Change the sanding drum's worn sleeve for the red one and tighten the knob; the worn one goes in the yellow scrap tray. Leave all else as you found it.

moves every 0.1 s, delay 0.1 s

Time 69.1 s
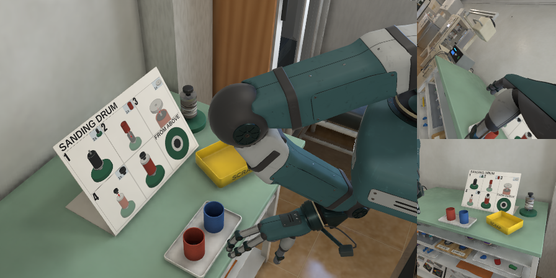C543 R524702376454588490413453488096t515488623i521606624m504606625e512606379

hold
Rm500498500
Ri498500500m500481499
Ri496500500m500456485
Ri495500500m501444462
Rm502458456
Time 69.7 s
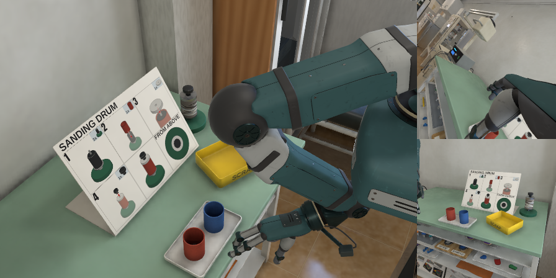C543 R524702376454588490413453488081t515488623i518606624m504562610e512606379

Ri498500500m502481468
hold
Rm501498493
Rt500501500i499499500m500500495
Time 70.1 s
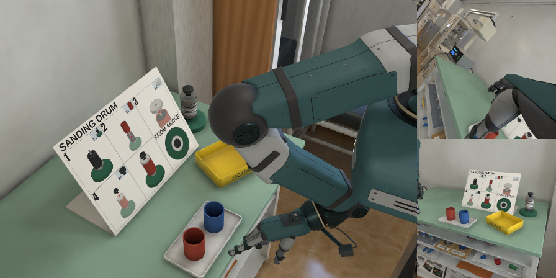C543 R524702376454588490413453488071t515488623i516605624m506543578e512606379

R499499505500502499500t500511501i499489501
R497497512500505498500t500514501
R494495523500509498500t500510501i500491501
R490495534500514499500t500516501i501485501m500500498
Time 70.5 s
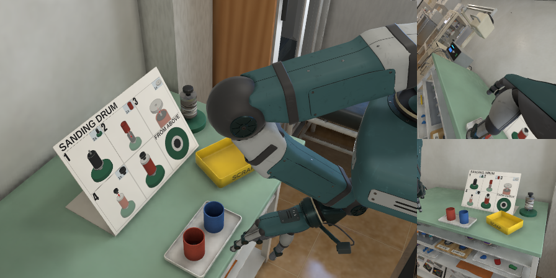C543 R523701382455589493411455495054t515500624i515594625m506544574e510603385

R489496542500517499500t500505500i500494500m500499500
R488496546501518499500t501520500i501482500m500500499
R487496549501518500500t500503500i500498500m500500501
R487496551500518500500t500496500i500505500
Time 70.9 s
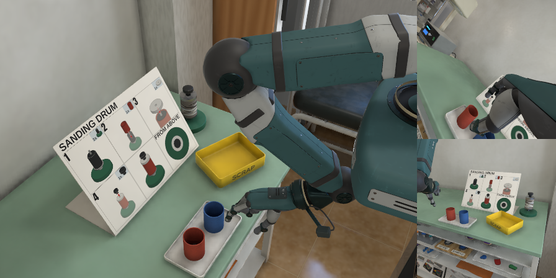C543 R518700401456589505412455518031t516515625i516579626m506543573e510597407

R487496552500517500500
R487496552501516500500
R487496553501515499500
R487495553500514499500
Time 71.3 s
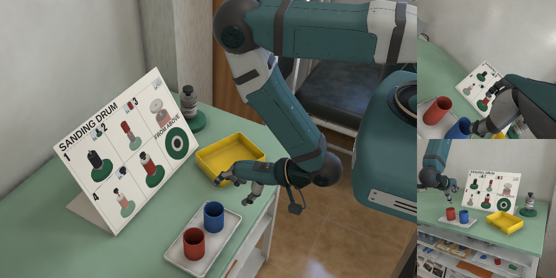C543 R512698424459590516419456539045t516506625i515589626m506543574e515588427

R487495553500513500500
R487496553500512500500
R487496553500511499500
R487496553500510499500
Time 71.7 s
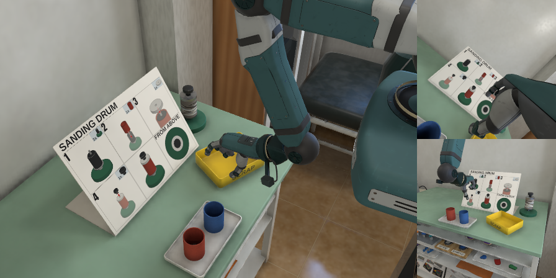C543 R506696447462590522427457553046t516505625i515589626m506543574e523578440

R488496553500509500500
R488495553500508500500
R487495553500508499500
R488496552500507499500
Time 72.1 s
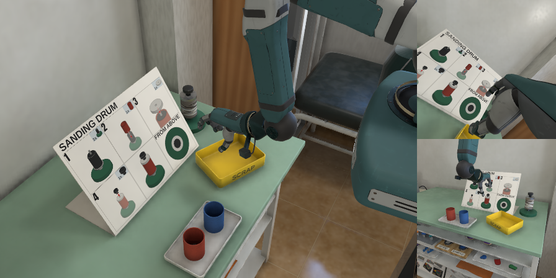C543 R500695469466590526434457562046t516505625i515589626m506543574e531572448

R487496553499506498500
R487496553498506497500
R487496554497506496500
R487497553496505495500
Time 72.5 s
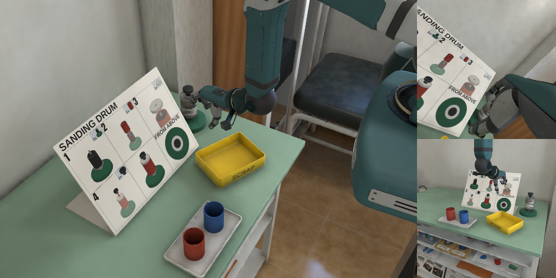C543 R494694492472592526439462569046t516505625i515589626m506543574e537568453

R487498553494505494500
R487498554493504493500
R487499554492504492500
R486500554491503491500
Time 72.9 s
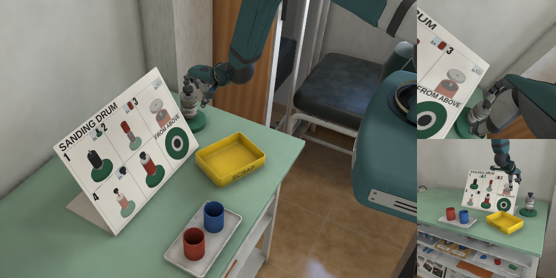C543 R488693515483597518440476576046t516505625i515589626m506543574e541570457

R486500554489503490500
R487500552488502490500
R490504541491502492500
R494511526494501495500
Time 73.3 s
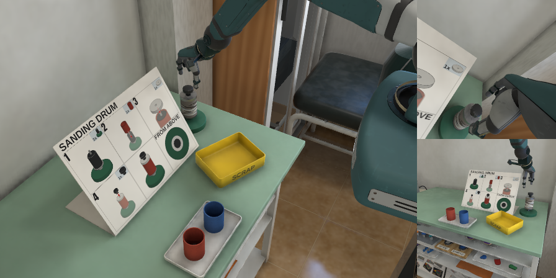C543 R483694536498600502441497581046t516505625i515589626m506543574e543583461

R497512512
R500506504500500499500
hold
R500500500
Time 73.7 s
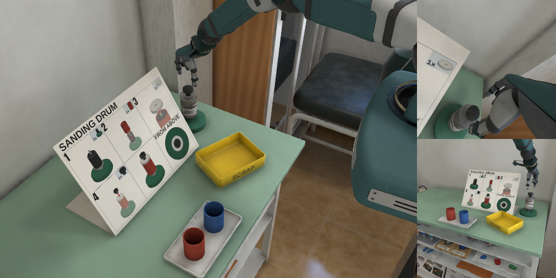C543 R482697539500600500441500581046t516505625i515589626m506543574e544591461

hold
R500500500500500500500
hold
Re500499500
R500499500e499498501
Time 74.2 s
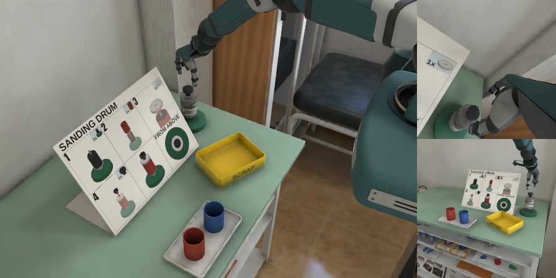C543 R482697539500600500441500581046t516505625i515589626m506543574e544591461

Re499498501
Re499499500
Re499499500
Re499499500
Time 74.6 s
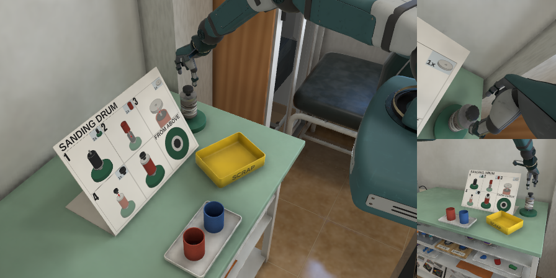C543 R482697539500600500441500581046t516505625i515589626m506543574e543591462

Re499501500
hold
hold
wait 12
R500506500t500503500i500497500
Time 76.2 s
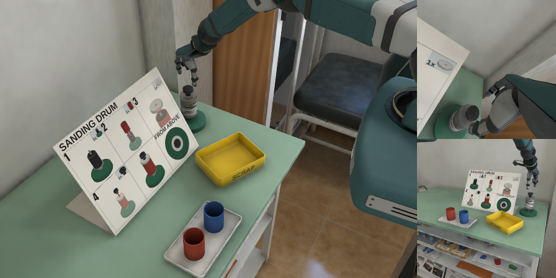C543 R482697539500600500441500581046t516505625i515589626m506543574e543591462

R500513500
R501518500i500496500
R501519500t500503500i500496500
R500518500i500496500
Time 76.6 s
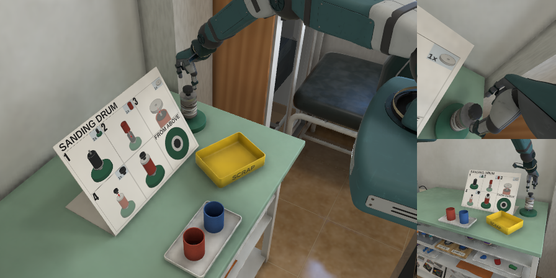C543 R482703539500600500441500581042t516508625i515585626m506543574e544598461

R500515500i500496500
R500509499t500502500i500496500
Rt500502500i500496500
R500500500t500503500i500495500
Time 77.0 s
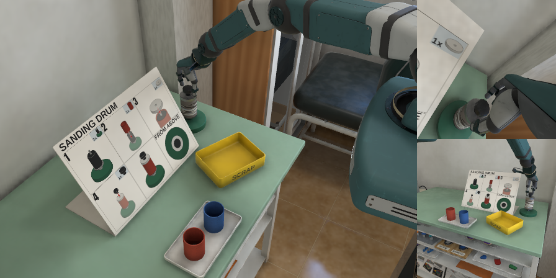C543 R482708539500600500441500581037t515510625i515580626m506543574e544603461

Rt500503500i500495500
Rt500503500i500494500
Rt500504500i500494500
Rt500504500i500494500
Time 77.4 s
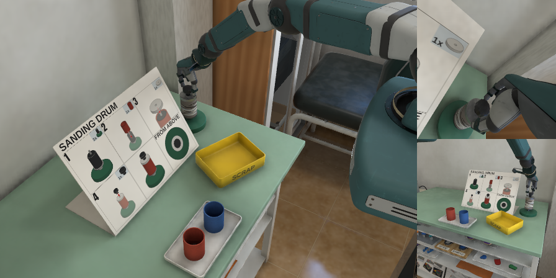C543 R482708539500600500441500581030t515514625i515574626m506543574e544603461

Rt500505500i500494500
Rt500505500i500496500
Rt500505500i500499500
Rt500505499i500500499
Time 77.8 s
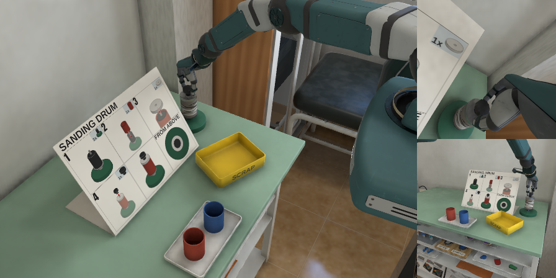C543 R482708539500600500441500581023t516519625i515570626m506543574e544603461

Rt500506499
Rt500505500
Rt499500500i500498500
Rt500504499i501493499m500500499
Rt500509498i501488498m500500497
Rt501512497i501486497
Rm500500497
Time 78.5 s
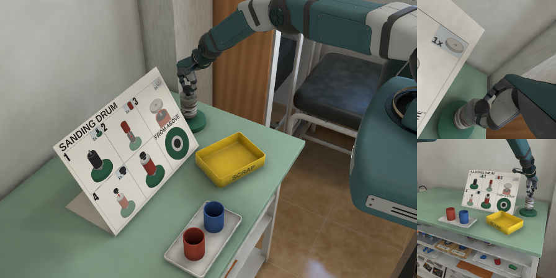C543 R482708539500600500441500581018t516524624i515570625m506544571e544603461

Rt501513497i502486497m500500497
Rm500500497
Rm500500497
Ri501488497m500500501
Rt500500499i500500499m500500503
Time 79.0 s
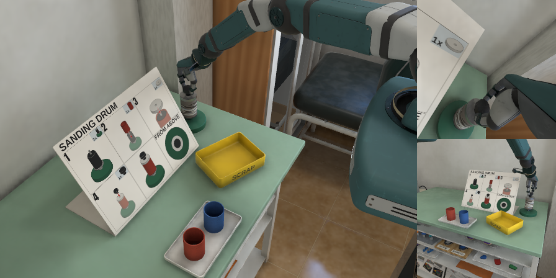C543 R482708539500600500441500581017t516524624i516569626m506544568e544603461

Rt500495500i500505500m500500504
Rm500500504
Rt501497500i499503500
Rt502499500i498501500m500501503
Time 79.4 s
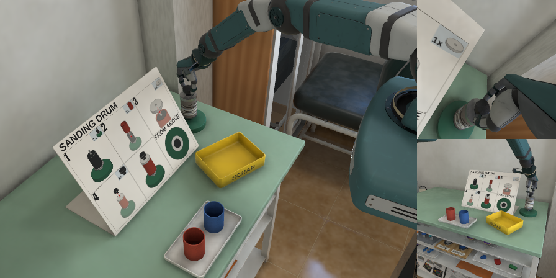C543 R482708539500600500441500581024t516520624i515574625m506544574e544603461

hold
Rt501503500i499496500m500501502
Rt500510499i501489499
Rt500516497i502483497
Rt497516497i503483497m500500501
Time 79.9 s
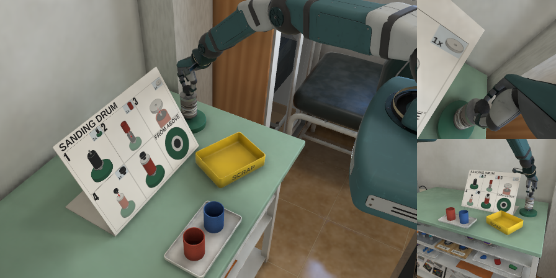C543 R482708539500600500441500581018t517524624i514570625m506544575e544603461

hold
Rt496515497i504484496m500500501
Rt496516497i505484496
Rt495517496i506483495
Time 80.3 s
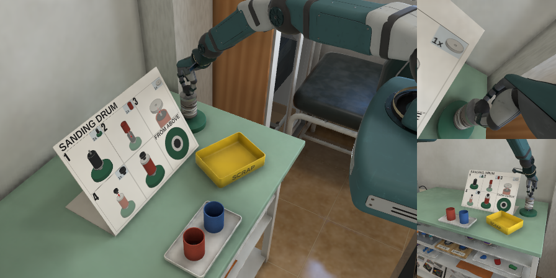C543 R482708539500600500441500581017t512524624i519569626m506544576e544603461

Rt495519496i505483495
Rt496520497i504482495m500500501
Rt498520498i501482496
Rt501520498i500482496
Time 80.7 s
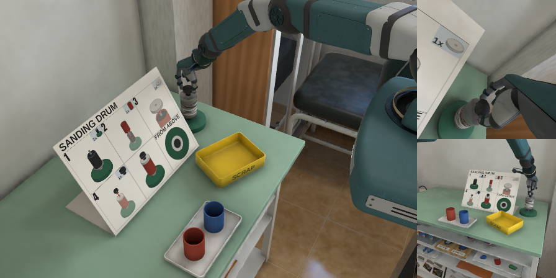C543 R482708539500600500441500581011t502528624i529565625m506544577e544603461

Rt495504500i504497500
Rt495502500i504500500
Rt495499500i503503500
Rt499497500i502504500
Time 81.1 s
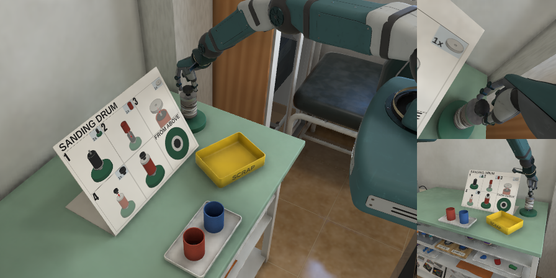C543 R482708539500600500441500581009t496530624i534563626m506544577e544603461

Rt506493500i495508500
Rt515491500i486509500
Rt520492500i481508500
Rt516496499i485502500
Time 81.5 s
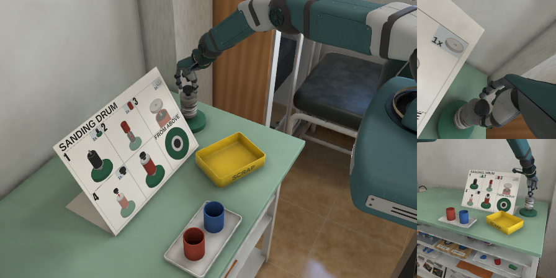C543 R482708539500600500441500581023t512521625i519574626m506544577e544603461

Rt509505498i493494499
Rt503513497i499486498
Rt501517497i502483497
Rt497515497i502484496
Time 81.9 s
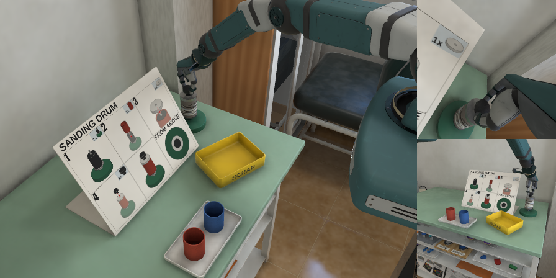C543 R482708539500600500441500581018t517524624i515570626m506544577e544603461

Rt496515497i503484496
Rt495515497i504484496
Rt495516496i506484495
Rt495518496i506483495
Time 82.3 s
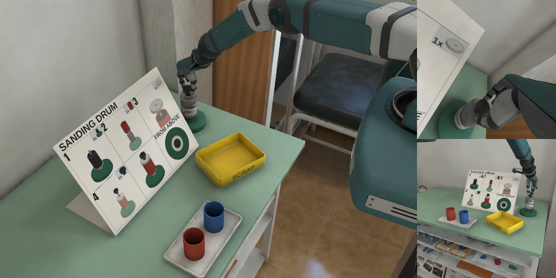C543 R482708539500600500441500581017t511525624i520569626m506544577e544603461

Rt496519497i505482496
Rt497520498i503482496
Rt500520498i501482496
Rt502520497i498483495
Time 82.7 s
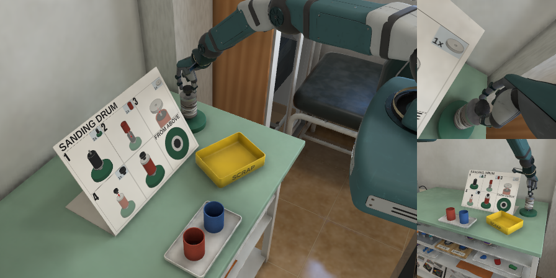C543 R482708539500600500441500581010t501529624i530564626m506544577e544603461

Rt496503500i504498500
Rt495499500i504502500
Rt496498500i503503500
Rt502495500i498507500
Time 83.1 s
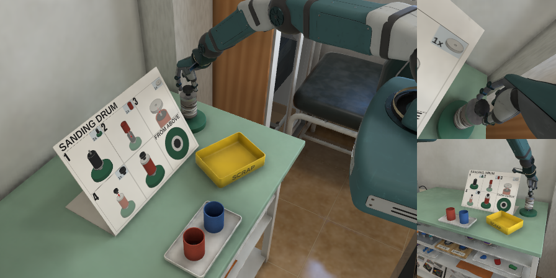C543 R482708539500600500441500581009t496529624i535564626m506544577e544603461

Rt511491500i489509500
Rt518491500i482509500
Rt519493499i483506500
Rt512501499i490498500
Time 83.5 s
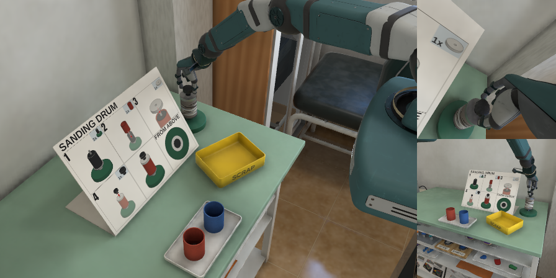C543 R482708539500600500441500581023t512521625i518574626m506544577e544603461

Rt505510498i497489498
Rt501517497i501482497
Rt497516497i502484497
Rt496515497i503484497
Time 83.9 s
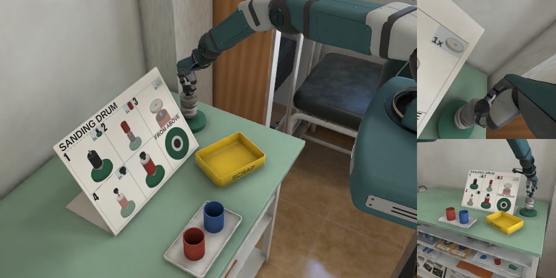C543 R482708539500600500441500581018t517524624i515570626m506544577e544603461

Ri504484496
Rt495516496i505484495
Rt495517496i505483495
Rt495519496i505483495
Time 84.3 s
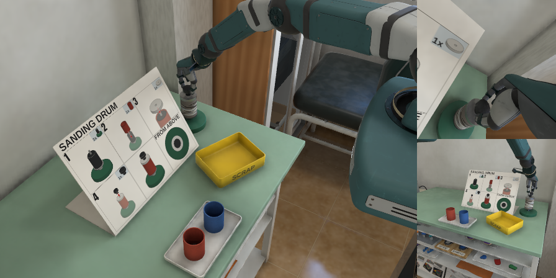C543 R482708539500600500441500581016t509525624i522568626m506544577e544603461

Rt497520497i504482496
Rt498521498i502482496
Rt501520498i499482496
Rt495504500i504497500
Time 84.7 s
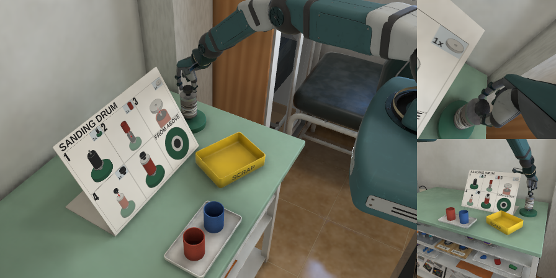C543 R482708539500600500441500581009t500530624i531563626m506544577e544603461

Rt495501500i504500500
Rt495499500i504503500
Rt500497500i501505500
Rt508492500i493508500
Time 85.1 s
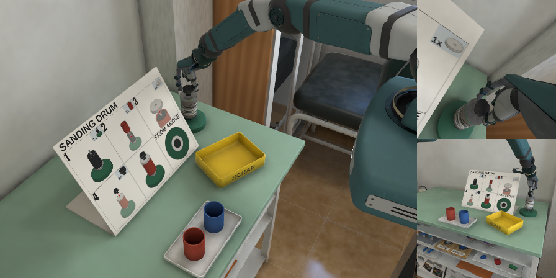C543 R482708539500600500441500581010t495529624i535565626m506544577e544603461

Rt516490500i484509500
Rt519492499i481507499
Rt514498499i486501499
Rt508507498i495492499
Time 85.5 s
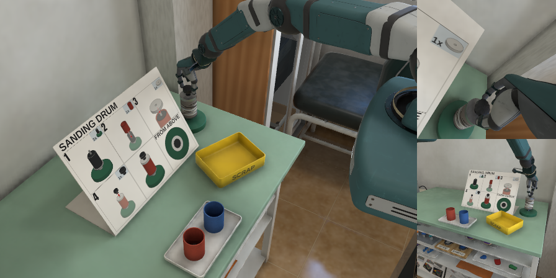C543 R482708539500600500441500581023t515521624i516574625m506544577e544603461

Rt503515497i500485498
Rt501517497i502483497
Rt497515497
Rt496515497i503484496
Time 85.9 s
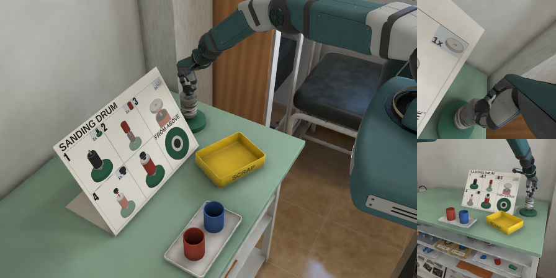C543 R482708539500600500441500581018t517524624i515570626m506544577e544603461

Rt495516497i505484496
Rt495517496i506483495
Rt495518496i506483495
Rt496519497i504482496
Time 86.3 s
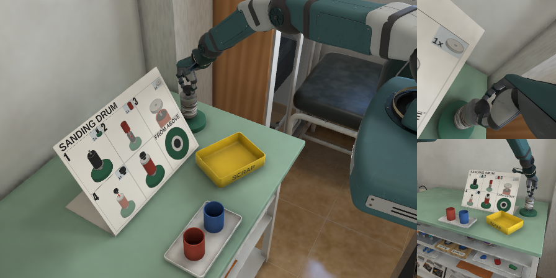C543 R482708539500600500441500581016t509525624i522568626m506544577e544603461

Rt498520497i503482496
Rt500520498i501482496
Rt502520498i498483496
Rt495502500i504499500
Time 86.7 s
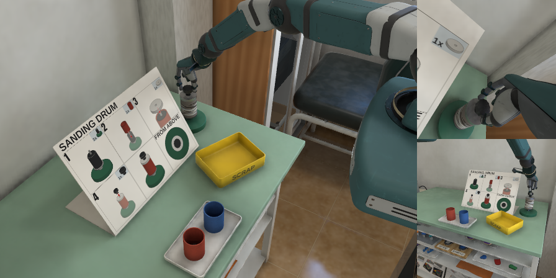C543 R482708539500600500441500581008t499531624i532562626m506544577e544603461

Rt495499500i504503500
Rt497497500i503504500
Rt504494500i496507500
Rt513491500i487509500
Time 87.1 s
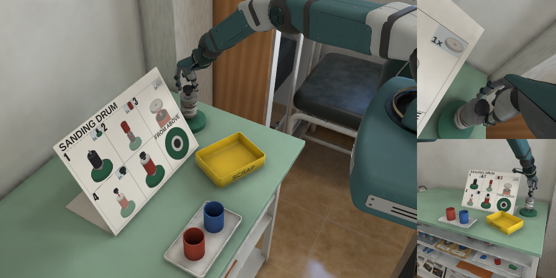C543 R482708539500600500441500581012t496528624i534566626m506544577e544603461

Rt519491500i481508500
Rt517495499i484504499
Rt511503499i492496499
Rt504512497i498488498
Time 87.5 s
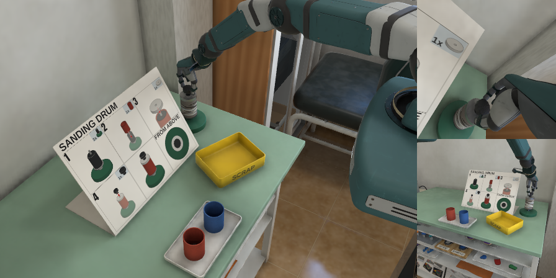C543 R482708539500600500441500581022t516522624i515573625m506544577e544603461

Rt501517497i501483497
Rt497515497i502484497
Ri503484497
Rt496515496i505484496
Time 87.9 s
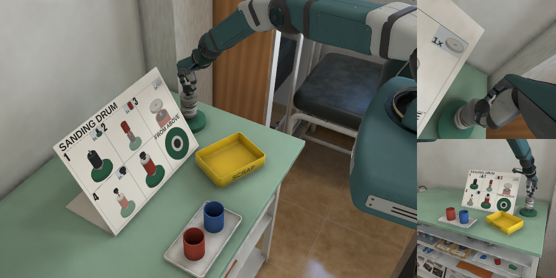C543 R482708539500600500441500581018t516524624i515570626m506544577e544603461

Rt495516497i506484496
Rt495518496i506483495
Rt496519497i505482496
Rt497520497i503482496
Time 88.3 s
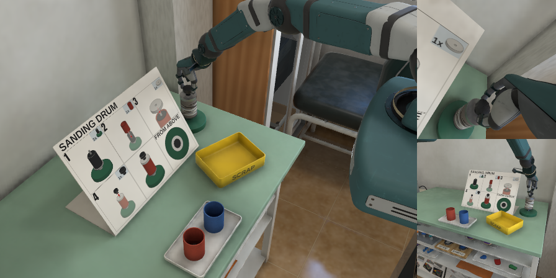C543 R482708539500600500441500581014t505527624i526566626m506544577e544603461

Rt500520498i501482496
Rt502520498i498483496
Rt496504500i504498500
Rt495499500i504502500
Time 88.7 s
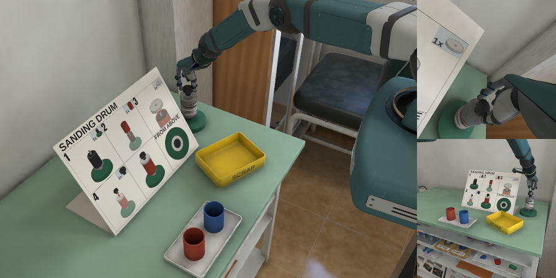C543 R482708539500600500441500581007t498531624i533562626m506544577e544603461

Rt496498500i504503500
Rt500494500i499506500
Rt509491500i491509500
Rt518490500i483509500
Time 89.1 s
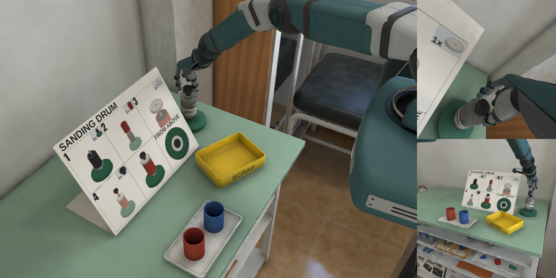C543 R482708539500600500441500581014t498527625i532568626m506544577e544603461

Rt520493499i482506499
Rt513499499i488499499
Rt506509498i496491499
Rt502516497i501484498
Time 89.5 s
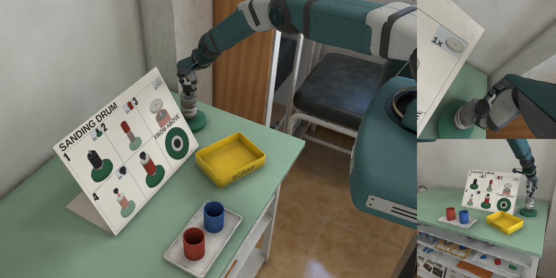C543 R482708539500600500441500581020t517523624i515571625m506544577e544603461

Rt497516497i502483497
Ri503484496
Rt496515497i504484496
Rt496516497i505484496
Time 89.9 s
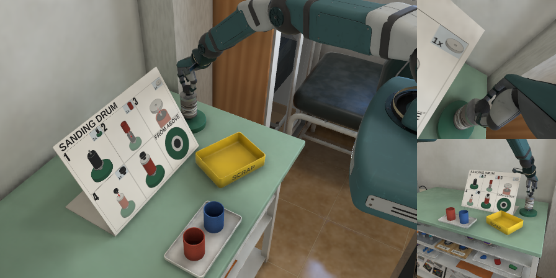C543 R482708539500600500441500581017t514524624i516569626m506544577e544603461

Rt495517496i505483495
Rt496518496i505483495
Rt497520497i504482496
Rt498520498i502482496
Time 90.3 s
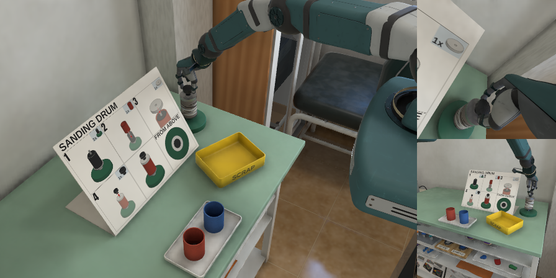C543 R482708539500600500441500581014t505526624i526567625m506544577e544603461

Rt501520498i500482496
Rt495505500i504496500
Rt495501500i504500500
Rt495499500i503503500
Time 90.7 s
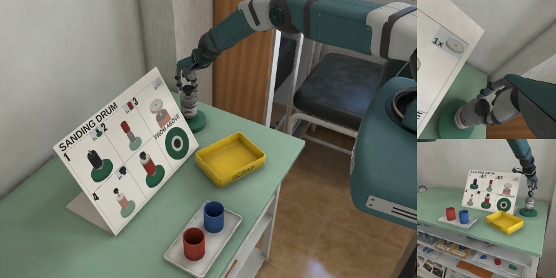C543 R482708539500600500441500581008t497530624i533562626m506544577e544603461

Rt499497500i502504500
Rt507493500i495508500
Rt515491500i486509500
Rt520492499i481508499
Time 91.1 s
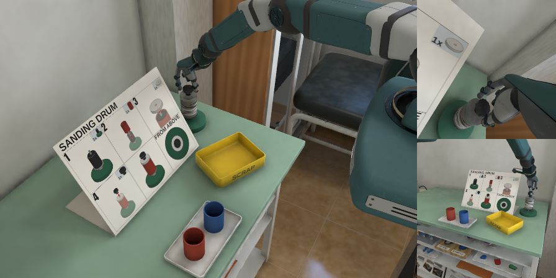C543 R482708539500600500441500581017t502525625i529570626m506544577e544603461

Rt515496499i485502499
Rt509505498i493494499
Rt503513497i499486498
Rt501517497i502483497
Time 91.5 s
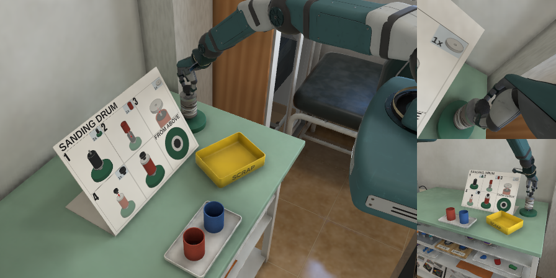C543 R482708539500600500441500581019t517524623i515570625m506544577e544603461

Rt497515497
Rt496515497i503484496
Rt495515497i504484496
Rt495516497i506483496
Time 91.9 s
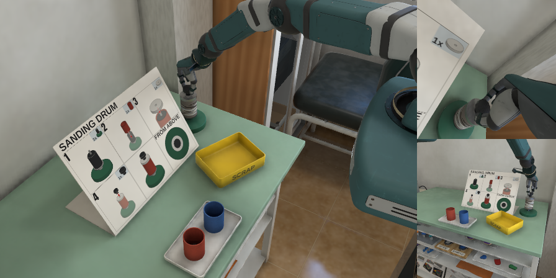C543 R482708539500600500441500581017t514524624i516569625m506544577e544603461

Rt495518497i506483496
Rt496519497i505482496
Rt498520497i503482495
Rt500520497i501482495
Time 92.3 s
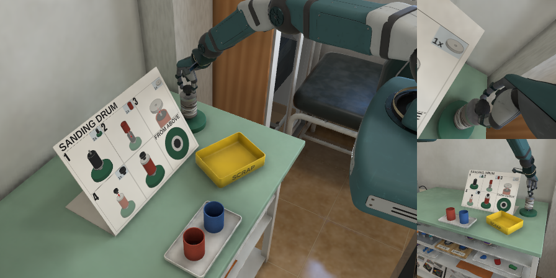C543 R482708539500600500441500581013t504527624i527565626m506544577e544603461

Rt502520498i498483496
Rt495503500i503498500
Rt495499500i504502500
Rt496498500i503504500
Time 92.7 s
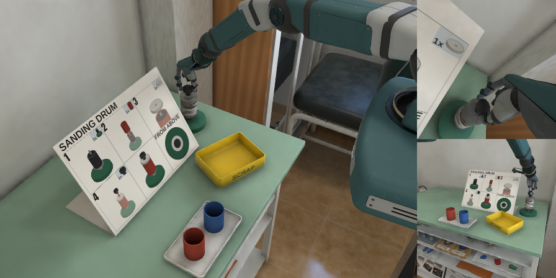C543 R482708539500600500441500581008t497530624i533562625m506544577e544603461

Rt502494500i498507500
Rt511491500i489509500
Rt519491500i482509500
Rt519493499i483505500
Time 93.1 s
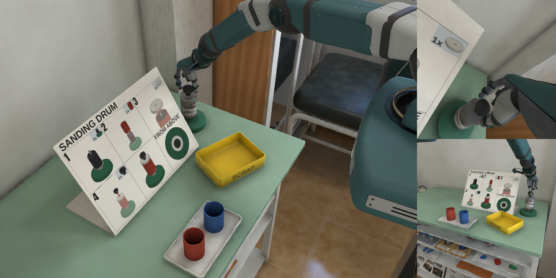C543 R482708539500600500441500581020t506523625i524572626m506544577e544603461

Rt512501499i490498500
Rt505511498i497489498
Rt501517497i501483497
Rt497516497i502483497
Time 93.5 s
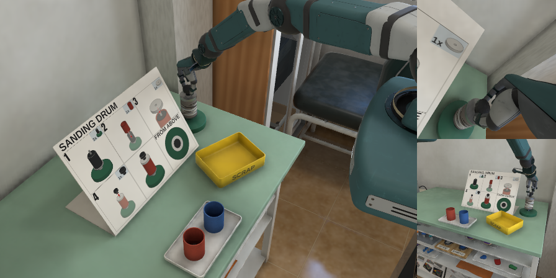C543 R482708539500600500441500581018t517524624i514570625m506544577e544603461

Ri503484497
Rt496515497i504484496
Rt495516496i505484495
Rt495517496i506483495
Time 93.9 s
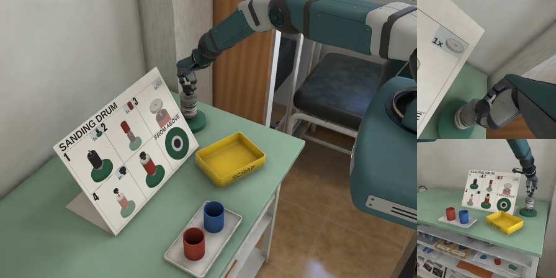C543 R482708539500600500441500581017t513524624i517569626m506544577e544603461

Rt495519496i505483495
Rt496520497i504482496
Rt499520498i502482496
Rt501520498i500482496
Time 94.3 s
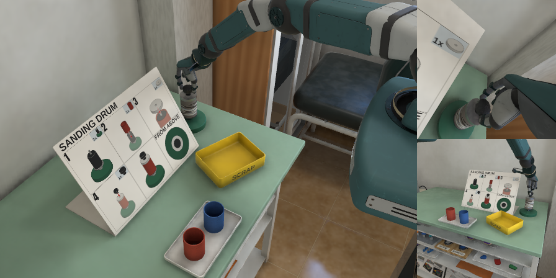C543 R482708539500600500441500581011t502528624i529565626m506544577e544603461

Rt495504500i504497500
Rt495501500i504501500
Rt495499500i503503500
Rt499497500i500505500
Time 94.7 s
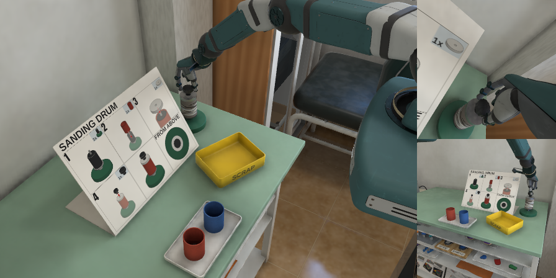C543 R482708539500600500441500581010t495529624i535564626m506544577e544603461

Rt508492500i493508500
Rt517490500i485509500
Rt520492500i482507500
Rt515498499i487501500
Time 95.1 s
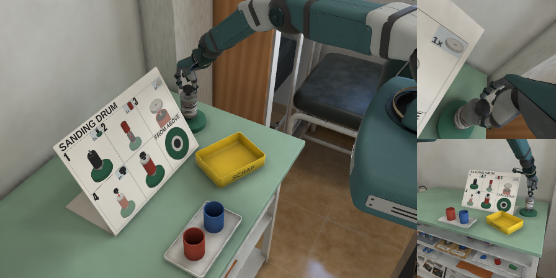C543 R482708539500600500441500581023t510521625i521573626m506544577e544603461

Rt507507498i494492499
Rt502515497i500484497
Rt501517496i502483496
Rt497515497
Rt496515497i503484496
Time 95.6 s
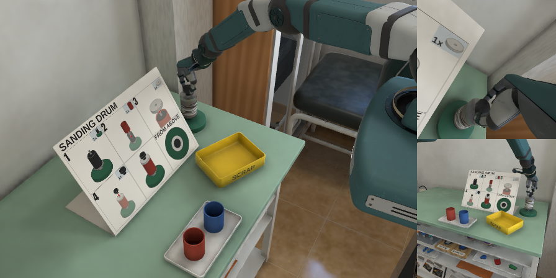C543 R482708539500600500441500581017t517525624i515570626m506544577e544603461

Rt495515497i505484496
Rt495517497i506483496
Rt495518496i506483495
Rt496519497i504482496
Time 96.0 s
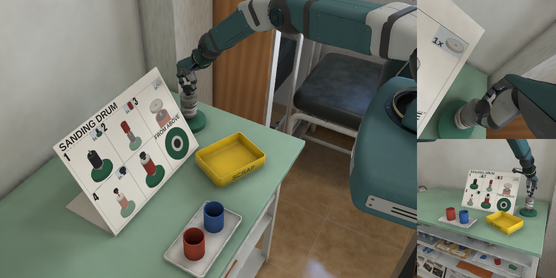C543 R482708539500600500441500581016t511525624i521569626m506544577e544603461

Rt498520497i502482495
Rt500520498i500482496
Rt502520497i497483495
Rt495502500i504499500
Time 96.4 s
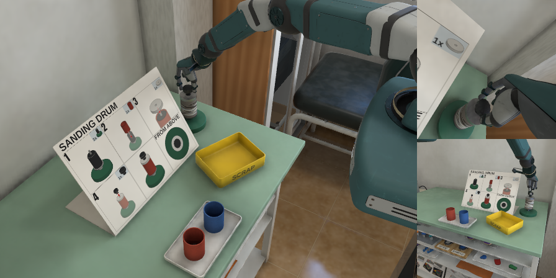C543 R482708539500600500441500581009t501530624i531563626m506544577e544603461

Rt495499500i504503500
Rt497497500i503504500
Rt504494500i496507500
Rt513491500i488509500
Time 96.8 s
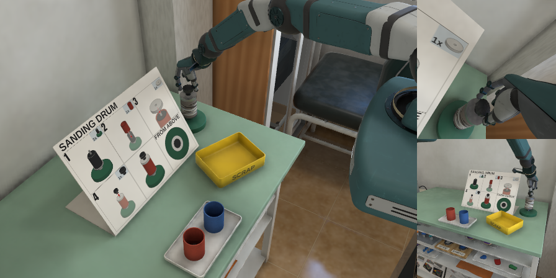C543 R482708539500600500441500581011t496529624i535565625m506544577e544603461

Rt519491500i481508500
R500500500t517495499i484504500
Rt510503498i491496499
Rt504512498i498487498
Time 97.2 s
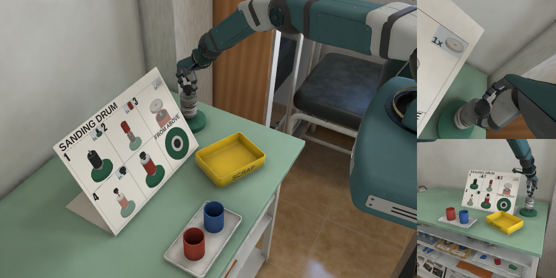C543 R482708539500600500441500581023t515521624i516574626m506544577e544603461

Rt501517497i501483497
Rt497515497i502484497
Ri503484497
Rt496515497i505484496
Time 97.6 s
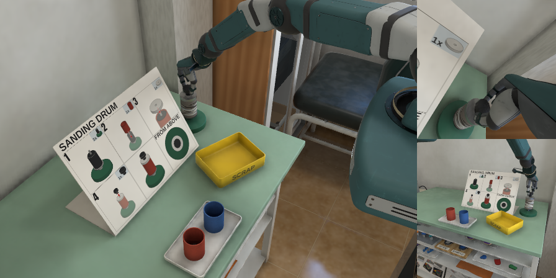C543 R482708539500600500441500581018t516524624i514570626m506544577e544603461

Rt496516497i506484496
Rt495518496i506483495
Rt496519496i505482495
Rt497520497i503482495
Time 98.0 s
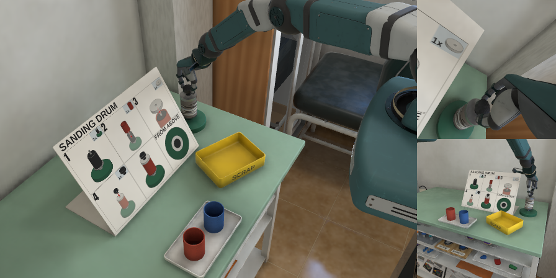C543 R482708539500600500441500581016t508525624i523568626m506544577e544603461

Rt500520498i501482496
Rt502520498i498483496
Rt496503500i504498500
Rt495500500i504501500
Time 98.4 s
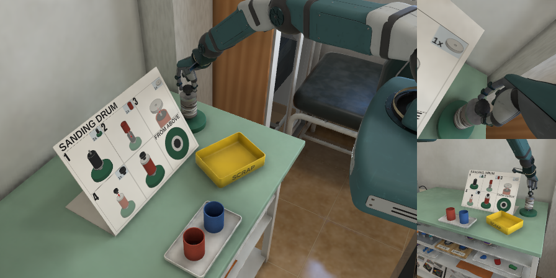C543 R482708539500600500441500581007t498531624i532562626m506544577e544603461

Rt496498500i504503500
Rt501495500i499505500
Rt510491500i491509500
Rt518490500i483509500
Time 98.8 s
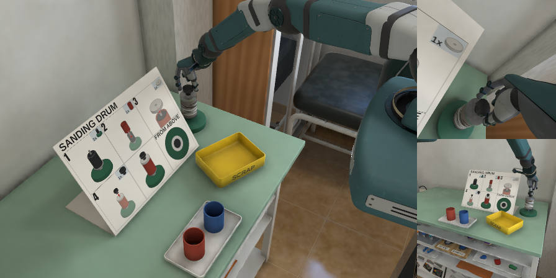C543 R482708539500600500441500581012t497528624i534566626m506544577e544603461

Rt519493500i482507500
Rt513500499i488499499
Rt506509498i496490498
Rt502516497i501483497
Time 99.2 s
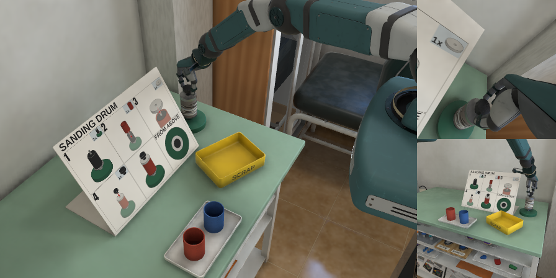C543 R482708539500600500441500581020t517523624i515571625m506544577e544603461

Rt497516497i502483497
hold
Rt496515496i504484496
Rt495516496i505484496
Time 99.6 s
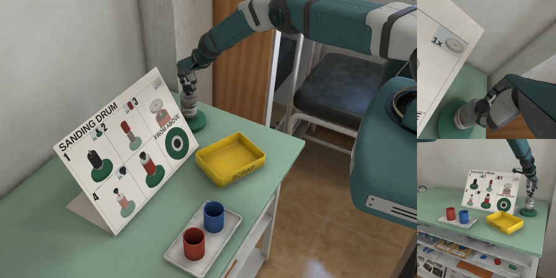C543 R482708539500600500441500581017t515524624i515569626m506544577e544603461

Rt495517496i506483495
Rt495518497i505483496
Rt496520497i504482496
Rt498521498i502482496
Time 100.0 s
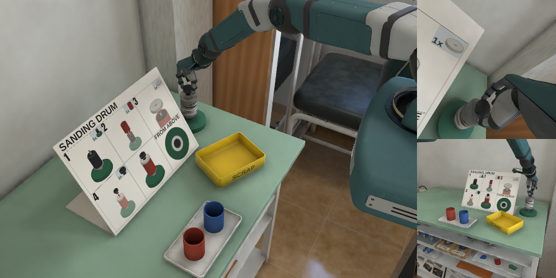C543 R482708539500600500441500581015t507526624i524567626m506544577e544603461

Ri500482496
Rt496505500i505496500
Rt495500500i504500500
Rt495498500i504503500
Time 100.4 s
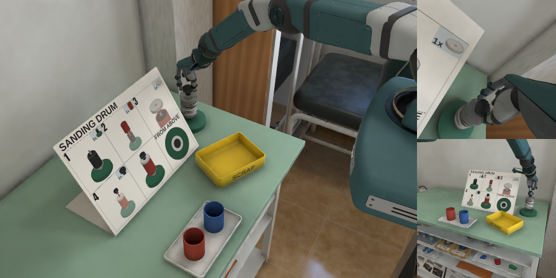C543 R482708539500600500441500581007t498531624i532562626m506544577e544603461

Rt498496500i501504500
Rt506493500i495508500
Rt515490500i486509500
Rt520492500i481508500
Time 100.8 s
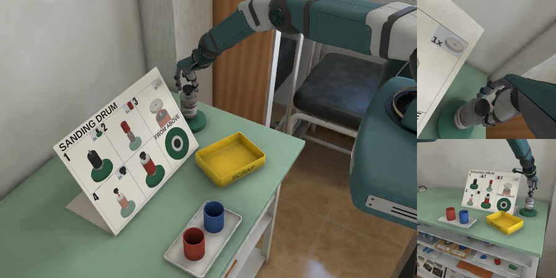C543 R482708539500600500441500581017t502525625i529570626m506544577e544603461

Rt516496499i485502499
Rt509505499i493494499
Rt503513497i499486497
Rt501517497i502483497
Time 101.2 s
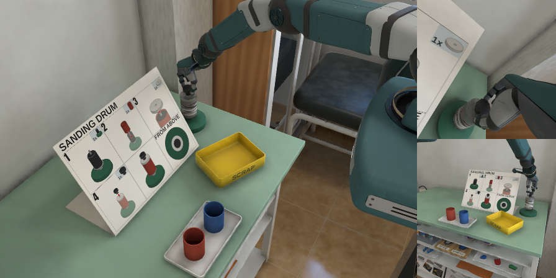C543 R482708539500600500441500581020t517523624i515571625m506544577e544603461

Rt497515497
Rt496515497i503484497
Rt495515496i504484496
Rt495516496i506484495
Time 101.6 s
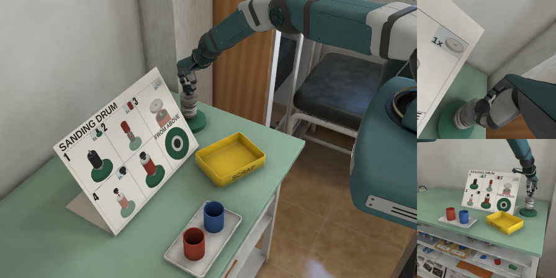C543 R482708539500600500441500581017t515524624i515569626m506544577e544603461

Rt495518496i506483495
Rt496519497i506482496
Rt497520497i503482496
Rt500521498i501482496
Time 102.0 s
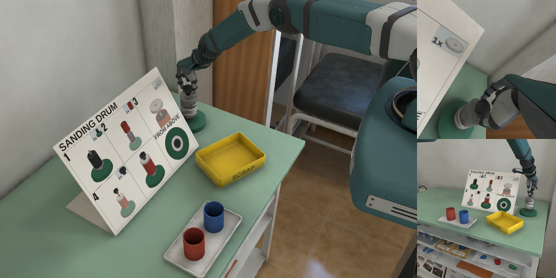C543 R482708539500600500441500581014t505526624i526566626m506544577e544603461

Rt502520498i498483496
Rt505513499i498488497
Rt500505500i500496499
Rt496499500i503503500
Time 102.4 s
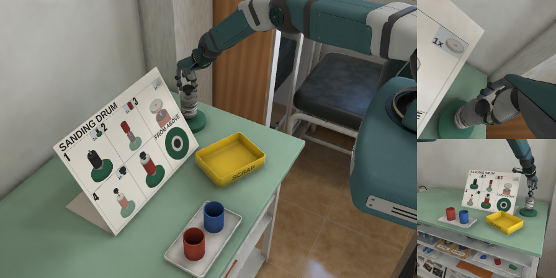C543 R483708539500600500441500581007t499531624i532561626m506544577e544603461

Rt496498500i503504500
Rt502494499i497508500
Rt511491500i489509500
Rt517491500i483509500
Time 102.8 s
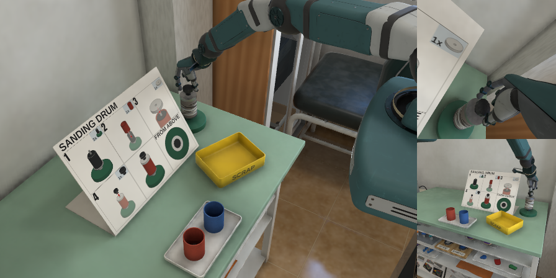C543 R482708539500600500441500581016t500526624i530569626m506544577e544603461

Rt499500500i501500500
Rt501500500i499500500m500500499
Rt507498500i494501500m500499497
hold
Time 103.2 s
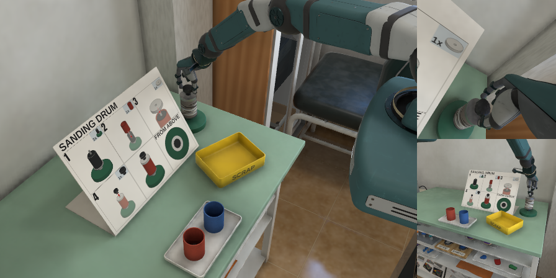C543 R482708539500600500441500581020t507523625i523572626m506544576e544603461

hold
R500499500t503508499i497495499
R500498500t500507499
Rt500506500i499494500
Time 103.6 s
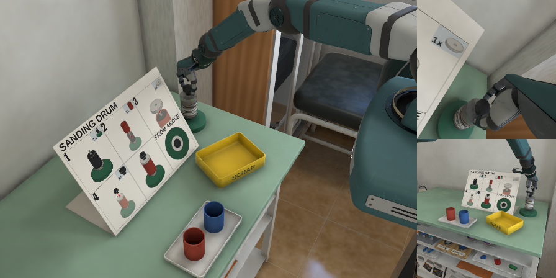C543 R482708539500600500441500581019t515523625i516572626m506543574e544602461

Rt500503499i500498499
Rt501508498i501493498m500500498
Rt501513497i501489497m500500497
Rt501514497i501487498m500500497
Rm500500497
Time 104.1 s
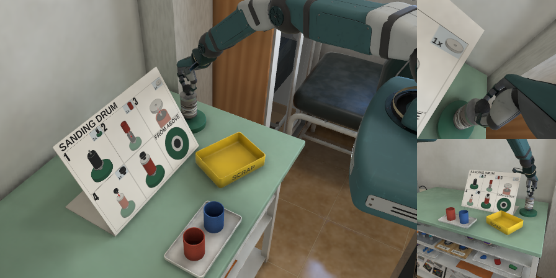C543 R482708539500600500441500581017t515524624i515570625m507543572e544602461

Ri501488497m500500497
Rm500500497
Rm500500497
R500498500
Rm500500497
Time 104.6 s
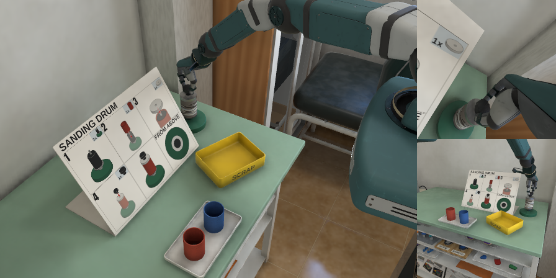C543 R482708539500600500441500581017t515524624i515570625m507543567e544602461

hold
Rm500500497
hold
Rt501507499i501493499m500500502
Rt500496500i500504500m500500504
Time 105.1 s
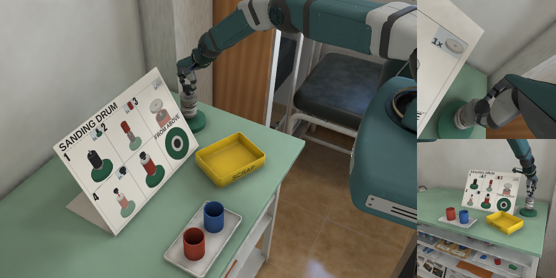C543 R482708539500600500441500581017t515524624i515570625m507543564e544602461

Rt500495500i500505500m500500504
Rm500500503
R501500500m500500503
hold
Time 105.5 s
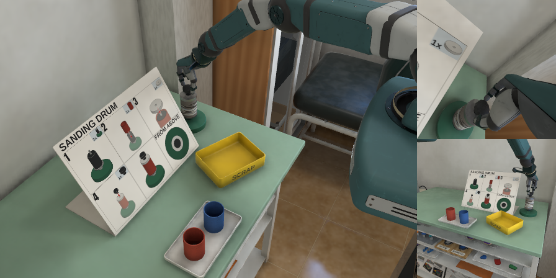C543 R482707539500600500441500581024t514520625i515574625m507543569e544602461

Rt500501500i500499500m500500502
Rt500507499i500493499
Rt501514498i501486498m500500501
Rt501518497i502483497m500500501
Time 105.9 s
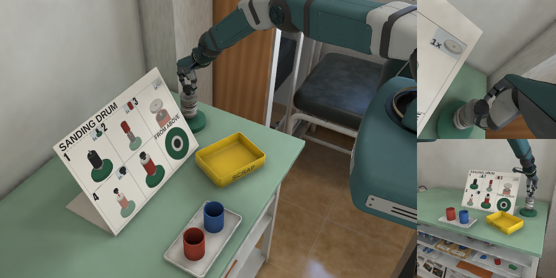C543 R482707539500600500441500581018t515524624i515570625m507543571e544602461

Rt498516497i503484497
Rt497516497
Rt496516497i504484496
Rt496517496i504484495m500500501
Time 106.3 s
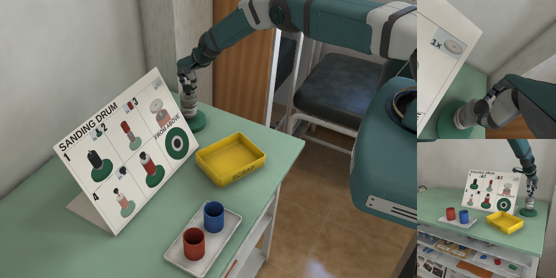C543 R482707539500600500441500581017t512524625i517569625m507543572e544602461

Rt496519496i505483495
Rt497520497i504483496
Rt498521498i503482496
Rt501521498i501482496
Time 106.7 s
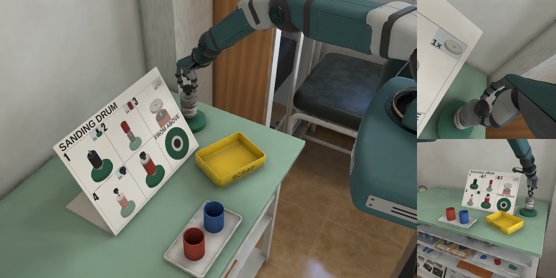C543 R482707539500600500441500581012t502528625i526566625m507543573e544602461

Rt503520498i499482495
Rt496503500i504498500
Rt495499500i504501500
Rt496498499i503503500
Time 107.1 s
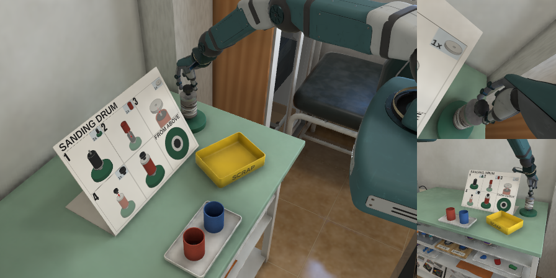C543 R482707539500600500441500581007t496531625i533563625m507543573e544602461

Rt501495500i498506500
Rt509491500i491509500
Rt516490501i484509500
Rt517493500i484506500
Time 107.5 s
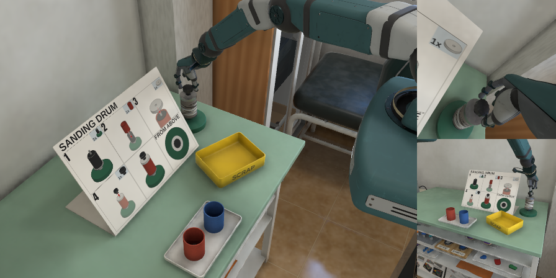C543 R483707539500600500441500581021t506522625i522573625m507543573e544602461

Rt512500499i490499499
Rt506510498i496490498
Rt503516497i500484497
Rt498516497i502484497
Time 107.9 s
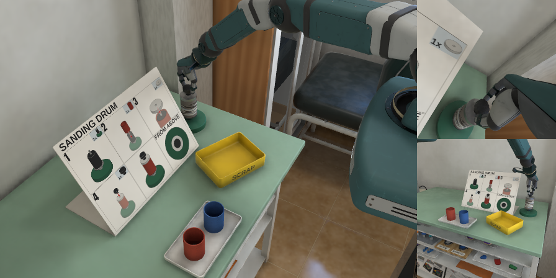C543 R482707539500600500441500581017t514524624i515570625m507543573e544602461

hold
Rt497516496i503484496
Rt497517497i504484496
Rt497518497i505484496
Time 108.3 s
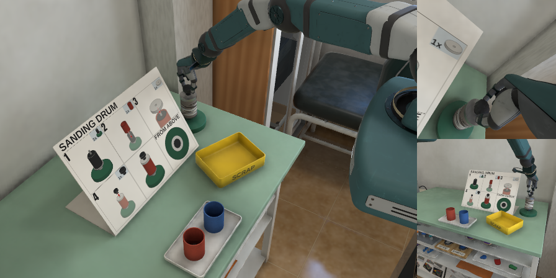C543 R482707539500600500441500581017t510525624i518569625m507543573e544602461

Rt497519497i505483495
Rt498520497i504482495
Rt500520498i502482496
Rt502520498i500482496
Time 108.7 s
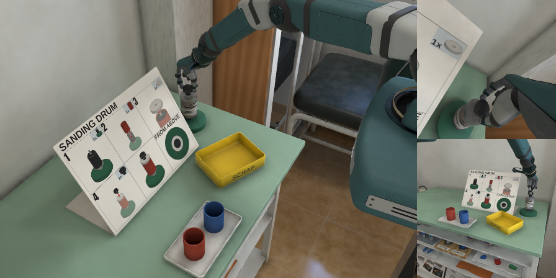C543 R482707539500600500441500581010t501529625i528565625m507543573e544602461

Rt496504500i504497500
Rt496501500i504500500
Rt495497499i503503500
Rt499496500i501504500
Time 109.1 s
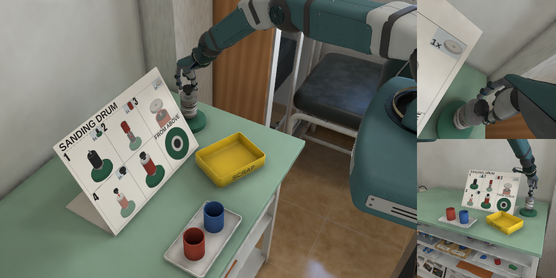C543 R483707539500600500441500581008t495531624i534563625m507543573e544602461

Rt506493500i494507500
Rt514490501i487509500
Rt518491500i483508500
Rt514496499i487502499
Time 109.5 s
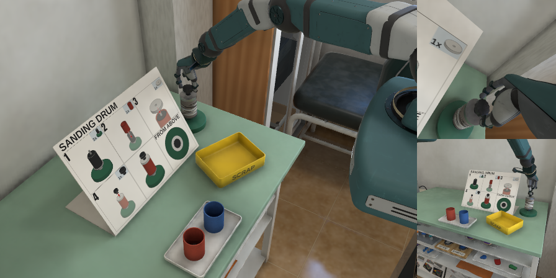C543 R482707539500600500441500581022t510521625i520574625m507543573e544602461

Rt507506499i493494499
Rt503514497i499486497
Rt502517497i501483497
Rt498516497i502484497
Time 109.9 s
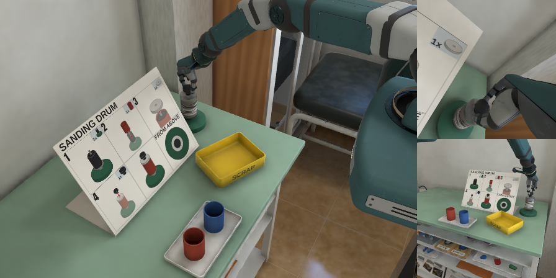C543 R482707539500600500441500581017t514524624i515570625m507543573e544602461

Rt497516497i503485497
Rt496517497i504484496
Rt497518496i505484495
Rt497519496i505483495
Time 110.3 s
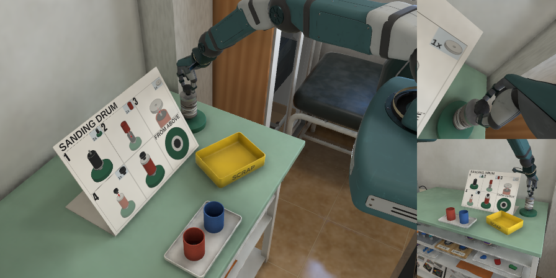C543 R482707539500600500441500581016t509525625i519569625m507543573e544602461

Rt498520497i504483495
Rt499520498i502482496
Rt501520498i500482496
Rt503519498
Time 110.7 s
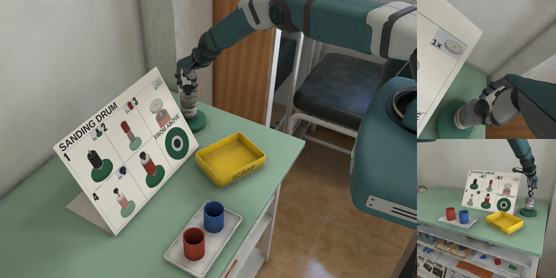C543 R482707539500600500441500581009t500530625i529564625m507543573e544602461

Rt496502500i504498500
Rt495499500i504502500
Rt496498500i503503500
Rt502494500i497506500
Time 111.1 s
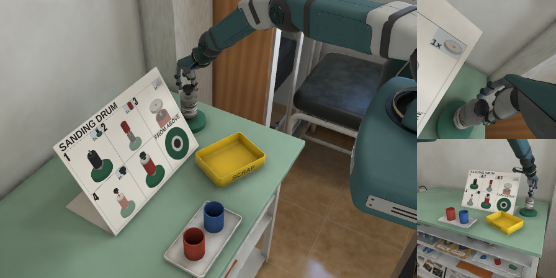C543 R483707539500600500441500581009t494530624i534564625m507543573e544602461

Rt511491500i490509499
Rt518491500i484509500
Rt516494500i485505500
Rt510502499i491497499
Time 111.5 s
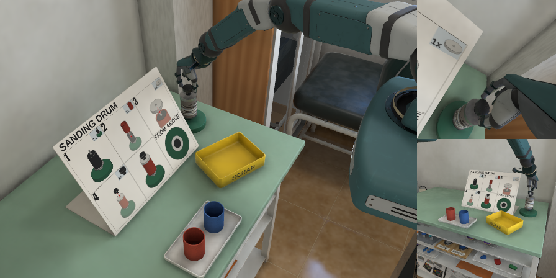C543 R482707539500600500441500581023t512521625i517574625m507543573e544602461

Rt505511498i497488498
Rt502517497i500483497
Rt499516497i502484497
Rt498516497
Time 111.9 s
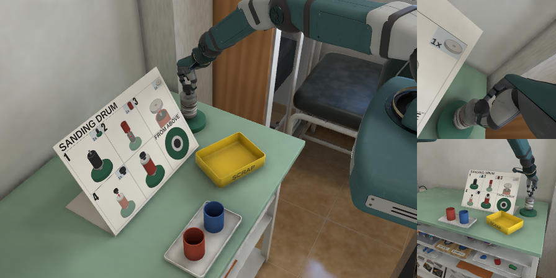C543 R482707539500600500441500581017t514524625i515569625m507543573e544602461

Rt497516496i504485496
Rt497517496i505484495
Rt497518497i505483496
Rt497519497i504483496
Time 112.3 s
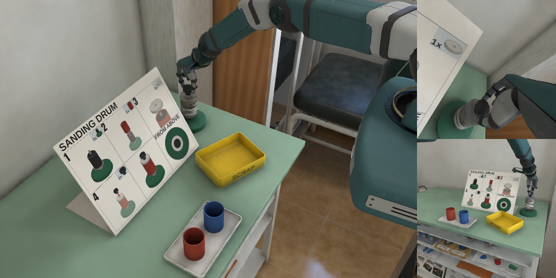C543 R482707539500600500441500581015t506526624i523567625m507543573e544602461

Rt499520498i503483496
Rt501521498i501482496
Rt503520498
Rt496503500i503498500
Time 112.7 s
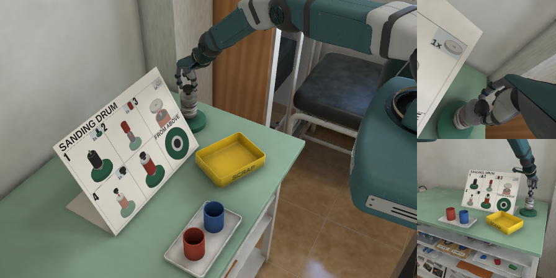C543 R482707539500600500441500581007t498531625i531563626m507543573e544602461

Rt496500499i504501499
Rt496498499i504502499
Rt500496500i500504500
Rt507492500i493508500
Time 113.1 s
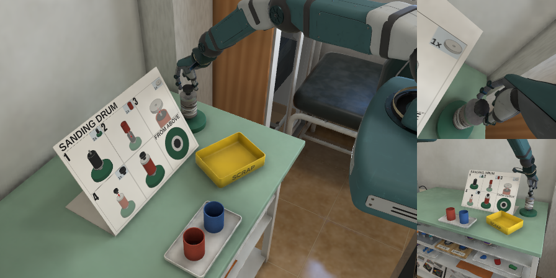C543 R483707539500600500441500581011t495529624i534566625m507543573e544602461

Rt515490500i485509500
Rt517492500i483507500
Rt513498500i488501500
Rt507508499i495492499
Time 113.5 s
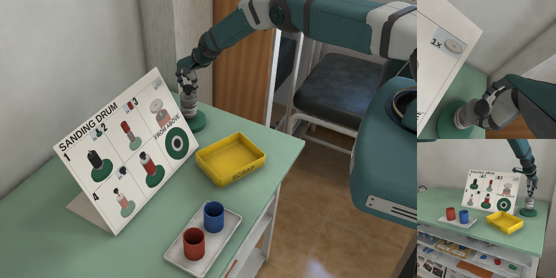C543 R482707539500600500441500581023t512521625i517574625m507543573e544602461

Rt503516497i500484497
Rt502517497i501484497
Rt498516497i502484497
Rt497516496i503485496
Rt496517496i505484495
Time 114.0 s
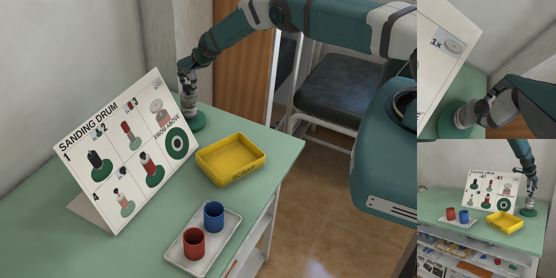C543 R482707539500600500441500581017t513524625i515569625m507543573e544602461

Rt496518496i505484495
Rt497519497i505483496
Rt498520498i503483496
Rt500520498i502482496
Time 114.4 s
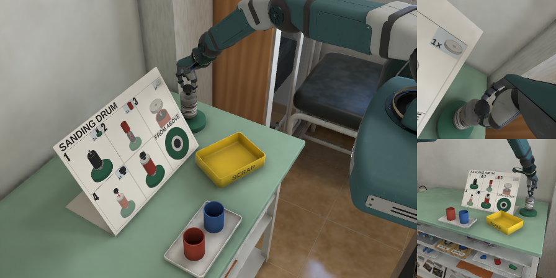C543 R482707539500600500441500581014t505526624i524567625m507543573e544602461

Rt502520498i500482496
Rt504519498
Rt496501500i504499500
Rt495498499i504502499
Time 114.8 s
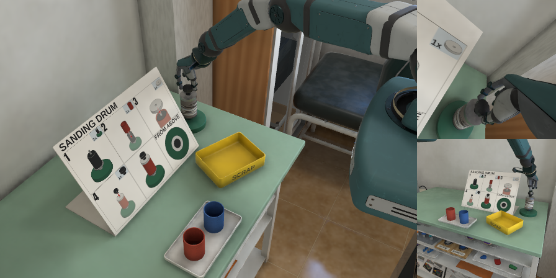C543 R482707539500600500441500581006t498532625i532562625m507543573e544602461

Rt497497500i502504500
Rt504493500i496507500
Rt512491500i488510500
Rt518491500i483508500
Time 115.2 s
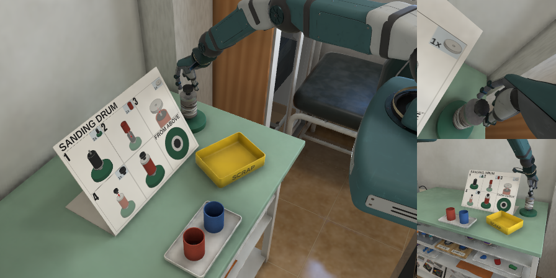C543 R483707539500600500441500581013t497527625i532567625m507543573e544602461

Rt515495500i486504500
Rt509503499i492495499
Rt504513498i498487498
Rt502518497i501483497
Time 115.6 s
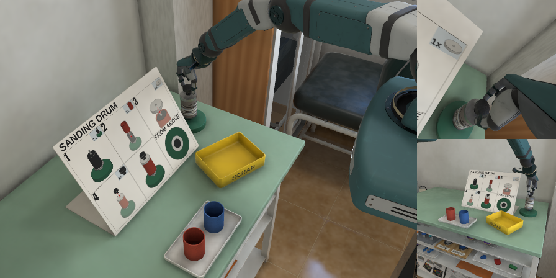C543 R482707539500600500441500581020t514522625i516571625m507543573e544602461

Rt498516497i502484497
Ri503485496
Rt497516496i504484496
Rt497517496i505484495
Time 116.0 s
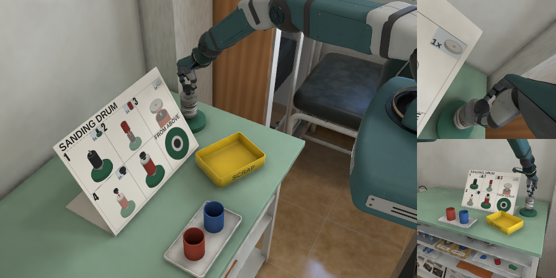C543 R482707539500600500441500581017t512524625i517569625m507543573e544602461

Rt497519496i505483495
Rt498520497i504483495
Rt499520498i502483496
Rt501520498i500482496
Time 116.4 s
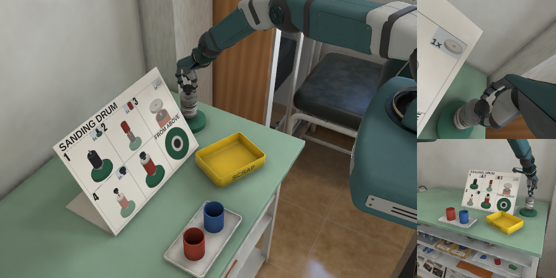C543 R482707539500600500441500581011t502528624i527566625m507543573e544602461

Rt503519498
Rt496503500i503498500
Rt495499500i504501500
Rt496498500i504503500
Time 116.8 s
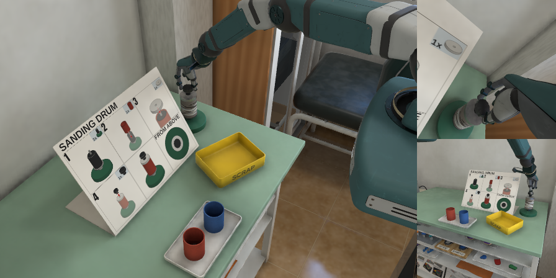C543 R482707539500600500441500581008t496531625i533563625m507543573e544602461

Rt501495500i499505500
Rt509492500i491509500
Rt516490500i484509500
Rt517492500i483507500
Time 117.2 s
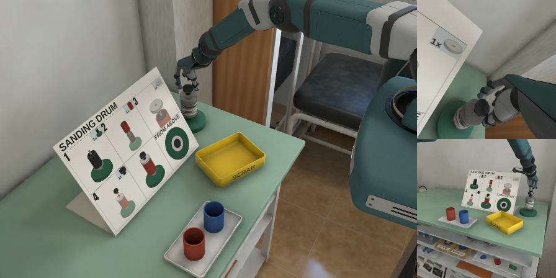C543 R482707539500600500441500581018t503524625i526572625m507543573e544602461

Rt512500499i490499499
Rt506510498i496490498
Rt503517497i501483497
Rt499516497i502484497
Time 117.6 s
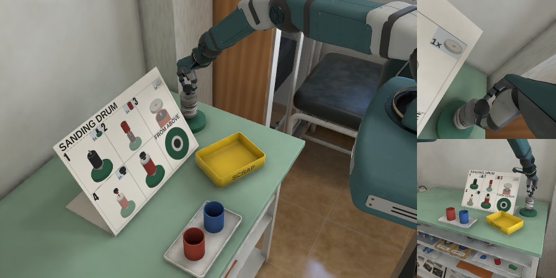C543 R482707539500600500441500581018t514523624i516570625m507543573e544602461

Rt498516497
Rt497516497i503484496
Rt497517497i504484496
Rt497518497i505483496
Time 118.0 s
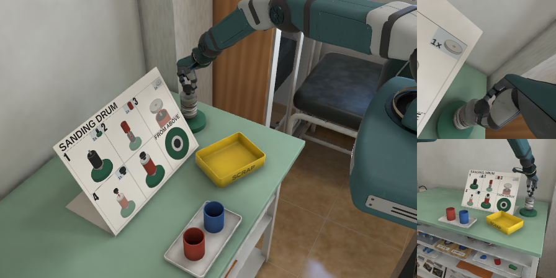C543 R482707539500600500441500581017t511524625i517569625m507543573e544602461

Rt497519497i504483496
Rt498520497i503482495
Rt500521497i501482495
Rt502520498i500482495
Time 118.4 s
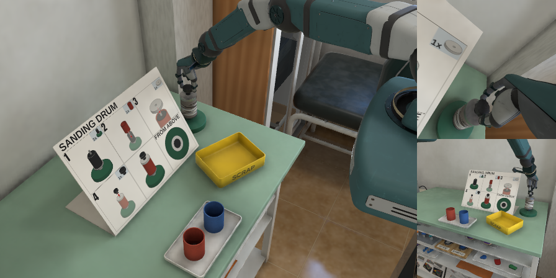C543 R482707539500600500441500581011t502528625i527566625m507543573e544602461

Rt496504500i504497500
Rt496500500i504500500
Rt496498499i504502500
Rt499497500i501504500
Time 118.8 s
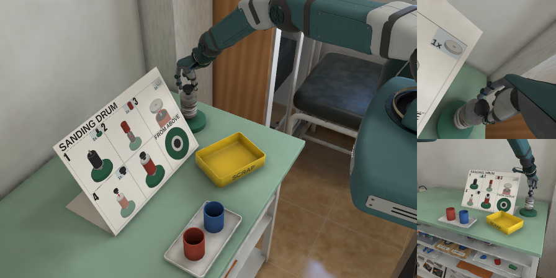C543 R482707539500600500441500581008t496531624i533563625m507543573e544602461

Rt506493500i494508500
Rt514490501i486509500
Rt518491500i483508500
Rt514496500i487502500
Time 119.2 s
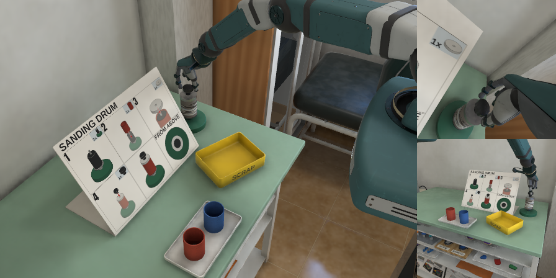C543 R482707539500600500441500581019t504523625i525572625m507543573e544602461

Rt508506499i494494499
Rt503514497i499485497
Rt502518496i501483496
Rt498516496i502484496
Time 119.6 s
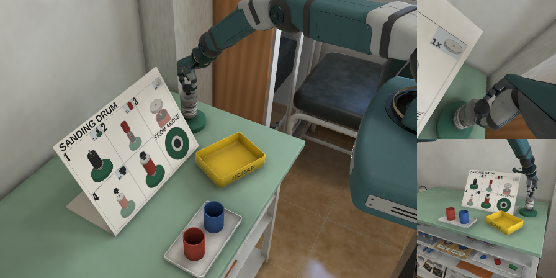C543 R482708539500600500441500581018t514524624i516570625m507543573e544602461

Rt497516496i503484496
Rt496517496i504484496
Rt496518497i505484496
Rt497519497i505483496
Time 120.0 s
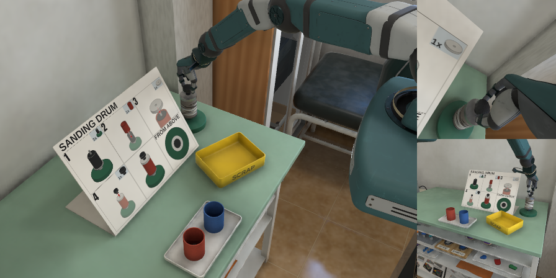C543 R482708539500600500441500581017t510524624i518569625m507543573e544602461

Rt498520498i504482496
Rt500520498i502482496
Rt502520498i500483496
Ri497484495
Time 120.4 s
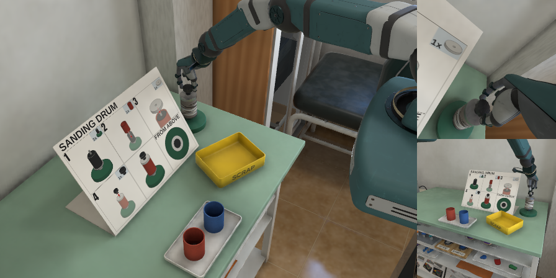C543 R482707539500600500441500581008t499530625i529563625m507543573e544602461

Rt497502500i504499500
Rt496498500i504502500
Rt498497500i504503500
Rt503494500i498507500
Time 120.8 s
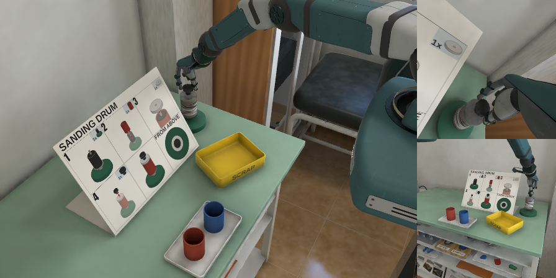C543 R482707539500600500441500581008t494530624i534564625m507543573e544602461

Rt511491500i490509500
Rt517490500i483509500
Rt516494500i484504500
Rt510501499i490497499
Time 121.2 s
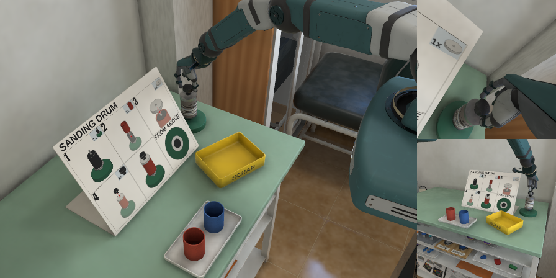C543 R482707539500600500441500581021t508522625i522573625m507543573e544602461

Rt505511498i497488498
Rt503517497i501483497
Rt498516497i502484497
hold
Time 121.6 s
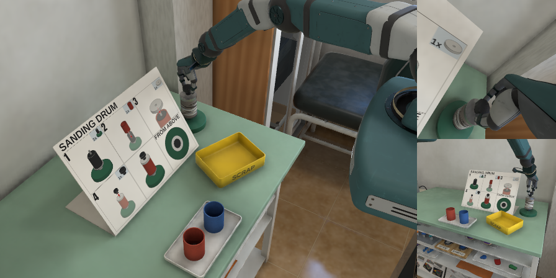C543 R482707539500600500441500581017t514524624i515570625m507543573e544602461

Ri503485496
Rt499516497i503485496
Ri504484496
Rt500517497
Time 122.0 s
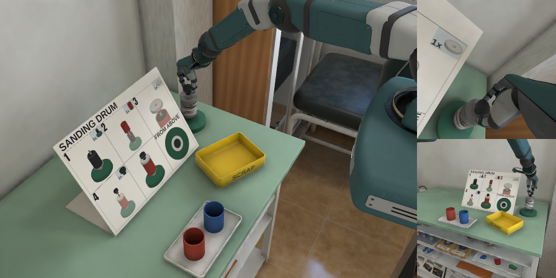C543 R482707539500600500441500581017t509524624i517569625m507543573e544602461

hold
Rt501517496i501484495
hold
Rt501500500i502500499
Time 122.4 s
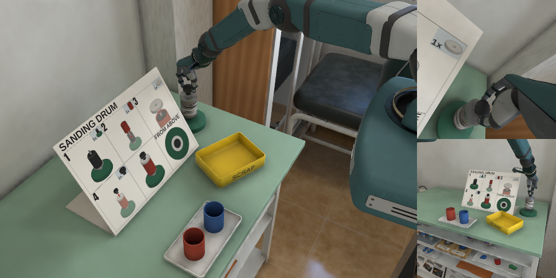C543 R482707539500600500441500581015t505526624i521568625m507543573e544602461

Rt501497501i502504500
Rt501495501i502505500
Rt501496500i500504500
Rt504497500i496503500
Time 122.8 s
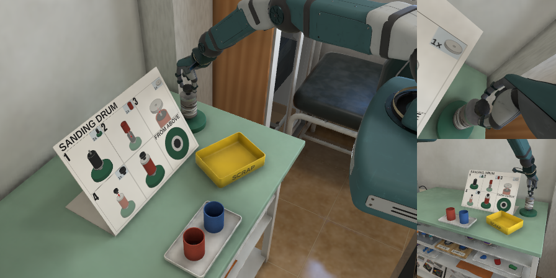C543 R482707539500600500441500581021t505522625i524572625m507543573e544602461

Rt507498500i493502500
Rt508498500i493501500
Rt506502500i496498500
Rt503509499i498491499
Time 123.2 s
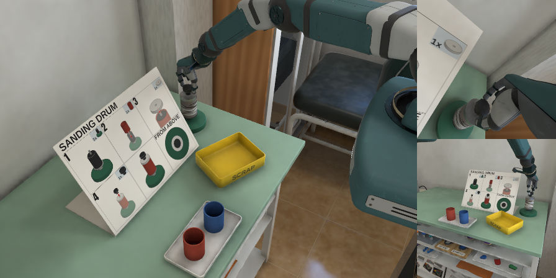C543 R482707539500600500441500581024t513520625i517574625m507543573e544602461

Rt502516497i500484497
Rt501517497i501483497
Rt498515497
Ri503485497
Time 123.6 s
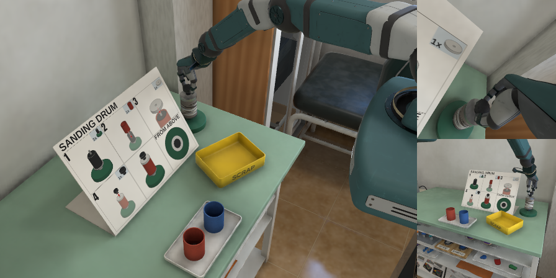C543 R482707539500600500441500581017t514524625i515569625m507543573e544602461

Ri503485496
Rt499515496
hold
hold
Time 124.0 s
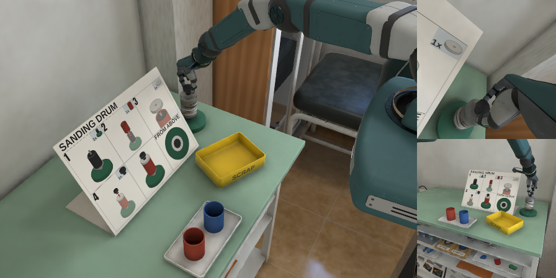C543 R482707539500600500441500581017t511524624i516569625m507543573e544602461

hold
hold
hold
Rt504510498i501491497
Rt503501500i500500499
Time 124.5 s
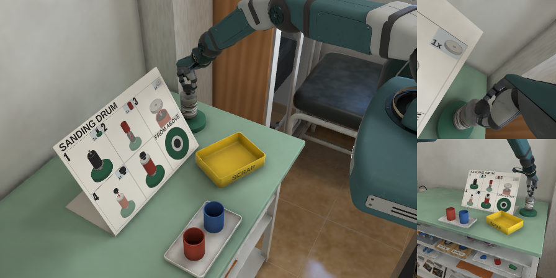C543 R482707539500600500441500581017t510524624i516569625m507543573e544602461

Rt502495500i500505500
Rt501496500
Rt501497500i499503500
hold
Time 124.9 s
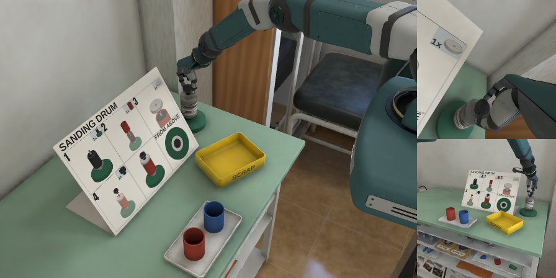C543 R482707539500600500441500581023t513520624i516574625m507543573e544602461

Rt502499500
Rt499500500
Rt501500500m500500501
Rt501499500i500500501m500500502
hold
Ri500502501
Rt500493501i501509501m499501511
Rt500485501i504519501m498513533
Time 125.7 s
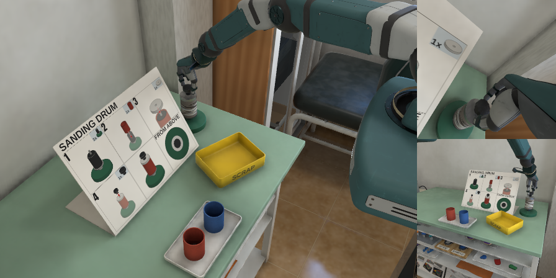C543 R482707539500600500441500581027t515518625i516577626m506543577e544602461

Rt500475500i505527499m499544548
Rt501479499i505519498m501558538
Rt501486498i505510498m502551517
Rt500491498i504504499m501525504
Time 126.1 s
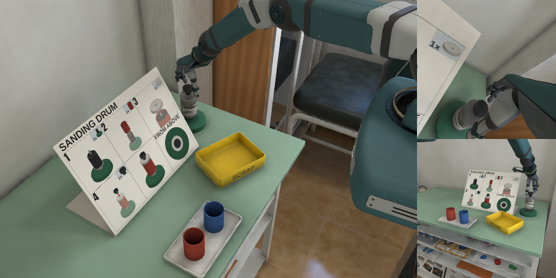C543 R483707539500600500441500581090t515493625i521600626m506596626e544602461

Rm500511499
hold
Ri500502499m500504500
Rt500512501i500488501m500488500
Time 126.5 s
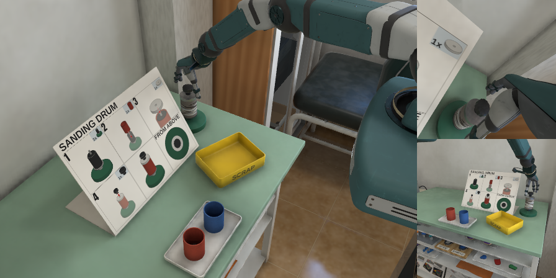C543 R482707539500600500441500581096t515488623i524605625m506606625e544602461

R499499501t500517501i500487501
R499498501t500515501m500488500
Rt500512500i500492499m500488500
Rt500513500i500490500m500488500
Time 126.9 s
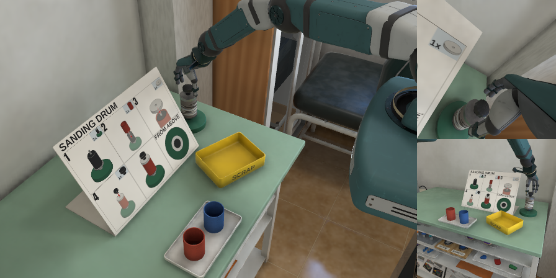C543 R482707539500600500441500581071t515505624i524591626m506591625e544602461

Rt500513500i500489500m500488500
Rt500511500i500488500m500488500
Rt500500499i500500499m500499500
Rt500504499i500498499m500497499
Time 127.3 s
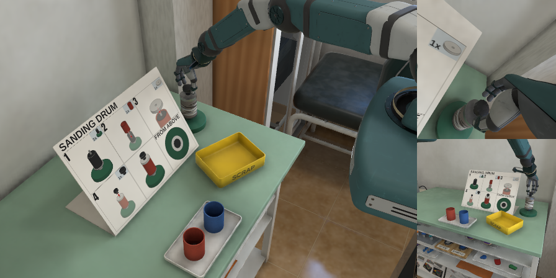C543 R482707539500600500441500581045t515518624i524578625m506577625e544602461

Rt500499500i500499500m500499500
Rt500505500i500494500m500495499
Rt500501501i500496501m500497501
Rt500503500i500499500m500499500
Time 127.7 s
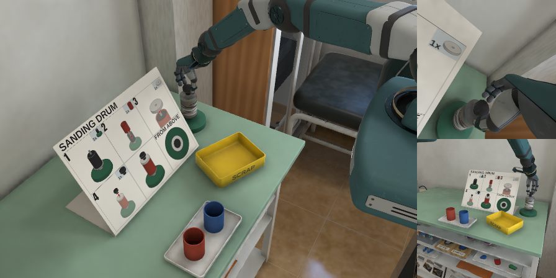C543 R482707539500600500441500581040t515520624i524575625m506575625e544602461

Rt500508499i500497500m500497500
Rt499500500i500499500m500499500
Rt500499500i500495500m500495500
R500501500i500495500m500496500
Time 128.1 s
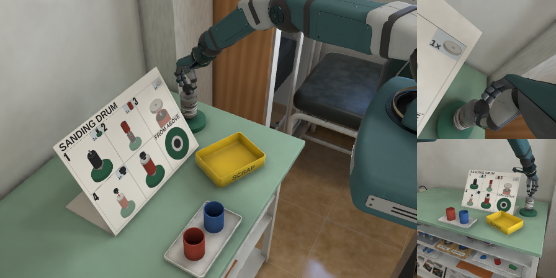C543 R482707539500600500441500581036t515521624i524572625m506572625e544602461

R500502500t500499500i500495500m500495500
Ri500495500m500495500
Ri500495500m500495500
Ri500495500m500498500
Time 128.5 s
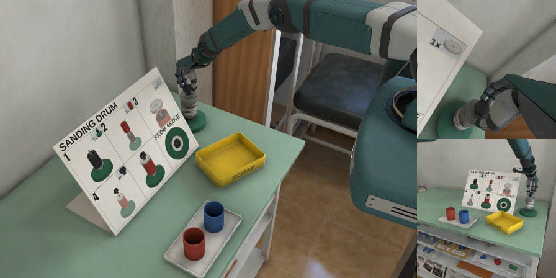C543 R482707540500600500441500581032t515520624i524567626m506567625e544603461

Rt500502500i500499500
Rt501507499i499498499m500498499
Rt501509499i499497499m500497499
hold
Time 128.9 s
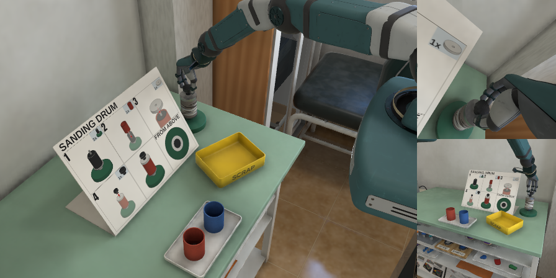C543 R482707539500600500441500581030t515521624i524567625m506567625e544603461

Rt500508499i500495499m500495499
R500499500
R500496500m500495498
R500495500
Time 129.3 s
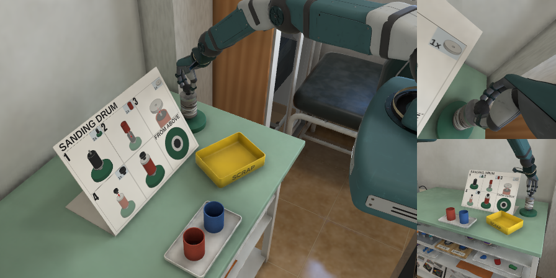C543 R482707540500600500441500581030t515522624i524566625m506567626e544602461

hold
hold
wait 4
R500501499
hold
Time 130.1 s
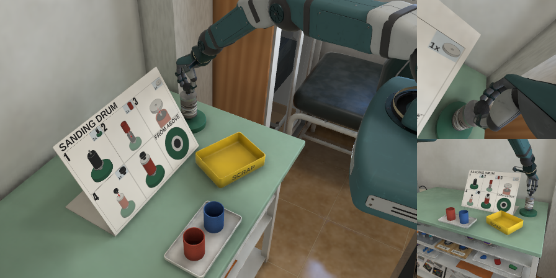C543 R482706539500600500441500581030t515521624i524566625m506566625e544601461

hold
hold
R501493500
R502487500
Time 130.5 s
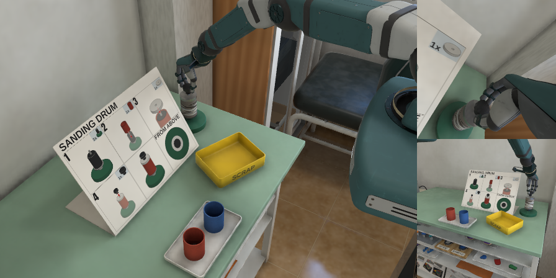C543 R482706539500600500441500581030t515521624i524566625m506566625e544600461

R510486499500501500500
R521491496500503500500
R534506494500504500500
R543522493500505500500
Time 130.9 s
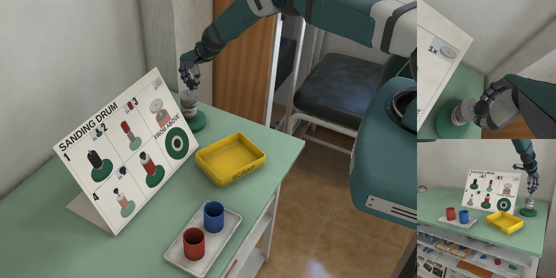C543 R491703538500600500444500583030t515521624i524566625m506566625e546589463

R547530492499506500500
R547530492499506500500
R547529493500506499500
R547529493500506499500
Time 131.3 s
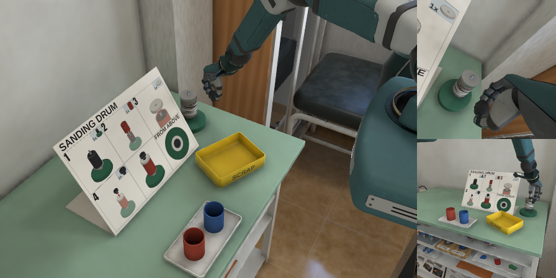C543 R511716534500600500452500588030t515521624i524566625m506566625e552591467

R548530492500507500500
R547530493500507500500
R539532494500506500500
R529533496500504500500
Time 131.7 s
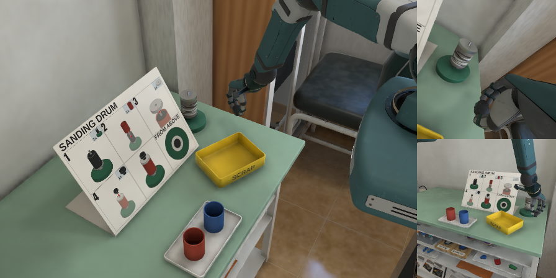C543 R528727531500600500460500592030t515521624i524566625m506566625e560597471

R517527498
R507518499500501500500
R501511500500500500500
R500508500
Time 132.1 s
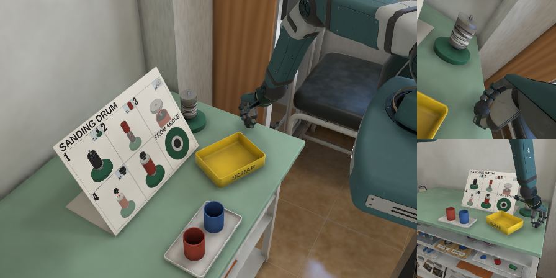C543 R534738530500600499463500593030t515521624i524566625m506566625e562606470

R500504500t502508499i499496499
hold
hold
Rt500506499i499497499m500498500
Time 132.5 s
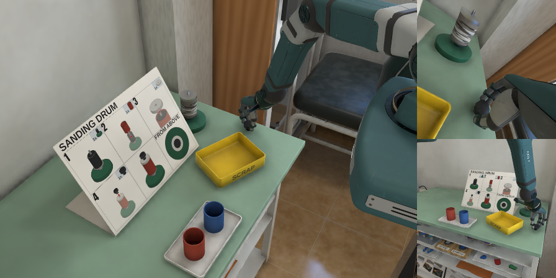C543 R534739530500600500463500593030t516521625i524566625m506566625e562607470

Rt500502500i500499500m500499500
Rt500499500i500501500m500501500
Rt500497500i500503500m500503500
Rt500495500i500505500m500505500
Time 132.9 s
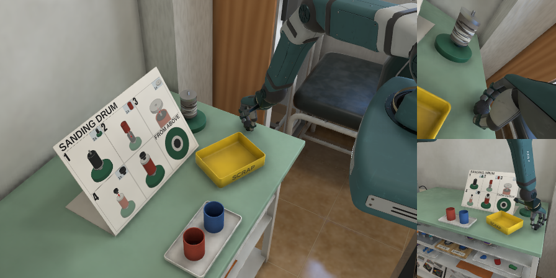C543 R534739530500600500462500593033t516519625i524567626m506568625e562607470

Rt500484500i500519500m500518500
Rt500481500i500524500m500524500
Rt500486500m500519500
hold
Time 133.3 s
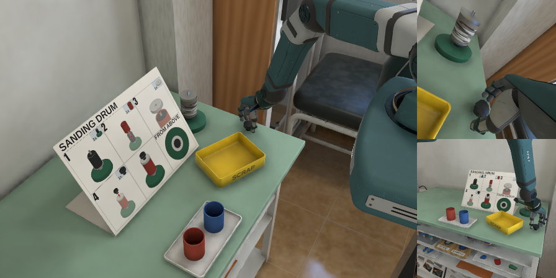C543 R534739530500600500463500593068t516504625i524588626m506587626e562607470

hold
R500499500
R500491500
R499482500
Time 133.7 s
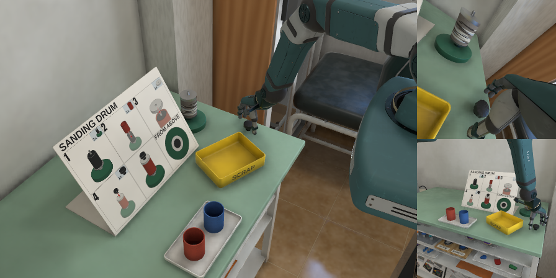C543 R534738530500600500462500593077t516500625i524593626m506592626e562605470

R495470501500499500500
R489463502500498500500
R477464504500496500500
R465469506499495500500
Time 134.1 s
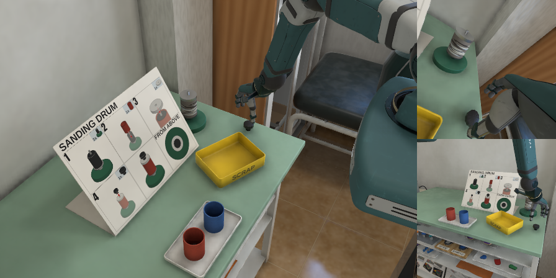C543 R529724531500600500460500591077t516500625i524593626m506592626e559592471

R458474507499494500500
R456478507500493500500
R455479507500493500500
R454479507500494500500
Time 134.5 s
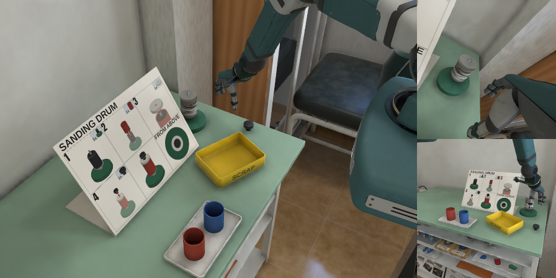C543 R510713535501600500451500587077t516500625i524593626m506592626e552589467

R454479507500494500500
R454480507500495500500
R455481506500495501500
R459485506500495501500
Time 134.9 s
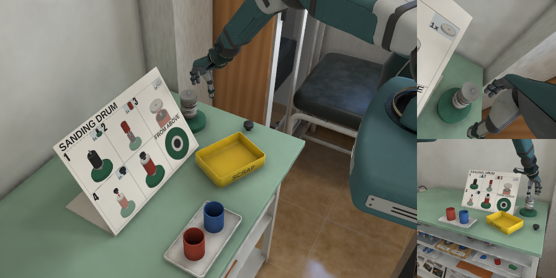C543 R491705538500600499444501583077t516500625i524593626m506592626e546592463

R472498504
R485509501500498500500
R494509500
R498504500
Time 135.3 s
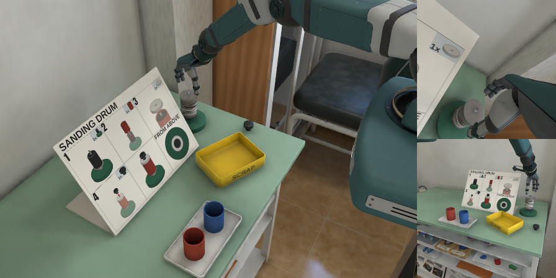C543 R483706539501600499441501581077t516500625i524593626m506592626e544600461

hold
R500500500
R500501500t500503500i500496500m500495500
R500508501
R500516501i500496500m500495500
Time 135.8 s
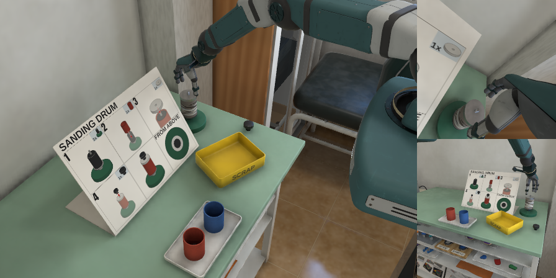C543 R482707539501600500441501581072t516502625i524590626m506589626e544602461

R500519500t499503500i500496500m500495500
R500518500t499503500i500496500m500495500
R500511500i500496500m500495500
R500504500t500503500i500496500m500495500
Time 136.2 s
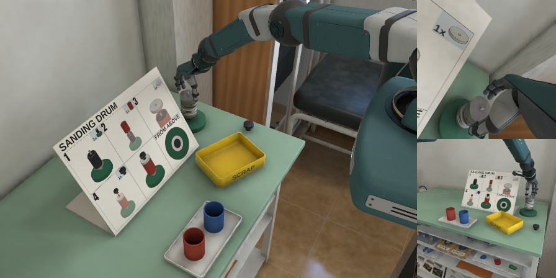C543 R482714539501600499441501581064t515505625i524585626m506583626e545612459

Ri500495500m500495500
Rt500503500i500495500m500495500
Rt500503500i500495500m500494500
Rt500503500i500495500m500499500
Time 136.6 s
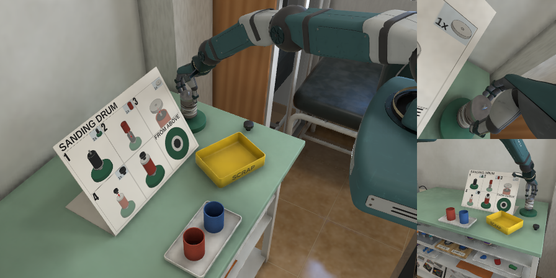C543 R482715539501600499441501581057t515508625i524580626m506579626e545612459

Rt500503500i500495500
Rt500504500i500498500
Rt500499500i500499500m500499500
Rt500503500i500497500m500496499
Rt501507499i499495499m500494498
hold
R500498500t500508499i499494499
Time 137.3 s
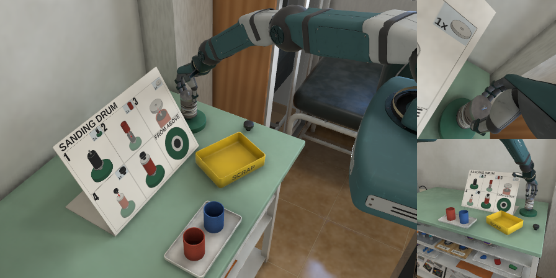C543 R482715539501600499441501581052t515511624i524578625m506578625e545612459

R500492500m500495499
R500485500
R500481499
R502481499
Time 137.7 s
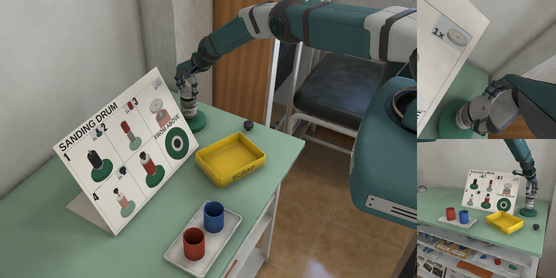C543 R482709539500600500441500581051t515511624i524577625m506577625e544605461

R509486499500501500500
R518494499500502500500
R529511498500504500500
R536527498500505500500
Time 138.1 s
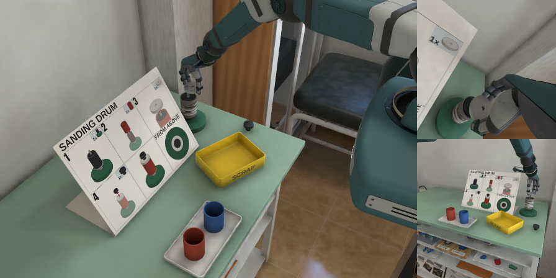C543 R490708539500600500444500583051t515510624i524577625m506577625e546596463

R539535497500505500500
R539535498500505500500
R539536498500505500500
R537537498500505500500
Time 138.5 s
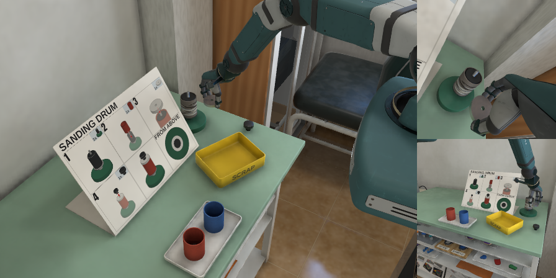C543 R506723538500600500450500587051t515510624i524577625m506577625e552602466

R529539498500504500500
R518538499500503500500
R509531500
R503521500
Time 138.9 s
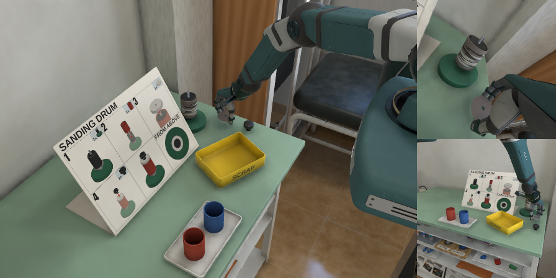C543 R515739537500600499454500589051t515510624i524577625m506577625e556617465

R501513500
R501509500
R500504500
hold
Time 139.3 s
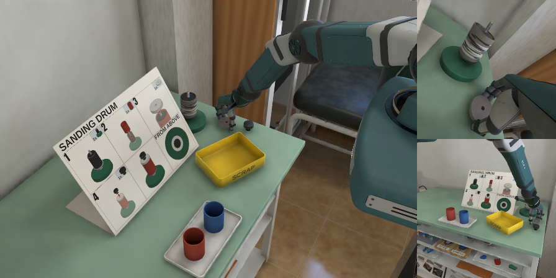C543 R515743537500600500454500589051t515510624i524576625m506577625e558623463

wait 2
R500500500t500504500i500498500m500498500
Rt500501500i500499500m500499500
Rt500498500i500502500m500502500
Rt500496500i500504500m500505500
Rt500490500i500514500m500514500
Rt501485500i500521500m500522500
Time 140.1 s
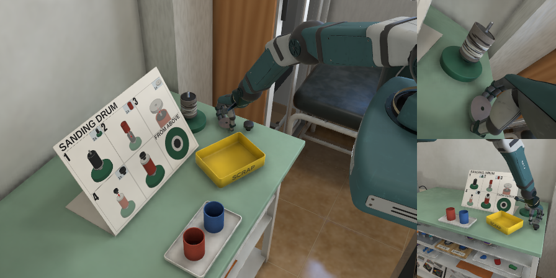C543 R515743537500600500454500589062t514505624i524582626m506582625e558623463

Rt501492500i500515500m500521499
Ri500506500m500516499
Rm500504499
Rt500501500i500499500m500496501
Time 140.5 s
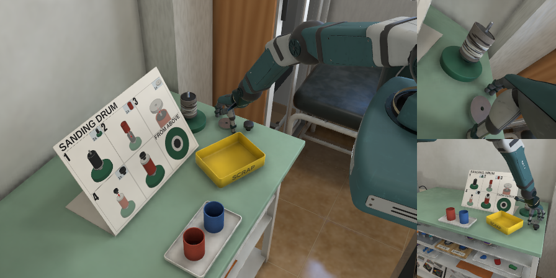C543 R515743537500600500454500589088t515497624i524596626m506603625e558623463

R500497500m500493501
R500491500
R498483501500502502500m500497500
R496476500501506506500
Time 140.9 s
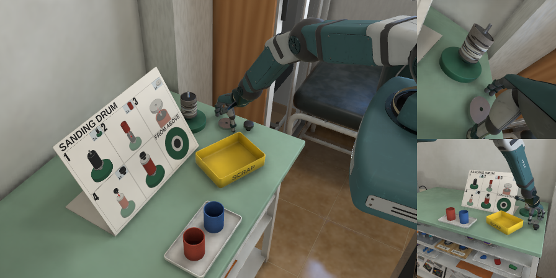C543 R515741537499600500455500589084t515498624i524596626m506597625e557618464

R488470500502508510500
R478467501502509512500
R470466502502508514500
R467465502503507514500
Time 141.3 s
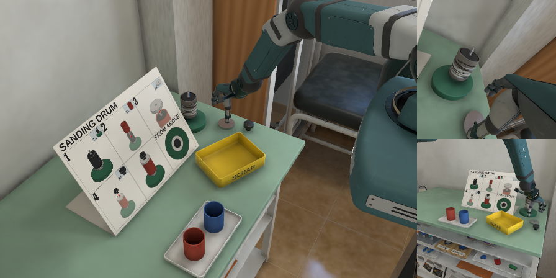C543 R507727538484599504466491594083t515498624i524596626m506596625e552605466

R466465501504505514500
R466466501504505514500
R467469501503504514500
R469473502503503514500
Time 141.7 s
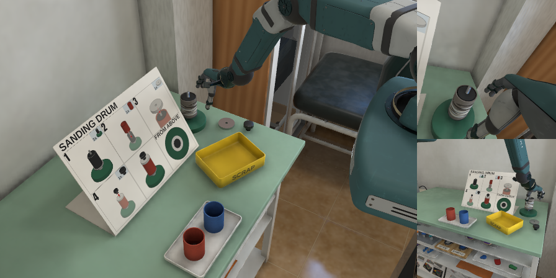C543 R490710539462592512478478595083t515498624i524596626m506596625e547597464

R476485501503503512500
R487501500503502510500
R495508499502502506500
R498506499
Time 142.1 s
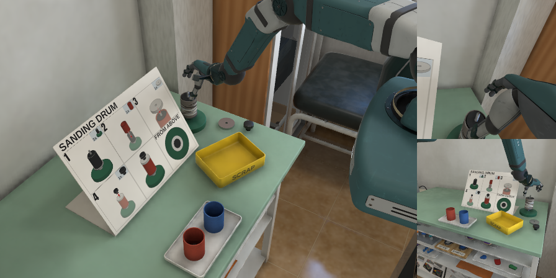C543 R483708539450585517486472595083t515498624i524596626m506596625e546601462

hold
hold
hold
R501508500t500505500i500496500m500495500
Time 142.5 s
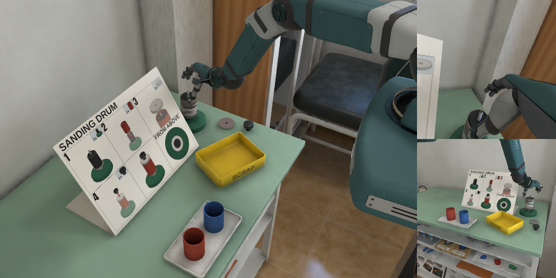C543 R483708539449585517486472595083t515498624i524596626m506596625e546601462

R501516500
R500522500t500505500i500496500m500495500
R500525500t500505500i500496500m500495500
R501523500t500505500i500496500m500495500
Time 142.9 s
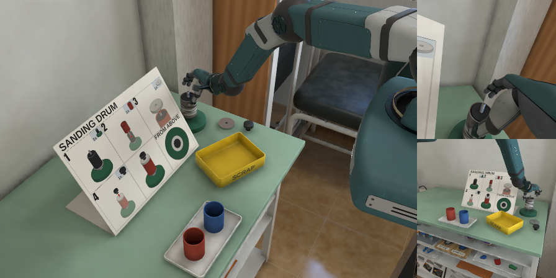C543 R483719539450585517486472595070t515504624i524590626m506589625e547612461

R501517500t500505500i500496500m500495500
R501510500t500505500i500496500m500495500
Rt500505500i500496500m500495500
Rt500504500i500496500m500495500
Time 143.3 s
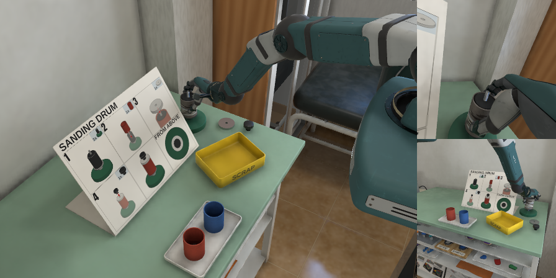C543 R483722539450585517486472595060t515509624i524586626m506584625e548618459

Rt500504500i500496500m501495500
Rt500504500i500496500m501495500
Rt500499500i500495500m500495500
Rt500501500i500500499m500499500
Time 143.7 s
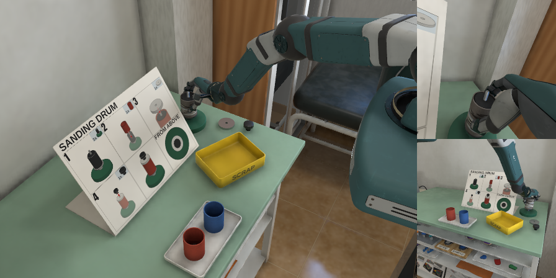C543 R483722539450585517486472595055t516511624i524582626m507579625e548618459

Rt500507500i500499500m500498500
Rt500513499i500498500m500497499
Rt500515499i499495500m500495499
Ri499494500
Rt500514498i499492499m500492498
hold
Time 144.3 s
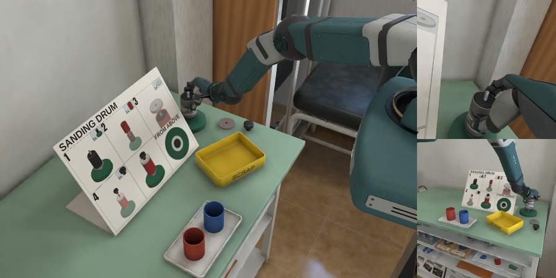C543 R483722539450585517486472595052t516513625i524581626m507579625e548618459

Ri500493499
R500495500
R500486500
R500474500
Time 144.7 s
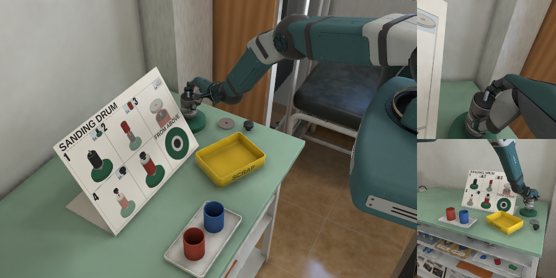C543 R483719539450585517486472595052t515512624i524580625m507578625e547614460

R500465500
R500459501
R499457501
R504464493500500500500
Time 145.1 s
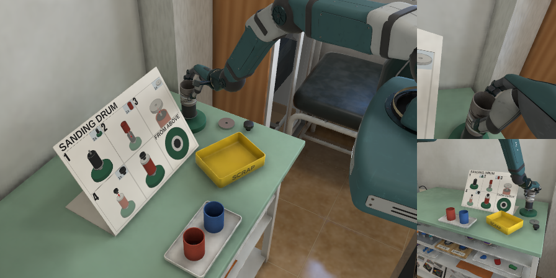C543 R483705539449584517486472595052t515512624i524580625m507578625e545595463

R512476480
R519491469
R524506462
R526514459
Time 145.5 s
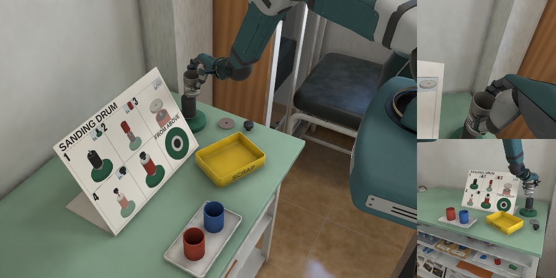C543 R490697530449584518486472595052t515512624i524580625m507578625e546583463

R526516458499499499500
R526517458
R526517458
R526517458t502515499i499495500
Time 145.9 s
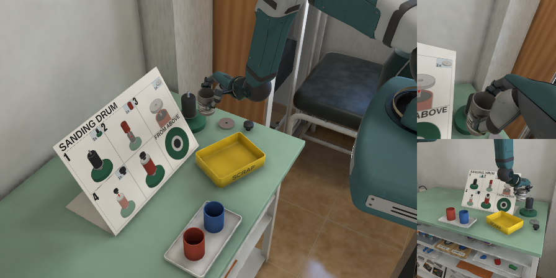C543 R502704512450585517485472595052t515512624i524580625m507578625e545582462

R527517458
R526517459
R524518462
R518520470499499499500
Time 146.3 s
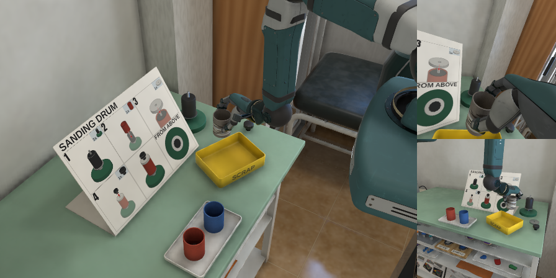C543 R515712493450585517485472595052t516513625i524580625m507578625e545588463

R510521482
R504516493
R501508498
hold
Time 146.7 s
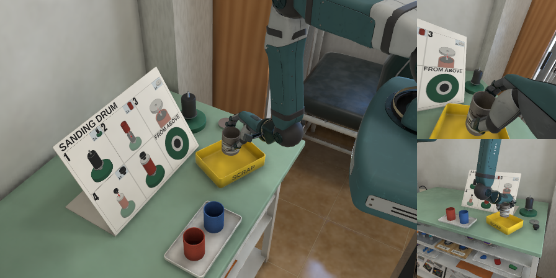C543 R517718488451585516484473595052t516513625i524580625m507578625e545595462

hold
R499509498
R498520497500499500500
R499526497
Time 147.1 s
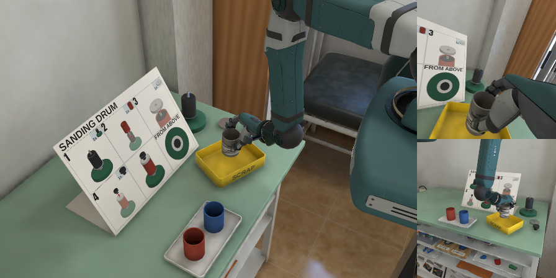C543 R517721487450585515484473595052t516513625i524580625m507578625e544599462

R500527499t500515498
R501521500
R501514500
hold
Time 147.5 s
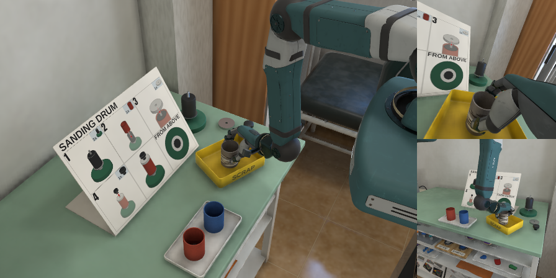C543 R517731487450585515483473595052t516513625i524580625m507578625e545608460

R500502500
hold
hold
Rt500511499i500496500m500495499
Rt500504500i500499500m500498500
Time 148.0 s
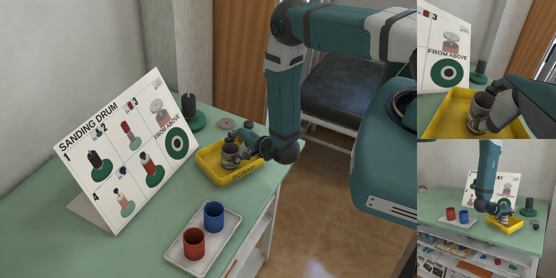C543 R517733487450585515483473595053t516512625i524581625m507579625e545609460

Rt500499500i500501500m500501500
Rt500497500i500503500m500503500
Rt500495500i500505500m500505500
Rt500491500i500510500m500511500
Rt499493500i500506500m500508500
Rt499496500
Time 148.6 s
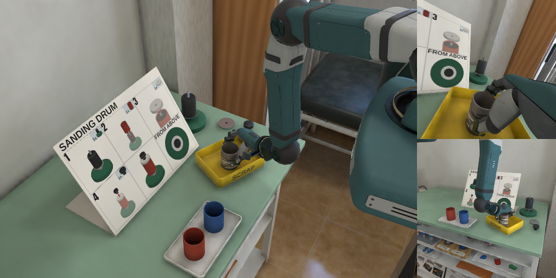C543 R517733487450585515483473595068t516505625i524589626m507587625e545609460

R500499500t499500500
R500493500
R500485500
R500476501
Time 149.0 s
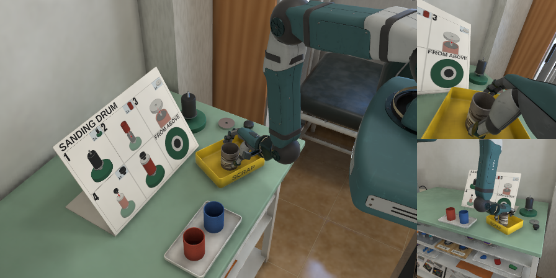C543 R517731487450586515483473595071t515504625i524590626m507590625e545606461

R499470498
R494470484500496499500
R488475468500492498500
R484485456500489498500
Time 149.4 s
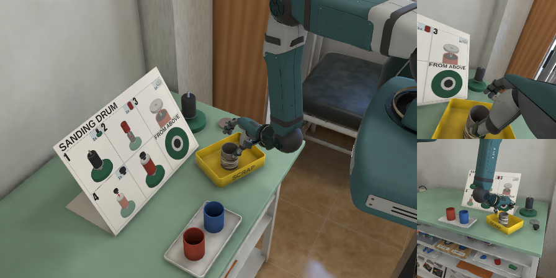C543 R516718482451586513479473594071t515504625i524590626m507590625e541594459

R481494450500488499500
R480499447500486499500
R480499446500485498500
R481499446500485498500
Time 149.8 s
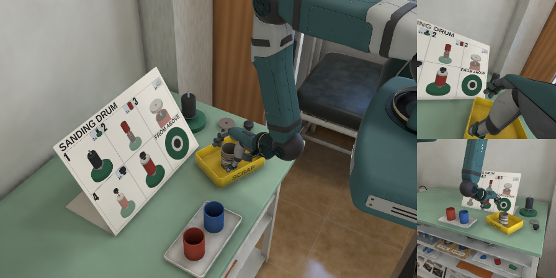C543 R508716461452587504461474588071t515504625i524590626m507590625e529593448

R481499446499485498500
R480499446499484499500
R480499446500484499500
R480499446500483498500
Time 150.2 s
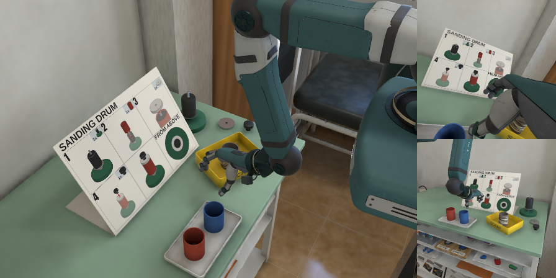C543 R500715438454589494441475577071t515504625i524590626m507590625e518593433

R480498446500483498500
R481499447500484499500
R483502451500485499500
R487509465500489499500
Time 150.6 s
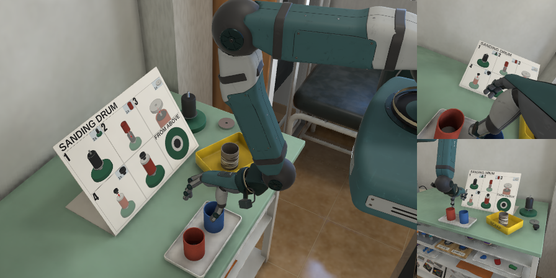C543 R493715415459590484424477560071t515504625i524590626m507590625e511591415

R493515481500494499500
R497512492500497500500
R499504497500499500500
hold
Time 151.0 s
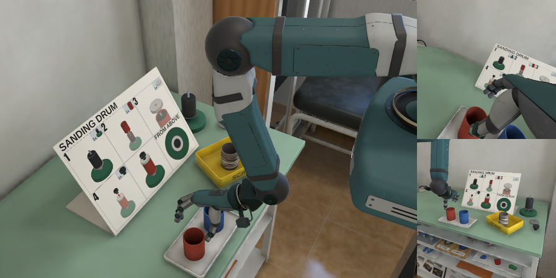C543 R490720408462590481419477554071t515504625i524590626m507590625e510595410

hold
R500507500
R500514500
R500519500
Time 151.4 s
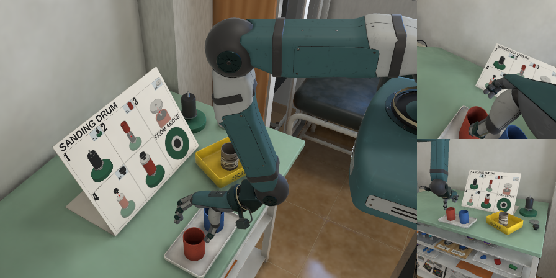C543 R490722407462590481419477554071t515504625i524590626m507590625e511598410

R500522500
R500520500
R500516500
R501509500
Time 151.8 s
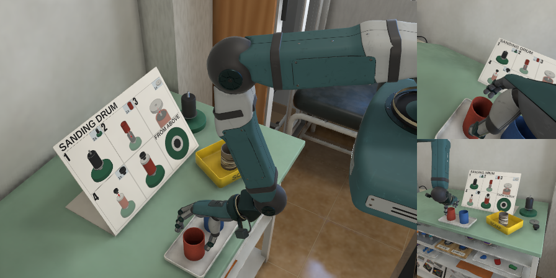C543 R490730407462590481419477553071t515504625i524590626m507590625e512606410

hold
hold
hold
R500501500t500503500i500496500m500495500
R500502500
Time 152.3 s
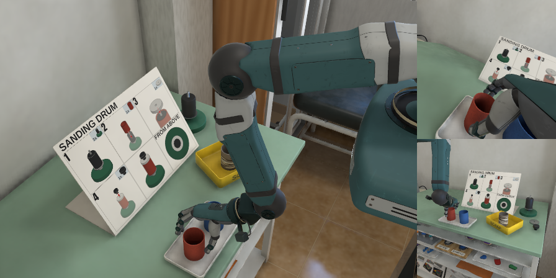C543 R490732407462590481419477553070t515504625i524589626m507589625e512607410

R500502500t500503500i500496500m500495500
Rt500503500i500495500m500495500
Rt500503500m500495500
Rt500503500i500495500m500495500
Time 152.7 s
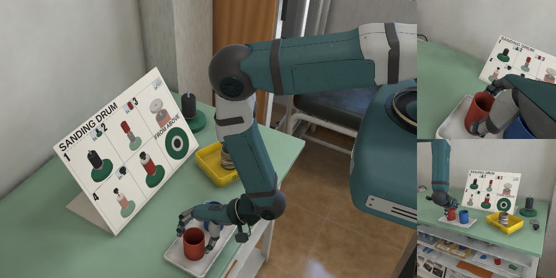C543 R490732407462590481419477553059t515508625i524583626m507582625e512607410

Rt500503500i500495500m500495500
Rt500504500i500495500m500495500
Ri500495500m500495500
Rt500502500i500499500m500499500
Rt500507499i499498499m500498499
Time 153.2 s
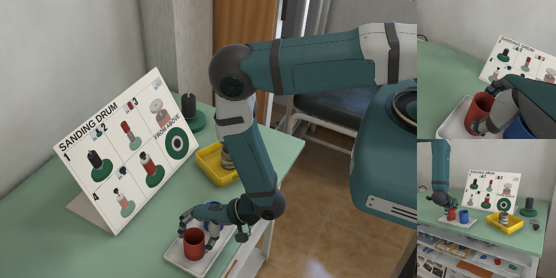C543 R490732407462590481419477553053t515509625i524578626m507577626e512607410

Rt501513499i499496499m500496499
Rt501514499i499494499m499494498
Rt501514499i500492500m499492499
R500499500
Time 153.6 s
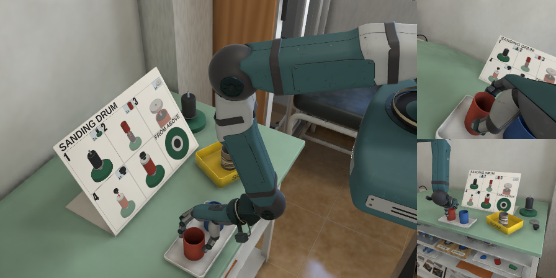C543 R490732407462590481419477553051t515511624i524578625m506577625e512607410

R500493500
R500484501i499493499m500493498
R500471503500501500500
R499460508500502500500
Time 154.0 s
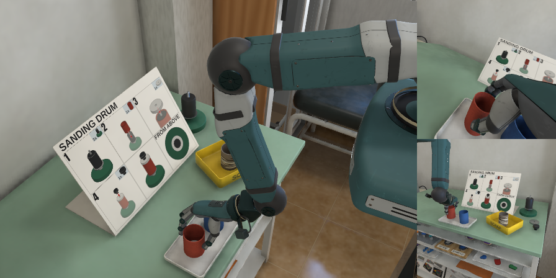C543 R490723408462590481419477554051t515511625i524577626m506576625e511600411

R499458519500505500500
R499462531500508500500
R498472541500510500500
R498482548500512500500
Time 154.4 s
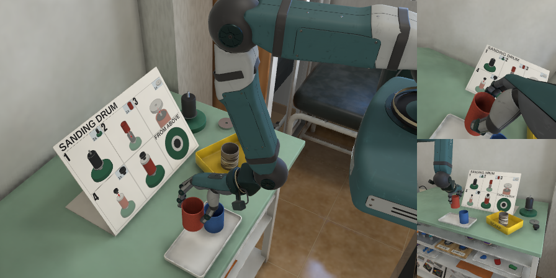C543 R489709420460590485425477562051t515511625i524577626m506576625e513584420

R498489552500512500500
R498492553500512500500
R498493554500512500500t500515499
R499493554500511500500
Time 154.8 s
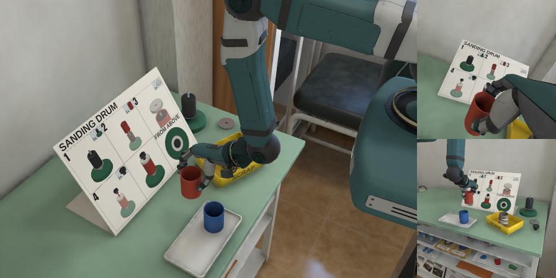C543 R488705446458590493439478576051t515511625i524577626m506576625e520578433

R498493554501510500500
R499493554501510500500
R499493555500510500500
R499493555500509499500
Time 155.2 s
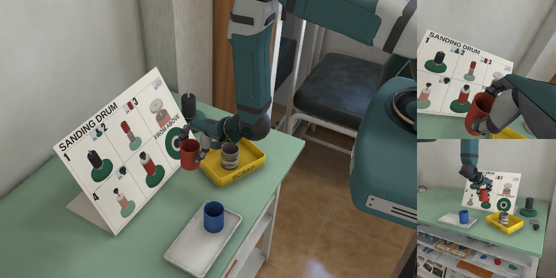C543 R486702466457590499450477584051t515511625i524577625m506576625e527574444

R499493554500508499500
R499492554501508500500
R499492554501508500500
R499492554500507500500
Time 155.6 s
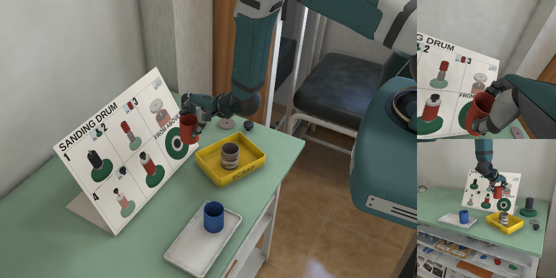C543 R485699489458591504460478589051t515511625i524577625m506576625e534573451

R499493554500507500500
R499493554501506500500
R499493554501506500500
R499493553500506500500
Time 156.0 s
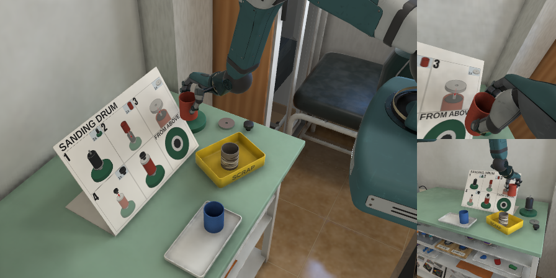C543 R484697512459591508469477592051t515511625i524577625m506576625e540575457

R499493553500506500500
R500494552501505500500
R500503546501504500500
R500512537501503500500
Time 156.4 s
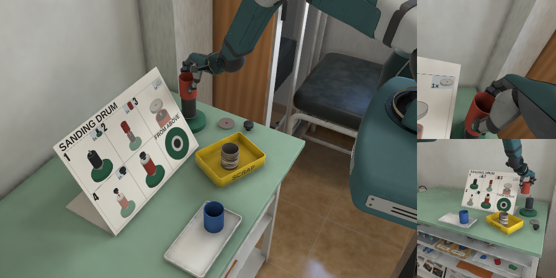C543 R483695534459591511476478594051t515511625i524577625m506576625e544583462

R501519521
R501521507
R501514500
R501505499
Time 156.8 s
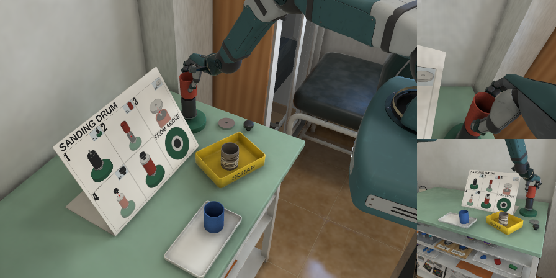C543 R483703540460591512477477595051t515511625i524577625m506576625e545593463

hold
hold
R499505500
R498510500
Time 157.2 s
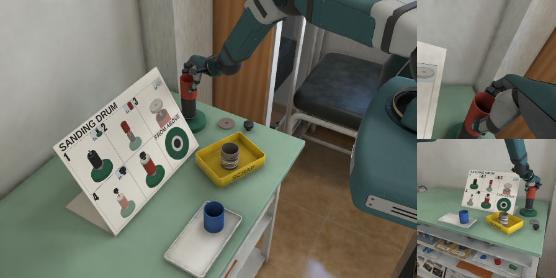C543 R483704540460591512477477595051t515511625i524577625m506576625e545594463

R498512500
R499514499
R500520499
R501525500
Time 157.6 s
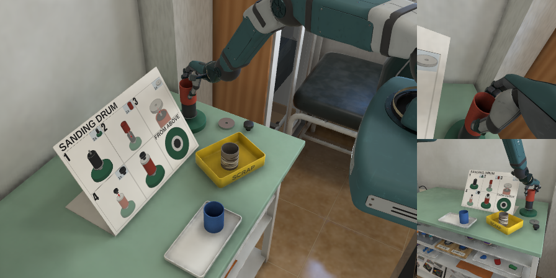C543 R483710539460591512477477595051t515511625i524577625m506576625e545602462

R501526500
R501524500
R500518500
R500512500
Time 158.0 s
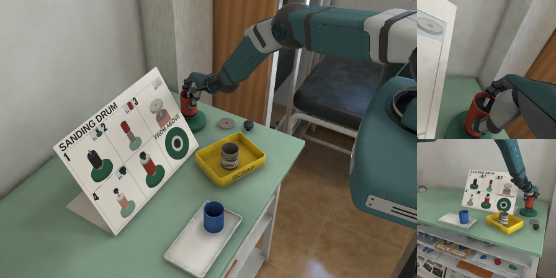C543 R483721539460591512477477595051t515511625i524577625m506577625e547614460

R500506500
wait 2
Rt500511499i500495499m500495499
Rt500504500i500498500m500498500
Rt500499500i500501500m500501500
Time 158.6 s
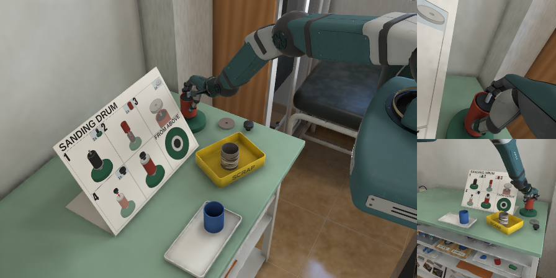C543 R483722539459591512477477595052t515510625i524578625m506577625e547616459

Rt500497500i500503500m500503500
Rt500495500i500505500m500505500
Rt500488500i500514500m500515500
Rt500493500i500511500m500512500
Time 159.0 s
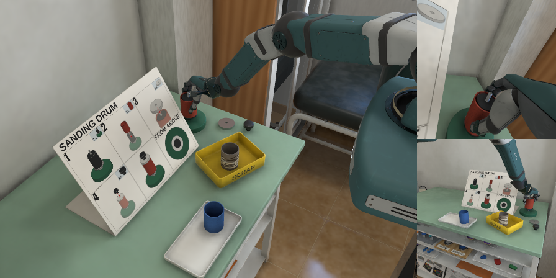C543 R483722539460591512477477595064t515505625i524584626m506584626e547616459

Rt500497500m500508500
R500499500
R500493500
R500485500
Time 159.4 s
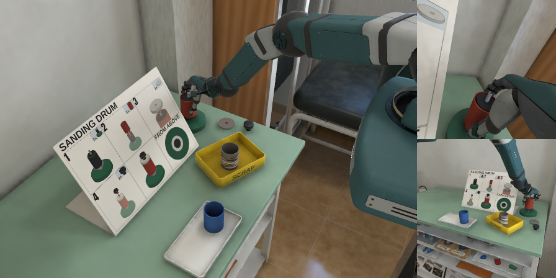C543 R483721539459591512477477595075t515502625i524592626m506592626e547614460

R500476500
R502472500499500499500
R512480499498498494500
R523494498497496488500
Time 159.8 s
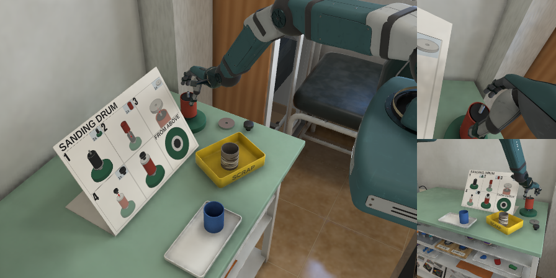C543 R485711539463592511475479594075t515502625i524592625m506592626e546601462

R531512497496496487500
R537525497497496487500
R539532496497496487500
R539532497497496487500
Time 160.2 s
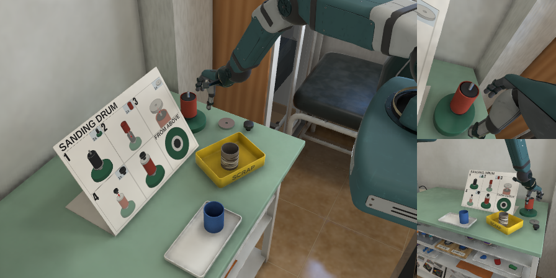C543 R501720537481598505466489593075t515502625i524592625m506592626e550601465

R537532498497494488500
R533532498498493488500
R521528498498494491500
R509521500499495494500
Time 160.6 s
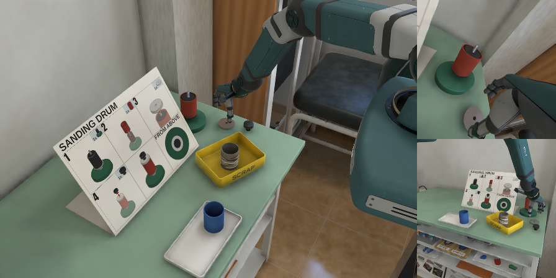C543 R514734536497600500457499590075t515502625i524592625m506592626e555610466

R503511500
R501503500500499499500
hold
hold
R500507500t500503500i500495500m500495500
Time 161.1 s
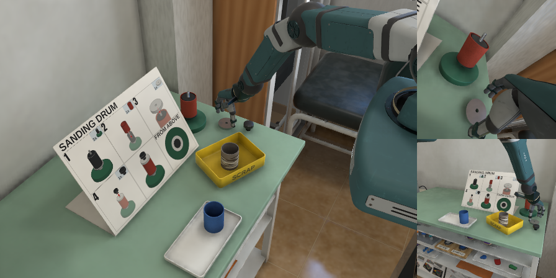C543 R515737536500600500454500589075t515502625i524592625m506592626e556613466

R500513501
R501515500m500495500
R500513501t500502500i500495500m500495500
R500508501t500503500i500495500m500495500
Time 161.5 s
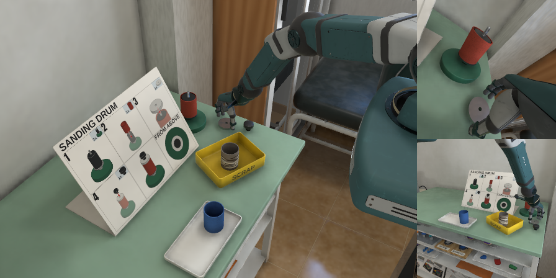C543 R515743536500600500454501589066t515505625i524586625m506586626e557622463

R500503500i500495500m500495500
Ri500495500m500495500
Rt500503500i500495500m500495500
Ri500495500m500495500
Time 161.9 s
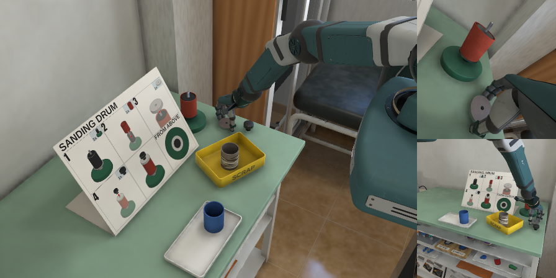C543 R515743537500600500454500589059t515507625i524580626m506582625e557623463

Rt500503500i500495500m500495500
Rt500503500i500495500m500495500
Rt500498500i499500500m500495500
Ri500501500m500498500
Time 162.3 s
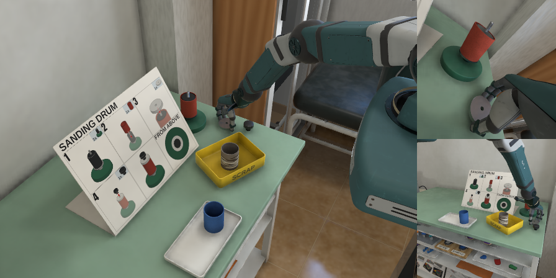C543 R515743537500600500454500589054t515507625i524577626m506576625e557623463

Rt501504500i500497500
Rt501508499i500495499m500497499
hold
Ri499495499m500496499
Rt500507500
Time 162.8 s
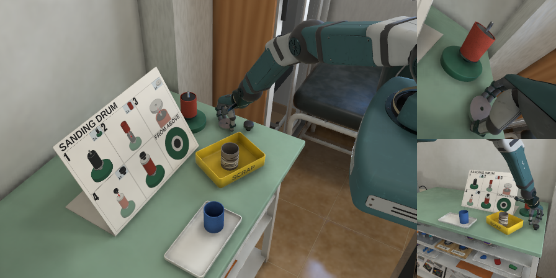C543 R515743537500600500454500589052t515509624i524575625m506575625e557623463

R500500499
R500496500
R500490500
R500480500
R499470501
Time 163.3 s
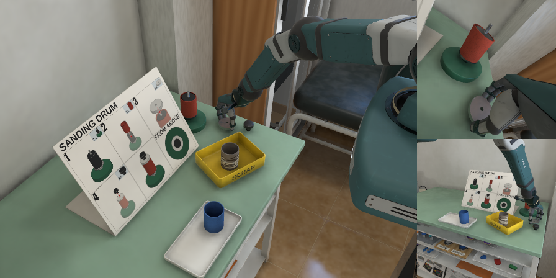C543 R515740536500600500454500589052t515509624i524575625m506575625e556616465

R497459501
R493452501500499500500
R483451501499497499500
R473455502499496499500
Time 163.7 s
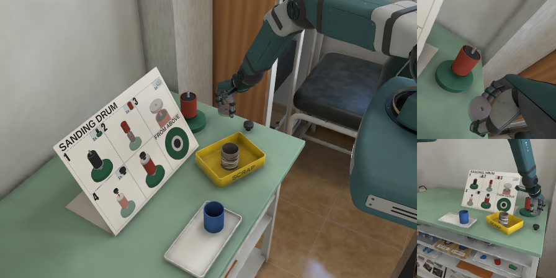C543 R512720537500600500452500588052t515509624i524575625m506575625e553596467

R464462503500495500500
R457470503500494500500
R453476504499494500500
R453482503499494500500
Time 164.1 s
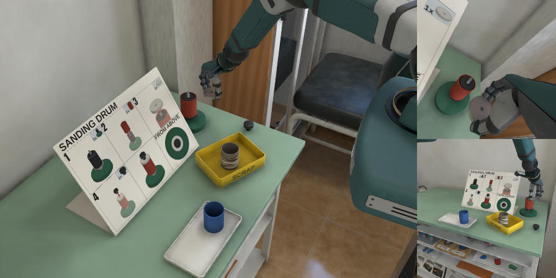C543 R497707538500600500446500584052t515509624i524575625m506575625e547591464

R462493502500495500500
R474503502
R487509501500499501500
R496510500
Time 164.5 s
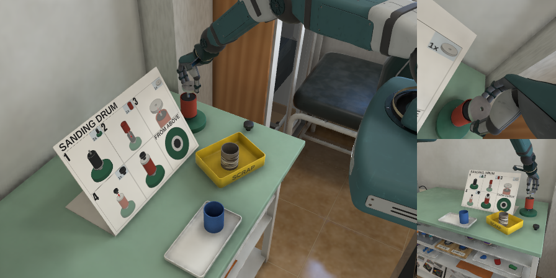C543 R483705539500600499442501581052t515509624i524575625m506575625e544601461

hold
R500502499
R500500500
hold
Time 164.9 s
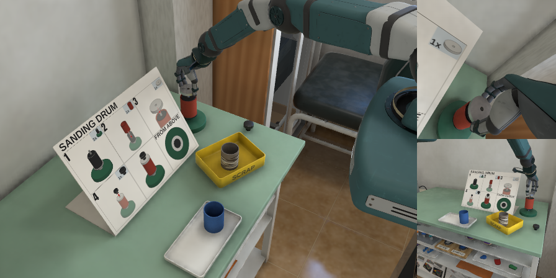C543 R482708539500600499441501581052t515509624i524575625m506575625e544603461

R500500501
R499501502t499507500
R499502503
R499503502
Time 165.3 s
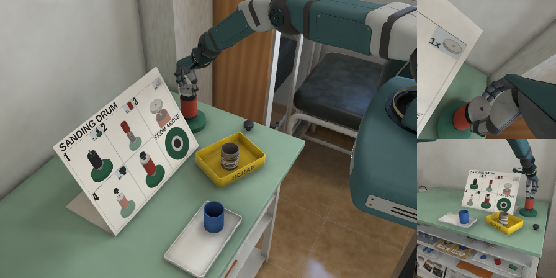C543 R482708540500600499442501581052t515508624i524575625m506575625e544605461

R500502501
R500502500
R500503500
R500503500
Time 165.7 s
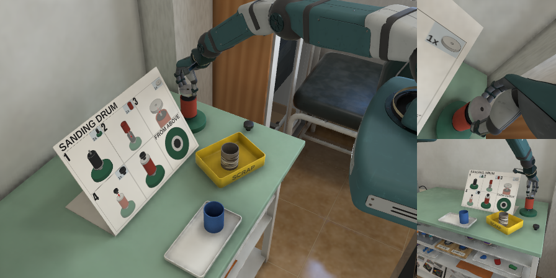C543 R482709540500600500442500581052t514508624i524575625m506575625e545607460

R500502500
R500501500
hold
hold
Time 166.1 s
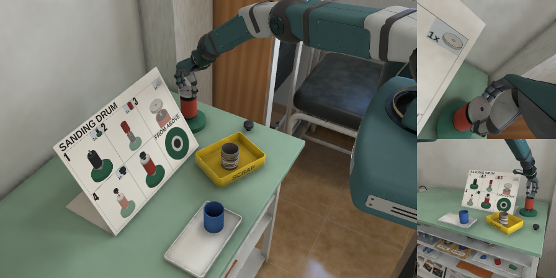C543 R482710540500600499442500581052t514508624i524575625m506575625e545608460

hold
R500503500
R500507500
R500510500
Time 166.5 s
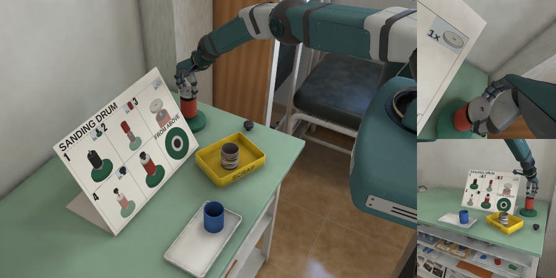C543 R482712540500600499442501581052t514508624i524575625m506575625e545610460

R500509500t501508500i500496500
R501506500
hold
hold
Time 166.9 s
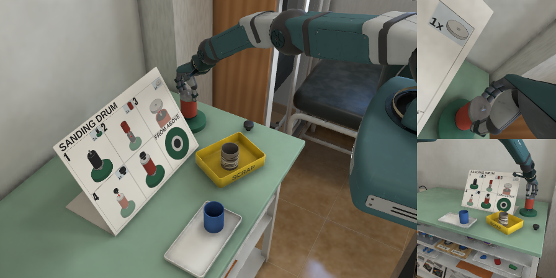C543 R482714540500600500442500581051t514509624i524575626m506575625e546614459

hold
R500500500
Rt501506500i500497500
Rt500502500i500499500m500499500
Rt500499500i500501500m500501500
Rt500497500i500503500m500503500
Rt500495500i500505500m500505500
Rt500494500i500511500m500511500
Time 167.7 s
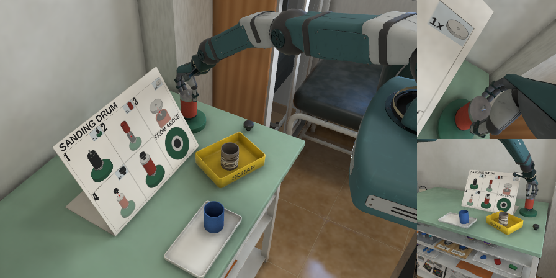C543 R482714540500600500442500581059t514505624i524579626m506579625e546614459

Rt501498500m500509500
Rt501503500i500506500
R500499500
R500490500
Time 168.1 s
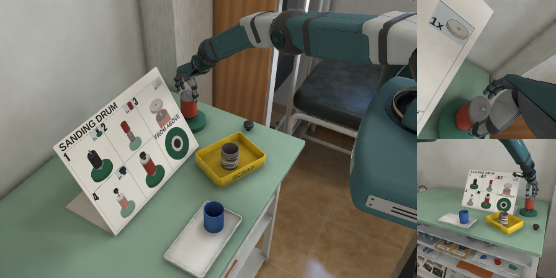C543 R482714540500600500442500581066t515505624i524587626m506587625e546614459

R502482500500500500500
R515483498500501500500t500501500
R531491494500503500500
R543504491500505500500
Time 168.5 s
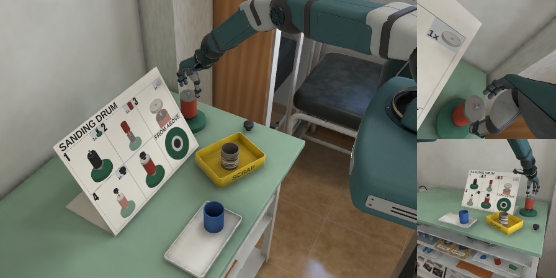C543 R491708539500600500444499583065t515507624i524587626m506587625e546598463

R548516490499506500500
R550522491499506499500
R550522491500506499500
R551522491500507500500
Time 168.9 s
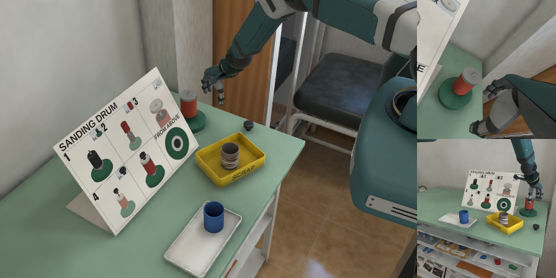C543 R509716535500600500451500587065t515507624i524587626m506587625e552592467

R551522491500507500500
R549523491500507500500
R545524492499507499500
R531524495499505499500
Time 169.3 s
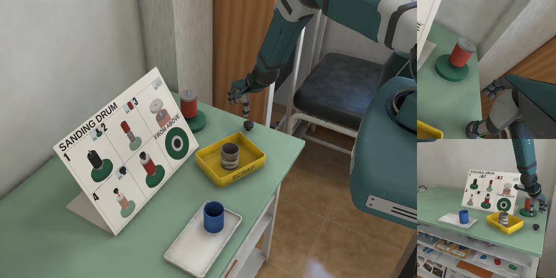C543 R530726531500600500461500592065t515507624i524587626m506587625e560594471

R516522497
R507513499
R502504501
hold
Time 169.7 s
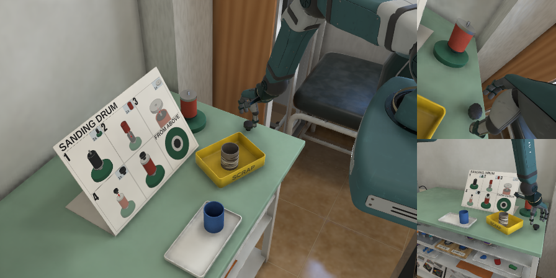C543 R534732530500600499462501593065t515507624i524587626m506587625e562599471

hold
R500507500t500505500i499497499m500495500
R499515500
R499518501i500496500m500495500
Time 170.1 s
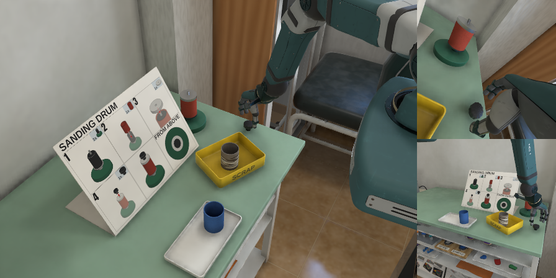C543 R534735530500600499462501593059t515510624i524584625m506583625e562603471

R500516501t500504500i500495500m500495500
R500510500t500504500i500495500m500495500
Rt500504500i500495500m500495500
Rt500504500i500495500m500495500
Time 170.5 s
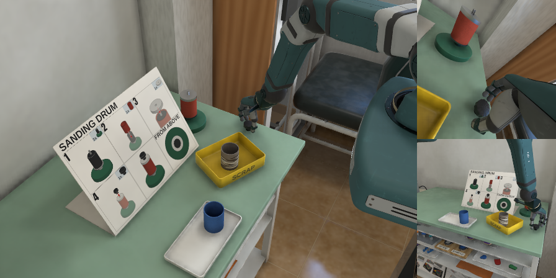C543 R534740530500600499462501593049t515514624i524579625m506578625e562608470

Rt500504500i500495500m500495500
Rt500504500i500495500m500495500
Rt500504500i500495500m500495500
Rt500504500i500495500m500495500
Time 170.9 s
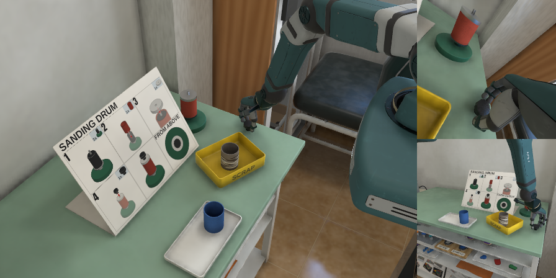C543 R534740530500600499462501593038t515519624i524573625m506572625e562608470

Rt500504500i500495500m500495500
Rt500505500i500495500m500495500
Rt500505500i500495500m500495500
Rt499500500i500498500m500501500
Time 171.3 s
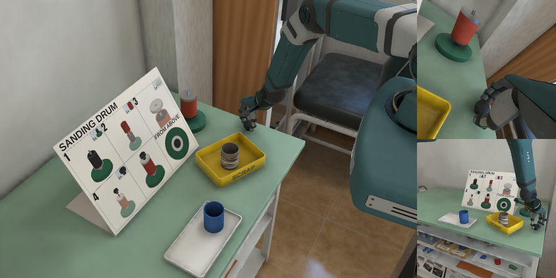C543 R534740530500600499462501593031t516521625i524568625m506567626e562608470

Rt500505499m500498499
Rt500509498i500498499m500496498
Rt501510498
Ri499496499m500495498
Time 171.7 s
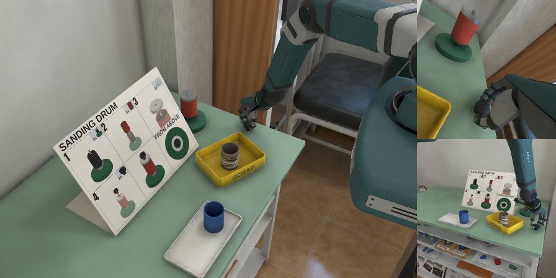C543 R534740530500600499462501593030t515523624i524568625m506567625e562608470

hold
R500499500
R500495500m500495499
R500489500
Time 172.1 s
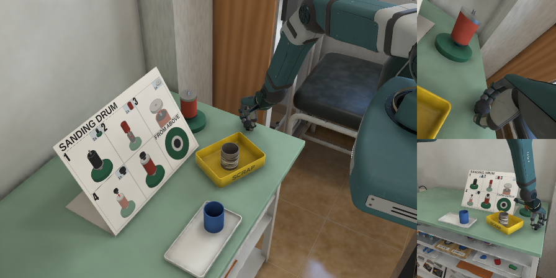C543 R534739530500600499462501593030t516523624i524568625m506567625e562607470

R498478501
R494468501500499500500
R485461502500498500500
R475460504500496500500
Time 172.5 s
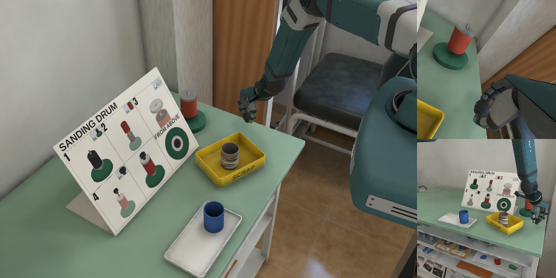C543 R531726531500600500461500592030t516523624i524568625m506567626e560594471

R465465506500495500500
R457471507500494500500
R453475508500493500500
R452478508499493500500
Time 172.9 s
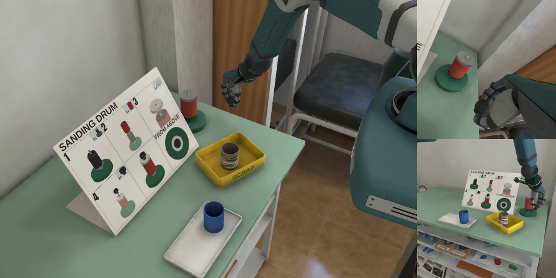C543 R514713534500600500453500588030t516523624i524568625m506567626e554587468

R452478508499494500500
R453479507500494500500
R453479507500494500500
R455481506500495500500
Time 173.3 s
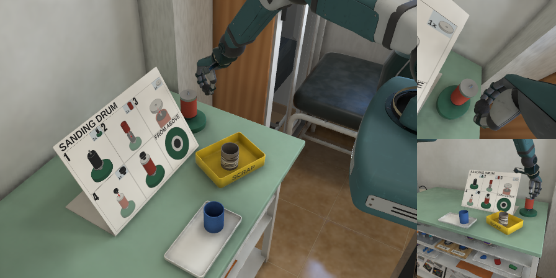C543 R491703538501600499444501583030t516523624i524568625m506567626e547589464

R465491505501496501500
R477502503501497501500
R488508501
R496509500
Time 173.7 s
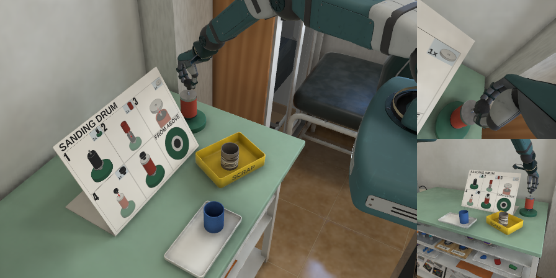C543 R483704539500600500441501581030t516523624i524568625m506567626e544597461

R499506500
R500502500
hold
hold
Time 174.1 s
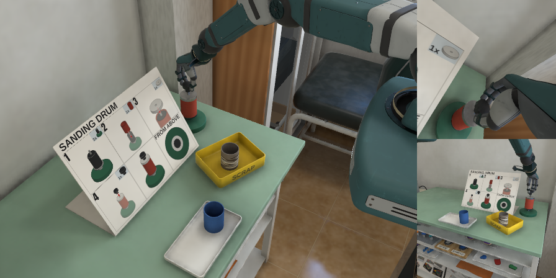C543 R482705539500600500441500581030t516523624i524568625m506567626e544599461

R500501501
R500502502
R501502501
R501502500
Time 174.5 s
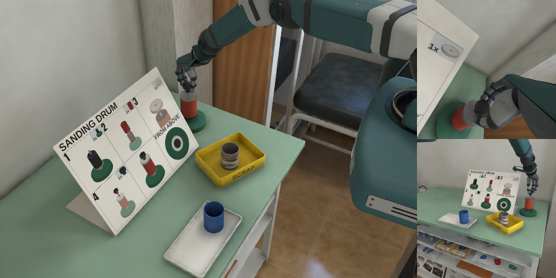C543 R482706540500600500441500581030t516523624i524568625m506567626e544600461

R500502500
R500503500
R500503500
R500503500
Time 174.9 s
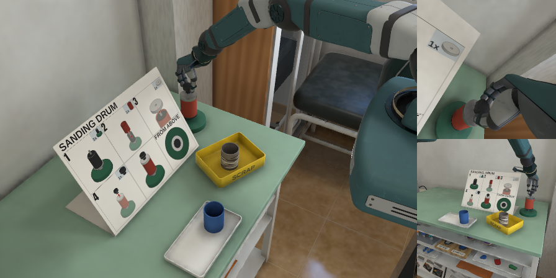C543 R482707540500600500441500581030t516523624i524568625m506567626e544602461

hold
hold
hold
R500502500
R500503500
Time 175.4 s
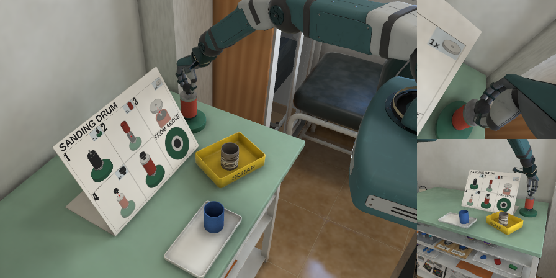C543 R482708540500600500441500581030t516523624i524568625m506567626e544603461

R500502500
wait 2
Rt500504499i500498499m500498499
R501499500t499500500i500499500m500499500
R501497500t500498500i500502500m500502500
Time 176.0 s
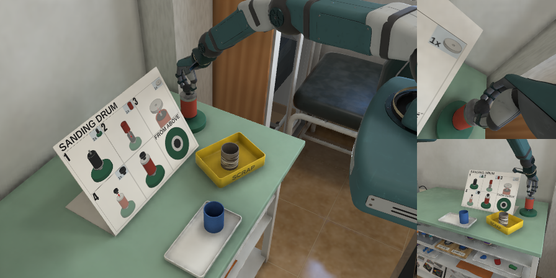C543 R482708540500600500441500581031t516522624i524568625m506567626e544603461

R500494500t500496500i500504500m500504500
R500487500t500490500i500512500m500513500
R500484500t500488500i500514500m500515500
R500488500t500493500m500511500
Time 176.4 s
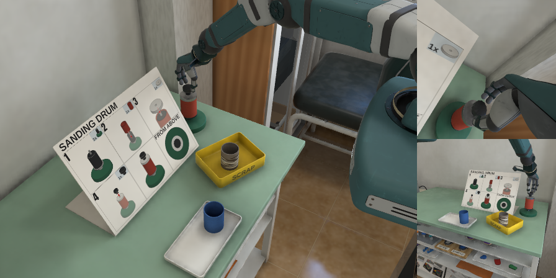C543 R482703540500600500441500581050t516513625i524578625m506579626e544597461

Ri500505500
Ri500501500
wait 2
Rt499498501i499503501m500495498
Rt500491501i497511501m499481489
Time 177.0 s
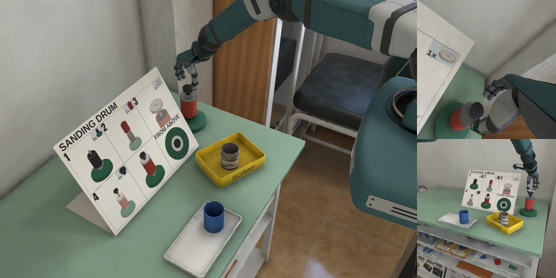C543 R483702540500600500441500581058t515511624i524583625m506583626e544596462

Rt500483500i494518500m499467472
Rt500481498i493518498m500467460
Rt500486497m502480462
Rt500493498i497505498m502493478
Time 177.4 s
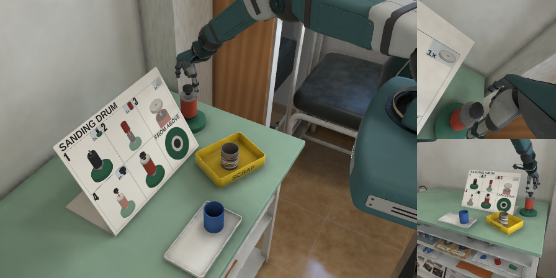C543 R483702540500600500441500581067t515493624i517603625m506547591e544596462

Rm500498493
Rm500500496
hold
Rt500508502i500492502
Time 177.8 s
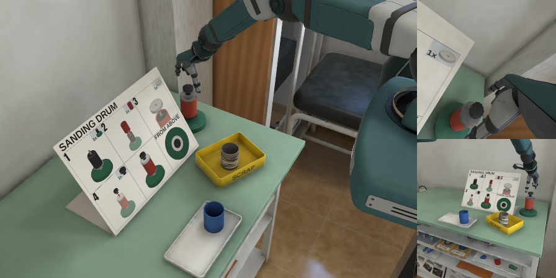C543 R483702540500600500441500581072t515488623i515606624m506543576e544596461

R500503500t500517502i500483502
R500506499t500516501i500484501
R500508499t500511500i500488500
R500508499t500509500i500489500
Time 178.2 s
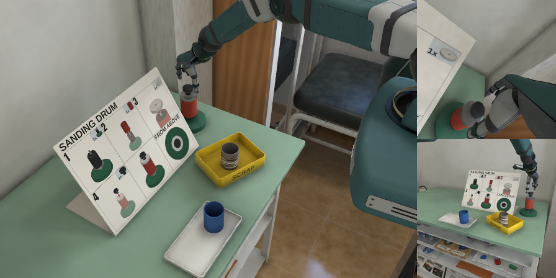C543 R482704539500600500441500581048t515504625i515589625m506544574e544598461

R500508499t500512500i500488500
R500508499t500502500i500497500
Rt500505500i500497500m500500499
Rt500501500i500496500m500500499
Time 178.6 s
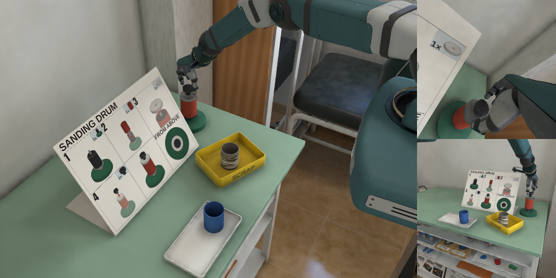C543 R483707539500600500441500581035t515512625i515580626m506544574e544602461

R500500500m500499500
Rt500504500m500500501
Rt500504500
Rt500504500
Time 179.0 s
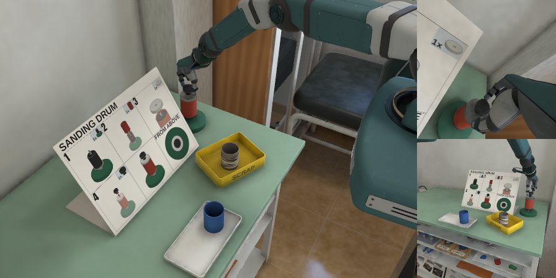C543 R482707539500600500441500581029t515515625i516575626m506543574e544602461

Rt500503499i500496499m500500499
Rt500502500i499500500m500500499
Rt500505500i500496500
R500501500i500496500
R500502500t500505500i500495500m500500501
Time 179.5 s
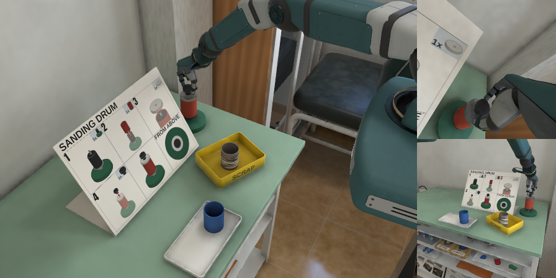C543 R482707539500600500441500581021t515521625i515572625m506543574e544602461

Rt500505500i500498500
Rt500505500i500501500
Rt500503499i500496499m500500499
Rt500506498i501491498m500500497
Rt500509498i501487498
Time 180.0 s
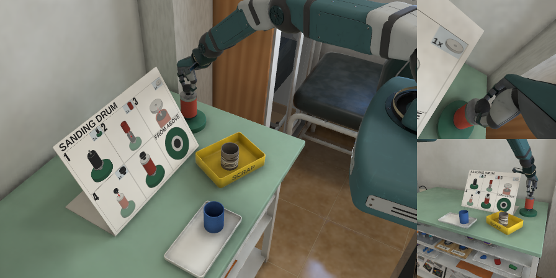C543 R483708539500600500441500581019t515524625i515571625m506543574e544602461

Ri501489498m500500497
Rt500510498m500500497
Rt501510498m500500497
Rt501507499i501493499m500500501
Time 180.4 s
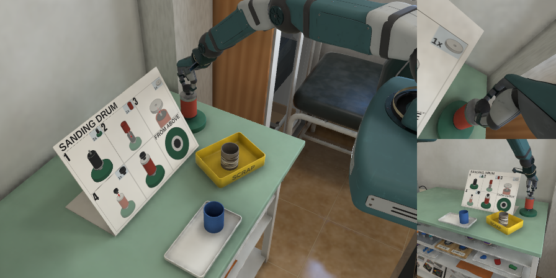C543 R482708539500600500441500581018t515524624i515570625m506544569e544602461

Rt500499500i500501500m500500503
Rt500495500i500505500m500500505
Rt495496500i504504500
Rt488499500i511500500m500501503
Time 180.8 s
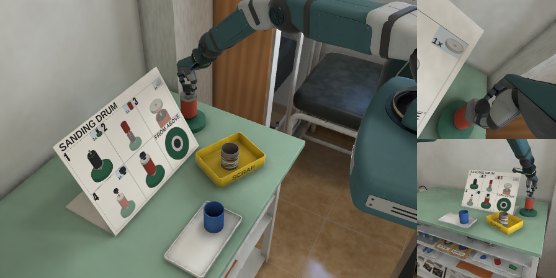C543 R482708539500600500441500581023t514521624i516574625m506543574e544602461

Rt483505500i517495500m500501502
Rt483509500i516491500m500501502
Rt491510500i509491500m500500502
Rt500510500i501491499
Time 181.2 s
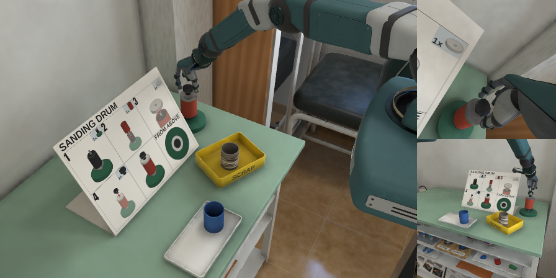C543 R482708539500600500441500581013t495527624i535566626m506544576e544602461

Rt506510500i495491498
Rt507509500i494492498m500501501
Rt507505500i495495499
Rt508503500i495496499
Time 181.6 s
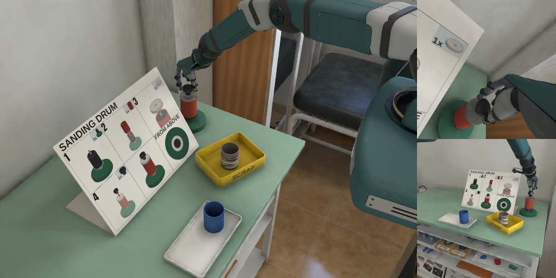C543 R482708539500600500441500581005t499533625i531562625m506545577e544602461

Rt510502500i494497499m500500501
Rt510501499i492498498
Rt511502499i491497498
Rt512503498i491496498
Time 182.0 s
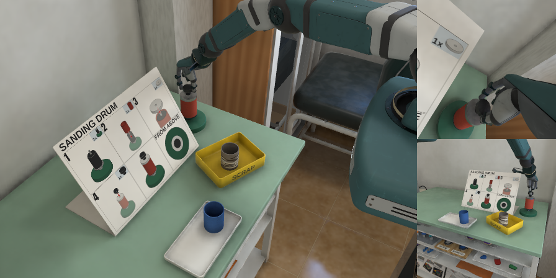C543 R482708539500600500441500581013t505528625i525567625m506545578e544602461

Rt512504498i491495498
Rt511506498
Ri496493499
Rt504498500i498502500
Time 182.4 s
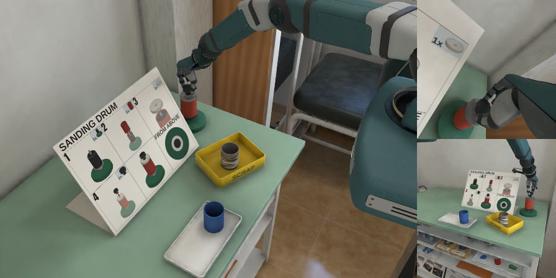C543 R482708539500600500441500581018t515524624i515570625m506545578e544602461

Rt502495500i498504500
Rt499495500i500504500
Rt492498500i508502500
Rt484503500i516497500
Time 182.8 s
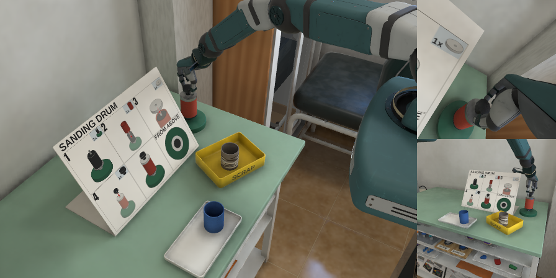C543 R482708539500600500441500581025t514520624i516574626m507545578e544602461

Rt481508500i519492500
Rt486510500i513491500
Rt495510500i504491499
Rt503510500i497491499
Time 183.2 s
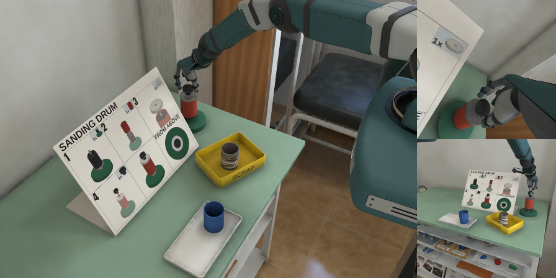C543 R482708539500600500441500581011t496529625i535565626m506545578e544602461

Rt507510499i494491498
Rt507506500i495494499
Rt507504500i495495499
Rt508502500i495496499
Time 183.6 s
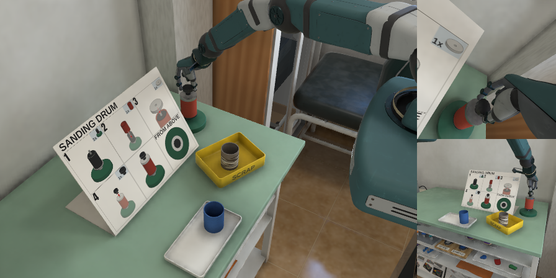C543 R482708539500600500441500581006t499533624i531562625m506545578e544602461

Rt510501499i493497498
Rt511502499i491498498
Rt512503499i490497498
Rt513504499i491495499
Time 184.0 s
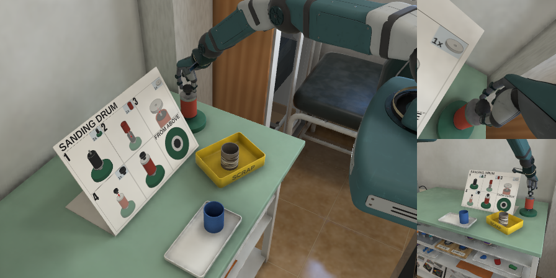C543 R482708539500600500441500581015t506527625i523568626m506545578e544602461

Rt512506498i492494498
Rt510507498
Rt505499500i497501500
Rt503496500i499504500
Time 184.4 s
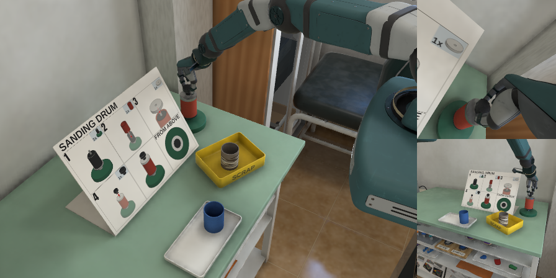C543 R482708539500600500441500581019t515524625i514570625m507545578e544602461

Rt501496500
Rt495497500i505503500
Rt486501500i512499500
Rt480506500i518494500
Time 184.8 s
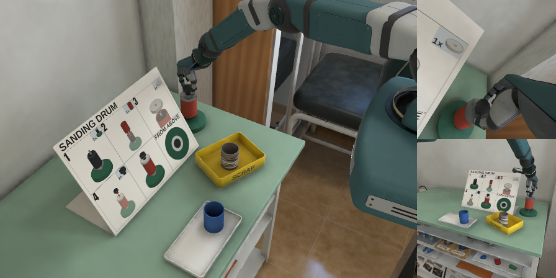C543 R482708539500600500441500581024t511520625i519574626m506545578e544602461

Rt482509499i516491500
Rt492510499i509491499
Rt501510500i500491499
Rt507510500i495490498
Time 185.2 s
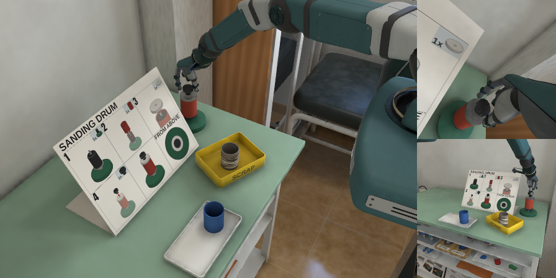C543 R482708539500600500441500581009t496530624i534564625m506545578e544602461

Rt508506501i494493499
Ri495495499
Rt508503500i494496499
Rt510503499i494497498
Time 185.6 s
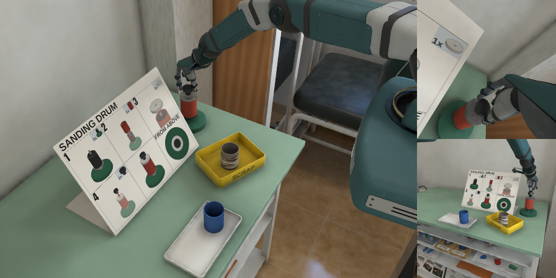C543 R482708539500600500441500581009t498530625i531563626m506545578e544602461

Rt512503499i492497498
Rt513503499i491497498
Rt513505498i490496498
Rt513506498i492494498
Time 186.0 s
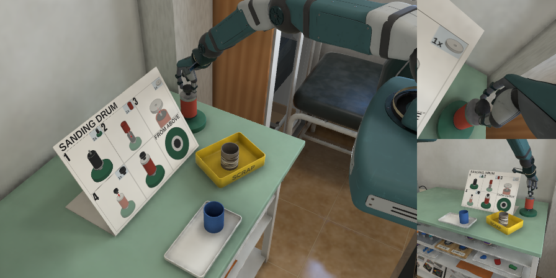C543 R482708539500600500441500581017t507525625i521569626m506545578e544602461

Rt511508498i494493498
Rt507500500i496500500
Rt504498500i497503500
Rt503496500i499504500
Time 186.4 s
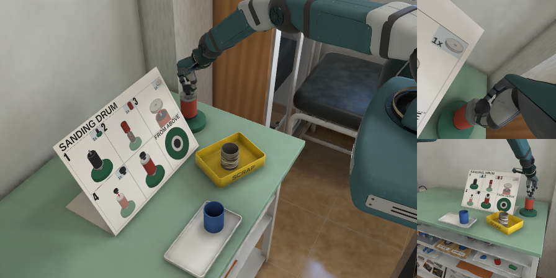C543 R482708539500600500441500581020t516523625i514572625m507545578e544602461

Rt498496500i502503500
Rt490499500i510501500
Rt482504500i517496500
Rt480509500i518491500
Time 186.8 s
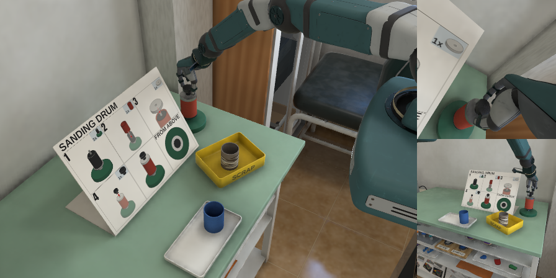C543 R482708539500600500441500581023t508521625i524573626m506545578e544602461

Rt487510500i511491500
Rt497510499i502491499
Rt505510500i496491499
Rt507509500i494491498
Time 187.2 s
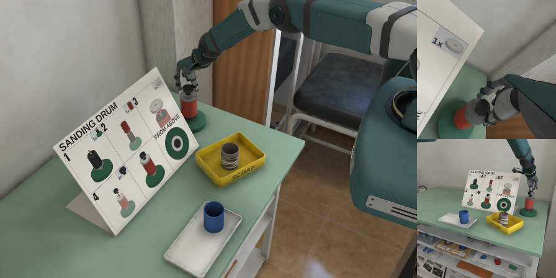C543 R482708539500600500441500581007t496531624i533562625m506545578e544602461

Rt508505500i496494499
Rt508504500i495495498
Rt510503500i494496499
Rt511502499i492497498
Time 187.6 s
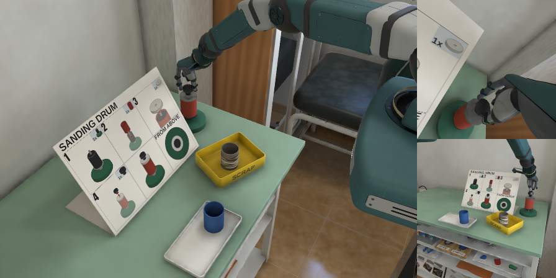C543 R482708539500600500441500581010t500529624i529564626m506545578e544602461

Rt512503499i491497498
Rt514504499i491496498
Rt514505499i491495498
Rt513507498i493494498
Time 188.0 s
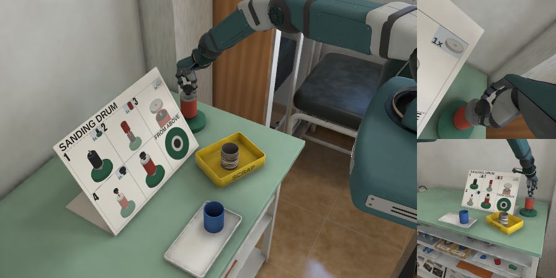C543 R482708539500600500441500581018t509524625i520569626m506545578e544602461

Rt510508498
Rt505499500i497501500
Rt503496500i498504500
Rt501496500i499504500
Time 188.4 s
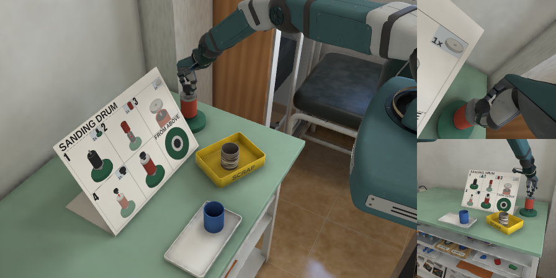C543 R482708539500600500441500581021t516522625i514572625m507545578e544602461

Rt493497500i506502500
Rt484502500i514498500
Rt480507500i519493500
Rt485510499i515491500
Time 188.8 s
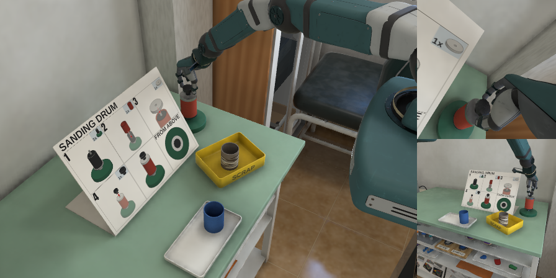C543 R482708539500600500441500581021t502522625i527572626m506545578e544602461

Rt494510500i507491500
Rt502510500i498491499
Rt506510500i494491498
Rt508506500
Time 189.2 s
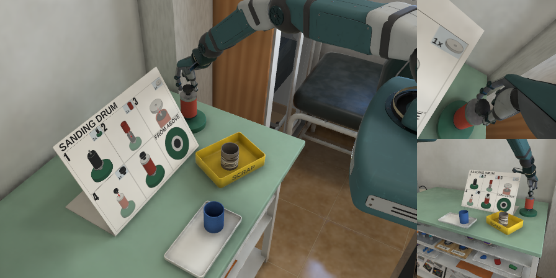C543 R482708539500600500441500581007t497532625i532562625m506545578e544602461

Ri495495499
Rt509503500i495496499
Rt510503499i493497498
Rt512503499i492497498
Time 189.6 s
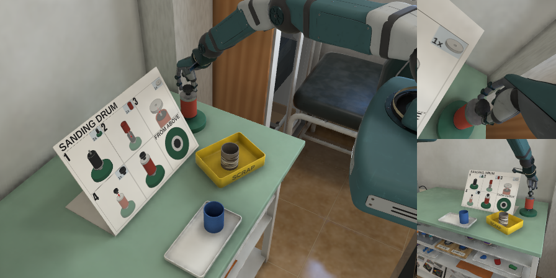C543 R482708539500600500441500581012t501528625i528565625m506545578e544602461

Rt513504499i491497498
Rt513505499i490495499
Rt513507498i492494498
Rt511508498i494493498
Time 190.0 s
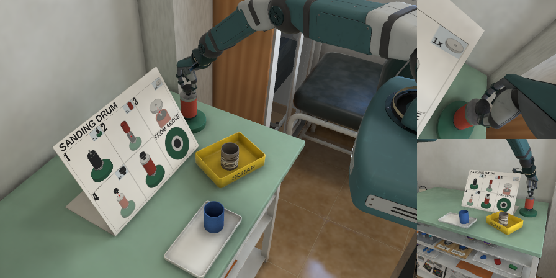C543 R482708539500600500441500581018t511524625i518570626m506545578e544602461

Rt506500500i497500500
Rt503497500i498503500
Rt502496500i499504500
Rt497497500i503503500
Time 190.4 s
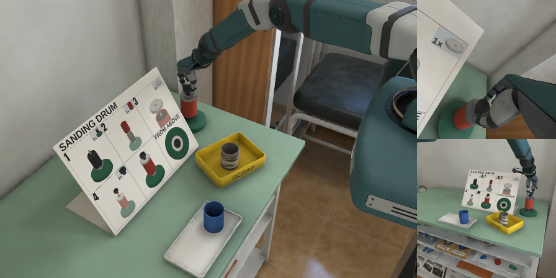C543 R482708539500600500441500581022t517521625i514573626m507545578e544602461

Rt488500500i511500500
Rt481505500i518495500
Rt481509499i517491500
Rt489510499i510491499
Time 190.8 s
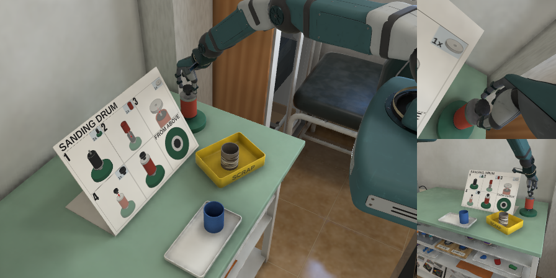C543 R482708539500600500441500581019t499524625i531570626m506545578e544602461

Rt499510500i501491499
Rt506510500i496491498
Rt507509500i494491499
Rt507505500i495495499
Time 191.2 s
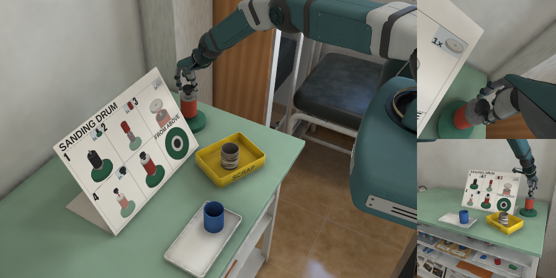C543 R483708539500600500441500581007t497532625i533562625m506545578e544602461

Rt508504500i494496499
Rt510503499i494497498
Rt511503499i492497498
Rt513503499i491497498
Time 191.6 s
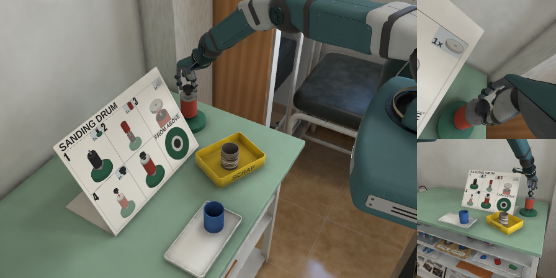C543 R482708539500600500441500581012t501528624i528565625m506545578e544602461

Rt513504499i490496499
Rt513506498i491495498
Rt512508498i494493498
hold
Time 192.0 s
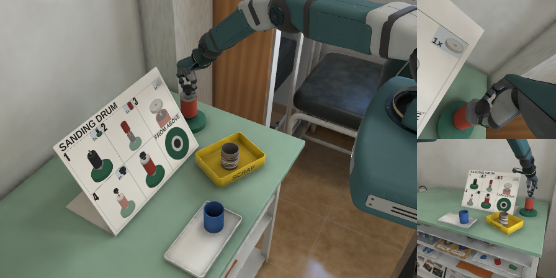C543 R482708539500600500441500581018t513524625i516570625m506545578e544602461

Rt505498500i498502500
Rt503496500i499505500
Rt500496500i500504500
Rt491498500i507502500
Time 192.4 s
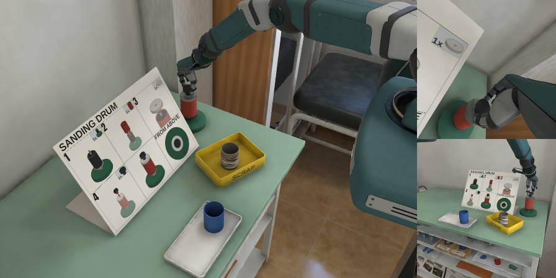C543 R482708539500600500441500581023t517521625i514574625m507545578e544602461

Rt483503500i515497500
Rt480508500i519492500
Rt486510500i513491500
Rt496510499i505491499
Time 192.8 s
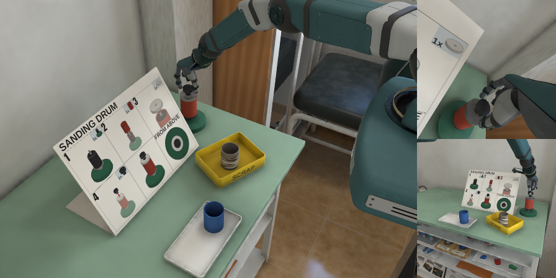C543 R482708539500600500441500581013t495527625i534566626m506545578e544602461

Rt504510500i497491499
Rt507510500i495491499
Rt507505500i495494499
Rt507504500i495495499
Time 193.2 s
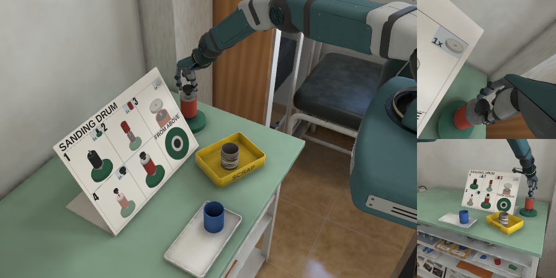C543 R482708539500600500441500581007t497532625i532562626m506545578e544602461

Rt509503499i494496498
Rt511503499i493497498
Rt512503499i492498498
Rt513503499i491497498
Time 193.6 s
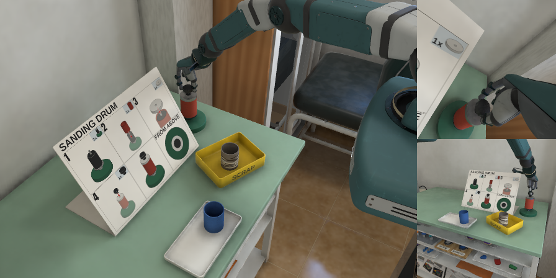C543 R482708539500600500441500581013t503528624i527566625m506545578e544602461

Rt513505499i491495499
Rt512506498i492494498
Rt510508498
Rt505499500i496501500
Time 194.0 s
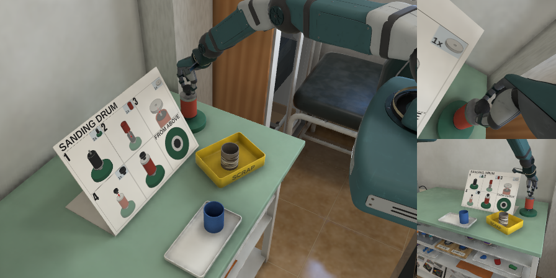C543 R482708539500600500441500581018t514524625i516570625m506545578e544602461

Rt503496500i498504500
Rt502496500i499504500
Rt495497500i504503500
Rt486501500i513499500
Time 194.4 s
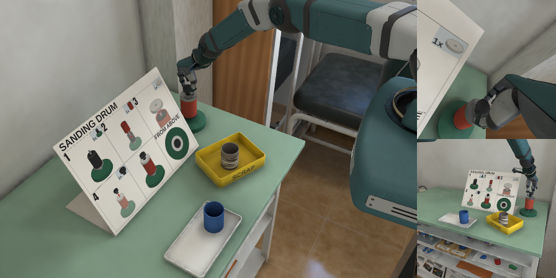C543 R482708539500600500441500581024t514520625i516574626m507545578e544602461

Rt480506500i518494500
Rt482509499i516491500
Rt491510499i508491499
Rt501510500i500491499
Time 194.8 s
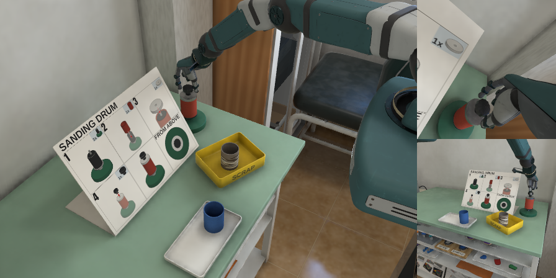C543 R482708539500600500441500581013t495527624i534566626m506545578e544602461

Rt507510500i495490498
Rt508506501i495493499
Rt508505500
Rt508503500i494496499
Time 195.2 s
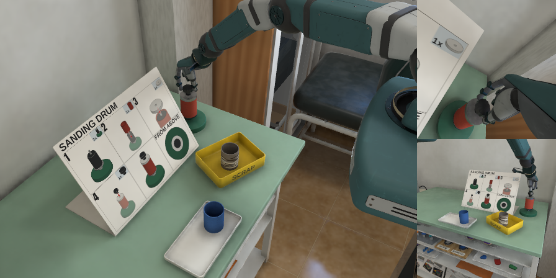C543 R482708539500600500441500581007t498531625i532562625m506545578e544602461

Rt510503499i493497498
Rt511502499i492498498
Rt512503499i491497498
Rt513504499i491496499
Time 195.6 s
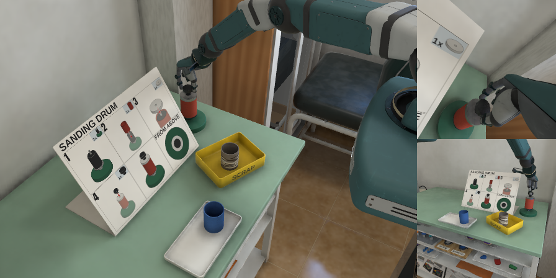C543 R482708539500600500441500581014t505527625i525567625m506545578e544602461

Rt512506498i491494498
Rt511507498
Rt507500500i496500500
Rt504497500i498503500
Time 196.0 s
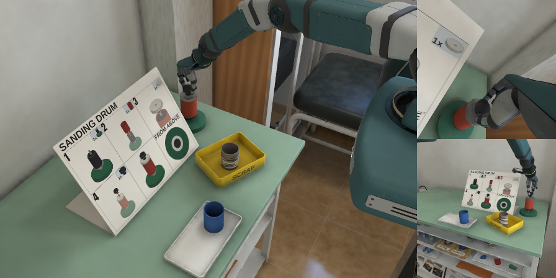C543 R482708539500600500441500581019t515524625i515570625m506545578e544602461

Rt503496500i499504500
Rt498497500i502503500
Rt489499500i509501500
Rt482504500i517496500
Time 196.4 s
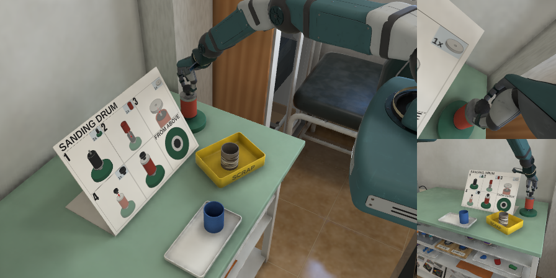C543 R482708539500600500441500581024t514520625i517574626m506545578e544602461

Rt480509500i518492500
Rt488510499i512491499
Rt497510499i502491499
Rt505510500i496491499
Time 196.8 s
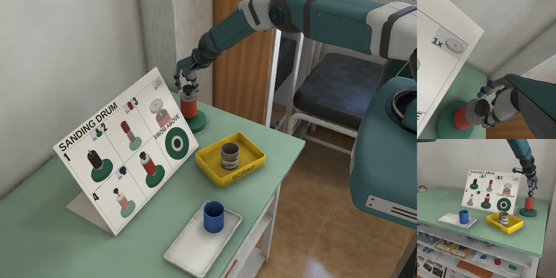C543 R482708539500600500441500581010t495530624i535565625m506545578e544602461

Rt507509500i494491499
Rt507505500i495494499
Rt508504500i495495499
Rt509503500i494496498
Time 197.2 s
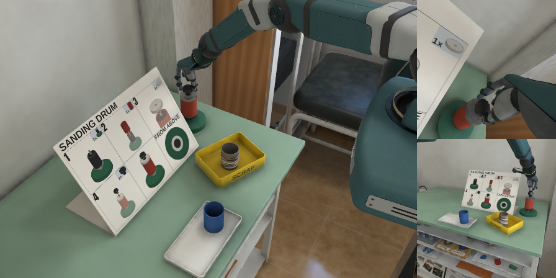C543 R482708539500600500441500581006t499532624i531562626m506545578e544602461

Rt510501499i493497498
Rt511501499i491498498
Rt513502499i491497498
Rt512504498i491495498
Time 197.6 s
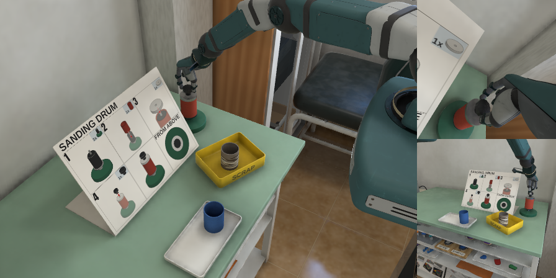C543 R482708539500600500441500581016t508526625i521569625m506545578e544602461

Rt511506498i493494498
Rt509507499
Rt505498500i497501500
Rt503495500i499504500
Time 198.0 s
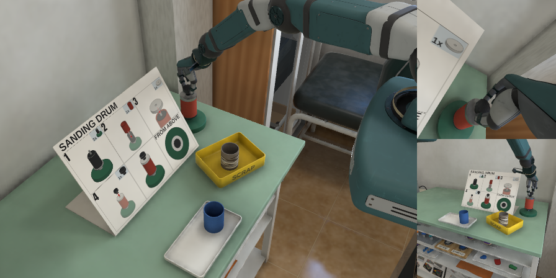C543 R482708539500600500441500581019t516524625i515570625m506545578e544602461

Rt500495500i499504500
Rt493497500i506502500
Rt484502500i514498500
Rt480508500i519493500
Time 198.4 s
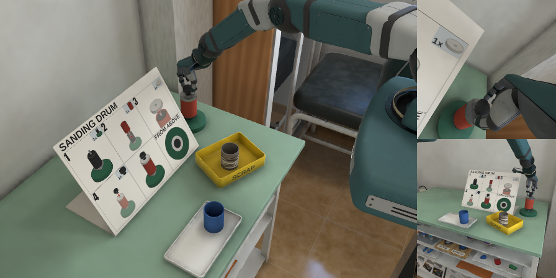C543 R482708539500600500441500581023t506521625i524573626m506545578e544602461

Rt484510500i514491500
Rt493510500i506491500
Rt502510500i498491499
Rt507510500i495491499
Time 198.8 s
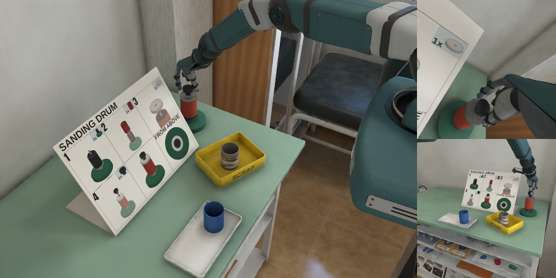C543 R482708539500600500441500581008t496531624i533563625m506545578e544602461

Rt508506500
Rt508504500i495495499
Rt509503500i494496498
Rt510503500i493497498
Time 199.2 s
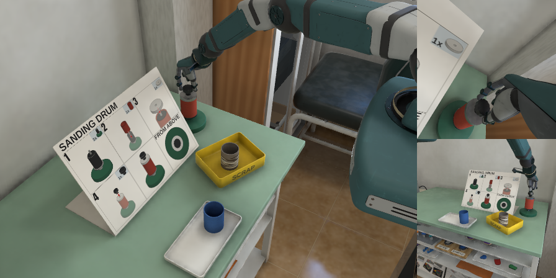C543 R482708539500600500441500581009t498530624i531563626m506545578e544602461

Rt512503499i492497498
Rt513504499i491497498
Rt514505498i491496498
Rt513506498i491494498
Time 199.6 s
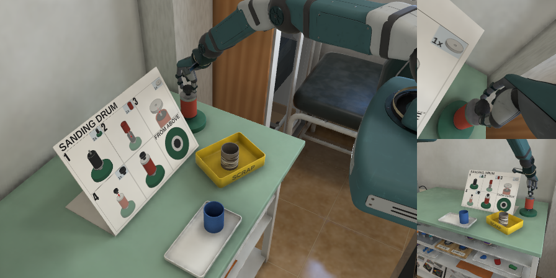C543 R482708539500600500441500581017t507525625i521569626m506545578e544602461

Rt511508498
Rt506500500i496500500
Rt504497500i499503500
Rt502496500i499504500
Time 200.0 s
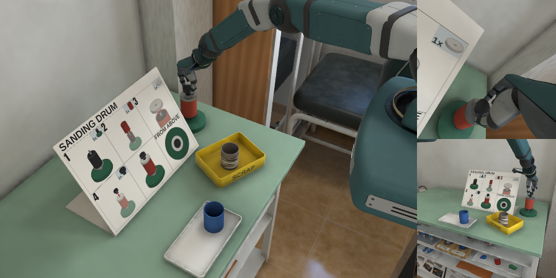C543 R482708539500600500441500581020t516523625i514571626m507545578e544602461

Rt497497500i503503500
Rt488500500i511500500
Rt481505500i518495500
Rt481509500i517491500
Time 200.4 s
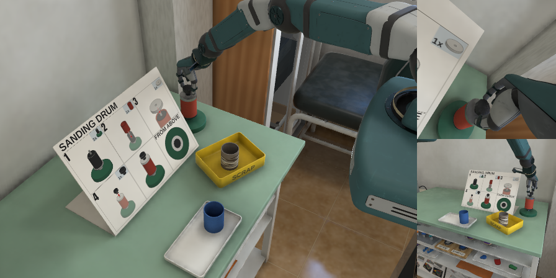C543 R482708539500600500441500581022t506521625i525573626m506545578e544602461

Rt490510499i510491499
Rt499510500i501491499
Rt506510500i496491499
Rt507509500i494491499
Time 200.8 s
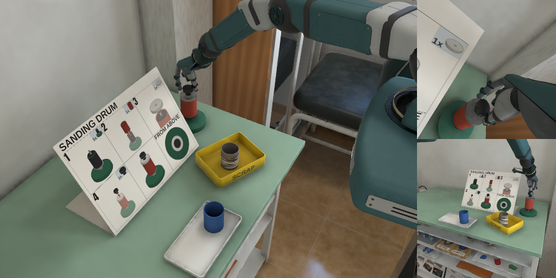C543 R482708539500600500441500581007t497531625i533562625m506545578e544602461

Rt507505500i495495499
Rt508503500i494496498
Rt510503500i494497498
Rt512503499i493497498
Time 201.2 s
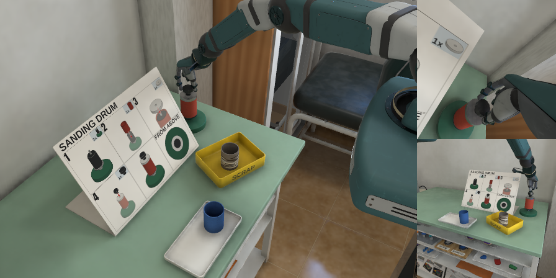C543 R482708539500600500441500581011t500529625i529565625m506545578e544602461

Rt513503499i492497499
Rt514504498i491496498
Rt513506498i491495498
Rt512507498i493493498
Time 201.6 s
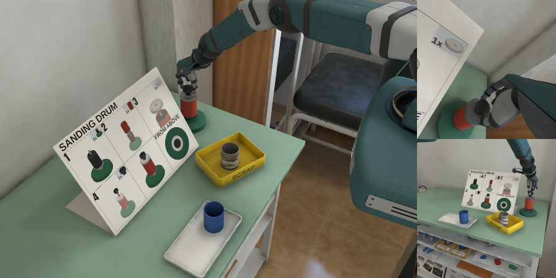C543 R482708539500600500441500581018t511524624i518570625m506545578e544602461

hold
Rt505498500i497502500
Rt503496500i499504500
Rt499496500i500504500
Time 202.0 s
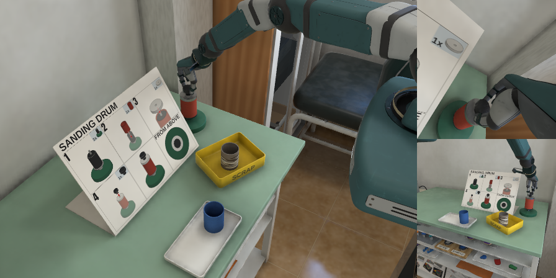C543 R482708539500600500441500581021t517522624i514572625m507545578e544602461

Rt491498500i507502500
Rt483503500i515497500
Rt480508500i519492500
Rt486510500i513491500
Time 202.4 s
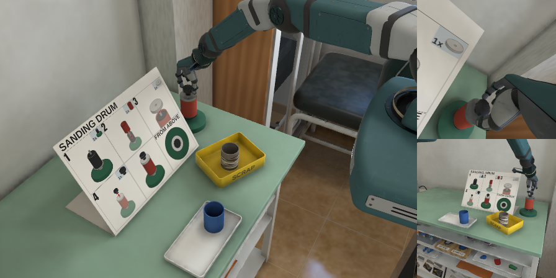C543 R482708539500600500441500581018t498524625i532569626m506545578e544602461

Rt496510499i505491499
Rt504510500i497491499
Rt507509500i494491499
Rt507505500i495494499
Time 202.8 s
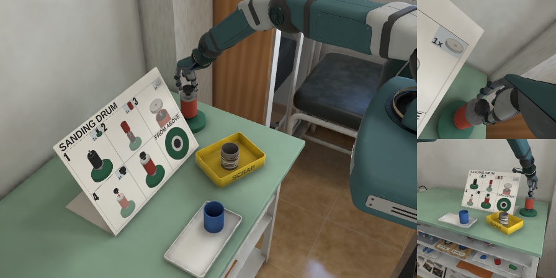C543 R482708539500600500441500581007t497532625i532562625m506545578e544602461

Rt507504500i495495499
Rt509503500i494496498
Rt511503500i493497498
Rt513503499i492497498
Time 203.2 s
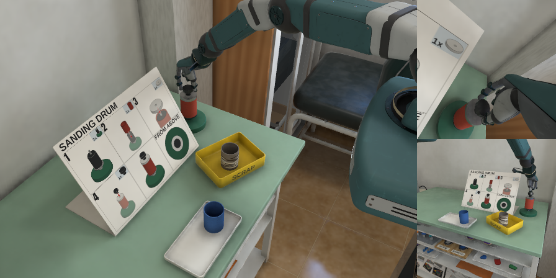C543 R482708539500600500441500581011t500529625i528565626m506545578e544602461

Rt513504499i491496498
Rt514505498i491495498
Rt512507498i492494498
Rt510508498
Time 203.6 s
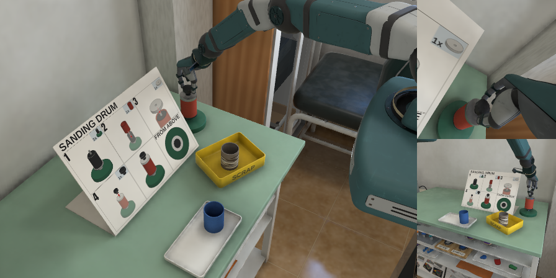C543 R482708539500600500441500581018t513524625i516570625m506545578e544602461

Rt505507499i498493499
Rt503502499i499499499
Rt503496500i499503500
Ri499504500
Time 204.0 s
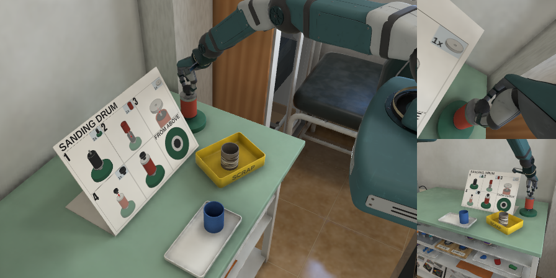C543 R482708539500600500441500581020t516523624i514572625m507545578e544602461

Rt501497500
Rt499498500i500502500
Rt498499500i501501500
Rt499500500i501500500
Rm500500499
Rt499500500m500499498
Rt499499500
Rt499505500i500494500m500499497
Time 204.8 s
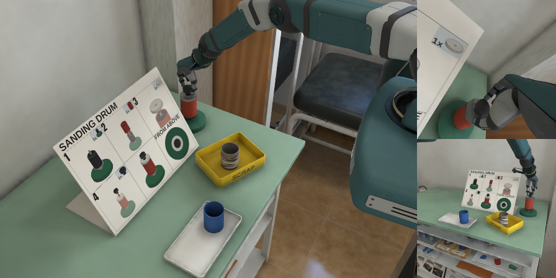C543 R482708539500600500441500581025t515520625i515574626m507544577e544602461

R500501500
R500502500t500505500i500494500
Rt500501500i500498500
Rt501504499i501494499m500500499
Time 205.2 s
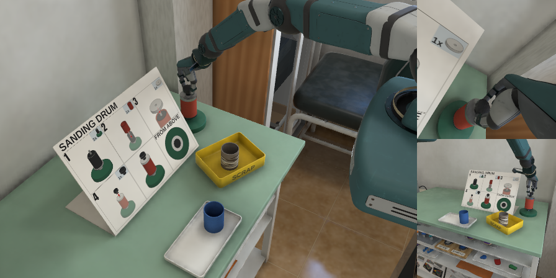C543 R482708539500600500441500581018t515524624i515570626m507544573e544603461

Rt500509498i501490498m500500497
Rt501511498i502488497
Rm500500497
Rt501511498i502488497m500500497
Rt500505499i500495499m500500501
Rt500498500i500502500m500500503
Rt499495500i500505500m500500505
Rt494496500i505503500m500501504
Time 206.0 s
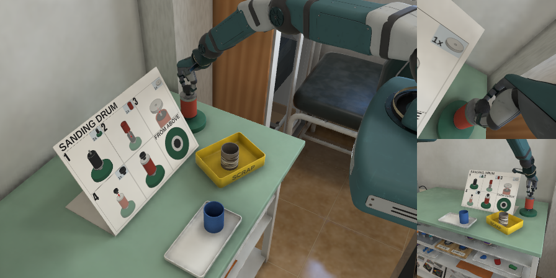C543 R482708539500600500441500581021t515522624i515572626m507543573e544603461

Rt487500500i513499500m500501503
Rt482506500i517494500m500501503
Rt484509500i515492500
Rt492510500i507491500
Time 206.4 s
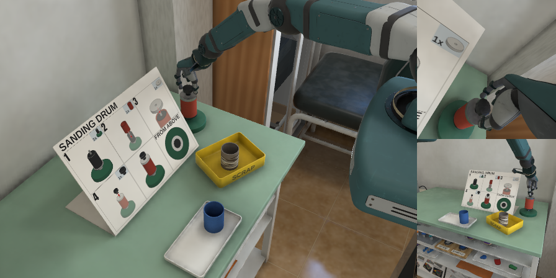C543 R482708539500600500441500581018t497524625i533569626m507545577e544603461

Rt501510500i499491499m500500501
Rt507510500i495491499
Rt508506500i495493499m500500501
Rt507504500i496495499
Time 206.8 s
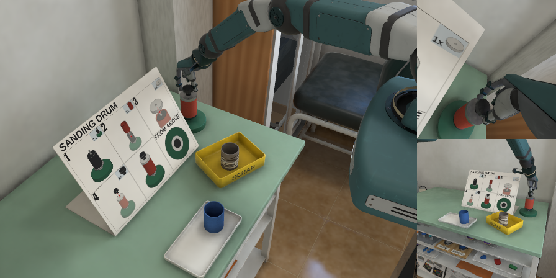C543 R483708539500600500441500581007t497532625i533562626m507545578e544603461

R500500500t508503500i495496499
Rt509502499i493497498
Rt512502499i492498498m500501501
Rt513502499i491498498
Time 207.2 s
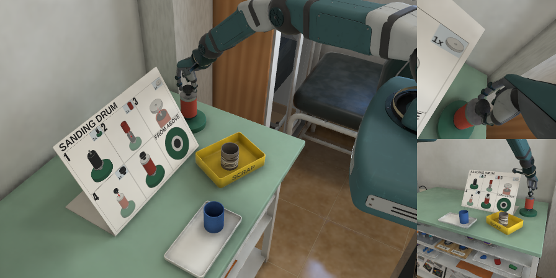C543 R482709539500600500441500581012t501528624i528566626m507545579e544603461

Rt514504499i491497498
Rt513505499i491495499
Rt511507499i493494499
Rt507500500i495500500
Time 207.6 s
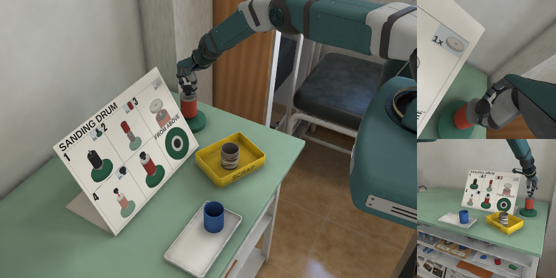C543 R482709539500600500441500581019t513524625i516570626m507546580e544603461

Rt504497500i497502500
Rt503495500i499504500
Rt498496500i502503500
Rt490499500i510501500
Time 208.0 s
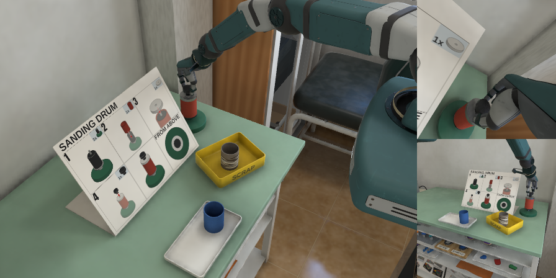C543 R482708539500600500441500581025t516519625i515574626m507546580e544603461

Rt482505500i517496500
Rt480509500i518491500
Rt487510499i511491499
Rt497510499i503491499
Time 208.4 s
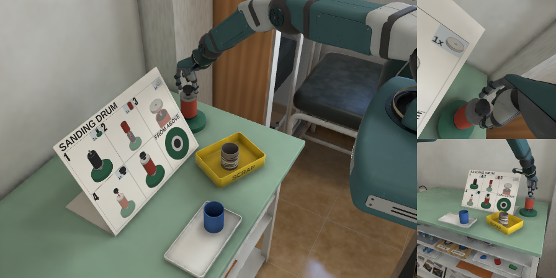C543 R482708539500600500441500581015t495526625i534567626m507546580e544603461

Rt505510500i497491499
Rt507509500i495492499
Rt507505500
Rt507503500i495496499
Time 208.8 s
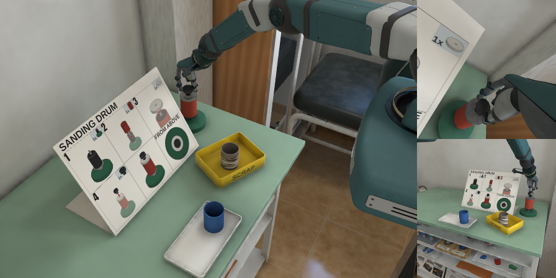C543 R483708539500600500441500581007t497532624i533562626m507546580e544603461

Rt509502500i494497499
Rt511502499i492498498
Rt512502499i491498498
Rt513503499i490497498
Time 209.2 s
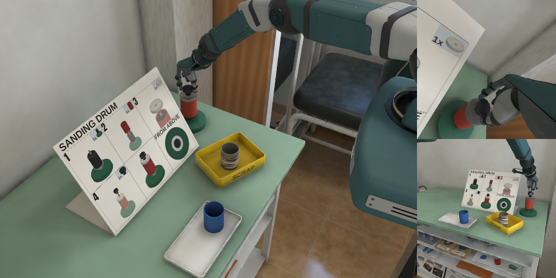C543 R482709539500600500441500581014t503527624i526567626m507546580e544603461

Rt513504499i491496498
Rt512506499i492494499
Rt509507499
Rt505498500i497501500
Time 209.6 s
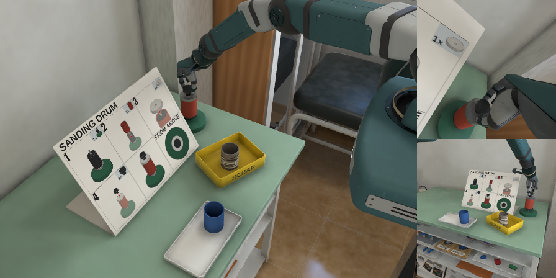C543 R482709539500600500441500581019t515524625i515570626m507546580e544603461

Rt503496500i499504500
Rt501495500
Rt493497500i506502500
Rt485502500i515498500
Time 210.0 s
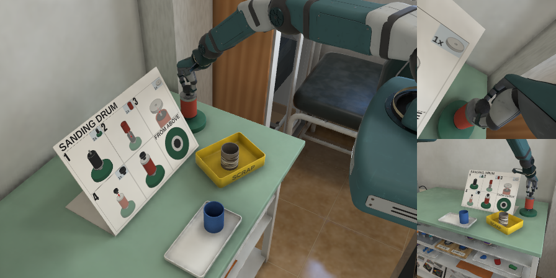C543 R482708539500600500441500581025t516520625i515574626m507546580e544603461

Rt480508500i519493500
Rt484510499i514491499
Rt493510499i506491499
Rt502510500i499491499
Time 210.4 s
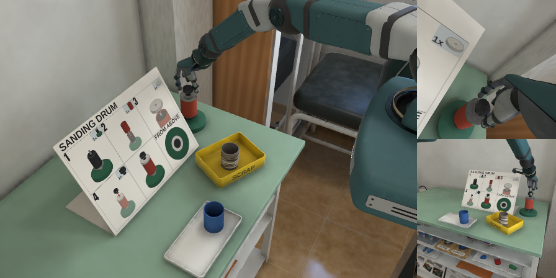C543 R482708539500600500441500581012t495528624i534565625m507546580e544603461

Rt506509500i495491499
Rt507505500i495494499
Rt507504500i495496499
Rt508503500i495497499
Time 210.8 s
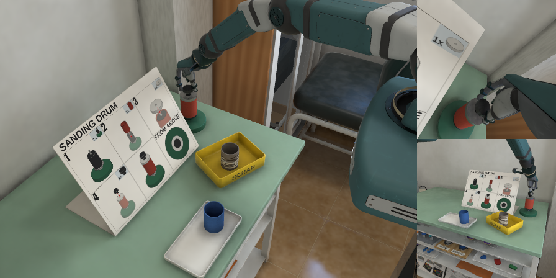C543 R482708539500600500441500581007t499532625i532562626m507546580e544603461

Rt509502499i494498498
Rt511501499i492498498
Rt512502499i490498498
Rt513503499i491496499
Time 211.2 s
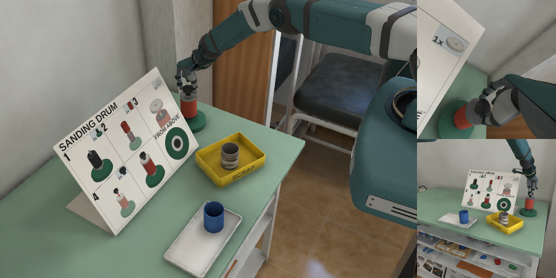C543 R482709539500600500441500581016t505526624i524568626m507546580e544603461

Rt512505499i492495499
Rt510507499i494493499
Rt506499500i496500500
Rt504497500i498503500
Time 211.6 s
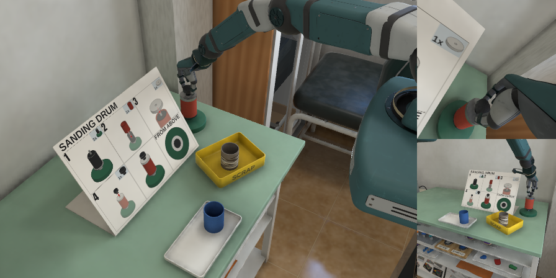C543 R482709539500600500441500581019t515524625i515570626m507546580e544603461

Rt502495500i499504500
Rt496497499i503503499
Rt487500499i511500499
Rt481506500i518495500
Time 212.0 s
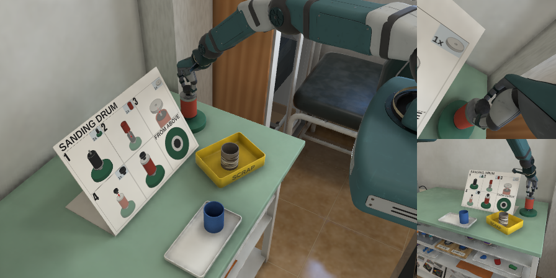C543 R482709539500600500441500581025t512520624i518574625m507546580e544603461

Rt481509500i517492500
Rt490510500i510491500
Rt499510499i501491499
Rt506510500i496491499
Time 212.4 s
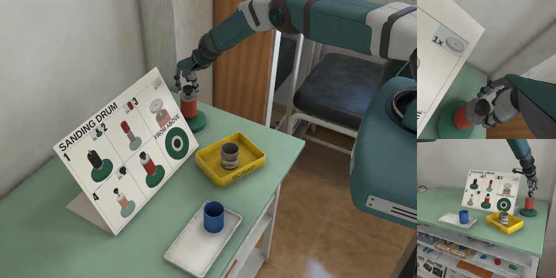C543 R482708539500600500441500581010t495530624i534564625m507546580e544603461

Rt507508500i495492499
Rt507504500i496495499
Rt508503500i495496499
Rt509502500i493497499
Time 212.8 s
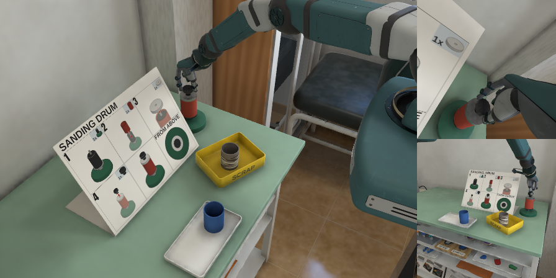C543 R482708539500600500441500581007t499532624i532562626m507546580e544603461

Rt510501499i492498498
Rt512501499i491498498
Rt513503499i491497498
Rt513504499i491495499
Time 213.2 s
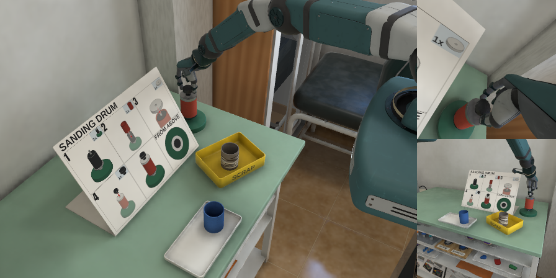C543 R482709539500600500441500581016t507526624i522568626m507546580e544603461

Rt511506499i493494499
Rt509507499
Rt504498500i497502500
Rt503495500i499504500
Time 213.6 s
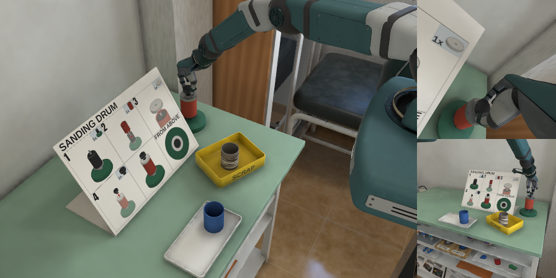C543 R482709539500600500441500581019t516524625i515571626m507546580e544603461

Rt499495500i501504500
Rt491498500i508502500
Rt483503500i516497500
Rt480509499i519492499
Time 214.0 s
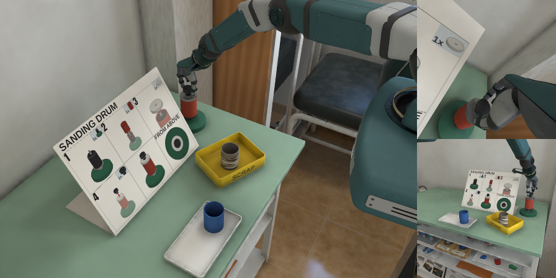C543 R482709539500600500441500581025t508520625i522574626m507546580e544603461

Rt486510499i513491499
Rt495510499i504491499
Rt503509500i497491499
Rt507509500i495491499
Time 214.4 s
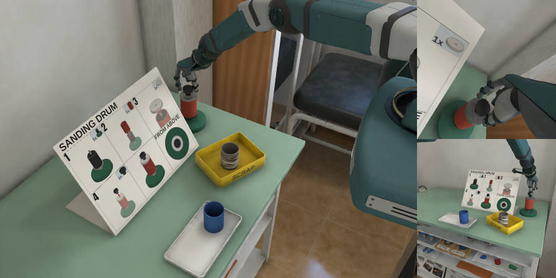C543 R482708539500600500441500581008t496531624i534563625m507546580e544603461

Rt507505500i495494499
Rt507504500i495496499
Rt508502500i494497499
Rt510502500i493498499
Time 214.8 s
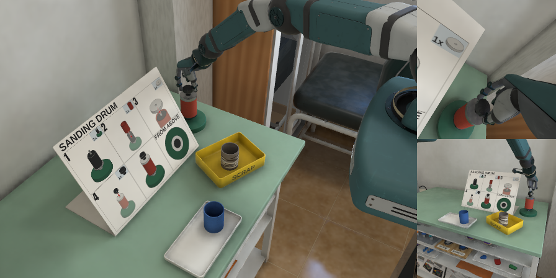C543 R482708539500600500441500581009t499530624i531563626m507546580e544603461

Rt512502499i492498498
Rt513503499i491497498
Rt514504499i491496498
Rt513506499i492494499
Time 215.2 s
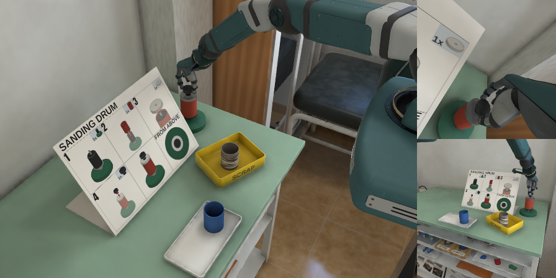C543 R482709539500600500441500581018t508525625i521569626m507546580e544603461

Ri494493499
Rt506499500i496501500
Rt503496500i498503500
Rt502495500i500504500
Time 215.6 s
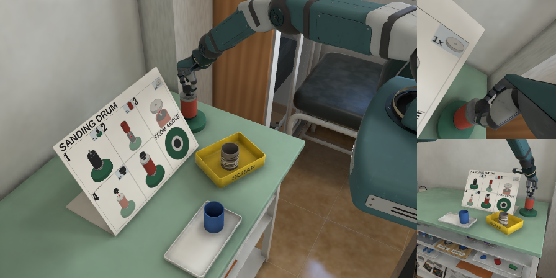C543 R482708539500600500441500581021t516522625i514572626m507546580e544603461

Rt495497500i505503500
Rt486501500i513499500
Rt480507499i518493499
Rt482510499i516491500
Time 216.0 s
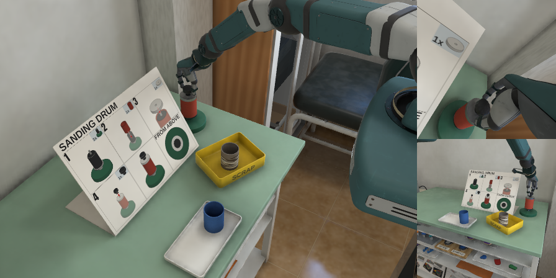C543 R482709539500600500441500581022t504521625i526572626m507546580e544603461

Rt491510499i508491499
Rt501509500i500491499
Rt506509500i495491499
Rt508506500
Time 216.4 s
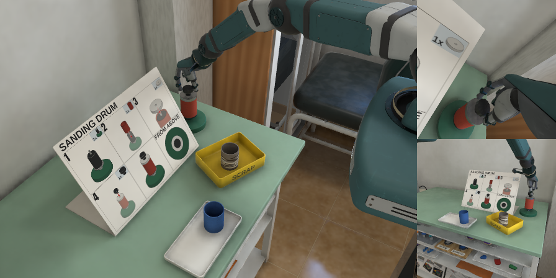C543 R482708539500600500441500581007t497532624i533562626m507546580e544603461

Rt507504500i496495499
Rt508503500i495496498
Rt509502500i493498498
Rt511502499i491498498
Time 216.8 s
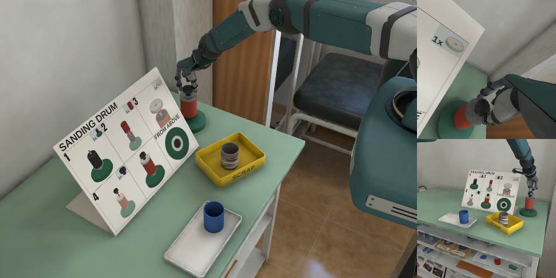C543 R482709539500600500441500581011t500529624i529565625m507546580e544603461

Rt513502499i491498498
Rt514503499i491496499
Rt513505499i491495499
Rt511507499
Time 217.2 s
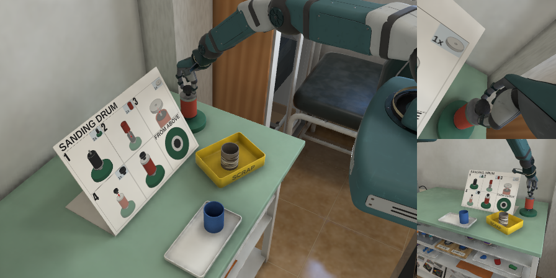C543 R482709539500600500441500581019t510524625i519570626m507546580e544603461

Rt507500500i496500500
Rt504497500i498502500
Rt503495500i499504500
Rt498496500i502503500
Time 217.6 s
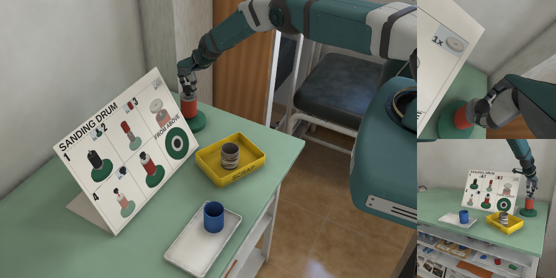C543 R482708539500600500441500581023t517521625i514573626m507546580e544603461

Rt489499500i509501500
Rt482505500i517496500
Rt481509499i518491499
Rt488510499i511491499
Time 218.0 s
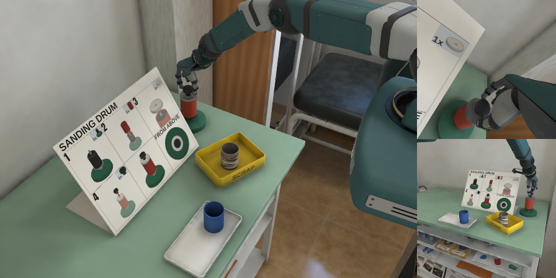C543 R482708539500600500441500581017t498525625i533568626m507546580e544603461

Rt497510500i503491499
Rt504510500i496491499
Rt507509500i495491499
Rt507505500i496495499
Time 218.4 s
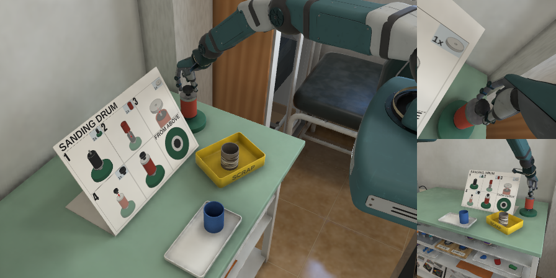C543 R483708539500600500441500581007t497532625i533562625m507546580e544603461

Rt507503500i495496499
Rt509502500i494497499
Rt510502499i492498498
Rt512502499i491498498
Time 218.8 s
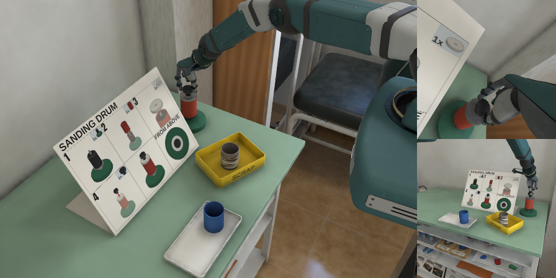C543 R482709539500600500441500581012t501528625i529565626m507546580e544603461

Rt513503499i490497498
Rt513505499i491496499
Rt512506499i492494499
Rt510507498
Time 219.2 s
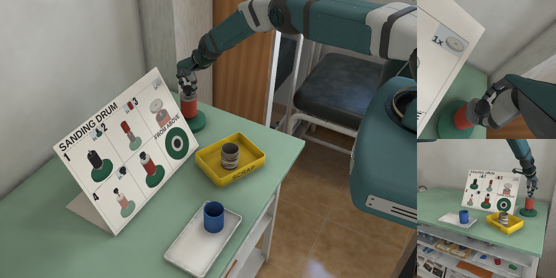C543 R482709539500600500441500581019t512524625i517570626m507546580e544603461

Rt505499500i497501500
Rt503496500i499504500
Rt500496500i500504500
Rt493497500i506502500
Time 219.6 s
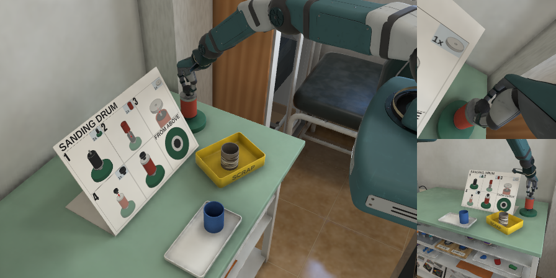C543 R482708539500600500441500581023t517521625i514573626m507546580e544603461

Rt485502500i515498500
Rt480507500i519493500
Rt484510499i514491499
Rt493510499i506491499
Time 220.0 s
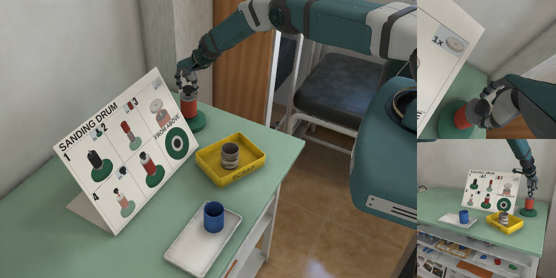C543 R482708539500600500441500581017t497525625i533568626m507546580e544603461

Rt502510500i499491499
Rt506509500i495491499
Rt507505500i495494499
Rt507504500i495496499
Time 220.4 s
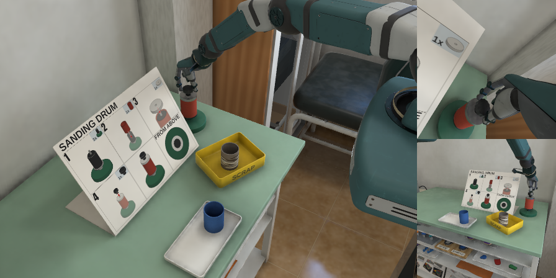C543 R483708539500600500441500581007t497532625i532562626m507546580e544603461

Rt508503500i494497499
Rt509501500i493498499
Rt510501499i492498498
Rt512501499i492498498
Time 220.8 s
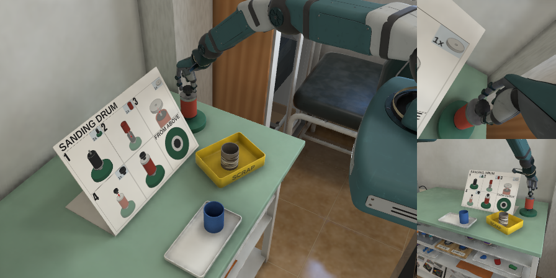C543 R482708539500600500441500581012t503529625i527566626m507546580e544603461

Rt512503498i491496498
Rt512504499i491495499
Rt511506499
Rt507499500i496501500
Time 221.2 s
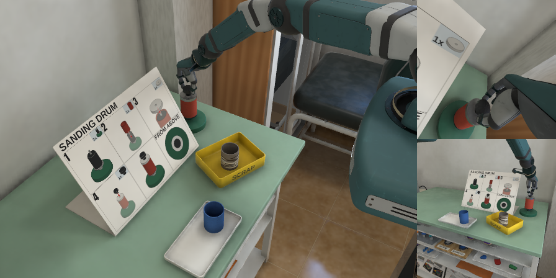C543 R482709539500600500441500581018t512525625i516570626m507546580e544603461

Rt505496500i498503500
Rt504495500i499504500
Rt497496500i503503500
Rt487500500i511500500
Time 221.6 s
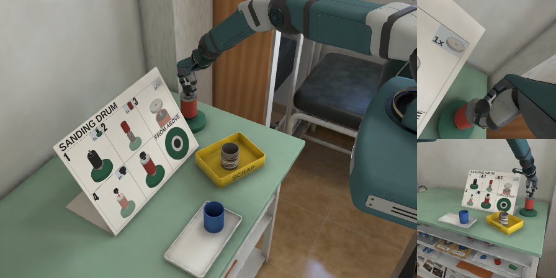C543 R482709539500600500441500581025t517520625i515574626m507546580e544603461

Rt481506500i518495500
Rt481510499i517491499
Rt490510499i510491499
Rt499509500i502491499
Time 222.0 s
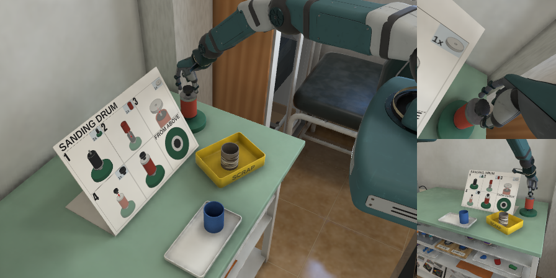C543 R482708539500600500441500581013t496528624i534566625m507546580e544603461

Rt505509500i496491499
Rt506508500i494492499
Rt507504500i495495499
Rt508503500i495496499
Rt509502500i494497499
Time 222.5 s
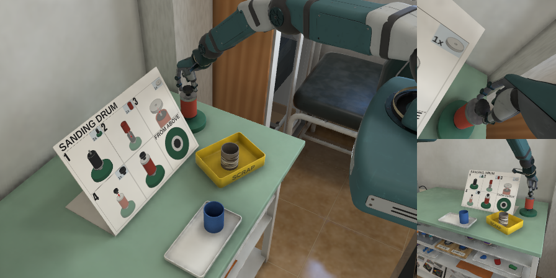C543 R482708539500600500441500581008t498531624i532562626m507546580e544603461

Rt511502500i492498499
Rt514501499i491498498
Rt515502499i490498498
Rt516504499i491496498
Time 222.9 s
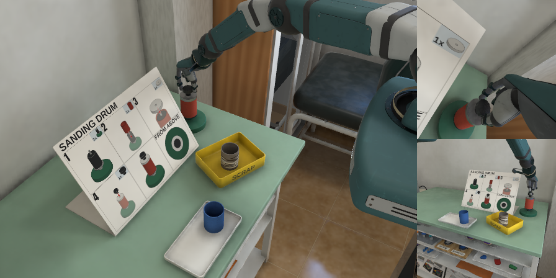C543 R482709539500600500441500581014t502527624i525567626m507546580e544603461

Rt514506499i492495498
Rt510507499i495494499
Rt505498500i496502500
Rt503495500i498505500
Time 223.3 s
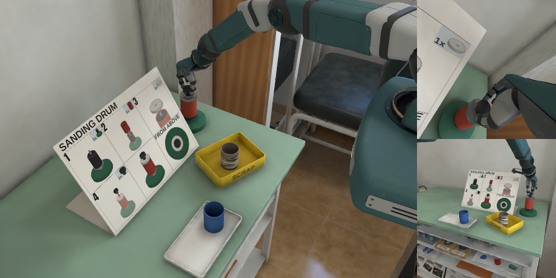C543 R482709539500600500441500581019t515524624i515570626m507546580e544603461

Rt500495500i500504500
Rt491498500i508502500
Rt483503500i516497500
Rt480508500i519492500
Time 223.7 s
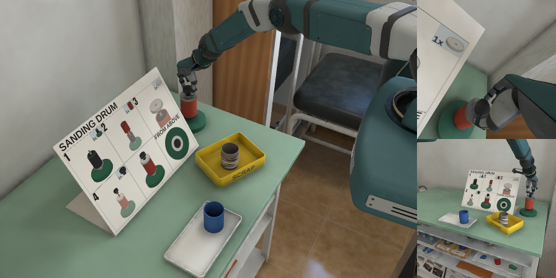C543 R483709539500600500441500581025t512520625i519574626m507546580e544603461

Rt486510500i513491500
Rt496510499i505491499
Rt504510500i497491499
Rt507509500i495491499
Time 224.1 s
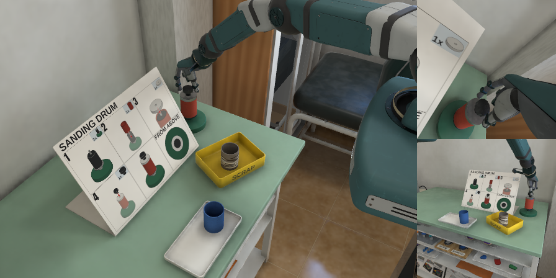C543 R483708539500600500441500581009t496530624i535564625m507546580e544603461

Rt507505500i495494499
Rt507504500i495496499
Rt508502500i494497499
Rt511502499i493498498
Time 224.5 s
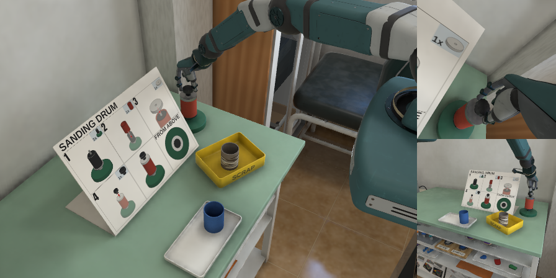C543 R482709539500600500441500581007t498532624i531562626m507546580e544603461

Rt512501499i492499498
Rt514500499i490498498
Rt515502500i490497499
Rt514505499i491495499
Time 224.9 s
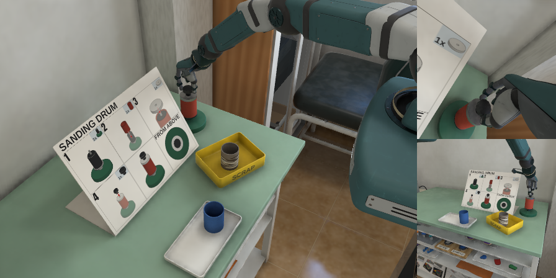C543 R482709539500600500441500581017t507525624i521568626m507546580e544603461

Rt511507499
Rt507506499i497494499
Rt505501500i498499500
Rt505496500i498504500
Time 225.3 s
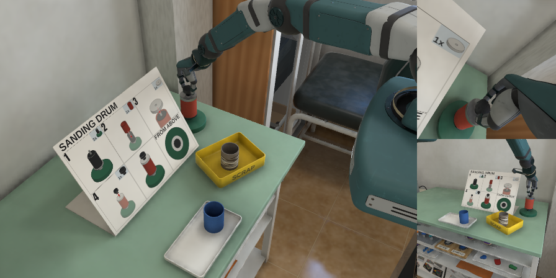C543 R482709539500600500441500581019t513524624i515570626m507546580e544603461

Rt504496500
Rt501496500
Rt499498500i501502500
hold
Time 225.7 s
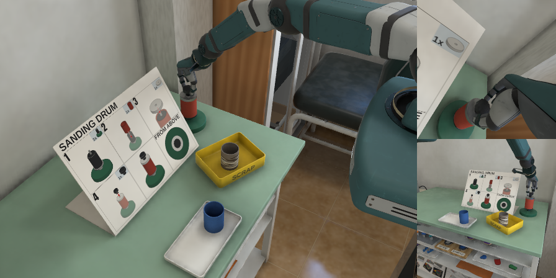C543 R483709539500600500441500581025t517520624i514574626m507546580e544603461

Rt499500500i501500500
Rm500499499
Rt499500500i500500499m500498495
hold
R500500500500499499500t499505500i500493500
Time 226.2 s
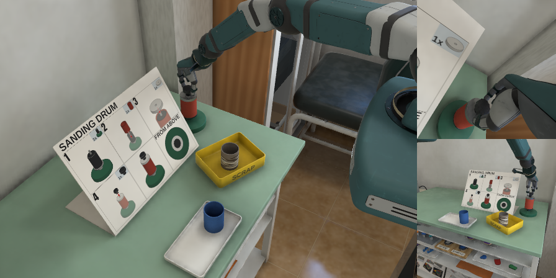C543 R483708539500600500441500581025t516519624i515574625m507544576e544603461

R500500500502496497500i500495500
R499500500504492496500t500505500i500495500
R499500499504490495500t500501500
R499500499504491495500t500509498i501489498m499500498
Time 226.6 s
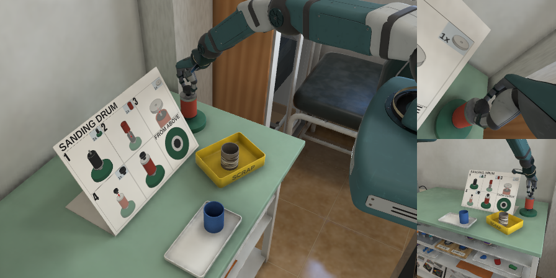C543 R482708539505600505433500575020t515523625i515571626m507544575e544603461

Rt501518495i503480495m500500497
Rt502524493i504476492m500500497
Rt501523493m500500497
Rt501524493i504476492m500500497
Rm500500497
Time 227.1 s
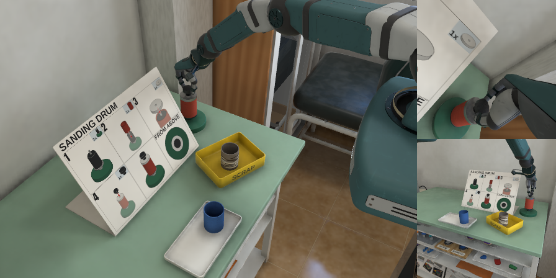C543 R482709539507599507430500572017t516524624i516569625m506544570e544603460

Ri503476492m500500497
hold
Rm500500497
hold
Rm500500497
R500500500499503501500
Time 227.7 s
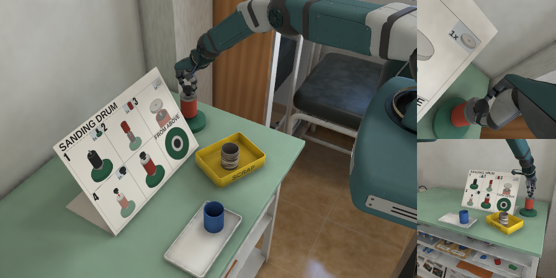C543 R482709539507599507430500572017t515524624i515568625m507544566e544603460

R501501500496507504500
R501502501495510506500m500501498
R502503501495512506500
R502503501495512507500
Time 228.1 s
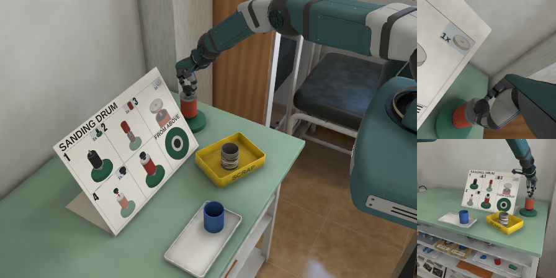C543 R482709539502600501439500579017t513524624i515568625m507544563e544604461

R502503501495512507500
R503503501495512507500t507524493
R503503501496512507500
R503503501496512507500t510524493
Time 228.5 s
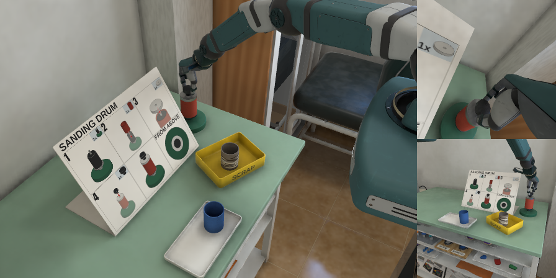C543 R482709539491599495454500589017t509525624i516568625m507545563e545603461

R503503501496511508500
R503503501498509506500t512524493
hold
hold
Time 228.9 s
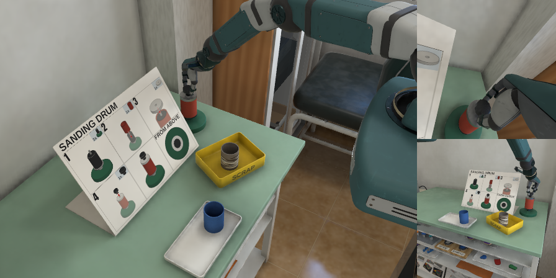C543 R483709539481598493466500594017t509525624i516568625m507545563e545602462

R500500500500500500500t513524493
hold
hold
hold
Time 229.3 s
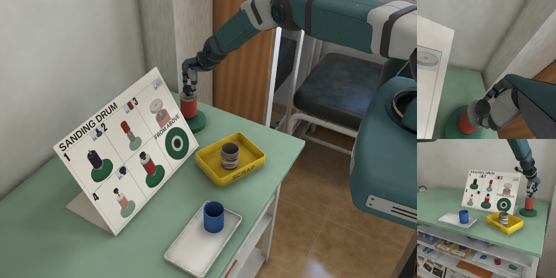C543 R483709539481598493465500594017t510525624i516569625m507545563e545601462

Rt514524493
R500500500500500500500
hold
hold
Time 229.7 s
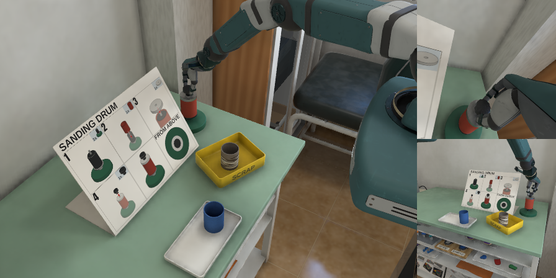C543 R483709539481598493465500594017t511525624i516569625m507545563e545601462

Rt514524493i502477493
R500500500500499499500t510516496i501485496
R500501500501495497500t502504499i500496499
R500502500503492494500t497499500i501501500
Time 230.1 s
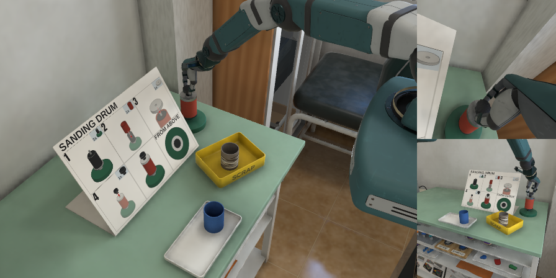C543 R482709539484598493462500592018t514524624i515569625m507545563e545602462

R500501500503490493500t497497500i501503500
R500497500503492495500t498493500i501506500m500500501
R500488500503497499500t501480500i501519500m500499506
R501477498504501504500t502471500i500529500
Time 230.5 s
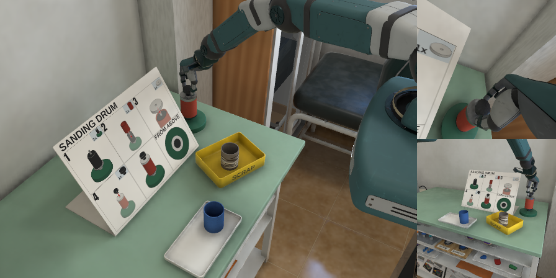C543 R482705539490599497453498588038t512511625i516583626m507544566e544600462

R506466494507503507500t503471499i500528498m500500506
R511460487509504510500t502482498m500500506
R516462479510504512500m500500505
R519465474510504512500
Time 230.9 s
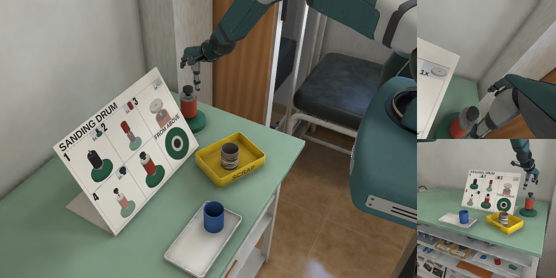C543 R486691534477597510458481589071t515488623i516605624m507544572e545577461

R520467473510503512500m500500502
R519471475510503511500
R514478480507502509500
R509486487505501506500
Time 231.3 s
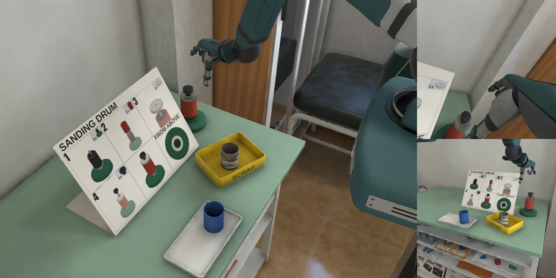C543 R494678525462589525467462586072t515488623i516606624m507544574e548562459

R504494494502501503500
hold
R499500500500500500500
hold
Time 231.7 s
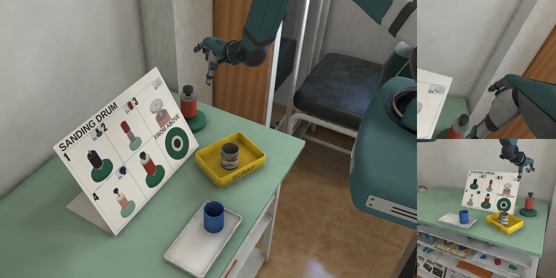C543 R495676523460588527468460586072t515487623i516606624m507544574e548561458

hold
hold
hold
hold
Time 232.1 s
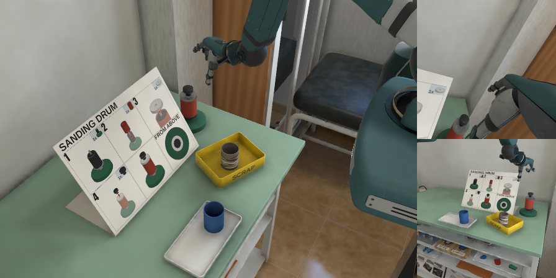C543 R495676523460588527468460586072t515487623i516606624m507544574e548561458

hold
hold
hold
hold
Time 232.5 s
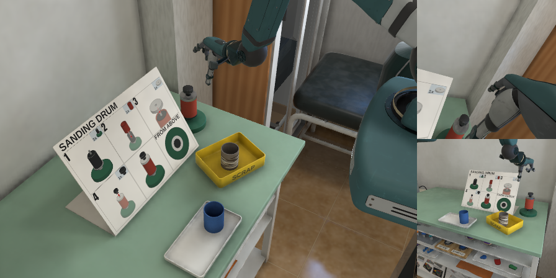C543 R495676523460588527468460586072t515487623i516606624m507544574e548561458

done
